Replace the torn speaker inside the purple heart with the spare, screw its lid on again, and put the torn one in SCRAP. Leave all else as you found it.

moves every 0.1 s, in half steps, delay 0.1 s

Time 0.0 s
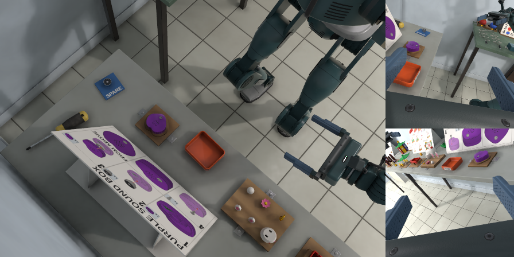C570 R504745448509518402404528497110e557770535 L575727328423518561561495579110e662760338

hold
R500496500 L500496500
R500482500e500484500 L500484500e500484500
R500466500e500466500 L500466500e500466500
R500454500e498456501 L500452500e499454498
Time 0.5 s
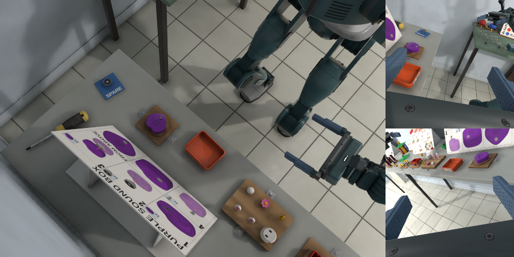C570 R504743448509518402404528497110e557769535 L575724328423518561561495579110e662759338

R500450500e496454501 L500448500e499454496
R500450500e496456501 L500452500e499454498
R500456500e498458501 L500456500e500458500
R500460500e500460500 L500460500e500460500
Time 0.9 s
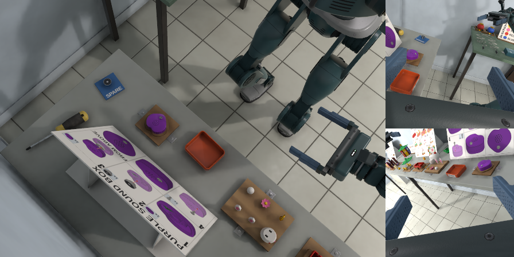C570 R504732448509518402404528497110e556759535 L575714328423518561561495579110e661749337

R500460500e500460500 L500462500e500460500
R500462500e502460499 L500462500e501460502
R500470500e508462498 L500470500e501464504
Re508474498 L500484500e502478506
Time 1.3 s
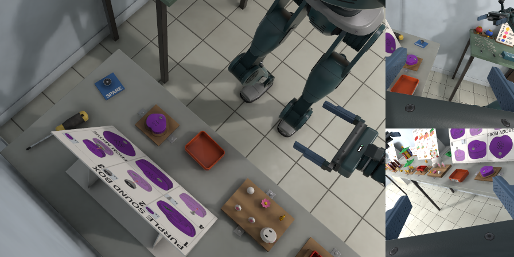C570 R504724448509518402404528497110e556751535 L575705328423518561561495579110e662740337

hold
R500500500
hold
hold
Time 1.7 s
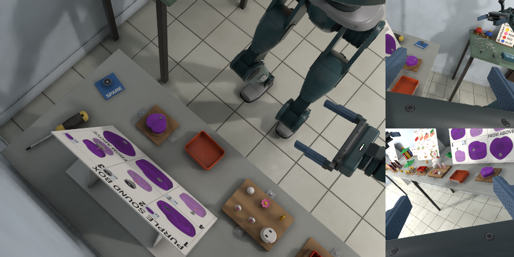C570 R504723448509518402404528497110e557748535 L575704328423518561561495579110e662737338

hold
B506500499
B519501496
B535501492
B548502490
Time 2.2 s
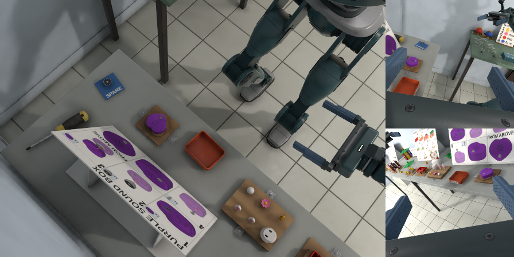C570 R501722446508518402404527498110e553748531 L571704325423518561562495579110e656737332

B556502488
B556502488
B552501489
B542501491
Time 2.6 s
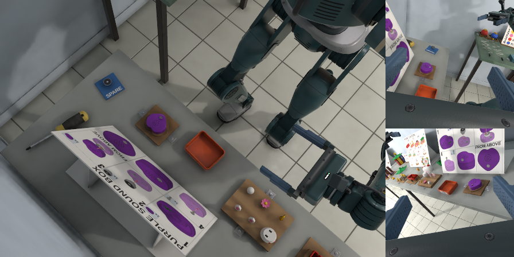C570 R486723434505518402404528501110e543748519 L553704312425518564564495577110e640737318

B528501494
B513501497
hold
hold
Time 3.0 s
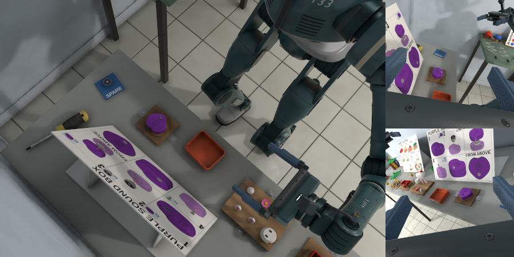C570 R477723427503519402404528502110e535748511 L541704303427518565566495575110e628737308

hold
hold
hold
hold
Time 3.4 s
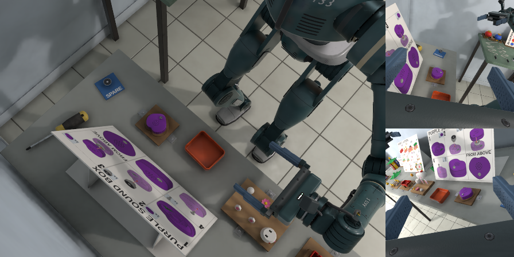C570 R477723428503518402404528502110e535748511 L541704304426518565565495575110e629737308

R484512480506506498460 L485496515488496503460
R465526458513514496460 L470494532477492509460
R448538436522522496460 L453490547466488512460
R439546424526526495460 L445490555458486512460
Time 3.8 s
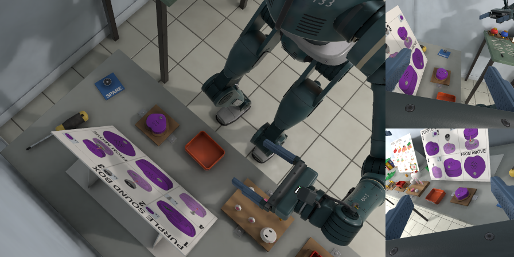C570 R474725423499523403405529508100e532746512 L538703307424521561563503577096e628738309

R433550417527528494460 L439486563451486512468
R432552415527530494464e393446491 L437484564447486511500
R436548423525528493500e395450474 L442484558451488510500
R440544428523526493500e404466455 L446486557454488507500
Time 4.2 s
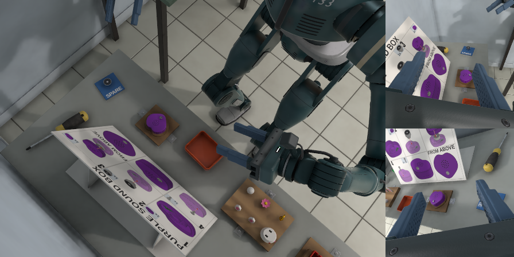C570 R460736406482542411410529532064e513736512 L526701320416533544554535577060e624736307

R441544432526526495500e418494432 L447486555454490505500
R442542435524526495500e435522410 L448486552453492503500e431472491
R441544434524528495500e448538392 L447486555452492501500
R437548426527530492500e453540372 L442484560450492500500
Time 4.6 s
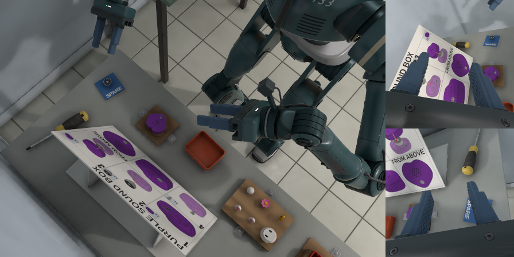C570 R448746391469558425418525552046e495734499 L514698331412541525547562563055e612731305

R436550423527530492500e460530360 L441484563447492496500
R437552418529530494500e466518352 L440482565444492493500
R438552420529528494500 L441482563446494493500
R438550420529528492500 L444482560449494490500
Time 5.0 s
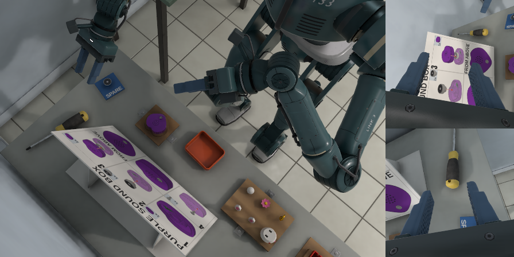C570 R433758373458575449434514574046e485741463 L500694347413549499546582534055e585715307

R444548422527528492500e479464362 L449484556453496488500
R458538435524522495500e481450391 L459486545462496490500
R468524455516516498500e484450423 L472490533473498491500e456442529
R483512476508508500500e492468459 L487494518484500496500
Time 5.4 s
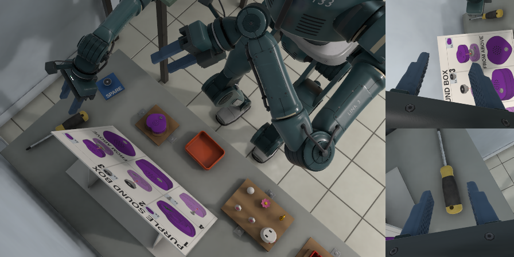C570 R423767360454584469448503585046e482734443 L491691357417552481551586511055e571703314

L497498505496500499500
L500500500
hold
R498506499
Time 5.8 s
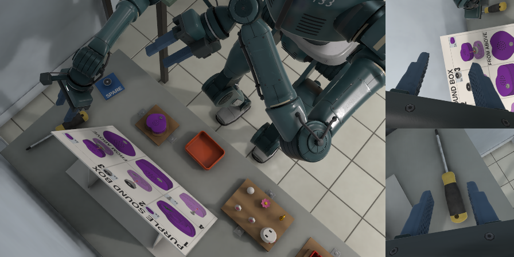C570 R420768357453585474451500587046e481730437 L489690359418552477552585506055e569698316

R494526493500498500500e498496494
R488550487500494500500e499494488
R482568482500492500500
R480572481500492500500
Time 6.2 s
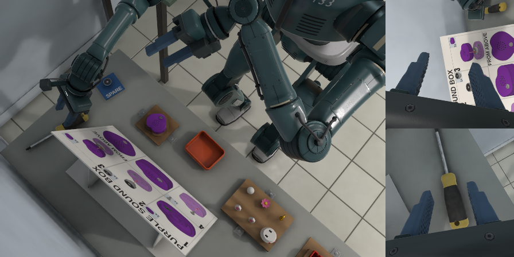C570 R418777355454585473448499585046e482730434 L489690359418552477552585506055e568698316

R482564482500494500500
R485552485
R488540489
R492528494
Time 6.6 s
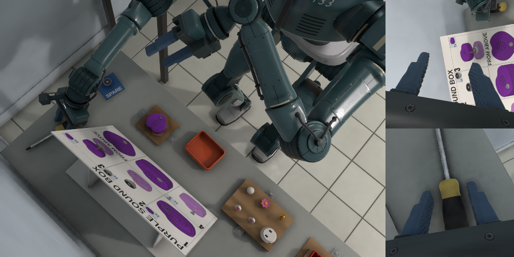C570 R415788352455585472446499584046e484729428 L489690359418552477552585506055e568698316

R497512497
hold
hold
R500504500499500498460
R500504500499500498460
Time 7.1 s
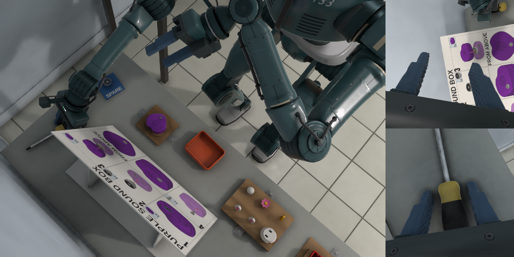C570 R414790352455585472446499584046e485729424 L489690359418552477552585506055e568698316

R499504498500500500460
R503504495500500500464
hold
hold
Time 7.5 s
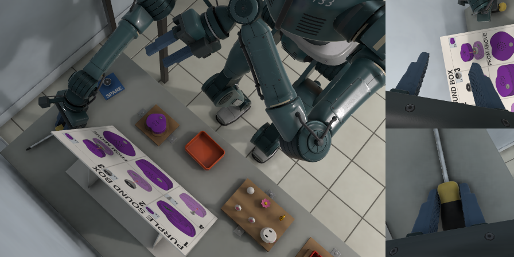C570 R414790352455585472446499584027e486728424 L489690359418552477552585506055e568698316

hold
hold
R502486499
R504464501497500497500
R509436502490504493500
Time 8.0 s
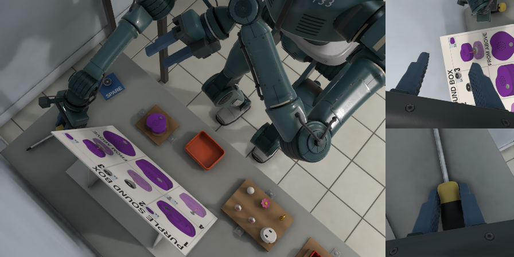C570 R414789351455585472446499584027e485729424 L489690359418552477552585506055e569698315

R522420504482510487500
R538412504471516479500
R550412507463520471500
R556412507457522467500
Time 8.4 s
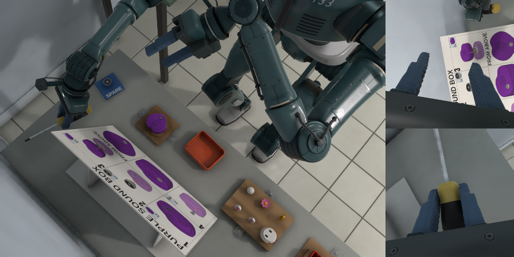C570 R421772352462584461455520587027e481730435 L489690359418552478552585506055e569698315

R558412506455524465500 L499500502
R558412506455524465500e509528547 L499500504
R558412506457524465500 L497500505
R558410506455526465500 L498500507
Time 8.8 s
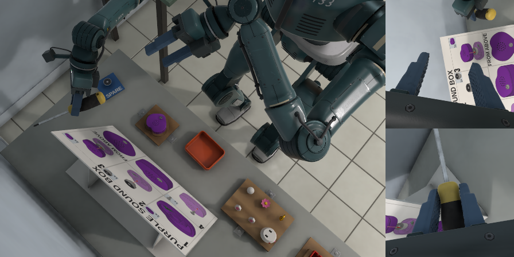C570 R433754353474576440479556580027e481735448 L489690360418552477552585506055e568698316

R555410505455526465500 L498502507
R555412505455524465500 L496502507
R556410507455524465500 L496500507
R554410507455524465500 L496500509
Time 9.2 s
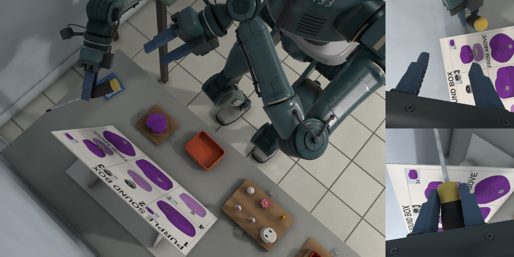C570 R447733354479556420514583554027e486742455 L488691361418552478552585506055e567698317

R554410507455524465500 L498500507
R554410507455524465500 L498502507
R550416508458524468500 L498502507e501484498
R541428507463520473500 L497500505e501478498
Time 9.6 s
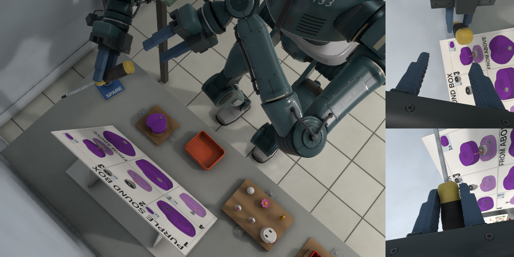C570 R459714356474534409543588521027e493749453 L487691363418552478552585506055e566697318

R533444505471516479500 L499500502e501482498
R517472501484508488500 Le500492500
R504488501
L500498500
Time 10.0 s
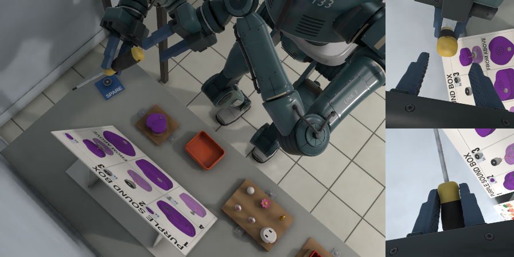C570 R463706356471524408552585505027e496753449 L487691363418552477552585506055e567694317

hold
L498502501
L484506501501500502500
L467512501499502504500
L453522497
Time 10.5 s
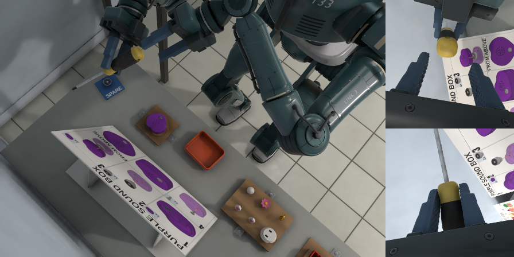C570 R463706356471524407552585506027e496753449 L485692363417551478551586506055e566695318

L446528495499502502500
L448528492501502502500
L455526490
L469520492
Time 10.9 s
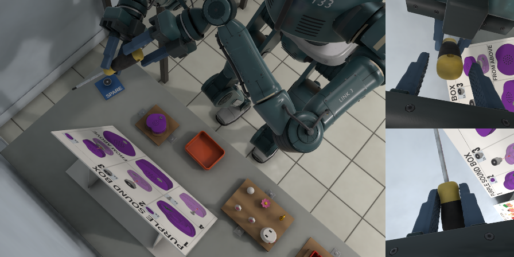C570 R463706356471524407552585506027e496753449 L475696362416550478550586505055e564697320

L477514494
hold
hold
L500500500
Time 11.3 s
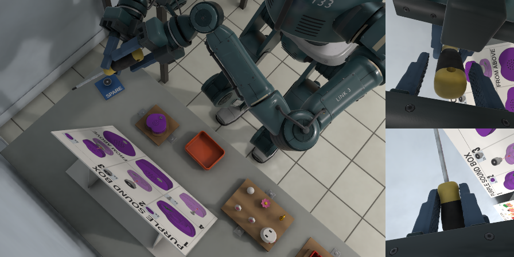C570 R463706356471524407552585506027e496753449 L470700361416550479550586505055e563699321

L500500500500500500460
L500500500500500500460
L500500500500500500460
L500500500500500500460
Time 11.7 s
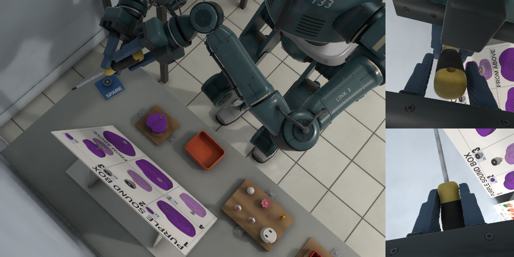C570 R463706356471524407552585506027e496753449 L470700361416550479550586505039e563699321

L500500500500500500466
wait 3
R500500500500500500519
hold
hold
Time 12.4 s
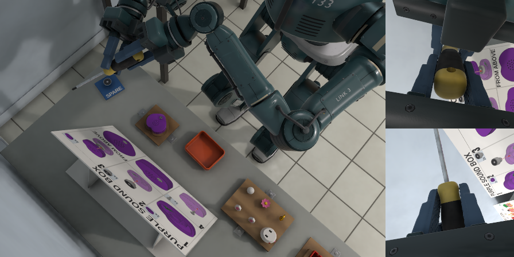C570 R463706356471524407552585506032e496753449 L470700361416550479550586505033e563699321

hold
hold
hold
R502498508
R508494521
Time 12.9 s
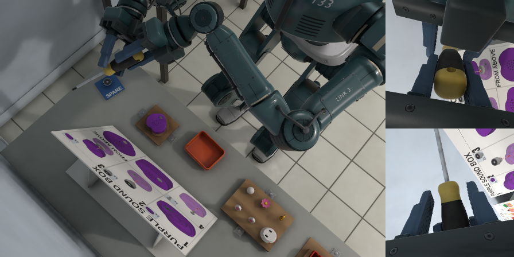C570 R463706356471524407552585506046e496753449 L470700361416550479550586505033e563699321

R512492536
R518492547501500504500
R519502544503496512532
R518516532504490522500
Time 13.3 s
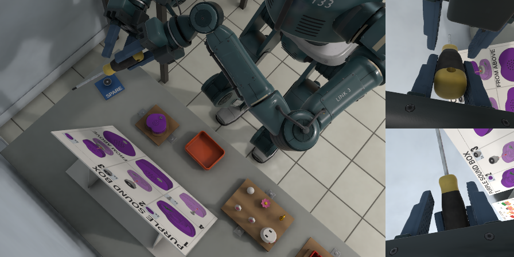C570 R466704364470524407550586506046e497754456 L470700361416550479550586505033e563699321

R516536518506484534500 L502504499497502497500
R516552506506478544500 L504510499495504491500
R516560498508476550500 L508518500491508484500
R515566496509476552500 L513528501489512476500
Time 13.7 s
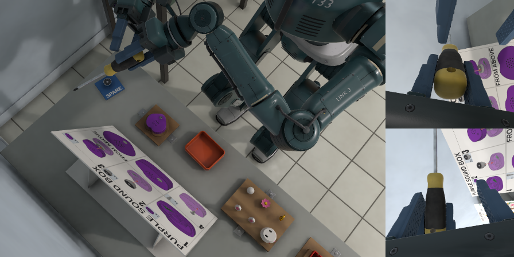C570 R469711368476521405529595514074e501756466 L470701361417552479553585503033e563698321

R515566496509476554500 L515534500487518470500
R517566495509474554500e504482563 L516538499484522465500
R517566495509474554500e496476557 L518542497483524463500
R515568496509474554500e493474550 L520542498485526463500
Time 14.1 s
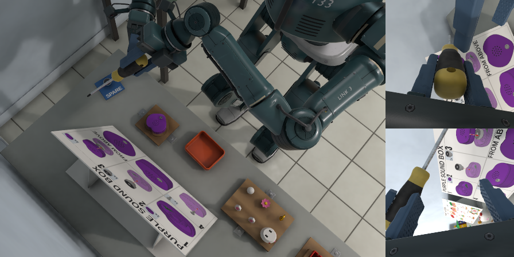C570 R473725367485520403488597521078e504755480 L473708361428567483569571487033e563696321

R515566496509476554500e490474538 L520542498487526462500
R516566498507476554500e488476531 L521542500489528462500
R516568498509474552500 L521542500490530463500
R516568498509476552500 L521540500492530465500
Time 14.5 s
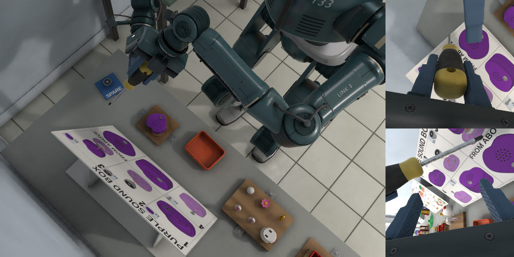C570 R476740366495522403448583521078e502749488 L477717361446583487581547466033e562694322

R515566496507476554500 L521540500494530464500
R516568498509476554500 L521540500494532466500
R514570498509476554500 L521540500496534466500
R516570498509474554500 L522538498500534465500
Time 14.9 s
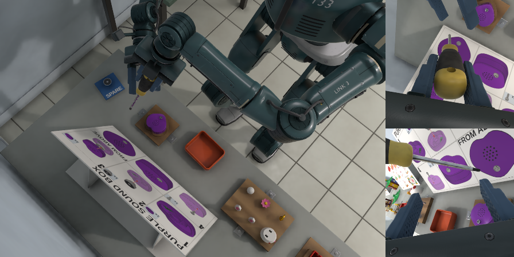C570 R480757366504529404415551512078e500747490 L482727361470595493579521442033e559694325

R515568496509474554500 L521536500501534466500
R513568496509476552500 L519534501502530470500
R512562499507480546500 L516528499504526476500
R508550500507482538500 L514522498503522480500
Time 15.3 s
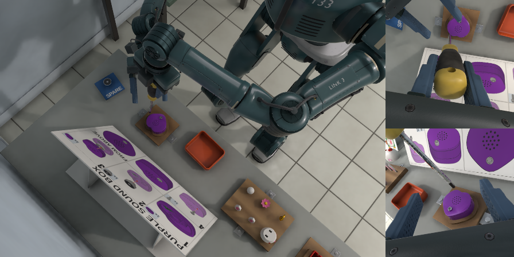C570 R482770365508536407402519499078e500748488 L486734361490599498568505427033e557695329

R506532500505488526500 L510514499502514487500
hold
hold
R500500500500500500500
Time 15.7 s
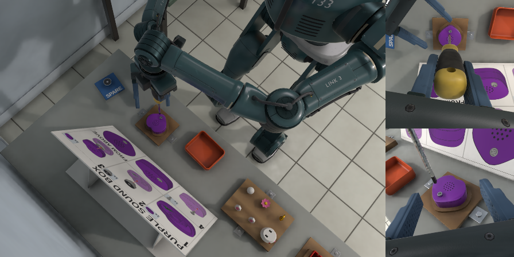C570 R484777365509541409400500490078e500749487 L488737360500600500559500420033e556696331

hold
hold
R503504489 L500504500
R506508477 L500510500
R508514469500498500500 L502516499
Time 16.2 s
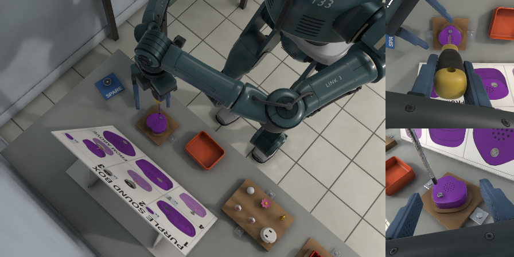C570 R484778364509541409401500490078e500749487 L488738360500600500560500420033e556696331

R507518467 L502518499
R507520467 L500518500
R508522471 L500514500
R504520476
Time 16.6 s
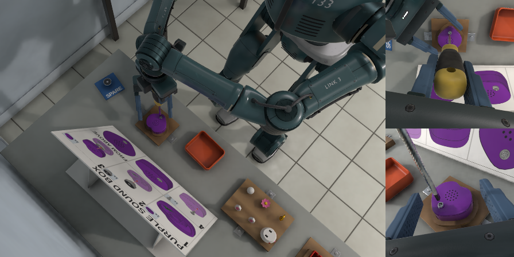C570 R486782356510541409401500489078e501754478 L488742360500600500560500420033e556698330

R503520482
R501514489 L500500500
R500510494
R501506496
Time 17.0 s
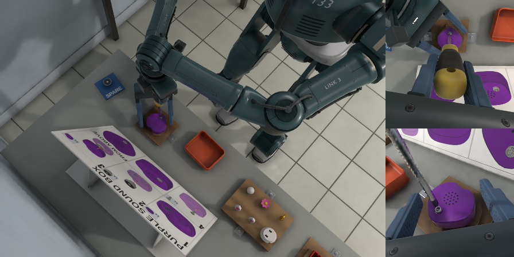C570 R486785353510541409401500489078e502755475 L488742360500600500560500420033e556698330

hold
hold
R498500501500500500460
R498500501500500500460
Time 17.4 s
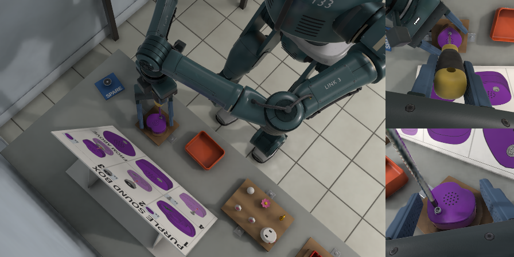C570 R487786353510541409401500489077e502756475 L488742360500600500560500420033e556698330

R500500500500500500460
R500500500500500500460
R500500500500500500490
R500500500500500500490
R500500500500500500490
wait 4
L500502500498500501500
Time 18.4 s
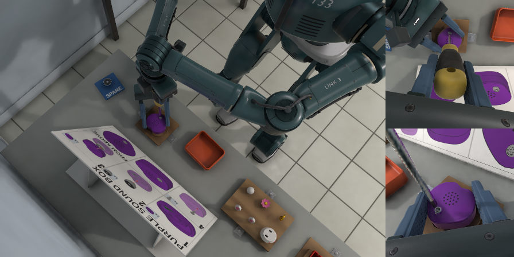C570 R486786353510541409401500489058e502755475 L488742360500600500560500420033e556698330

L502506499
L502510499
L500512500
L500512500
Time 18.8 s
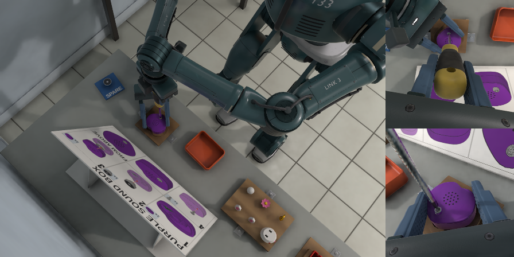C570 R486786353510541409401500489058e502755475 L488744360500600500560500420033e556699330

L500512500
hold
hold
L500506500498460501500e499510502
L500506500498418501500
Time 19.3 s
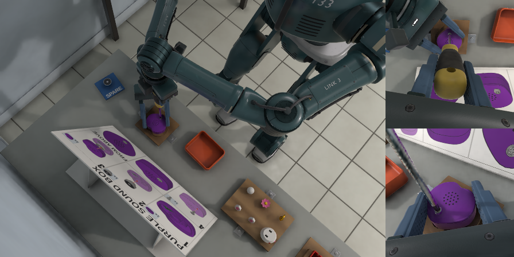C570 R486786353510541409401500489058e502755475 L488745360499600500560500420033e556700330

L500506500498394501500
L499506498498384501500
L499506498498378501500
L499506498498378501500e499514504
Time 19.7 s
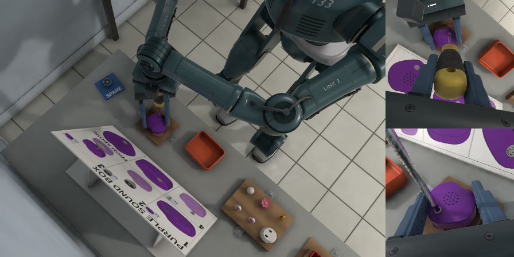C570 R486786353510541409401500489058e502755475 L488745361500600500599500488033e556701331

L500506500498378501500
L498506501498378501500
L498506499498378501500
L499506498498378501500e502502499
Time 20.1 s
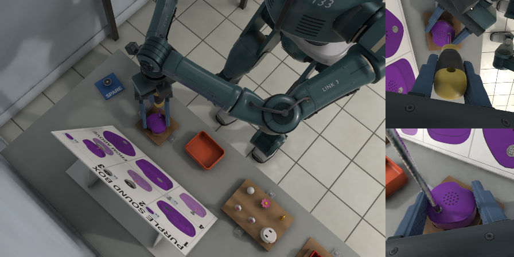C570 R487786353510541409401500489058e502755475 L488745361500600499572501570033e556703332

L499506498499378502500
R500500500 L499506498499378502500
L499504498498378501500
L498504499498380501500e502500499
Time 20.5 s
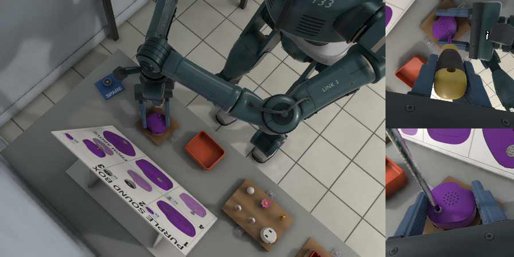C570 R487786353510541409401500489058e502755475 L488745360500600500491500600033e556704332

L499506498498378501500
L499506498498378501500
L499504498498378501500
L500504500498376501500e502504499
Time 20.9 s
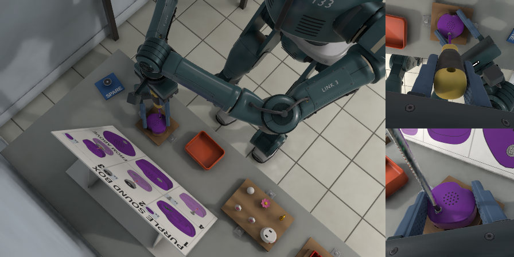C570 R487786353510541409401500489058e502755475 L488745360500600500424500565033e556704332

L500506500498380501500e503492495
L499504498498388501500
L499500498498428501500
L500494500498476501500
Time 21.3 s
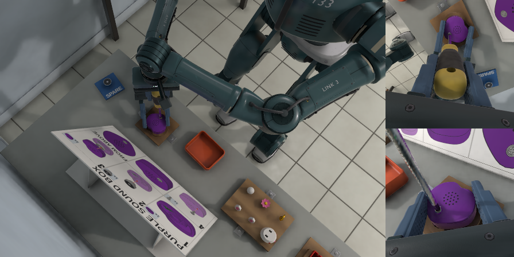C570 R487786353510541409401500489058e502755475 L488745360500600500401500483033e556703332

L500494500498514501500
L500496500500542500500
L500498500502576499500
L500498500502604499500
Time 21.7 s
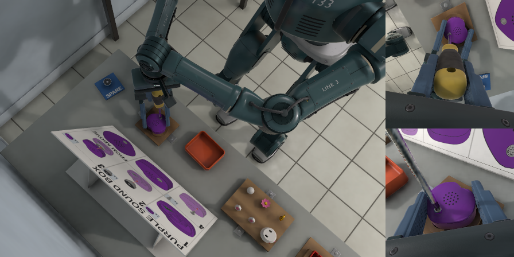C570 R487786353510541409401500489058e502755475 L488744360500600499400500493033e556702332

L498498501500616500500
L498500501500620500500
L501500502502620499500
L500500500502622499500
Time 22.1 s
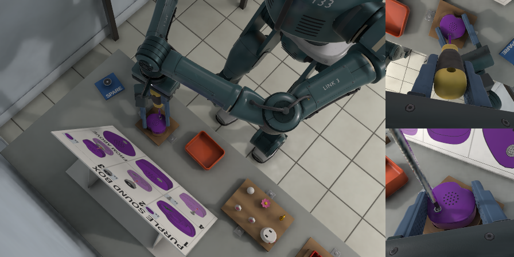C570 R487786353510541409401500489058e502755475 L488744360500600499422500562033e556701331

L500498500502620499500
L500498500502620499500
L501500502500622500500
L501500502500622500500
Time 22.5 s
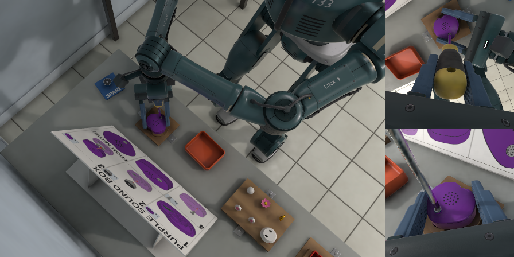C570 R487786353510541409401500489058e502755475 L488744360500600500511500599033e556698331

L502500499500620500500
L501500498501620498500
L502500499501620498500
L501498502502622499500
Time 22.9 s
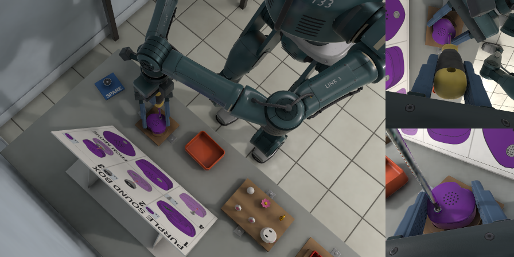C570 R487786353510541409401500489058e502755475 L488744360500600500584500555033e556697330

L500498500500622500500
L499500498500620500500
L500500500501618498500e501506502
L502498499501620498500
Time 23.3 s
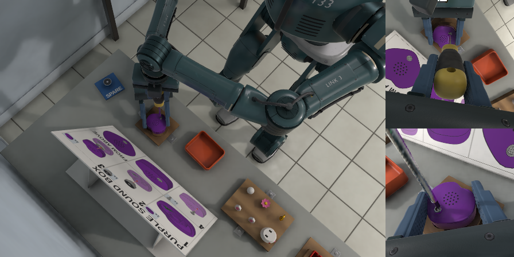C570 R487786353510541409401500489058e502755475 L488744360499600499598501479033e557696330

L502500499502620499500
L499500498500612500500
L500500500500582500500
L500500500500546500500
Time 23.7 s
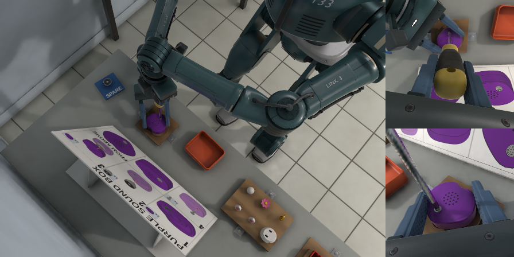C570 R487786353510541409401500489058e502755475 L488744360499600499541500409033e557696330

L500504500500518500500
L500510500
hold
hold
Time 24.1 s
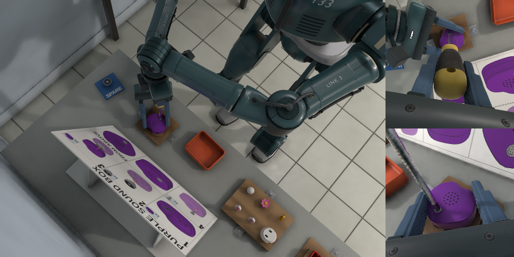C570 R487786353510541409401500489058e502755475 L488745360500600500529500404033e557696330

L499504498500470500500
L500504500498438501500
L500504500498408501500
L500504500498390501500
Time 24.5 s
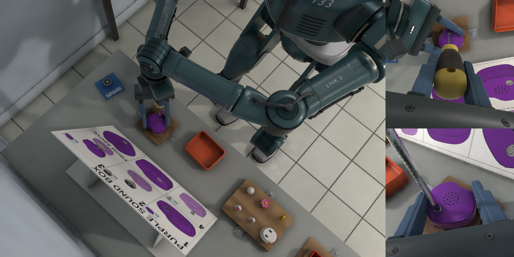C570 R487786353510541409401500489058e502755475 L488745360500600500548500412033e557696330

L500504500498380501500
L500504500498376501500
L500506500498376501500
L498506501498378501500
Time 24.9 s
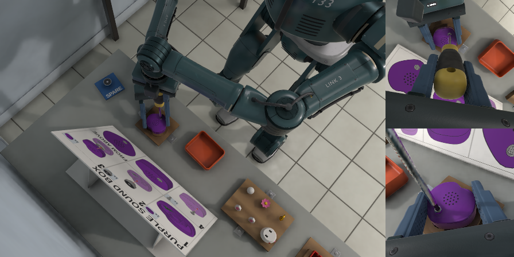C570 R487786353510541409401500489058e502755475 L488745361500600500597500478033e556697330

L498504501498378501500e499516504
L499504498499378502500
L499504498501376502500
L499504498501376502500
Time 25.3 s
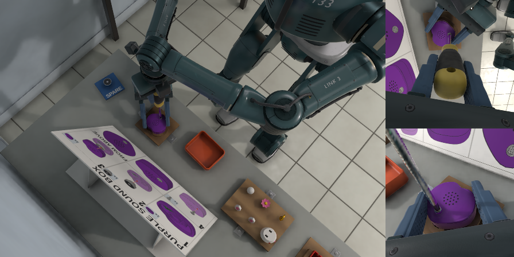C570 R487786353510541409401500489058e502755475 L488745361500600499572501569033e556699330

L498506501498376501500
L498506501498378501500
L499504498499378502500
L499506498499376502500
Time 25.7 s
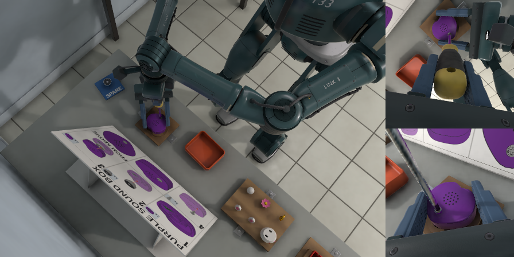C570 R487786353510541409401500489058e502755475 L488745361500600499503501600033e556700331

L499506498501378502500
L499506498498378501500
L499506498498378501500
L499506498499378502500
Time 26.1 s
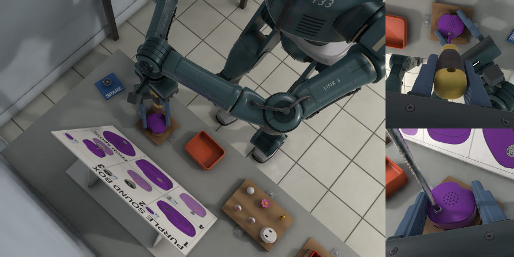C570 R487786353510541409401500489058e502755475 L488745360500600499417500556033e556701331

L499506498499376502500
L499504498498386501500e501518504
L499500498500426500500
L499494498500474500500
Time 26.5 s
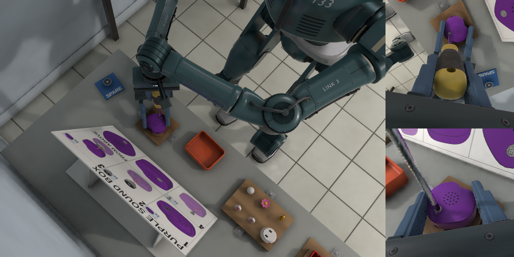C570 R487786353510541409401500489058e502756475 L488745360500600500403500477033e556704332

L500494500500514500500
L500496500500540500500
L500500500500574500500
L498498501500604500500
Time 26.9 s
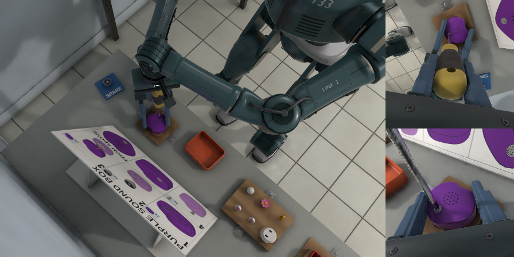C570 R486786353510541409401500489058e502755475 L488744360500600500400500493033e556703332

L499498502502618499500
L501500502502620499500
L500500500502622499500
L500498500500622500500
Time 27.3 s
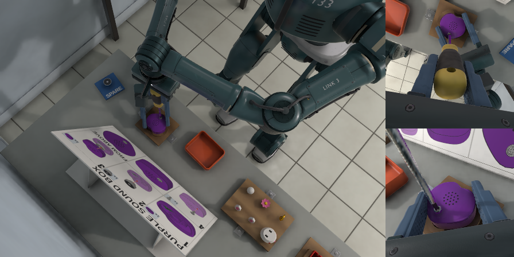C570 R486786353510541409401500489058e502755475 L488744360500600500429500571033e556700331

L500498500500620500500
L500500500502620499500
L500500500502622499500
L500500500502622499500
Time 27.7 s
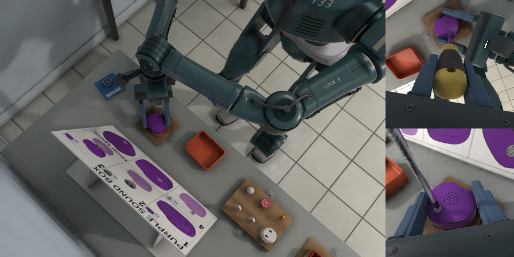C570 R487786353510541409401500489058e502755475 L488744360500600500511501599033e556698331

L501500502500620500500
L502500499499620498500
L502500499501622498500
L500498500502620499500
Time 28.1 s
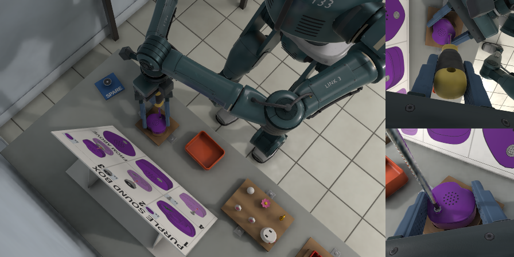C570 R487786353510541409401500489058e502755475 L488744361500600499584501554033e556697330

L500498500502620499500e500502500
L502500499500620500500
L502500499500620500500
L499500498501618498500
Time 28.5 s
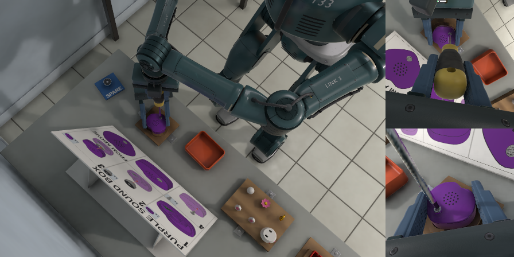C570 R486786353510541409401500489058e502755475 L488744361499600499598501479033e557697330

L500500500501622498500
L500500500500616500500
L500498500500582500500
L500500500500544500500
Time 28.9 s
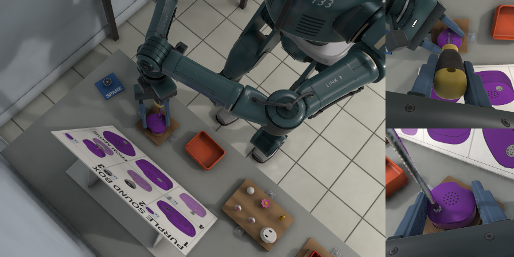C570 R487786353510541409401500489058e502755475 L488744360499600499547500412033e557696330

L500506500500518500500
L499510498
L499508498
hold
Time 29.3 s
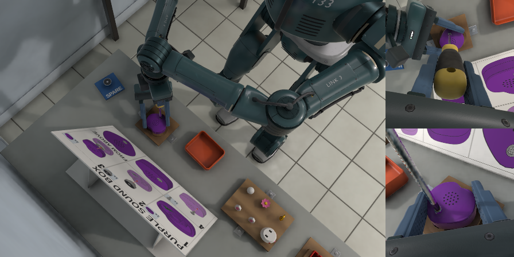C570 R487786353510541409401500489058e502755475 L488745360500600500529500404033e557696330

hold
hold
L500506500498470501500
L500506500498438501500
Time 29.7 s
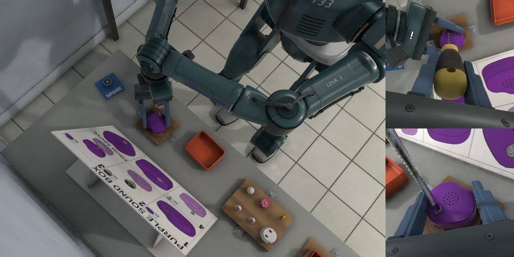C570 R487786353510541409401500489058e502755475 L488745360500600500536500407033e557696330

L500506500498410501500
L499506498498388501500
L500506500498378501500
L500506500498376501500e499514502
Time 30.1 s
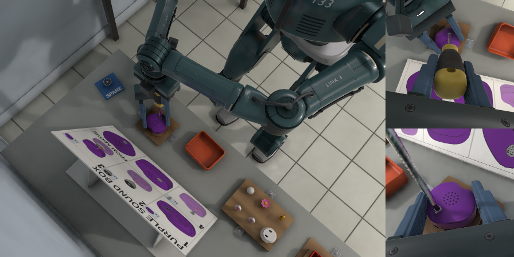C570 R487786353510541409401500489058e502755475 L488745361500600500590500456033e556696330

L500506500498376501500
L499506498498378501500
L499506498501378502500
L500506500499378502500
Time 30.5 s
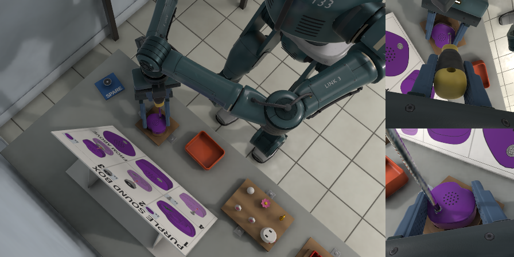C570 R487786353510541409401500489058e502756475 L488744361500600500591500543033e556698330

L498506501498378501500
L498506501498378501500
L499506498501376502500
L499506498501376502500e500514500
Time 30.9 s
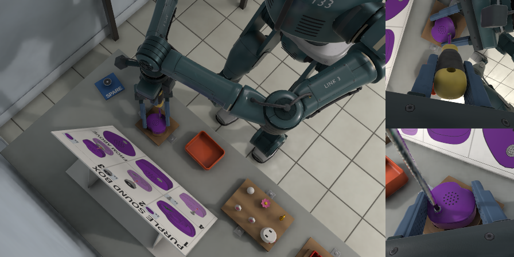C570 R487786353510541409401500489058e502756475 L488744361500600499525501597033e556699331

L498506499500376500500
L498506501498378501500
L500506500499378502500
L499506498499378502500
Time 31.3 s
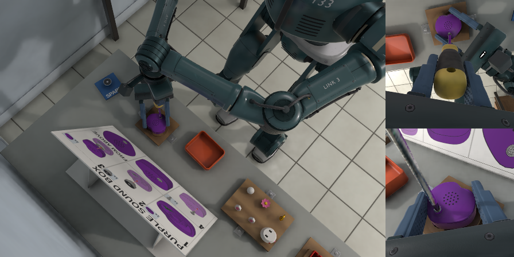C570 R487786353510541409401500489058e502755475 L488744361500600499440501580033e556700331

L499506498501376502500e499518502
L499506498498378501500
L500506500498376501500
L500504500499384502500
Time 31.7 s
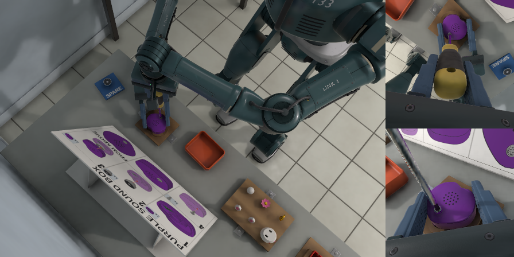C570 R487786353510541409401500489058e502755475 L488744360500600499401500515033e556702332

L500500500499426502500
L499494498500476500500
L499494498500514500500
L500496500500540500500
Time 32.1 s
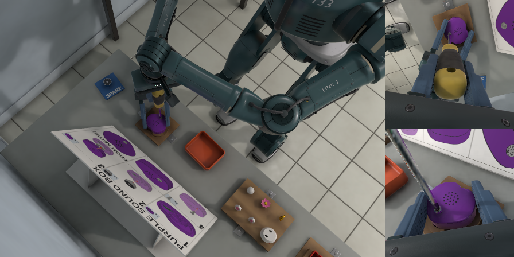C570 R487786353510541409401500489058e502755475 L488744360500600499403500477033e556703332

L500500500500574500500
L498498501502604499500
L498498501502618499500
L500500500500620500500
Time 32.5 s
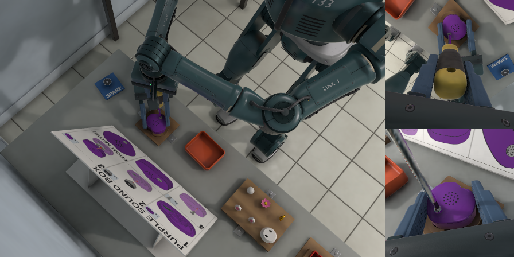C570 R487786353510541409401500489058e502755475 L488744360500600500410500544033e556701331

L501500502500618500500
L501498502502618499500
L500498500501622498500
L500500500502622499500e498500501
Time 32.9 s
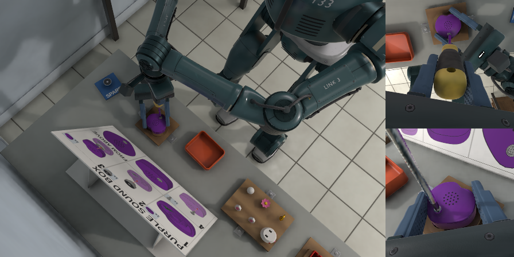C570 R486786353510541409401500489058e502755475 L488743361500600500467500594033e556699331

L501500502502620499500
L502500499500620500500
L502500499500620500500
L500500500502620499500
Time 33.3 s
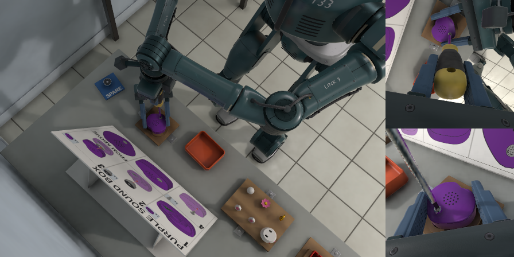C570 R487786353510541409401500489058e502755475 L488744361499600499553501585033e556699331

L500498500502620499500
L502500499500620500500
L502500499499622498500
L500500500501620498500
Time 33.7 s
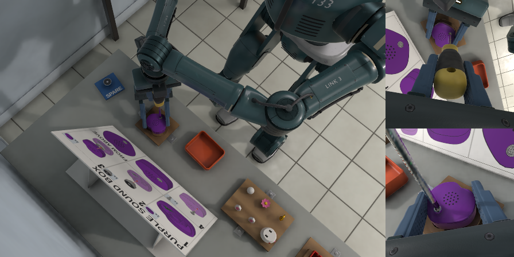C570 R487786353510541409401500489058e502755475 L488744361499600499599501512033e557697330

L500498500502620499500
L500500500502620499500
L499500498500618500500
L500500500500614500500
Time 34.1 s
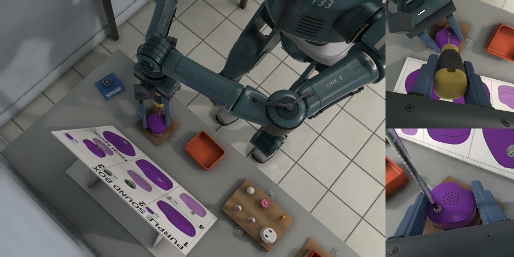C570 R487786353510541409401500489058e502755475 L488744360499600500565500424033e557696330

L502498499500582500500
L500500500499544498500
L500506500499518498500
L500510500
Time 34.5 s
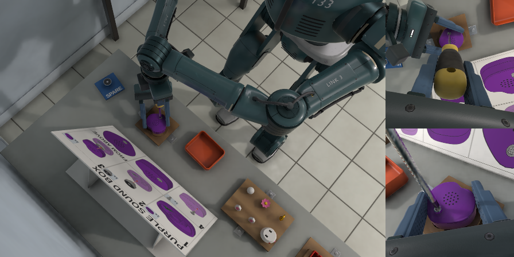C570 R487786353510541409401500489058e502755475 L488744360500600499529499404033e556695330

hold
L499506498
hold
hold
L500506500498470501500
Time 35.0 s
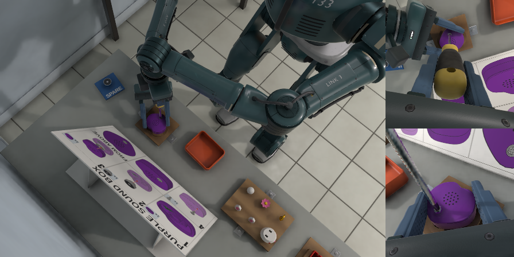C570 R487786353510541409401500489058e502755475 L488744360500600500529500404033e556696330

L500506500498438501500e504514499
L500504500498408501500
L500504500499388502500
L500506500499380502500
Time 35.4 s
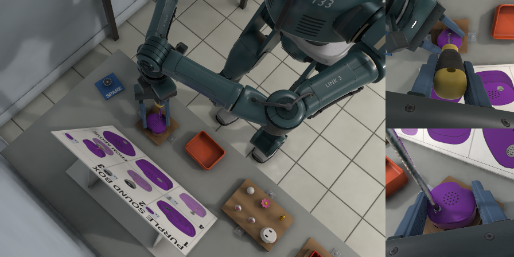C570 R487786353510541409401500489058e502755475 L488744361500600499571500429033e556697330

L499506498500378500500
L498506499500378500500
L498506501498376501500
L500506500498376501500
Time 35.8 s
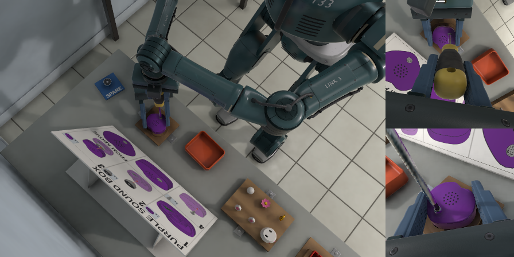C570 R487786353510541409401500489058e502755475 L488744361500600500599500510033e556698330

L500506500499378502500
L500506500499376502500
L498506499498376501500
L498506499500376500500e499518504
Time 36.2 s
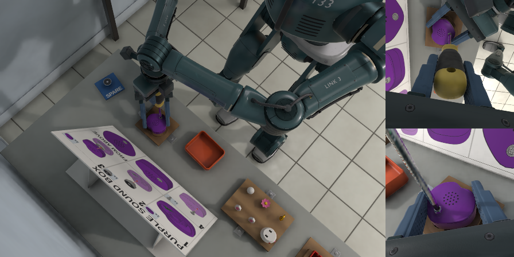C570 R487786353510541409401500489058e502755475 L488744361500600499555501584033e556698331

L499506498501378502500
L499506498499378502500
L499506498498376501500
L498506499498376501500
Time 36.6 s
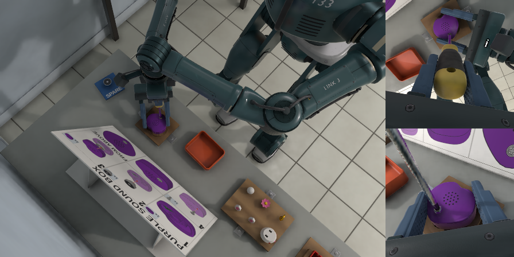C570 R487786353510541409401500489058e502755475 L488744360500600499470500595033e556701331

L499506498499376502500
L499506498499376502500
L499506498499378502500
L500506500498378501500
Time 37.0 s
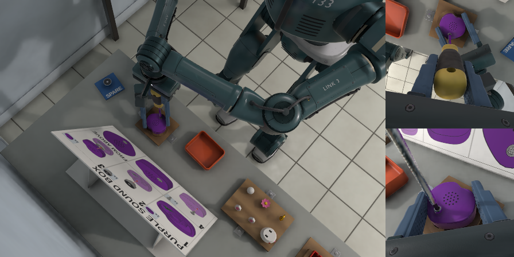C570 R487786353510541409401500489058e502755475 L488744360500600500407500536033e556702331

L500504500498386501500
L499500498500426500500
L499494498
L500494500500512500500
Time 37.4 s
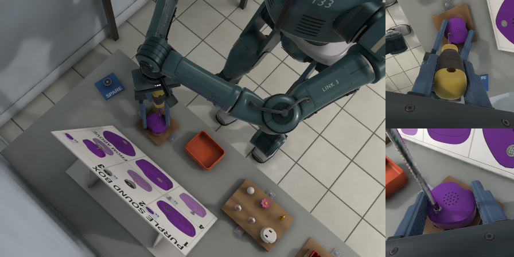C570 R487786353510541409401500489058e502755475 L488744360500600500404500473033e556703332

L500494500500542500500
L500498500500576500500
L500500500500604500500e501496498
L499500502502618499500
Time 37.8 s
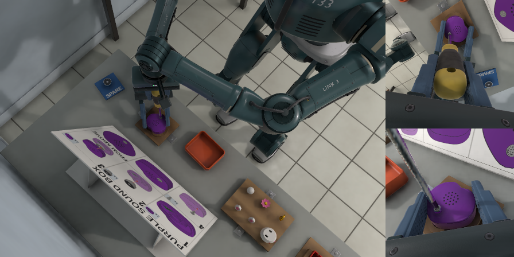C570 R487786353510541409401500489058e502755475 L488743360500600500400500502033e556702331

L498500501502620499500
L500498500502620499500
L500500500500622500500
L501500502500622500500
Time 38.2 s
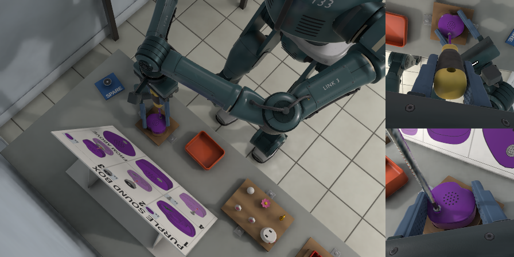C570 R487786353510541409401500489058e502755475 L488743360500600500438500578033e556700331

L501500502502620499500
L500498500502620499500
L502500499502620499500
L502500499502620499500
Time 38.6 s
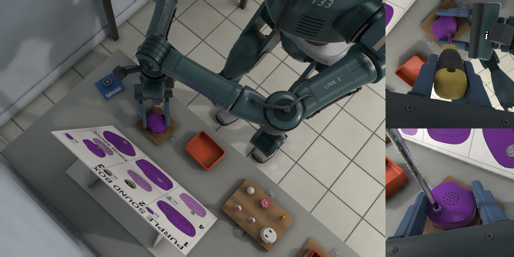C570 R487786353510541409401500489058e502755475 L488743361500600499522501598033e556698331

L500498500500620500500
L500498500500620500500e500500500
L502500499501620498500
L502502499501620498500
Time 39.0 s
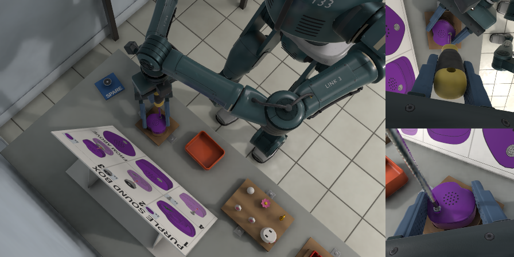C570 R486786353510541409401500489058e502755475 L488743361499600499589501545033e556697330

L500500500500620500500
L500498500500620500500
L500498500502620499500
L499500498501622498500
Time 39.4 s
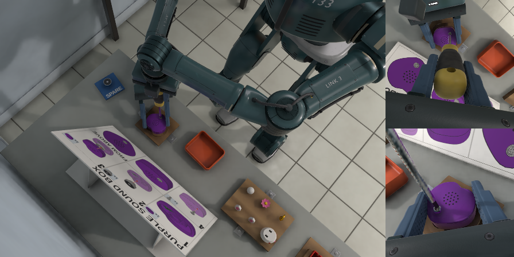C570 R487786353510541409401500489058e502755475 L488743361499600499591500459033e557696330

L501500498499614498500
L500500500500580500500
L500500500500542500500
L500504500500518500500
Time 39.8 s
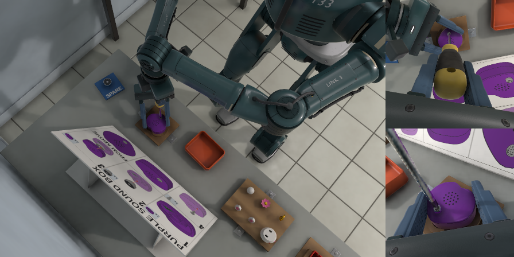C570 R487786353510541409401500489058e502755475 L488744360500600499533500406033e557695330

L500510500
hold
hold
L500508500500470500500
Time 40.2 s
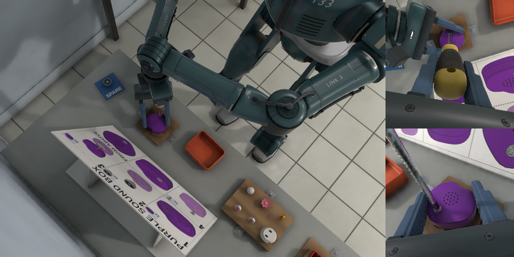C570 R487786353510541409401500489058e502755475 L488744360500600500528500404033e557696330

L500508500500438500500
L500506500498408501500
L500506500498388501500e499516502
L500506500498378501500
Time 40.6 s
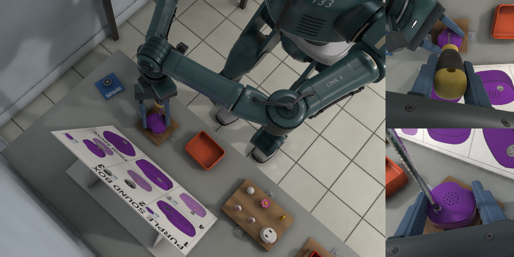C570 R487786353510541409401500489058e502755475 L488744361500600499571500429033e556697330

L500504500498378501500
L500506500498378501500
L500506500498380501500
L499504498501380502500
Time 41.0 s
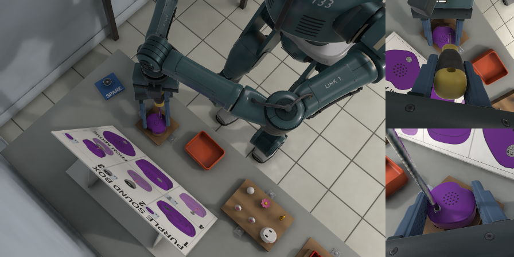C570 R487786353510541409401500489058e502755475 L488744361500600499599500511033e556698330

L499506498501378502500
L498506501498378501500
L498504501498378501500
L498504499498376501500
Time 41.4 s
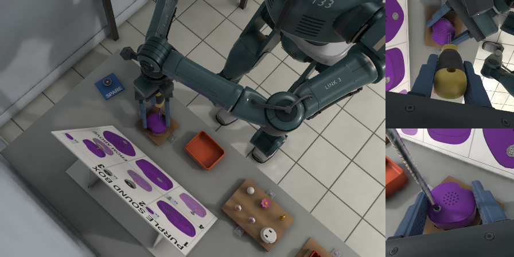C570 R487786353510541409401500489058e502755475 L488744361500600499554501584033e556699331

L499506498501378502500
L499506498499378502500e499518502
L500506500499378502500
L498506499500376500500
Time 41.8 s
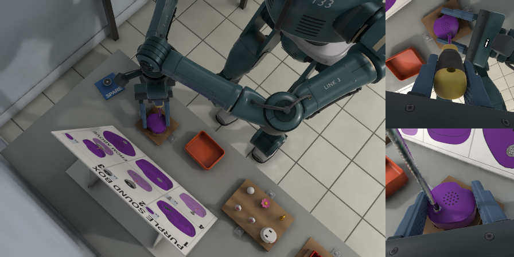C570 R487786353510541409401500489058e502755475 L488744360500600499481501598033e556700331

L499506498501376502500
L500506500499378502500
L500506500499378502500
L499506498500378500500
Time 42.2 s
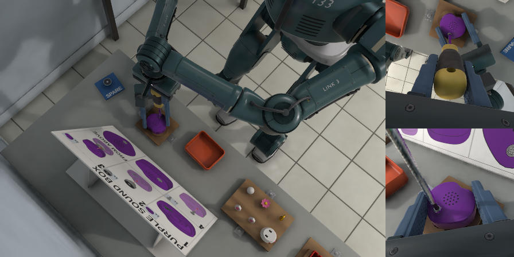C570 R487786353510541409401500489058e502755475 L488744360500600499411500546033e556702331

L499504498500386500500
L500500500500426500500
L500494500498474501500
L500494500500514500500e499480496
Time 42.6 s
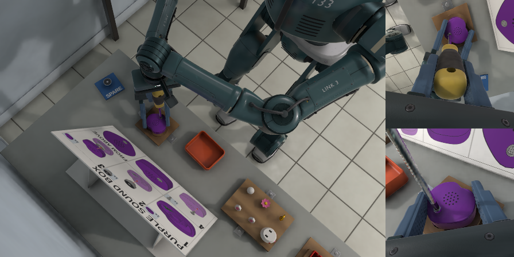C570 R487786353510541409401500489058e502755475 L488744360500600500404500472033e556704332

L500496500500540500500
L498498501500574500500
L498500501502604499500
L500498500502618499500
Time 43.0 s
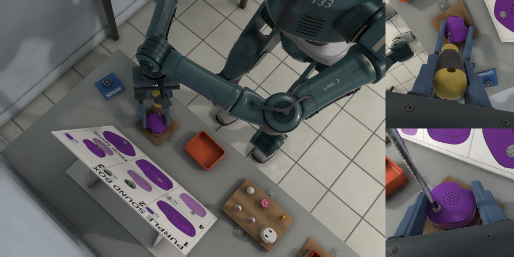C570 R486786353510541409401500489058e502755475 L488743360500600499400500502033e556701331

L500498500502620499500
L500498500500620500500
L500500500500620500500
L501500502502620499500
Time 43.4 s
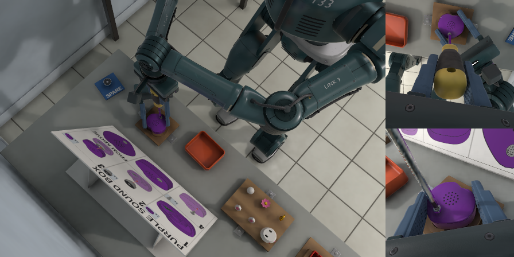C570 R487786353510541409401500489058e502755475 L488743360500600499438500579033e556699331

L501500502502620499500
L500500500502620499500
L500500500500622500500
L500500500500622500500
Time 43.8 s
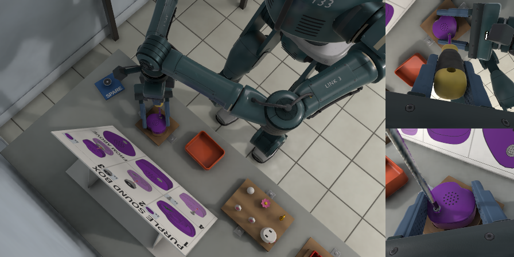C570 R487786353510541409401500489058e502755475 L488743361500600500532500595033e556697330

L502498499501620498500
L502498499501618498500
L500500500502622499500
L500500500500622500500e500506500
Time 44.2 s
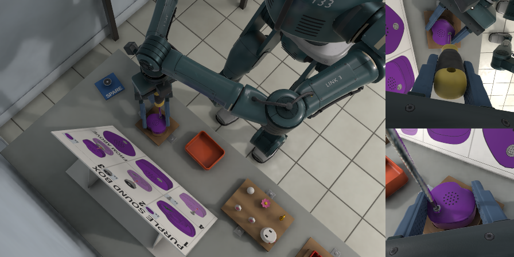C570 R487786353510541409401500489058e502755475 L488743361500600500589500545033e556696330

L500500500500620500500
L501500502502620499500
L501498498501620498500
L501498498499622498500
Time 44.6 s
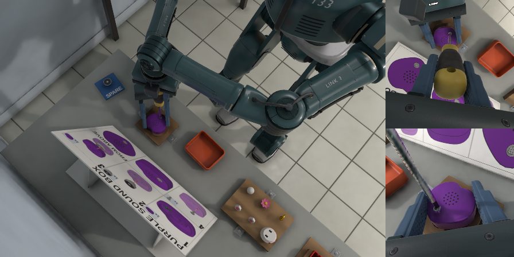C570 R487786353510541409401500489058e502755475 L488743361499600500586500449033e557696330

L500500500500614500500
L500500500502580499500
L500500500500544500500
L500506500500518500500
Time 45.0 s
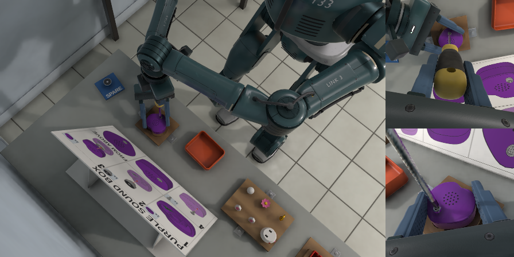C570 R487786353510541409401500489058e502755475 L488743360499600500536500407033e557695329

L500510500
hold
hold
L500506500498470501500
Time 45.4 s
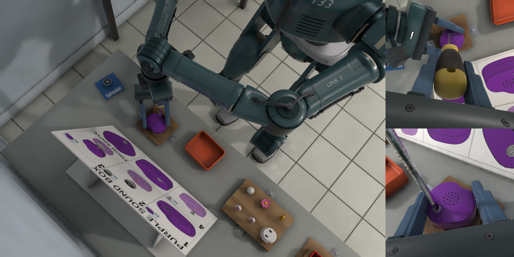C570 R487786353510541409401500489058e502755475 L488744360500600500528500404033e557696329

L500506500498438501500
L500506500498408501500
L500506500498388501500
L500506500498380501500
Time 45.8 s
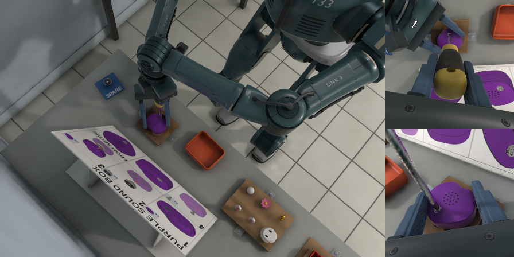C570 R487786353510541409401500489058e502755475 L488744361500600500563500422033e557696330

L500506500498378501500
L500506500498376501500
L500506500498376501500
L499506498500378500500e499516502
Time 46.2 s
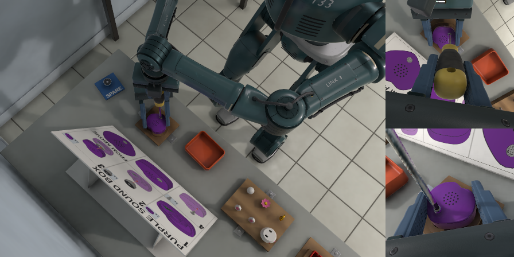C570 R487786353510541409401500489058e502755475 L488744361500600499599501510033e556696330

L498506499500378500500
L498506501498378501500
L500506500498376501500
L499506498499378502500
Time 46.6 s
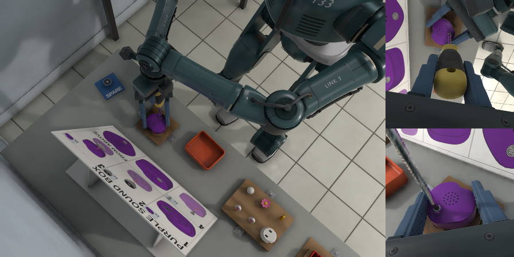C570 R487786353510541409401500489058e502755475 L488744361500600499555501584033e556698331

L499506498499376502500
L499506498498378501500
L499506498500378500500
L499506498501378502500
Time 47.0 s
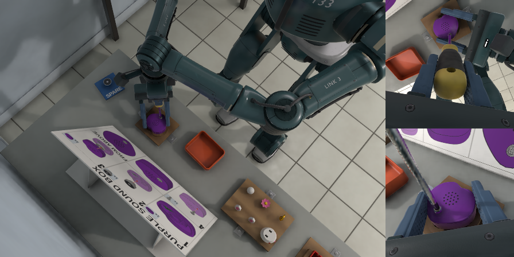C570 R487786353510541409401500489058e502755475 L488744361500600499470501595033e556699331

L499506498499376502500
L499506498498376501500
L499506498498376501500e499518504
L499506498498378501500
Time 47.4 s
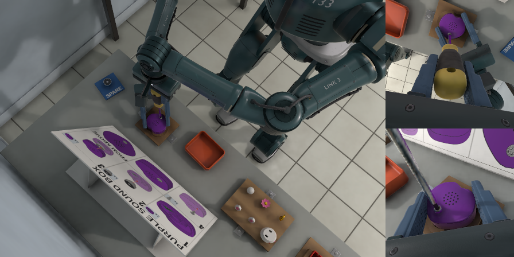C570 R487786353510541409401500489058e502755475 L488744360500600499407500536033e556701331

L500504500498386501500
L500502500501422502500
L502496499501460502500
L499484498
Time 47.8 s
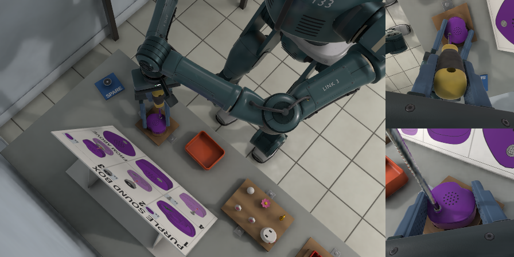C570 R487786353510541409401500489058e502755475 L488744360500600499404500472033e556702331

L499474498
L500480500
hold
hold
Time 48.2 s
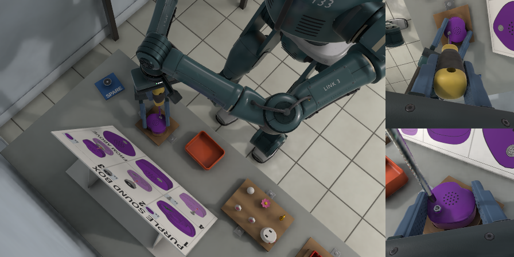C570 R487786353510541409401500489058e502755475 L488740360499600500406499467033e556700331

L498470499e499468498
L492442494499500504500e501450496
R500498500 L476432480497500520500
R500494500 L458442462498502536500
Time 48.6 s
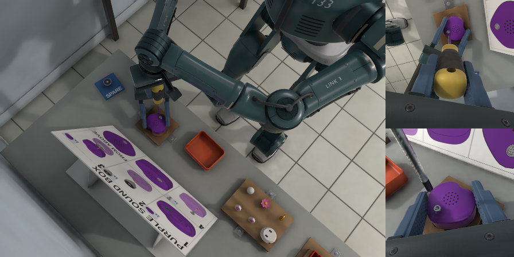C570 R486786353510541409401500489058e502755475 L487734360498600499406498467033e556695331

R500486500 L442460444498502551500
R498478507500498500500 L432472436498504557500
R489474528500492500500 L437482441496504553500
R479476552500488500500 L452486456496502543500
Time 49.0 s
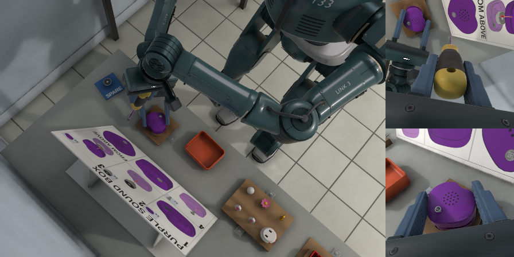C570 R486783354510541409401500488058e501754476 L476725349465594498411466468033e562693322

R471486579498482501500 L473492477499500525500
R465496595498478501500e502476558 L490498493
R466512591498480501500e510486543
R473528572500484500500
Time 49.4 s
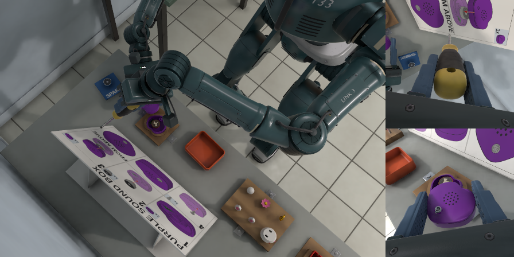C570 R480780369521541411403500477058e499748486 L469723343447585497420449470033e566696318

R483540542500490500500
R491544519
R497534505500498500500
R501522502
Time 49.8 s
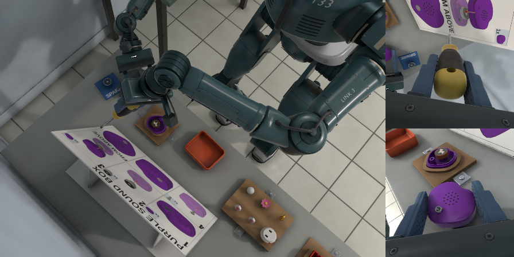C570 R476788380528540413405500469058e502750488 L469723343447585497420449470033e566696318

R500510500
hold
hold
R500500500500500500516
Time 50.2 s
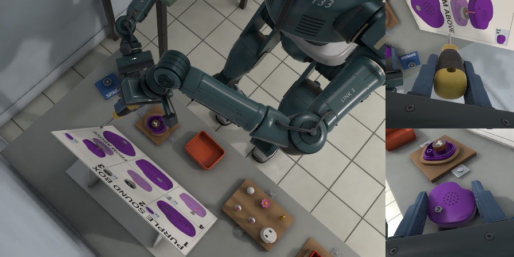C570 R476790380529540413405500469058e502750488 L469723343447585497420449470033e566696318

hold
hold
hold
hold
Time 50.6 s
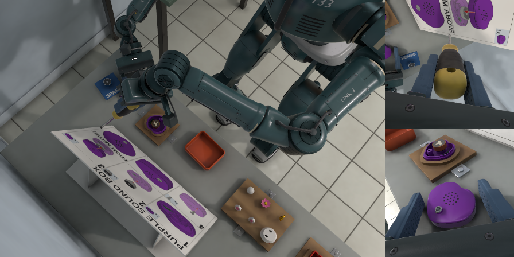C570 R476790380529540413405500469074e502750488 L469723343447585497420449470033e566696318

hold
R498496507
R495488518
R492478529
R490468536502500501500
R494464523509502502462
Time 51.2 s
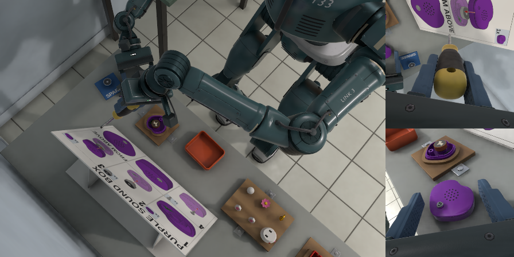C570 R475787384528541413405500469074e501746493 L469723343447585497420449470033e566696318

R504466499518506503500
R515468466529508506500
R529472440538510508500e446468465
R535472426542512509500e450490433
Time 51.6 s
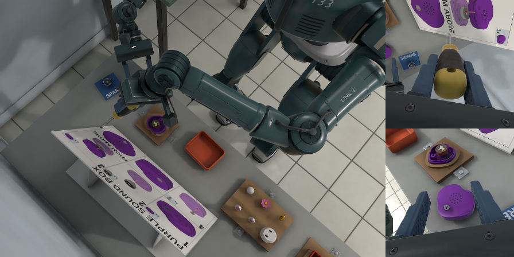C570 R476780382523555420404501473047e493738492 L469723343447585497420449470033e566696318

R537472419545514510500
R529472425541514511500
R522476440534512509500
R518484460524510505500
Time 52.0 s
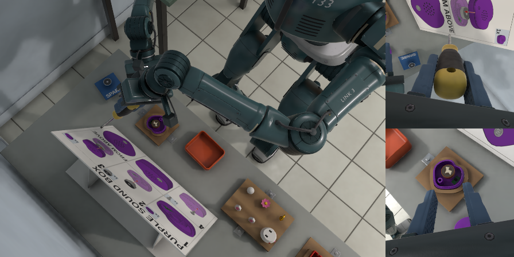C570 R483774365512578438402500482036e485740471 L469723343447585497420449470033e566696318

R507494481
hold
hold
hold
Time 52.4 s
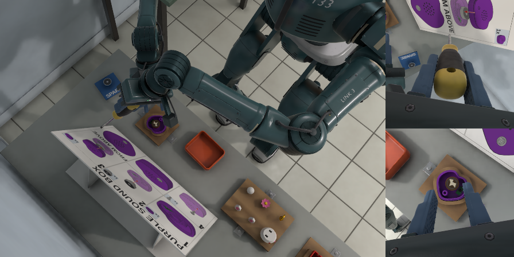C570 R485772362508583444401500485036e484740466 L469723343447585497420449470033e566696318

hold
R502514491
R503528482
R504542476
R503544474
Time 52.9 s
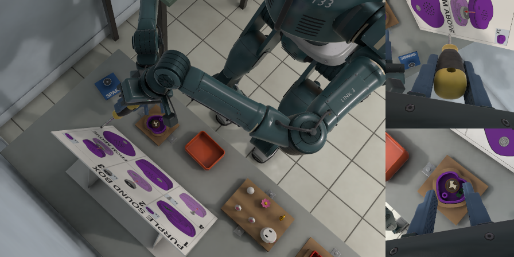C570 R485775360508583444401500485036e485741465 L469723343447585497420449470033e566696318

R502544477
R501536483
R501526489
R500518494
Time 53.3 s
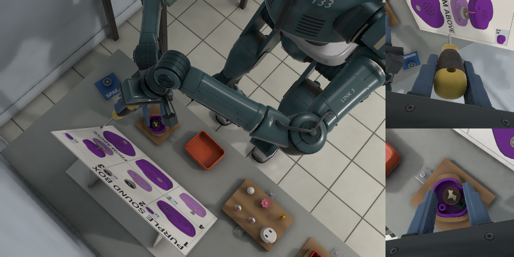C570 R486784355509583444401500485036e487745460 L469723343447585497420449470033e566696318

R501510498
hold
hold
R500500500500500500464
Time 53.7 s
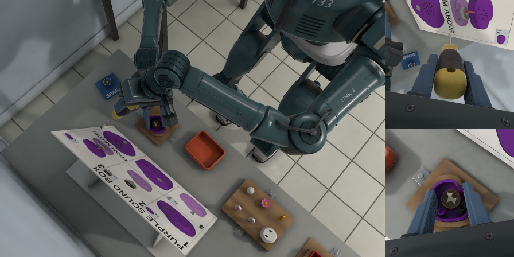C570 R486787354508583444401500485036e488745460 L469723343447585497420449470033e566696318

hold
hold
hold
hold
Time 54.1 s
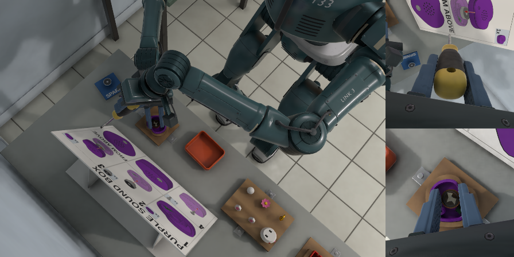C570 R486787354508583444401500485023e488745460 L469723343447585497420449470033e566696318

hold
R500490500
R495478504500502500500
R476472511500512500500
R456474521500524500500
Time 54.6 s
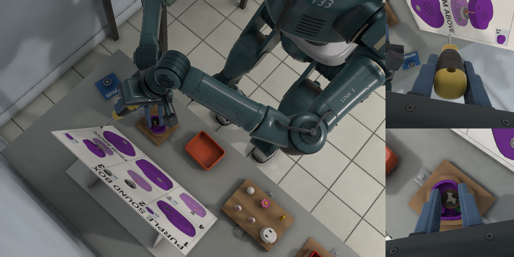C570 R485784355507583444401500486023e487745460 L469723343447585497420449470033e566696318

R427482535500540500500
R407494547500550500500
R409508547500548500500
R422522539500542500500
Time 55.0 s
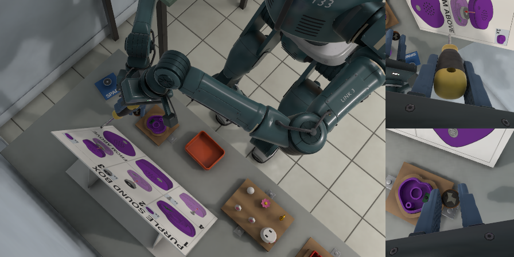C570 R469781363491582444401500516023e486743466 L469723343447585497420449470033e566696318

R451532524500528500500
R477536513
R492528502501504502500
R498520501500502500513
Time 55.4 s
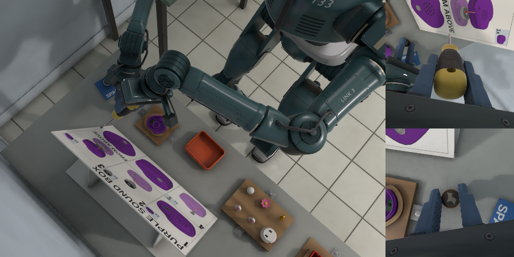C570 R460788367481583447405500533023e488744470 L469723343447585497420449470033e566696318

R502508499500500500500
R500504500
R500500500
hold
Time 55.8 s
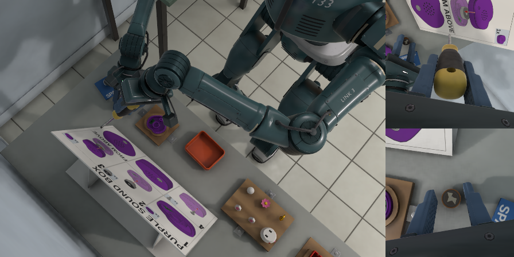C570 R460789367481583447405500533036e488745469 L469723343447585497420449470033e566696318

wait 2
R499484504
R495466512500502500504
R487452535500508500500
R478452562500516500500
R470458590500522500500
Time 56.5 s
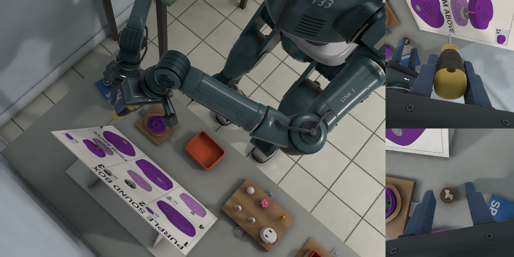C570 R458782373479582448407500537040e487740476 L469723343447585497420449470033e566696318

R465464602500524500500
R468472592500522500500
R477480573500518500500
R487490541500510500500
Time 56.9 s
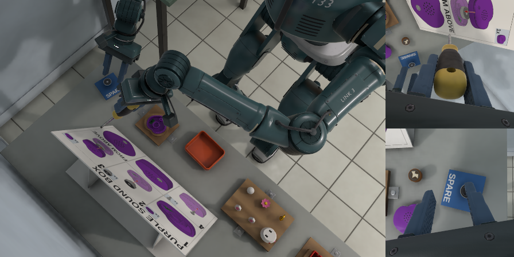C570 R451775393471582452414500552040e488731493 L469723343447585497420449470033e566696318

hold
hold
hold
R494514493
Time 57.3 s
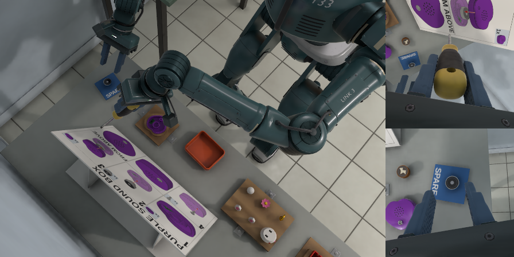C570 R450774396469582452416500554040e488730494 L469723343447585497420449470033e566696318

R487528485
R486540479
R483544478
R486542481500502500500
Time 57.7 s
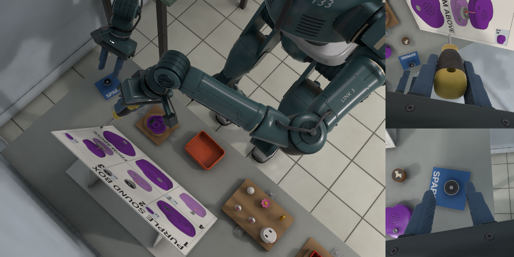C570 R448780392469582452416500554040e489735489 L469723343447585497420449470033e566696318

R490534486
R495526491
R496516495
R497510497
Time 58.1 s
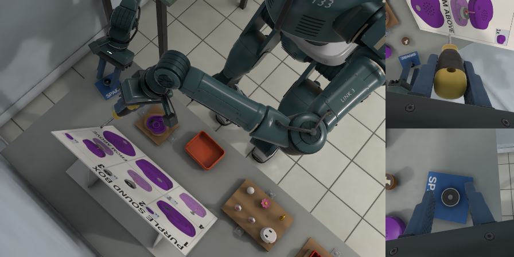C570 R446787390469582453416500554040e489738486 L469723343447585497420449470033e566696318

hold
hold
R501498502500500500460
hold
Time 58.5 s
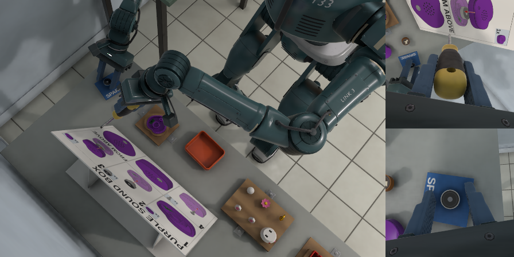C570 R445788389469582453416500554040e489739485 L469723343447585497420449470033e566696318

R500500500
hold
hold
hold
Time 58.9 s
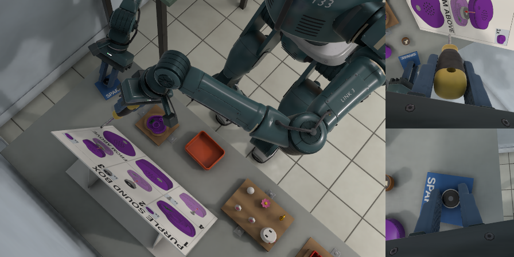C570 R445788389469583453416500554023e489739486 L469723343447585497420449470033e566696318

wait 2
R502488499500498500500
R507474494500496500500
R520466482500488500500
R540466466500478500500
R562474447500466500500
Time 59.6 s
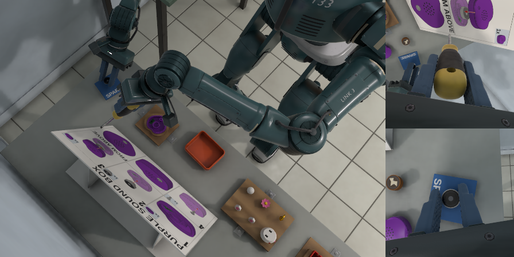C570 R448782387472582451413500549023e488737485 L469723343447585497420449470033e566696318

R578486430500454500500
R586492423500450500500
R590494422500448500500
R591494424499448498500
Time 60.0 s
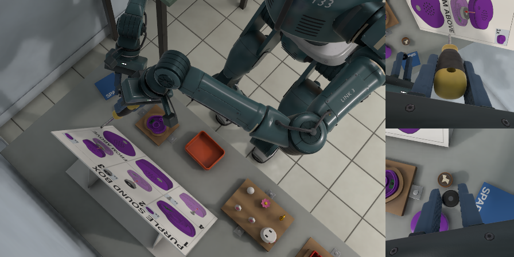C570 R465779372489583445402499518023e486740474 L469723343447585497420449470033e566696318

R587496427499450498500
R577502434500456500500
R560508449500464500500
R535514471500478500500
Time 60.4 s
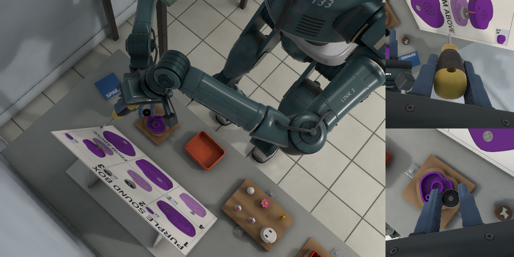C570 R482779357509583445401500483023e485742461 L469723343447585497420449470033e566696318

R517518487500490500500
hold
R502504499
hold
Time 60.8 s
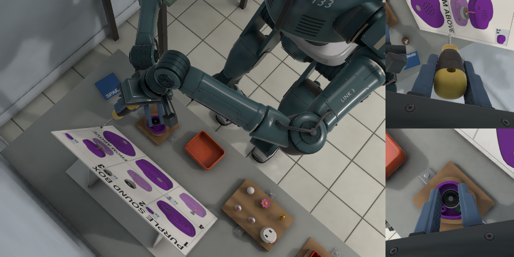C570 R486782354513583445403500476023e486743459 L469723343447585497420449470033e566696318

hold
R500506500
R500514500
R500518500
R500516500
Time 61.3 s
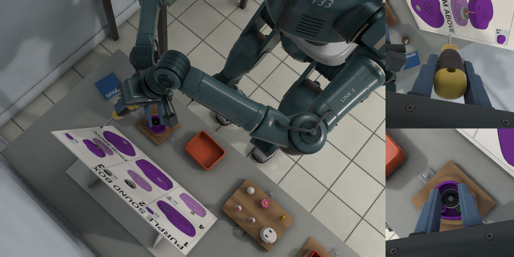C570 R486784354513583445403500476023e486744459 L469723343447585497420449470033e566696318

R500514500
R500514500
hold
hold
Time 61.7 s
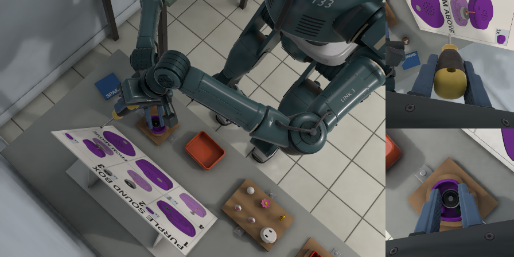C570 R486786354513583445403500476023e487744459 L469723343447585497420449470033e566696318

hold
R501504502500500500510
R501504502500500500509
hold
hold
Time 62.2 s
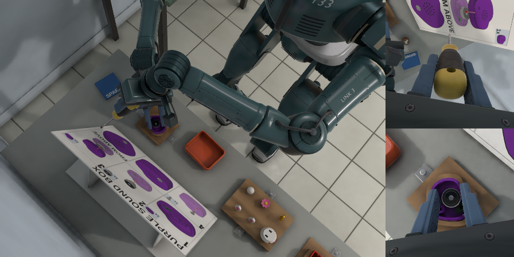C570 R486787355513583445403500476032e487745459 L469723343447585497420449470033e566696318

R500496500
R501488502
R498476507
R496464514498500499500
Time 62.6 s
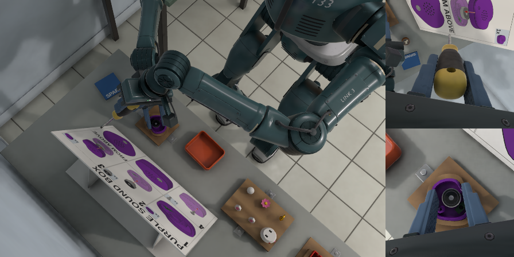C570 R486786355513583445403500476032e487744460 L469723343447585497420449470033e566696318

R489462528489498497540
R481470549480496495540
R474488570471494492540
R468504586463494488535
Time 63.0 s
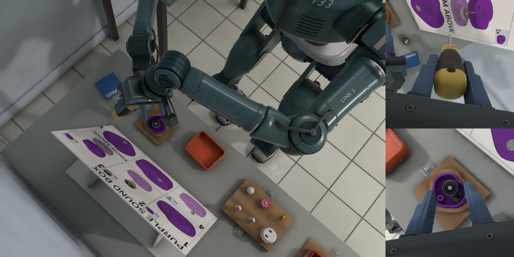C570 R484779361515578439403500475043e486742469 L469723343447585497420449470033e566696318

R465512595459494487500e540488618
R461514596457494487500e551498598
R465514587460496491500
R470510569467498493500
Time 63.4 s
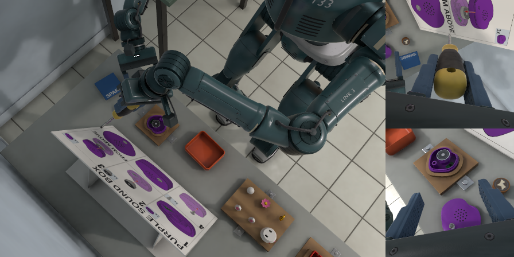C570 R477780380525556421404501471078e493739492 L469723343447585497420449470033e566696318

R480508545477498494500
R492504521
R499502504
hold
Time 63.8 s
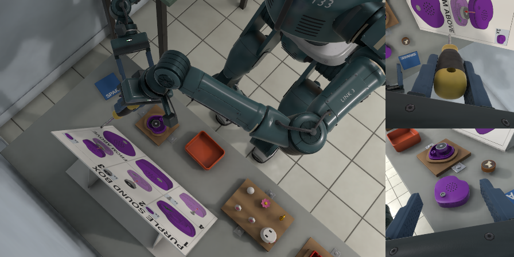C570 R472782391528541413405500470078e500742498 L469723343447585497420449470033e566696318

hold
hold
hold
R502502499
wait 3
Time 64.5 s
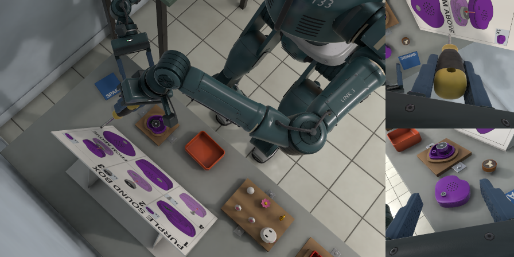C570 R473782391528541413405500470078e500742498 L469723343447585497420449470033e566696318

R505504488 L521506508499502490500
R508512477500498500500 L543514521499502475500
R511518466 L565520531500502465500
R512522463 L580522539502502456500
R510522468 L587524542503502453500
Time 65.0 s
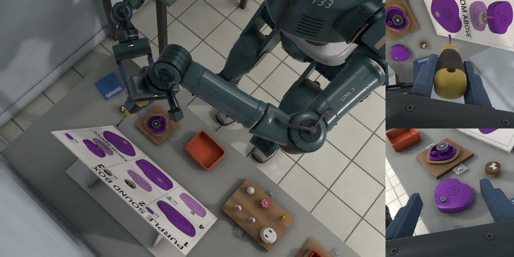C570 R475785385529541413405500469078e500745493 L479726348464593498411465471033e565694319

R507522475 L587524542503502451500
R506520484 L574520533501502460500e490492509
R504516491500500500460 L555514526501502468500e496484507
R501508496500500500460 L531506514e497482503
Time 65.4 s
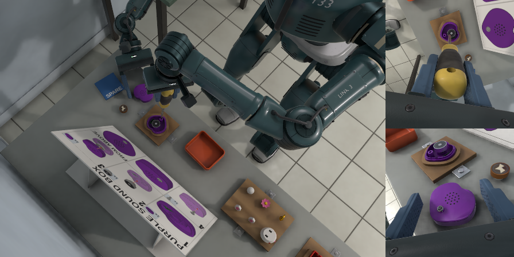C570 R476789381529541413405500468078e500748489 L495731355492600499404492472033e563694321

R499502498500500500460 L510502505500500494500e497492503
R500500500500500500460
R500500500500500500460
R500500500500500500490
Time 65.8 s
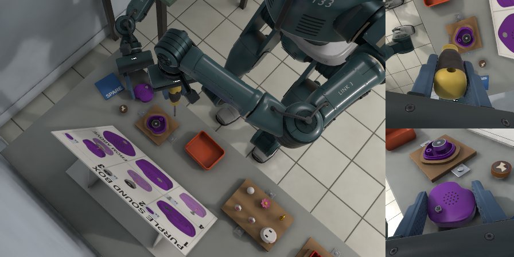C570 R476790380529541413405500468058e501748488 L499732357500600499404500472033e563692321

R500500500500500500490
R500500500500500500490
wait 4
R500488500
R502474499
R505460488500504500500
R511456472500506500500
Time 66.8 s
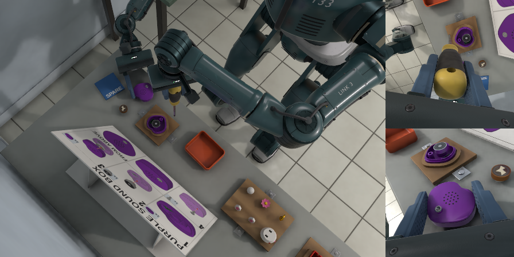C570 R476787380528541413405500469058e499746490 L499732357500600499404500472033e563692321

R522464446500512500500
R530478425500516500500
R535492413500520500500
R535500413500520500500
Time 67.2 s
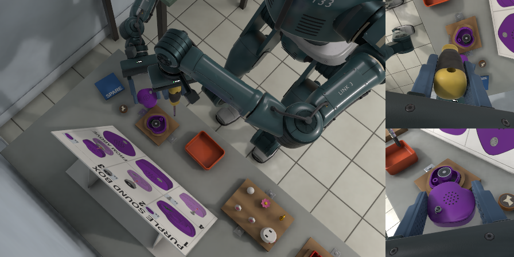C570 R481780367520541411402500478058e497747484 L499732357500600499404500472033e563692321

R528506432498516499500
R518512455498510499500
R508518477500506500500
R504516493
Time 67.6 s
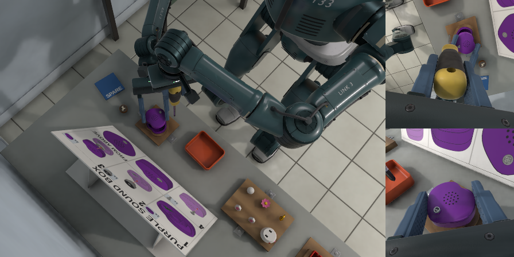C570 R487782354511540409401500488058e497751476 L499732357500600499404500472033e563692321

R500510500
hold
hold
hold
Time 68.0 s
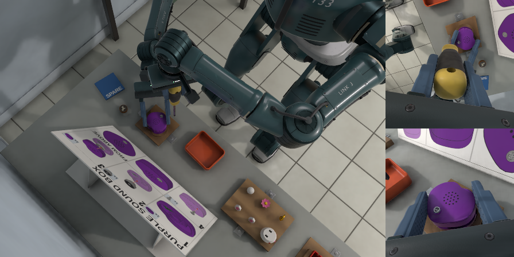C570 R487784354511540409401500488058e498751476 L499732357500600499404500472033e563692321

R498502499
hold
R498504499
R498504499
R500504500
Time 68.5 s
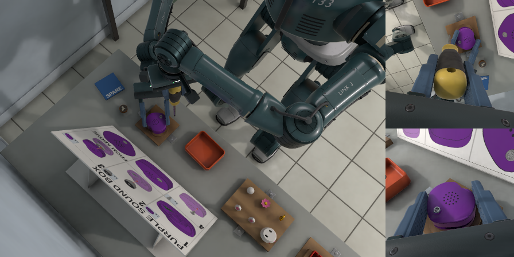C570 R486784353511540409401500488058e498751476 L499732357500600499404500472033e563692321

R502504499
R502506501
R500506500
R500506500
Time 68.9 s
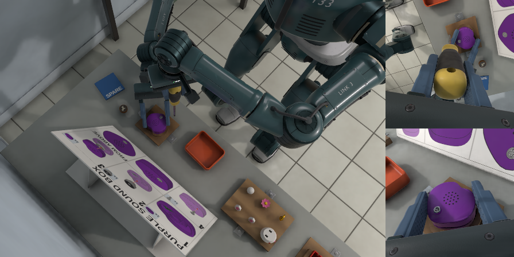C570 R487785353511540409401500488058e498752476 L499732357500600499404500472033e563692321

R500504500
hold
hold
R502502499 L475512507
L452526516
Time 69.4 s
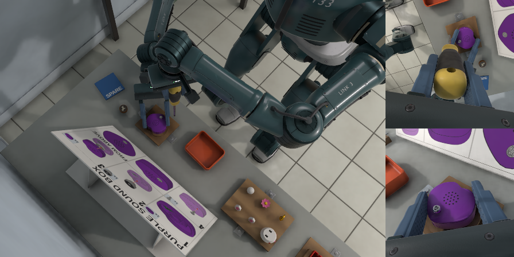C570 R486786353511540409401500488058e498752475 L499732357500600499404500472033e563692321

L447538519
R501502502 L456540515501500502500
L475532507
L492522502
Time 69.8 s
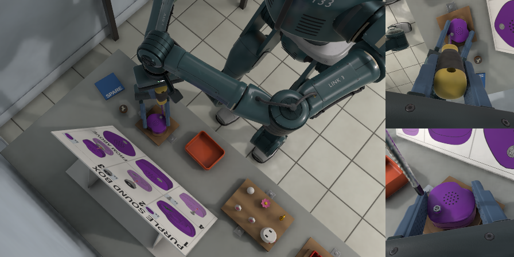C570 R487786353511540409401499488058e499752475 L489738360500600500404500472033e557694329

L498512501
hold
L500500500
hold
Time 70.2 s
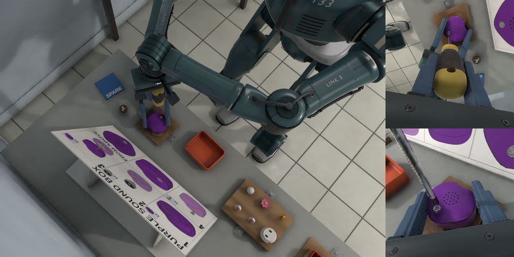C570 R487786353511540409401499488058e499752475 L488742360499600500404499472033e556696330

hold
L502502499
L504504499
L502508499
L500510500
L501512502
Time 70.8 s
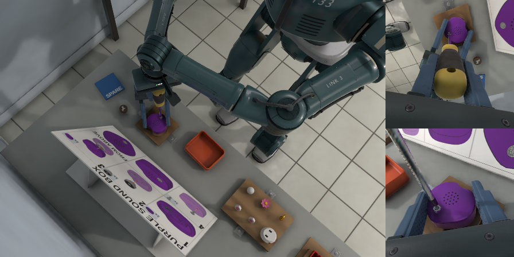C570 R487786353511540409401499488058e499752476 L488743360499600500404499472033e557696330

L501510502
L500506500
hold
hold
L500506500502530499500
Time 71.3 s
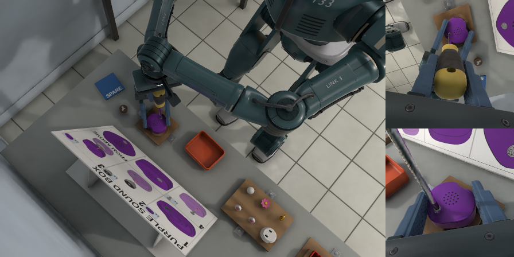C570 R487786353511540409401499488058e499752476 L488744360499600500404499472033e557697330

L500506500502562499500
L500506500502592499500
L498506501502612499500
L498506501502620499500
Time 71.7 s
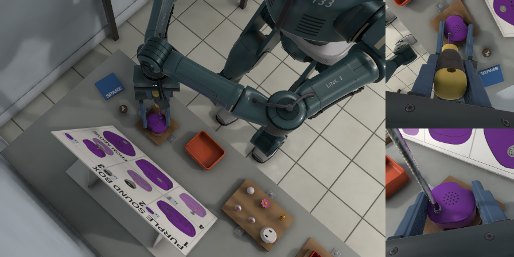C570 R487786353510540409401499488058e499752476 L488744360499600500403499522033e557696330

L500506500502620499500
L501506502502622499500
L501506502502622499500
L501504502502622499500
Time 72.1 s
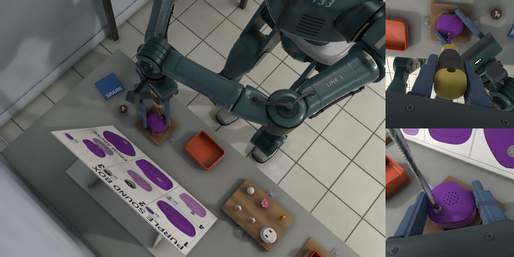C570 R487786353510540409401499488058e499752476 L488744360500600500445500584033e557695330

L501504502502622499500
L500506500502622499500
L500506500502622499500
L500504500502624499500
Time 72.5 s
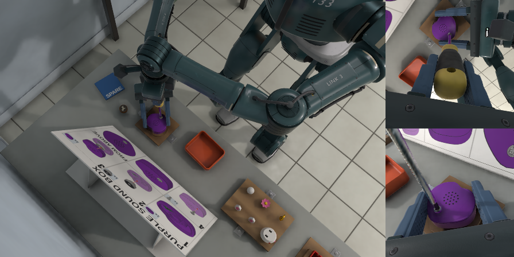C570 R487786353510540409401499488058e499752476 L488744361500600500541500591033e557694330

L501504502502624499500
L502506499502620499500
L502506499502622499500
L502506499502622499500
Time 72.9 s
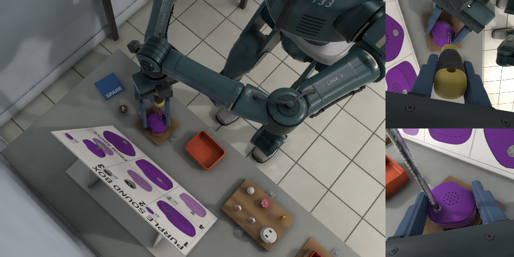C570 R487786353511540409401499488058e499752476 L488744361500600500593500536033e557694330

L500506500502622499500
L500504500502622499500
L500504500502622499500
L502506499500624500500
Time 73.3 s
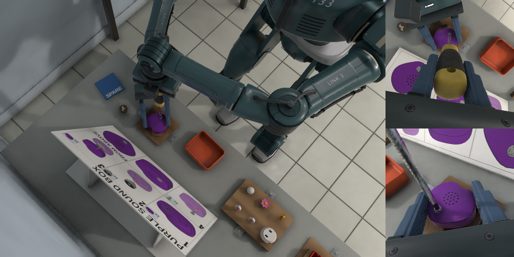C570 R487786353511540409401499488058e499752476 L488744361500600500581500441033e557693329

L502504499502614499500
L499500498502572499500
L500494500500526500500
L500494500500486500500e499504502
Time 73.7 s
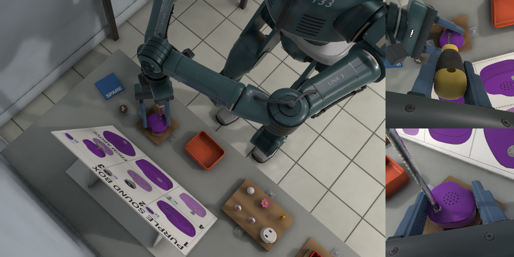C570 R487786353511540409401500488058e499752476 L489744361499600500530501405033e557693329

L500496500500458500500
L500500500499424498500
L500498500499396498500
L498498501500382500500
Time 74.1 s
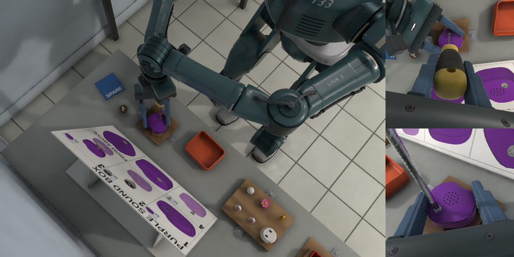C570 R487786353511540409401500488058e498752476 L489743361500600500564500423033e557694329

L498500501498380501500
L498500501498380501500
L500500500498380501500
L500500500500380500500
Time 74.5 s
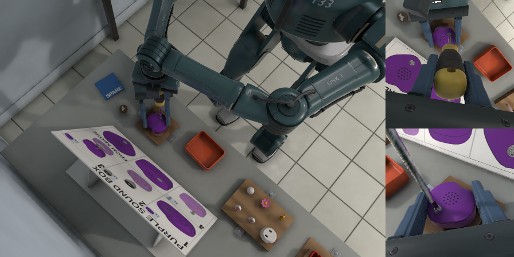C570 R487786353511540409401500488058e498752476 L488743361500600500600500490033e557694330

L498500501500380500500
L498500501498378501500
L500500500498380501500
L499500498500380500500
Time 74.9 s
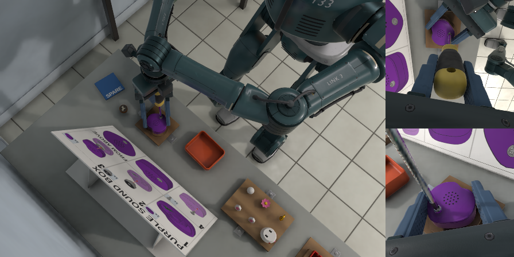C570 R487786353511540409401500488058e498752476 L488743361500600500562500579033e557694330

L499500498500380500500e500508500
L500500500499380498500
L500500500498380499500
L499500498498378501500
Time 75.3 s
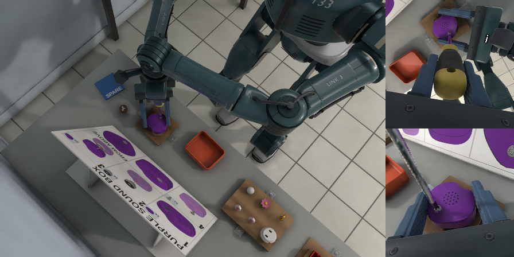C570 R487786353511540409401500488058e498753476 L488743361500600501478499598033e556695330

L499500498498378501500
L500500500500380500500
L500500500499380498500
L502500499499380498500
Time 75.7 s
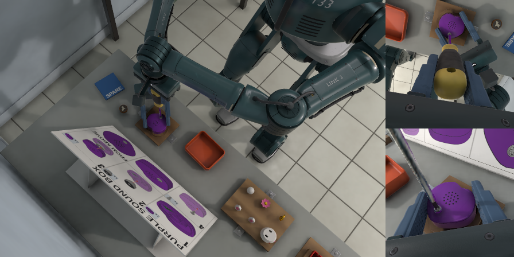C570 R487786353511540409401500488058e498753476 L488743360500600501411499545033e557695330

L502500499498384501500
L500500500498418501500
L500500500500458500500
L500506500500482500500
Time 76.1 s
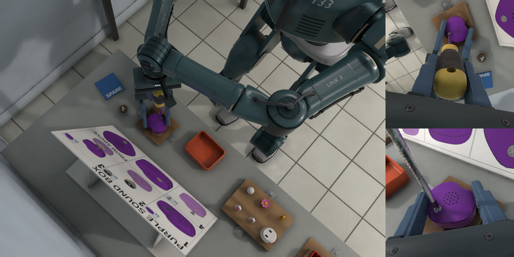C570 R487786353511540409401500488058e498753476 L488743360500600500403500477033e557695329

L500510500
L500508500
hold
hold
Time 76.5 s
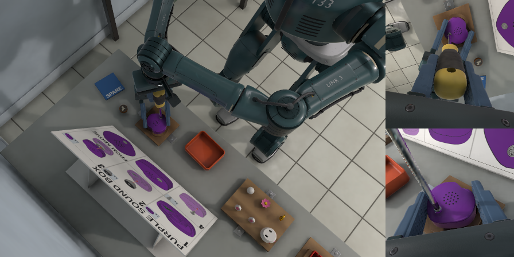C570 R487786353511540409401499488058e498753476 L488744360500600500404500472033e557696329

L500506500502530499500
L500506500502562499500
L498506501502592499500
L498506501502612499500
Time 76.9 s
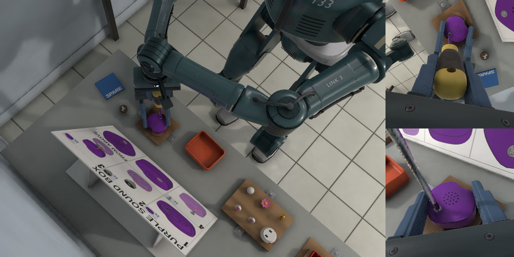C570 R487786353511540409401499488058e498753476 L488744360500600500400500501033e557695329

L498506501502622499500
L500506500502622499500
L501506502502622499500
L501506502502622499500
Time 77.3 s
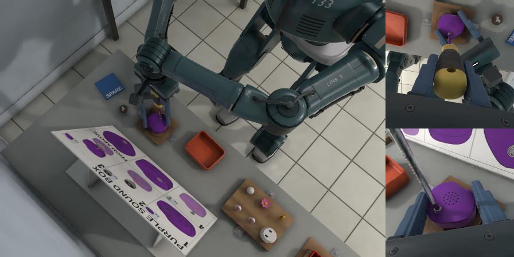C570 R487786353510540409401499488058e498753476 L488744360500600500445500584033e557695330

L501504502502622499500
L500504500502624499500
L500506500502624499500
L500506500502624499500
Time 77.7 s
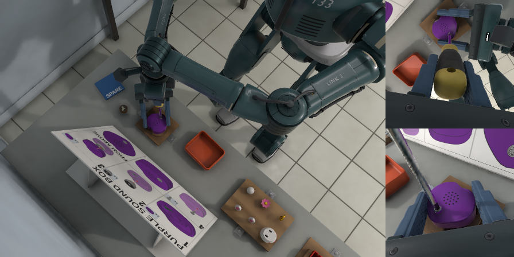C570 R487786353511540409401499488058e498753476 L488744361500600500520500598033e557694330

L501506502502622499500
L500506500502624499500
L502504499502624499500
L502504499502622499500
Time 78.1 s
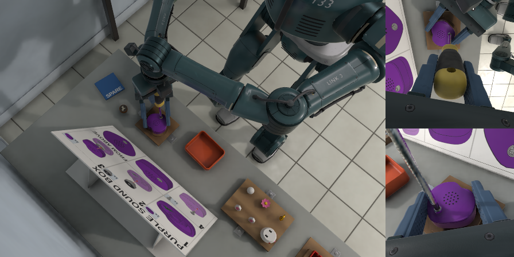C570 R487786353511540409401499488058e498753476 L488744361500600500589500546033e557694330

L500506500502622499500
L500506500502622499500
L500506500500622500500
L502504499502624499500
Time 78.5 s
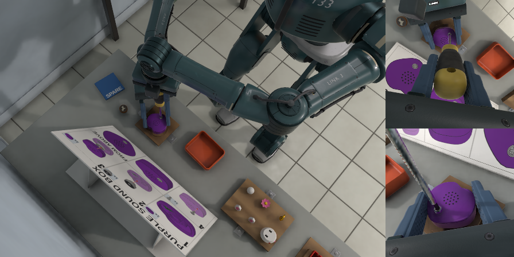C570 R487786353511540409401499488058e498753476 L489744361500600500587500451033e557693329

L499506498502624499500
L499504498502614499500
L500500500500572500500
L500494500500526500500
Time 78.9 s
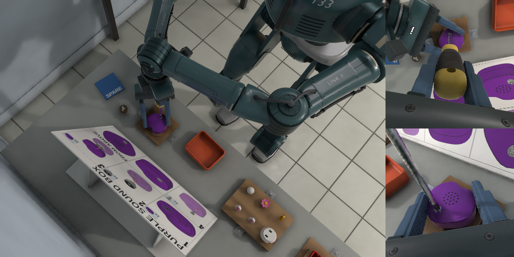C570 R487786353511540409401500488058e498753476 L489744361500600500530500405033e557693329

L500494500500488500500
L500496500500460500500
L500498500500426500500
L500498500500396500500
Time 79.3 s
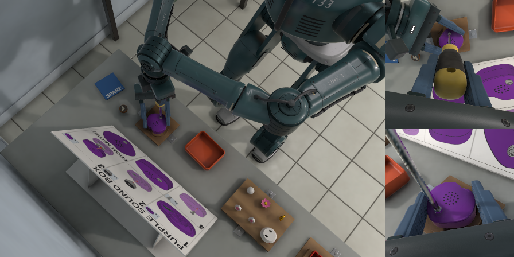C570 R487786353511540409401500488058e498753476 L489744361500600500548500412033e557693329

L498500501500382500500e498506501
L498500501498380501500
L498500501498378499500
L500500500499380498500
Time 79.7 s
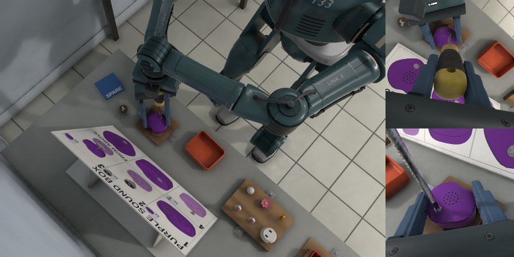C570 R487786353511540409401500488058e498752476 L488743361500600500598500479033e557693329

L500500500500380500500
L499500498498380501500
L498500499498380501500
L498500501498380501500
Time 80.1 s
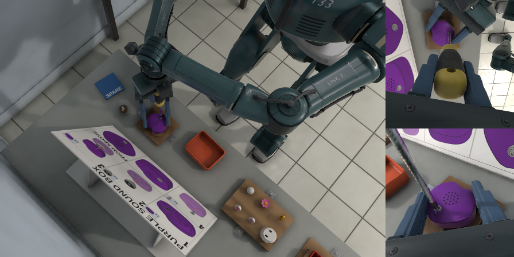C570 R487786353511540409401500488058e498752476 L488743361500600500571500571033e557693330

L500500500498378501500
L500500500500380500500e499508502
L499500498500380500500
L499500498500380500500
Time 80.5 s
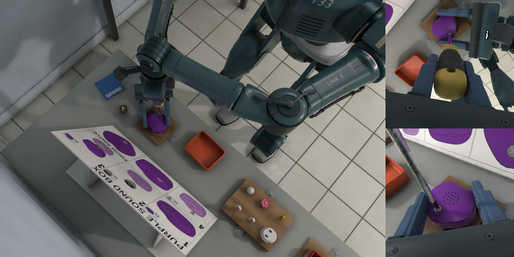C570 R487786353511540409401500488058e498752476 L488744361500600501489499599033e557695330

L499500498498380501500
L500500500498380499500
L500500500499380498500
L500500500500380500500
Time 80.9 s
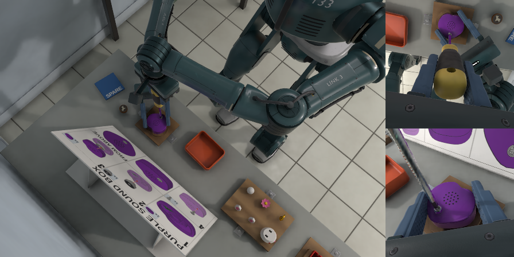C570 R487786353511540409401500488058e498752476 L488743360500600500423500564033e557695330

L502500499498378501500
L502500499498384501500
L500500500500420500500
L500502500500456500500
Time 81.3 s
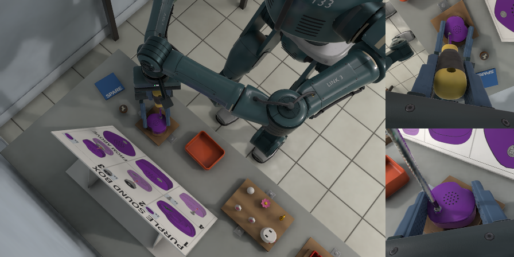C570 R487786353511540409401500488058e498752476 L488743360499600500402499480033e557695329

L500506500
L500510500500496500500
L500508500
hold
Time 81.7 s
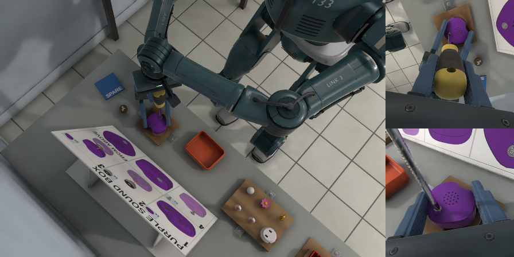C570 R487786353511540409401499488058e498752476 L488744360499600500404499473033e557695329

hold
L500506500500530500500
L500506500502562499500
L498506499502590499500
L498506501502610499500
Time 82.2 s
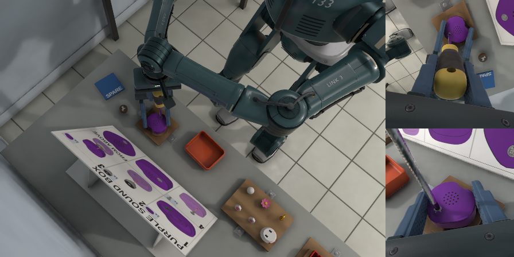C570 R487786353511540409401499488058e498752476 L488744360499600500400499494033e557695329

L498506501500620500500
L500506500500622500500
L500506500502622499500
L500506500502624499500
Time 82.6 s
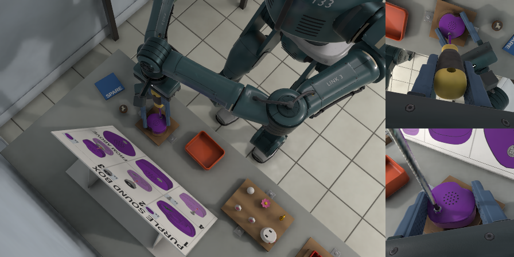C570 R487786353510540409401499488058e498752476 L488744360500600500428500569033e557695329

L500506500502624499500
L500504500502624499500
L500506500500622500500
L501506502500624500500
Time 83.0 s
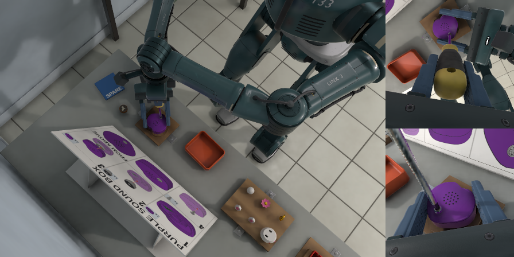C570 R487786353510540409401499488058e498752476 L488744361500600500520500598033e557694329

L500504500502622499500
L500504500502624499500
L502506499502624499500
L502506499500622500500
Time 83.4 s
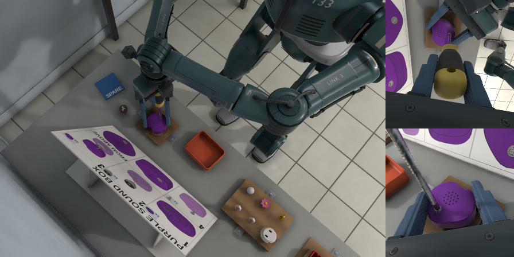C570 R487786353511540409401499488058e498752476 L488744361500600500589500546033e557694329

L500506500502622499500
L500506500502622499500
L500506500502624499500
L502504499502622499500
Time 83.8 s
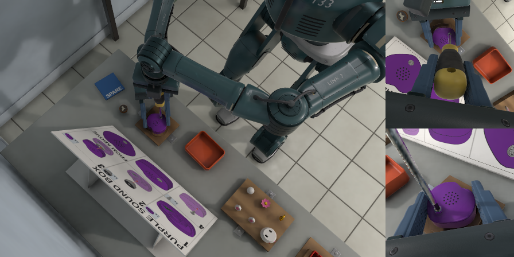C570 R487786353510540409401499488058e498752476 L489744361499600500592501460033e557693329

L499504498502622499500
L499504498500614500500
L500500500500572500500
L500494500500526500500
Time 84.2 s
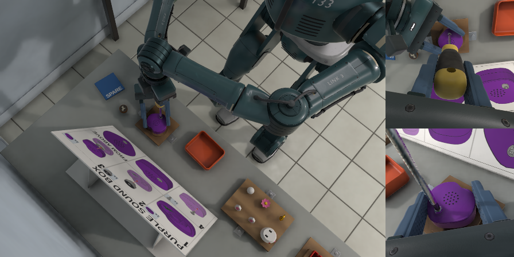C570 R487786353510540409401499488058e498752476 L489745361500600500533500406033e557693329

L500494500500488500500
L500496500500460500500
L500498500500424500500
L500498500500396500500
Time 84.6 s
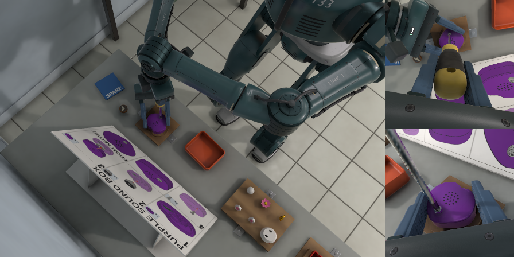C570 R487786353511540409401500488058e498752476 L489744361500600500542500409033e557693329

L500500500499382498500e497504503
L498500501499380498500
L498500501498380501500
L498500501498380501500
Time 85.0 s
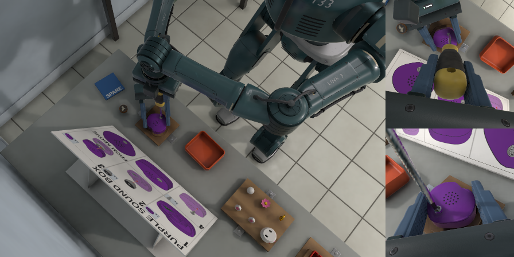C570 R487786353511540409401500488058e498752476 L489744361500600501595500468033e557693329

L500500500498380501500
L500500500500380500500
L499500498498378501500
L498500499500378500500
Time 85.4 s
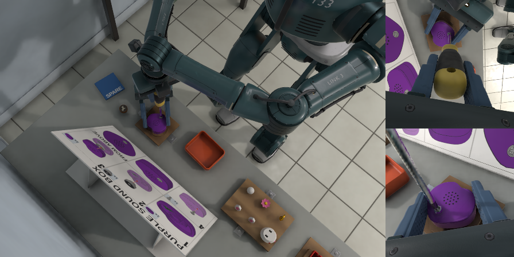C570 R487786353511540409401500488058e498752476 L488744361500600500585500553033e557693329

L498500501500380500500e498506501
L500500500500380500500
L499500498498380499500
L499500498498380499500
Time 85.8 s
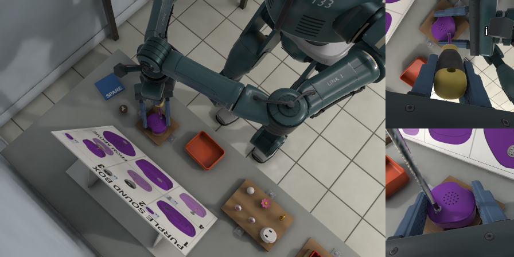C570 R487786353511540409401500488058e498752476 L488744361499600501500499600033e557694329

L500500500498380501500
L500500500500380500500
L499500498500380500500
L502500499499380498500
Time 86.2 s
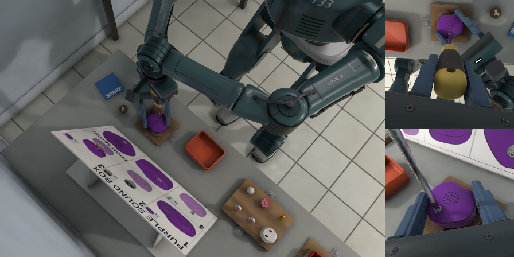C570 R487786353511540409401500488058e498752476 L488744360500600501422499563033e557694329

L502500499498378499500e501506502
L500500500498384501500
L500500500500418500500
L500500500500458500500
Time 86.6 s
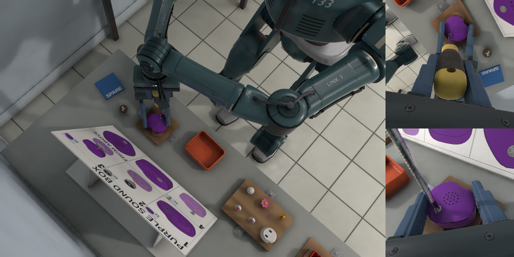C570 R487786353511540409401500488058e498752476 L488744360500600500400500492033e557695329

L500506500500484500500
L500510500500496500500
L500508500
hold
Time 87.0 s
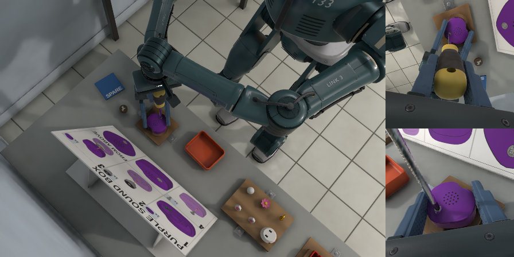C570 R487786353511540409401499488058e498752476 L488744360499600500404500473033e557695329

hold
L500506500500530500500
L500506500500562500500
L500506500502592499500
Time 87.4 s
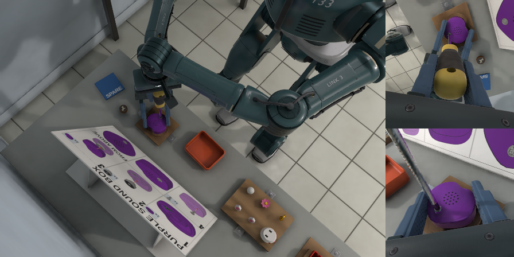C570 R487786353510540409401499488058e498752476 L488745360499600500401499486033e557695329

L498506501502610499500
L498506501502620499500
L500506500502624499500
L500506500502622499500
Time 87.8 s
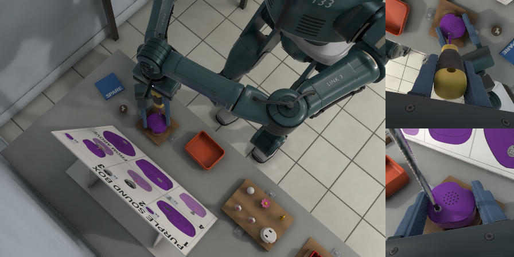C570 R487786353510540409401499488058e498752476 L488745360500600500428499569033e557694329

L500506500500624500500
L501506502500622500500
L500504500502622499500
L500504500502622499500
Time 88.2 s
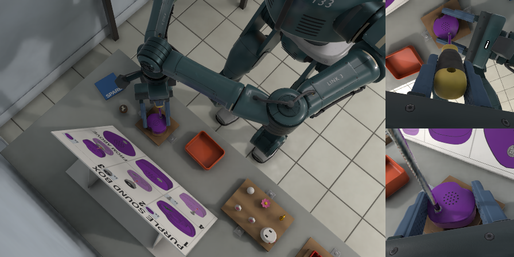C570 R487786353510540409401499488058e498752476 L488745361499600500509500600033e557694329

L500506500502624499500
L501506502500624500500
L500504500502624499500
L500504500502622499500
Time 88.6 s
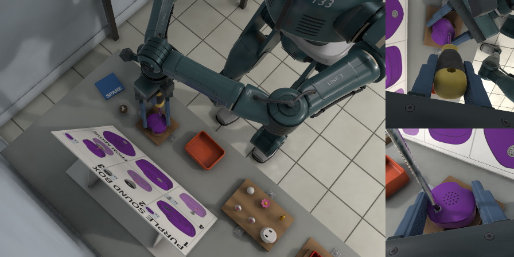C570 R487786353510540409401499488058e498752476 L488745361499600500583500555033e557694329

L502504499502622499500
L502504499500622500500
L502504499502624499500
L499504498501622498500
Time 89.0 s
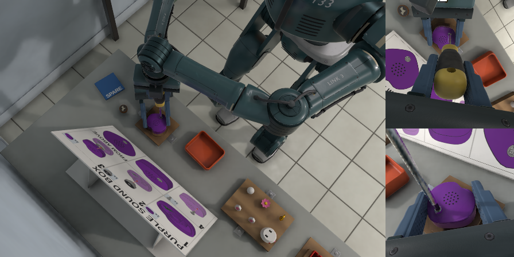C570 R487786353510540409401499488058e498752476 L489745361499600500598501481033e557693329

L500504500501622498500
L500506500500622500500
L502504499500614500500
L499500498502574499500
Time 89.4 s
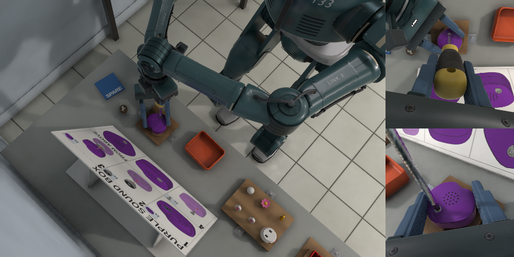C570 R487786353510540409401499488058e498752476 L489745361499600500548500413033e557693329

L499494498
L500494500500488500500
L501494502498460501500
L500498500500424500500
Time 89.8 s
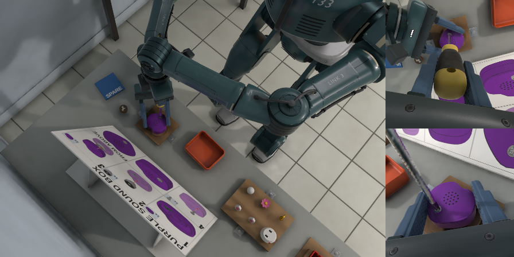C570 R487786353511540409401500488058e498752476 L489744361500600500537500407033e557693329

L500500500500396500500
L498500501500384500500
L498500501499380498500e499508502
L498500501499378498500
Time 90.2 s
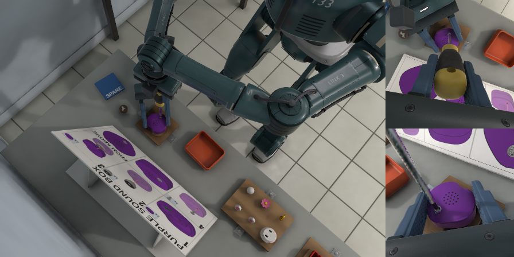C570 R487786353511540409401500488058e498752476 L489744361500600501595500468033e557693329

L500500500498380501500
L499500498498380501500
L499500498498378501500
L498500501500378500500
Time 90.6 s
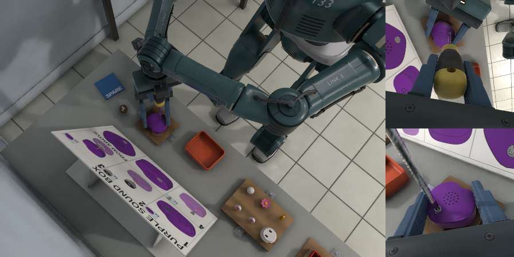C570 R487786353511540409401500488058e498752476 L488744361500600500585500553033e557693329

L498500501498380501500
L500500500500380500500
L499500498499378498500
L499500498499378498500
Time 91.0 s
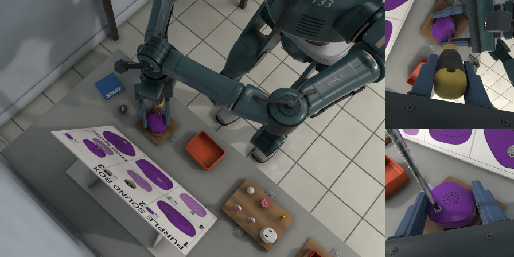C570 R487786353511540409401500488058e498752476 L488744361499600501522499597033e557693329

L500500500498380501500
L500500500498380501500
L499500498498380501500
L500500500499378498500
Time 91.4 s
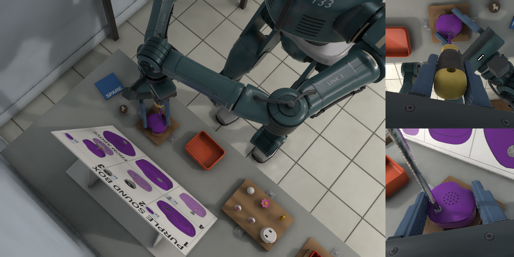C570 R487786353511540409401500488058e498752476 L488744360499600500438499579033e557693329

L500500500499382498500
L500500500500380500500
L502500499498384501500e503506497
L502500499498418501500
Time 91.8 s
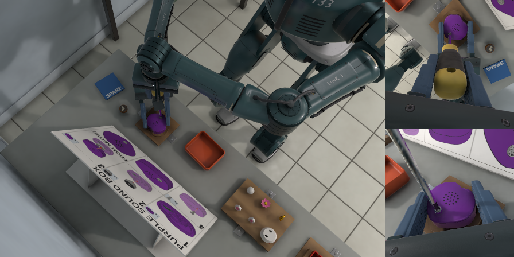C570 R487786353511540409401500488058e498752476 L488744360499600500400499492033e557694329

L500500500500458500500
L499504498500482500500
L499510498
L500508500
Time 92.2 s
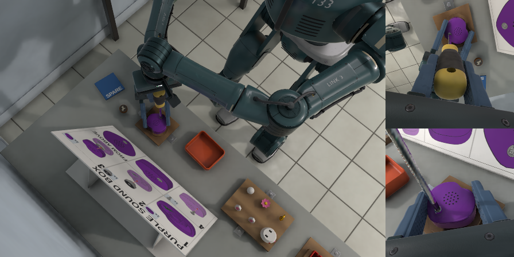C570 R487786353511540409401500488058e498753476 L488745360499600500404499472033e557694329

hold
hold
hold
L500504500500530500500
L500504500502562499500
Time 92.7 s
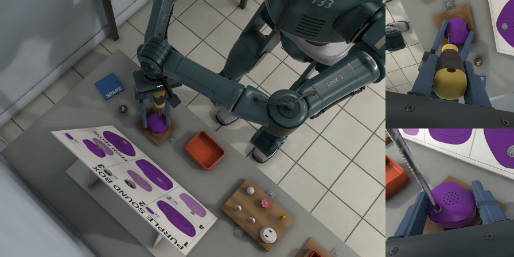C570 R487786353510540409401499488058e498753476 L488745360499600500403499474033e557695329

L500504500502592499500
L500504500502612499500
L498504501500622500500
L498504501500624500500
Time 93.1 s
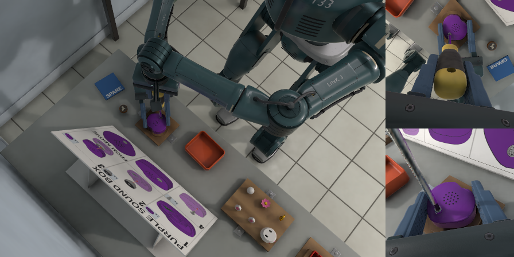C570 R487786353510540409401499488058e498753476 L488745360499600500409499542033e557694329

L500504500500624500500
L500504500502622499500
L500504500502622499500
L501504502500624500500
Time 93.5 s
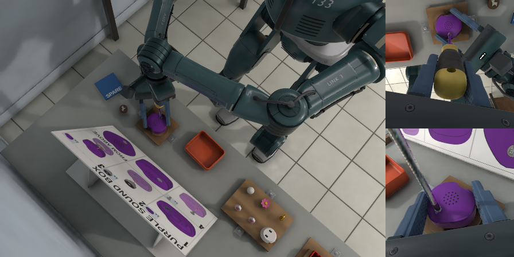C570 R487786353510540409401499488058e498753476 L488745360499600500465499594033e557694329

L501504502500622500500
L500504500502622499500
L500504500502622499500
L500504500500622500500
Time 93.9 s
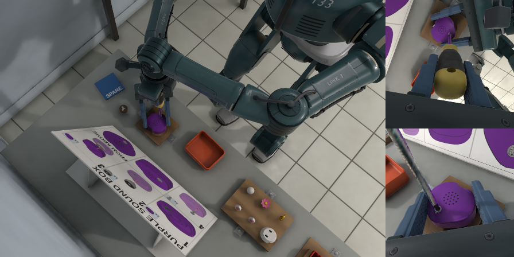C570 R487786353510540409401499488058e498753476 L488745361499600500551500586033e557694329

L500504500500622500500
L502504499502624499500
L502504499502622499500
L500504500500624500500
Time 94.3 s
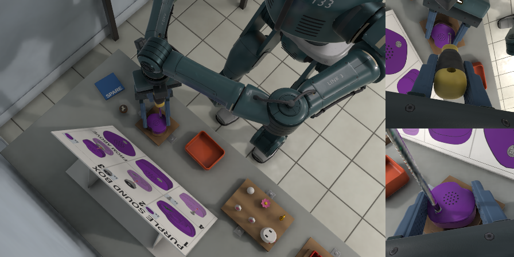C570 R487786353510540409401499488058e498753476 L488745361499600500599501515033e557693329

L500504500500624500500
L500504500500624500500
L501504498502622499500
L499504498502614499500
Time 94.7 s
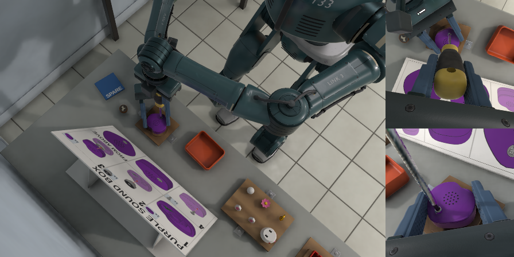C570 R487786353510540409401499488058e498753476 L489745361499600500566501425033e557693329

L500500500500574500500
L500494500
L500494500499486498500
L500496500499458498500
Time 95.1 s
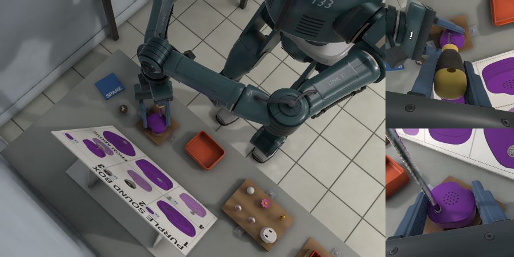C570 R487786353511540409401500488058e498753476 L489744360499600500530500404033e557693329

L499498502500424500500
L500498500498396501500
L500500500498384501500
L498500501500380500500
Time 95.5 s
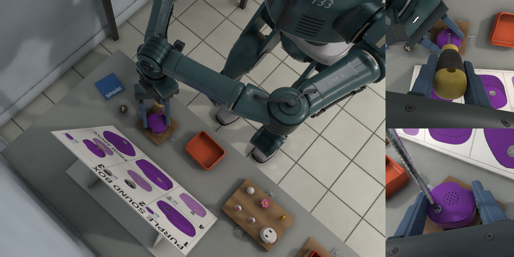C570 R487786353511540409401500488058e498753476 L489744361500600500572500430033e557692329

L498500501500380500500
L498500501498380501500
L500500500498380501500e501508498
L500500500498378501500
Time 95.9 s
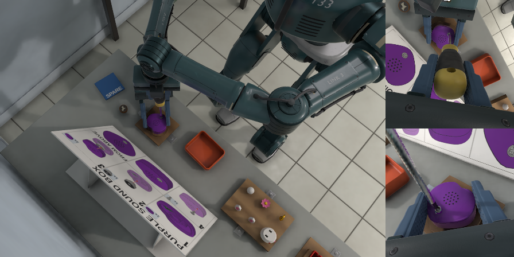C570 R487786353511540409401500488058e498753476 L488744361500600500599500511033e557692329

L499500498500378500500
L498500499500380500500
L498500499500378500500
L500500500498380499500
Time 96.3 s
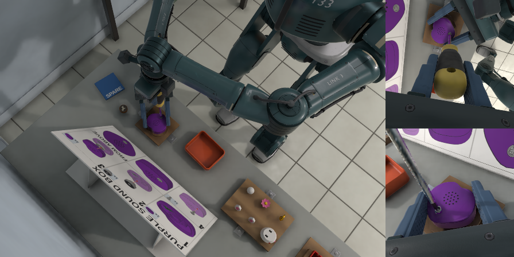C570 R487786353511540409401500488058e498752476 L488744360500600501553500585033e557693329

L500500500498380499500
L499500498498380501500
L499500498498378501500
L500500500500380500500
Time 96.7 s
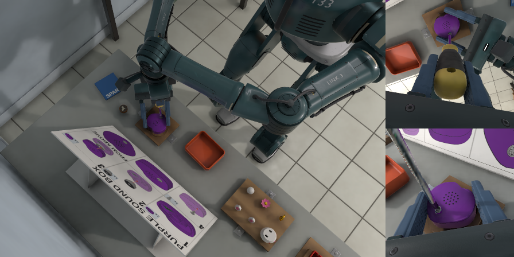C570 R487786353511540409401500488058e498752476 L488744360500600500467500595033e557693329

L500500500500380500500
L502500499500380500500
L502500499498380499500
L500500500498386499500
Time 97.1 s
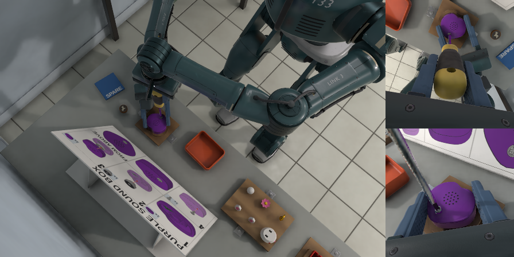C570 R487786353511540409401500488058e498752476 L488744360499600501406499534033e557693329

L500500500500420500500
L499500498500456500500
L499504498500482500500
L500510500
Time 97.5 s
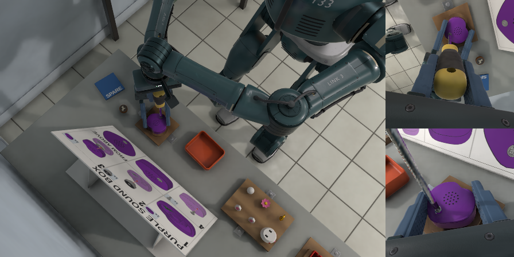C570 R487786353511540409401500488058e498752476 L488744360500600500403500475033e557693329

hold
hold
L500504500500532500500
L500504500500566500500
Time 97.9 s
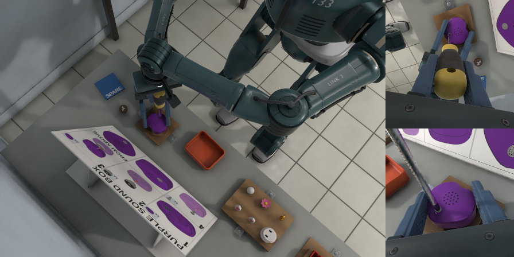C570 R487786353511540409401499488058e498752476 L488745360499600500403500475033e557694329

L498504501500594500500
L498504501502612499500
L498504501502620499500
L500504500502622499500
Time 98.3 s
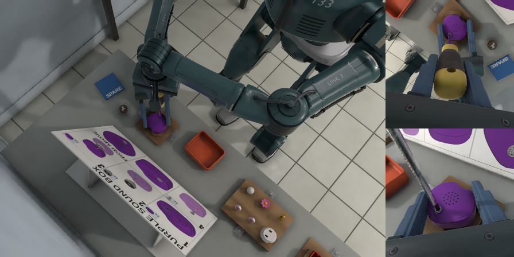C570 R487786353510540409401499488058e498752476 L488745360500600500410499544033e557694329

L500504500500624500500
L500504500500624500500
L500504500502624499500
L500504500502624499500
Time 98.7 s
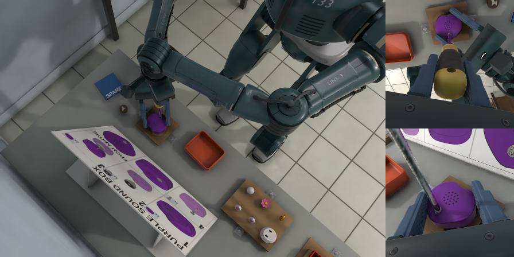C570 R487786353510540409401499488058e498752476 L488745360499600500467500594033e557693329

L500504500500622500500
L501504502500622500500
L500504500500624500500
L500504500500624500500
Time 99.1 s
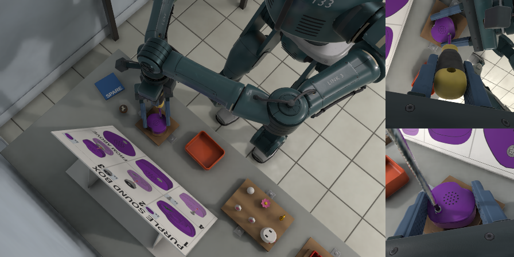C570 R487786353510540409401499489058e498752476 L488745361499600500561500580033e557693329

L500504500502626499500
L502504499502624499500
L502504499500624500500
L502504499500614500500
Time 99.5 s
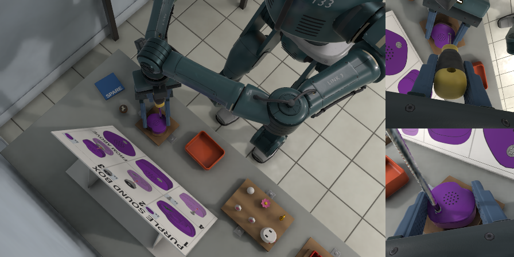C570 R487786353510540409401499489058e499752476 L488745361499600501600501503033e557693329

L500504500499562498500
L500502500499504498500
L500498500500486500500
L500492500500492500500
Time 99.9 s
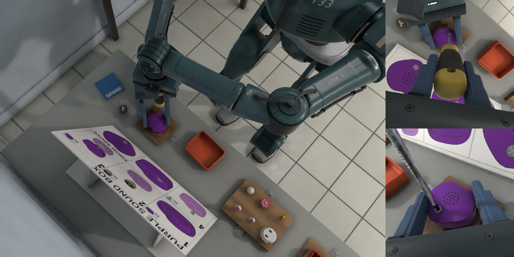C570 R487786353510540409401499489058e498752476 L488745361500600500596500472033e557693329

L500482500
L500476500
L500482500
hold
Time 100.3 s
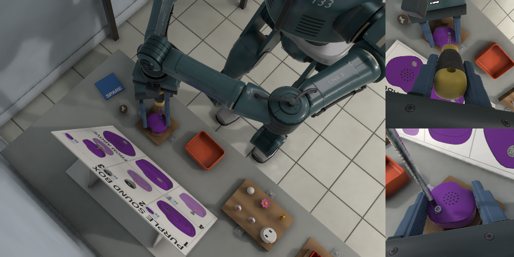C570 R487786353510540409401499488058e498752476 L489741361500600500596500473033e557691329

hold
hold
hold
R500502500500500500516
hold
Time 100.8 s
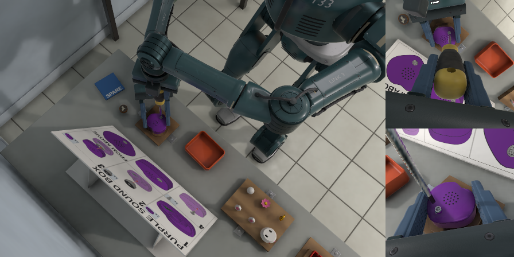C570 R487786353511540409401499488059e498752476 L489741361500600500596500473033e557691329

L500500500500498500500
hold
R500492506 L500498500500500500500
R498482521 L500494500
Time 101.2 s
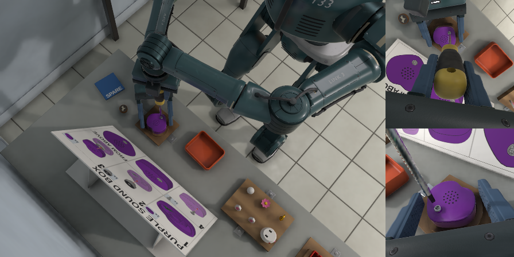C570 R487786354511540409401499488074e498752476 L489741361500600500597500474033e557691329

R494472537501502498500 L500488500
R494460545501502496500 L500484500
R491452542500504485476 L498482501499498502500
R484444532498508470500 L494480500496494507500
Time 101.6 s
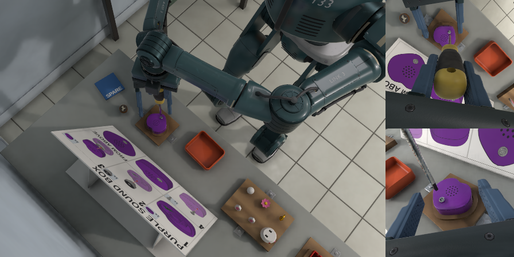C570 R485778363511540409401505491074e496747485 L488738361499600500597501475033e557689329

R478436519498514457500 L487478499493490512500
R476432509497518447500 L482478497489484520500
R476430503496520443500 L479478498485480529500
R473430501497520440500 L474476497483476536500
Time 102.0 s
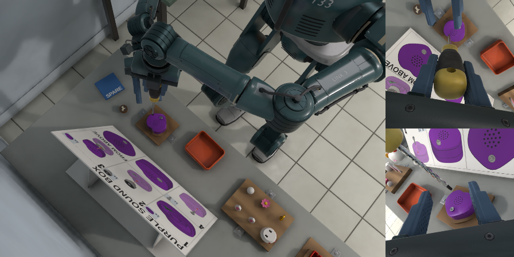C570 R481766365512535407407536501050e494743488 L486734360488599493598511483033e558687329

R473428501497518440500 L470474498484474538500e507486494
R472430504497520440500 L470472498484474540500e503490497
R472428504497520440500 L470472498485474542500e505488496
R471430502497520440500 L472472498487476543500
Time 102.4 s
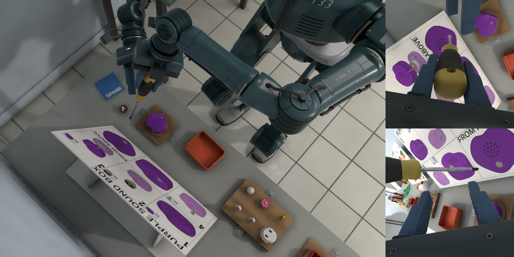C570 R474749366512527404436576514050e490737490 L479728360460588475591541500033e559683327

R471428502497520440500 L470470498490476545500
R471432502497520440500 L472470498490478546500
R471432502497520440500 L473470499492480546500
R471430502497520440500 L473470501492482546500
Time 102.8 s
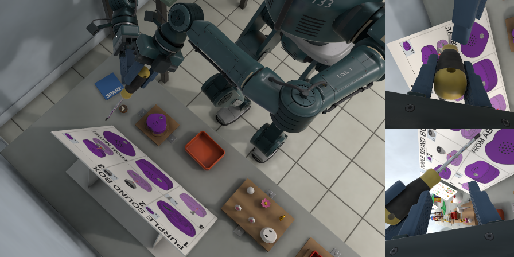C570 R467734366507521402477596519050e486730491 L473721360439569462572569510033e559681327

R472430504497520440500 L473468501495482547500
R472432504497520440500 L477470500496484545500
R474438503497518447500 L479474500497488540500
R480452502498514457500 L484480501497492532500
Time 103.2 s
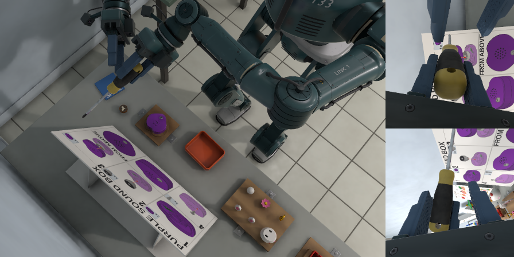C570 R462721367501517402517597517050e483723492 L468716360426548453547587514033e558681329

R486468502499510469500 L490486501498494521500
R494486500
hold
hold
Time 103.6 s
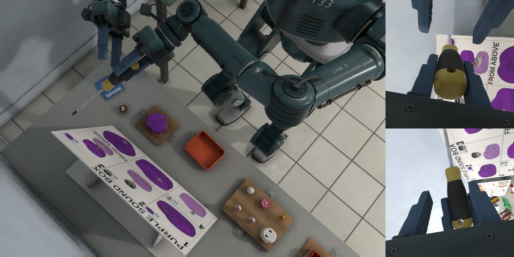C570 R459715367498517401535592515050e481718493 L466713360422538450535592515033e557682331

hold
R501504489
R501510475
R500514465499502498500
R501514460501502498500
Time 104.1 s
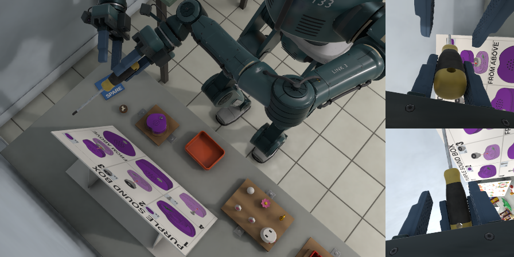C570 R460716365498517401535592515050e480719490 L466713360422538450535592515033e557682331

R501510460
R500508463
R498506471
R500504479
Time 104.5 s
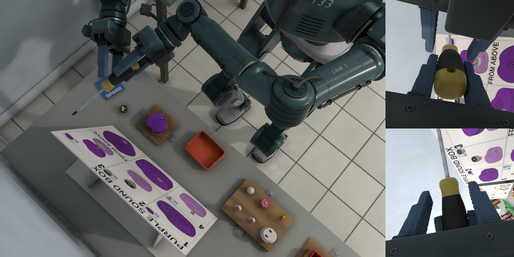C570 R460719355498517402536592516050e478723481 L466713360422538450535592515033e557682331

R501502489
hold
hold
R500500500500500500460
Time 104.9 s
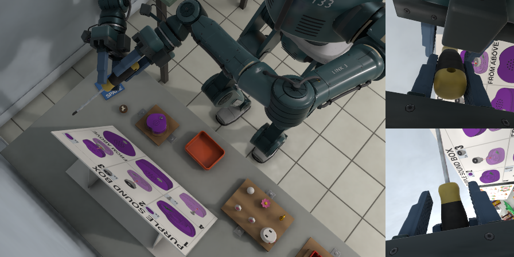C570 R460719353498518402536592516050e478723479 L466713360422538450535592515033e557682331

R500500500500500500460
R500500500500500500460
R500500500500500500465
hold
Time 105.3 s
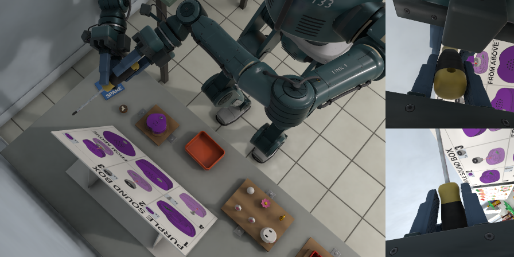C570 R460719353498518402536592516027e478723479 L466713360422538450535592515033e557682331

hold
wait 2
L500500500500500500522
hold
hold
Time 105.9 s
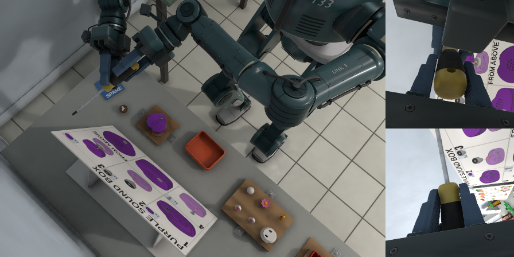C570 R460719353498518402536592516026e478723479 L466713360422538450535592515039e557682331

hold
hold
hold
L505498503
L510494505
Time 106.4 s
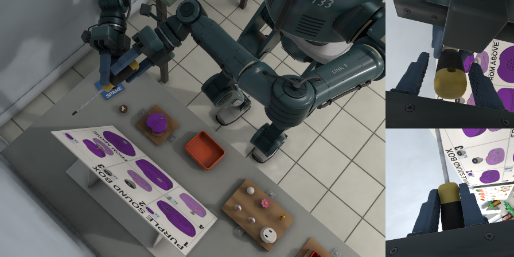C570 R460719353498518402536592516026e478723479 L466713360422538450535592515055e557682331

R500500500 L515492508
R498502501 L518490512
R491512498506498507500 L521490515
R480528497515494515500 L526486518
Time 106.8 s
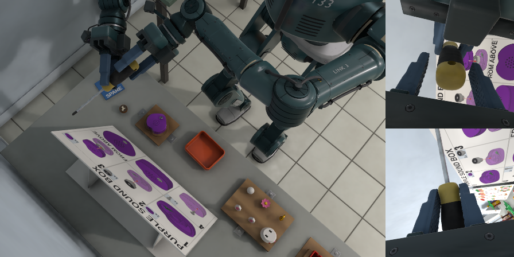C570 R459720353498518402536592516026e477723479 L470711362422538450535592515055e557680330

R467548495526492524500 L528486519
R457568494537490533500 L531486520
R448580494543488540500 L528488519501500498500
R445582495545488541500 L525488516505502496500
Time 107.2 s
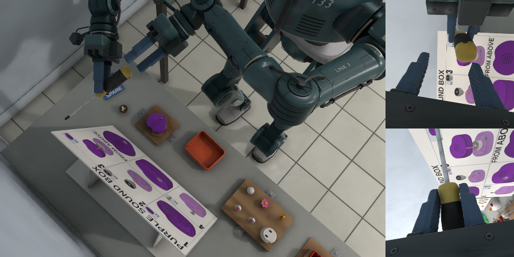C570 R452731352499539408515591538026e475722472 L476709366422538450536592515055e558678330

R443582498545488541500 L521492515507502494500
R441580498545488541500 L516494512507504490500
R441580498545488539500 L512498511511506487500
R441578496545488539500 L509500508514508484500
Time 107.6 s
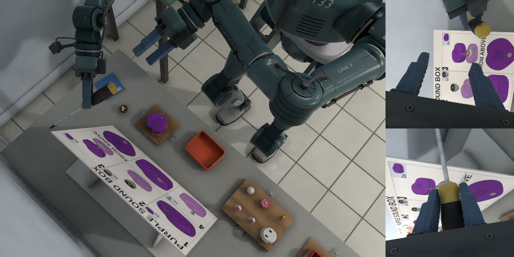C570 R441747352493563423487576563026e473720464 L480707369423544453540590518055e559677329

R441578496543488542500 L506504507517508480500
R441576498543488542500 L503506503517508480500
R439578499545488541500 L503506503519508480500
R439578497545488541500 L504506505519510480500
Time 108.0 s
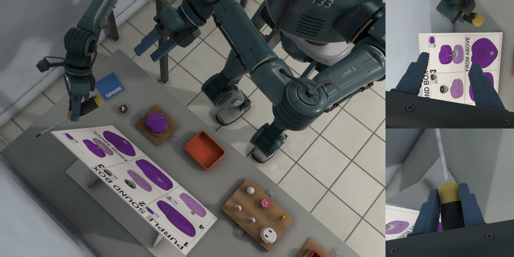C570 R426766352476582448459540582026e473718445 L481708370428560465554580526055e561678326

R445576497540488538500 L504506505519510480500
R456576498532490530500 L503506503517508480500
R468572499523494523500 L502504506515508481500
R485564500512496511500 L502502506514508484500
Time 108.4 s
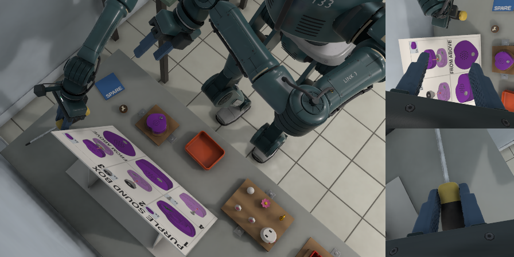C570 R416779351459585467447507584026e477719433 L482709371436573477566568531055e562680324

R496548499504498505500 L504502505511506487500
R500530500 L503502503509504489500
R502514499498500501516 L502502501507504494500
R500506500 L500500500503502497500
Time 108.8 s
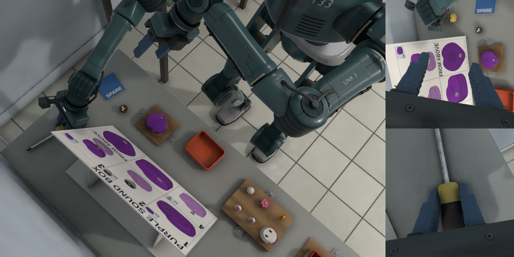C570 R414790351455585471445499584026e481722426 L483709372443581487575557534055e562681324

L500500500
hold
hold
hold
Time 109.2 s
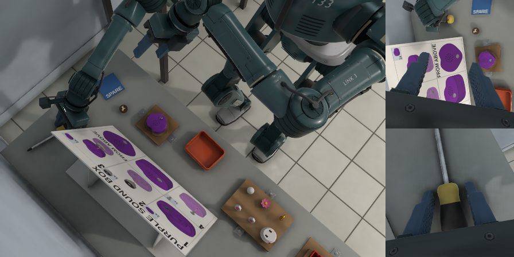C570 R414790351455584471445500584042e481723426 L483709372444582488575557534055e562681324

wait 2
R502484501
R505466505
R510450507
R520448511500498500500
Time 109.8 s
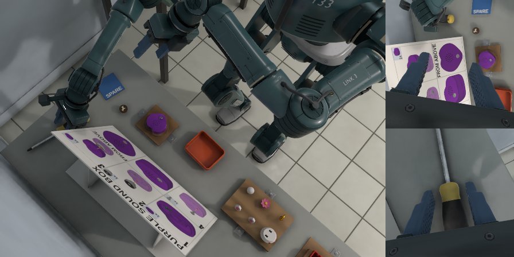C570 R415785352455584471445500584042e479721429 L483709372444582488575557534055e562681324

R537452519501494502500
R558464529499488502500
R581480537498484501500
R598490545498480501500
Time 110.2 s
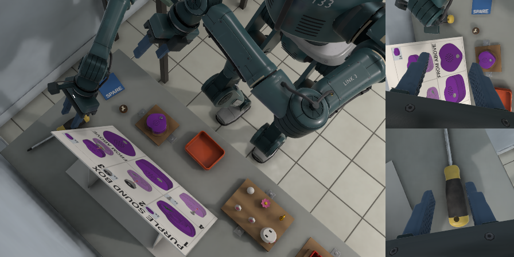C570 R427776358456584467439500579042e473718447 L483709372444582488575557534055e562681324

R605496547499478502500
R607498548499478502500
R605498547498478501500
R600498544498478501500
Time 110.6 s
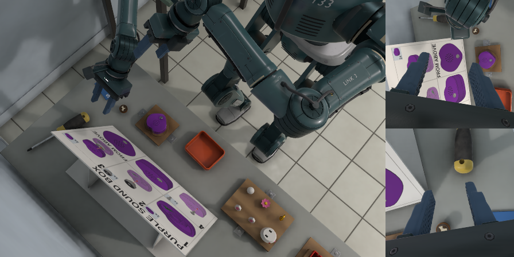C570 R450775368461582459427500568042e473719465 L483709372444582488575557534055e562681324

R583498536498482501500e505494546
R566500527498486501500e503492532
R537500514e502496520
R512502505
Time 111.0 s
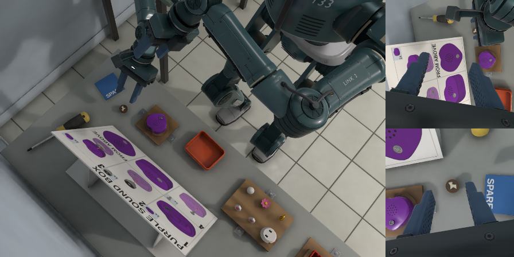C570 R464775374465581454421500561042e473718472 L483709372444582488575557534055e562681324

hold
hold
R494514493
R486528487
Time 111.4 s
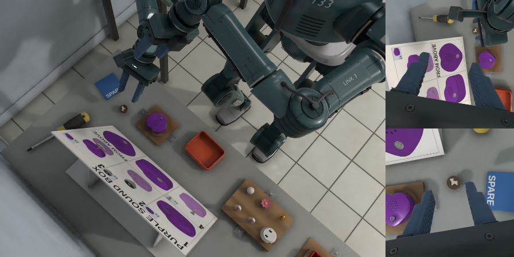C570 R464775374465582454421500561042e474718473 L483709372444582488575557534055e562681324

R480540483
R479546479502500499500
R484542482
R488536487
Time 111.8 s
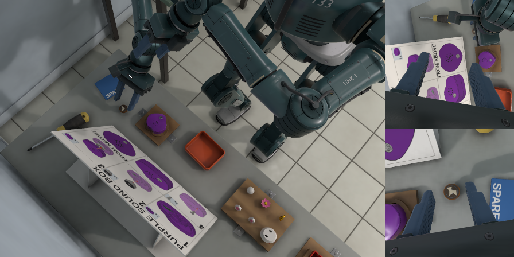C570 R460785369465582455421500561042e474722467 L483709372444582488575557534055e562681324

R491526492
R496518495
hold
R500504500
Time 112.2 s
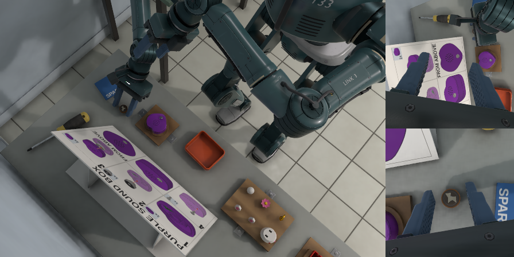C570 R459789368465582455421500561042e475724466 L483709372444582488575557534055e562681324

hold
R500500500500500500460
R500500500500500500460
R500500500500500500463
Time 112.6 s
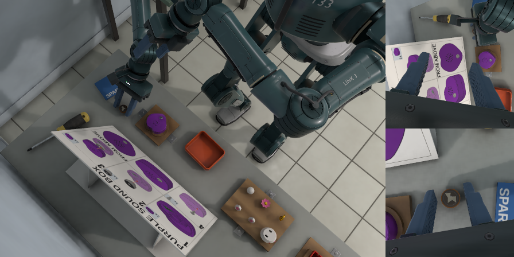C570 R459789368465582455421500561028e475725466 L483709372444582488575557534055e562681324

hold
hold
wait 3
R500484500
R502468499
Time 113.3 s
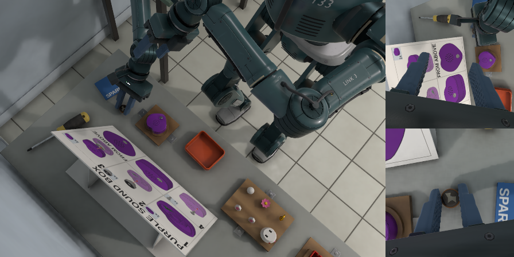C570 R459789368465582455421500561023e475725466 L483709372444582488575557534055e562681324

R510452493500498500500
R527446486500496500500
R553454474500490500500e492486479
R576470461500484500500e496496464
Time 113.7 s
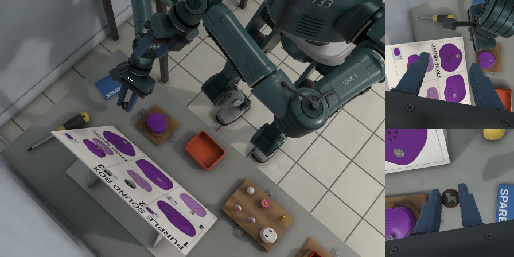C570 R463779366466582454419500559023e474722466 L483709372444582488575557534055e562681324

R593486453500476500500e500506456
R602492450500472500500
R604496449500472500500
R604498449500470500500
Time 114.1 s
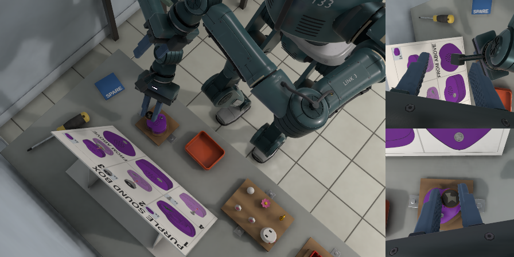C570 R486776354476582448409500541023e474723454 L483709372444582488575557534055e562681324

R604498449500470500500
R606496449500470500500e514508432
R604496449499472498500
R601496452499472498500
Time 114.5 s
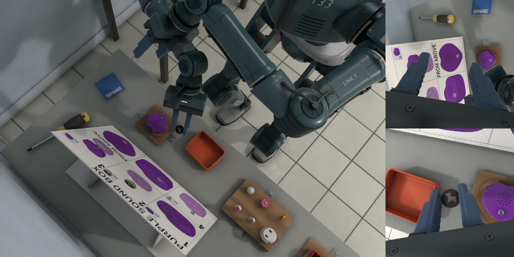C570 R505775345486582445403499523023e476726443 L483709372444582488575557534055e562681324

R585496461500476500500
R565496471500482500500
R533498484
R511500495
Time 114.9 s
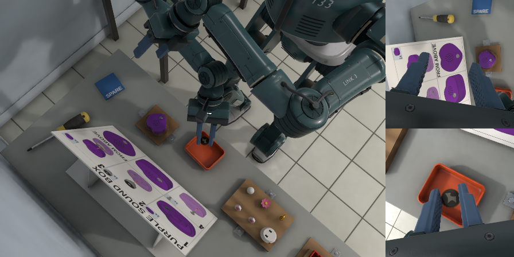C570 R522775337495582443400500508023e481727430 L483709372444582488575557534055e562681324

hold
hold
R498500501500498500500
hold
R499508496
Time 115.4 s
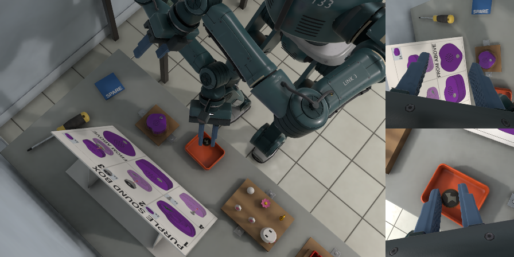C570 R522775337496582443400500507023e481728430 L483709372444582488575557534055e562681324

R500522492
R499536490
R499544490
R500546494e510516499
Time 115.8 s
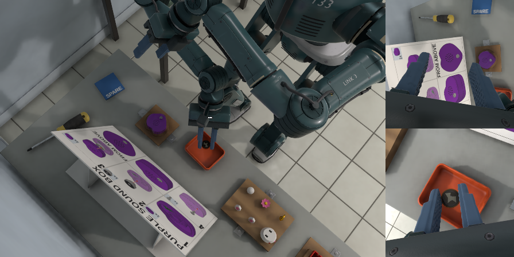C570 R521779336496582443400500507023e483729429 L483709372444582488575557534055e562681324

R499540496e508512500
R499528498e507510502
R500518500e505508503
R501510502500500500513e502504501
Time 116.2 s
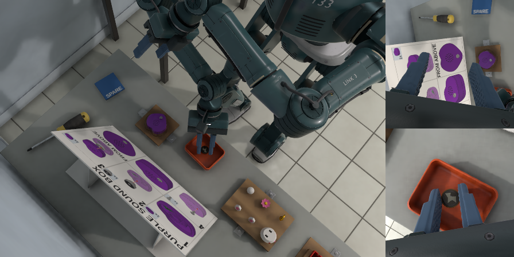C570 R521787334496582443400500507023e485733429 L483709372444582488575557534055e562681324

Re500502500
hold
hold
hold
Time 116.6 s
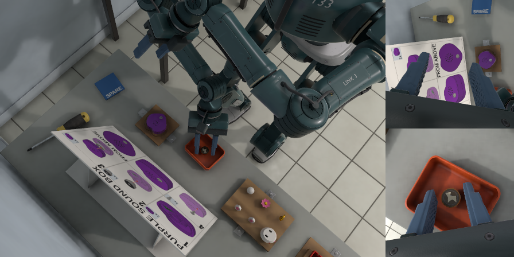C570 R522789335496582443400500507036e485733429 L483709372444582488575557534055e562681324

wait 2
R499486502
R499470504
R501448512
R502432520
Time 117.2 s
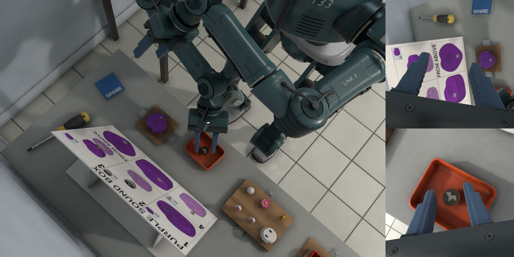C570 R521784335496582443400500507036e484732430 L483709372444582488575557534055e562681324

R501420527
R502416529e476458509
R503426526e477460509
R502442522
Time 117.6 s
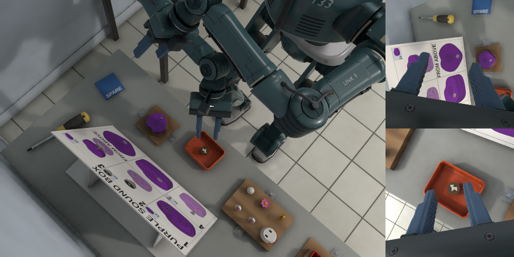C570 R522767341496582443400500507036e479725432 L483709372444582488575557534055e562681324

R501468512500500500500
hold
hold
hold
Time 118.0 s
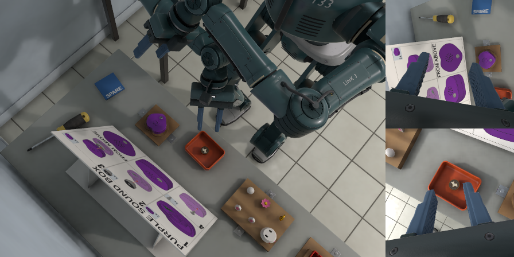C570 R522761343496582443400500507036e477721433 L483709372444582488575557534055e562681324

R500500500
hold
hold
hold
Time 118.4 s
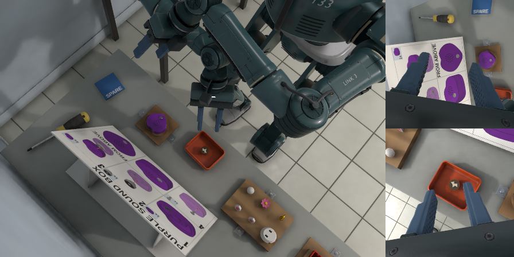C570 R522761343496582443400500507036e477721433 L483709372444582488575557534055e562681324

hold
hold
hold
hold
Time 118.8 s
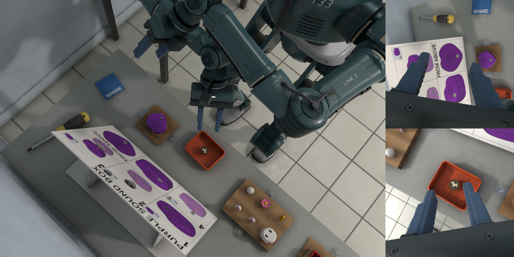C570 R522761343496582443400500507036e477721433 L483709372444582488575557534055e562681324

done
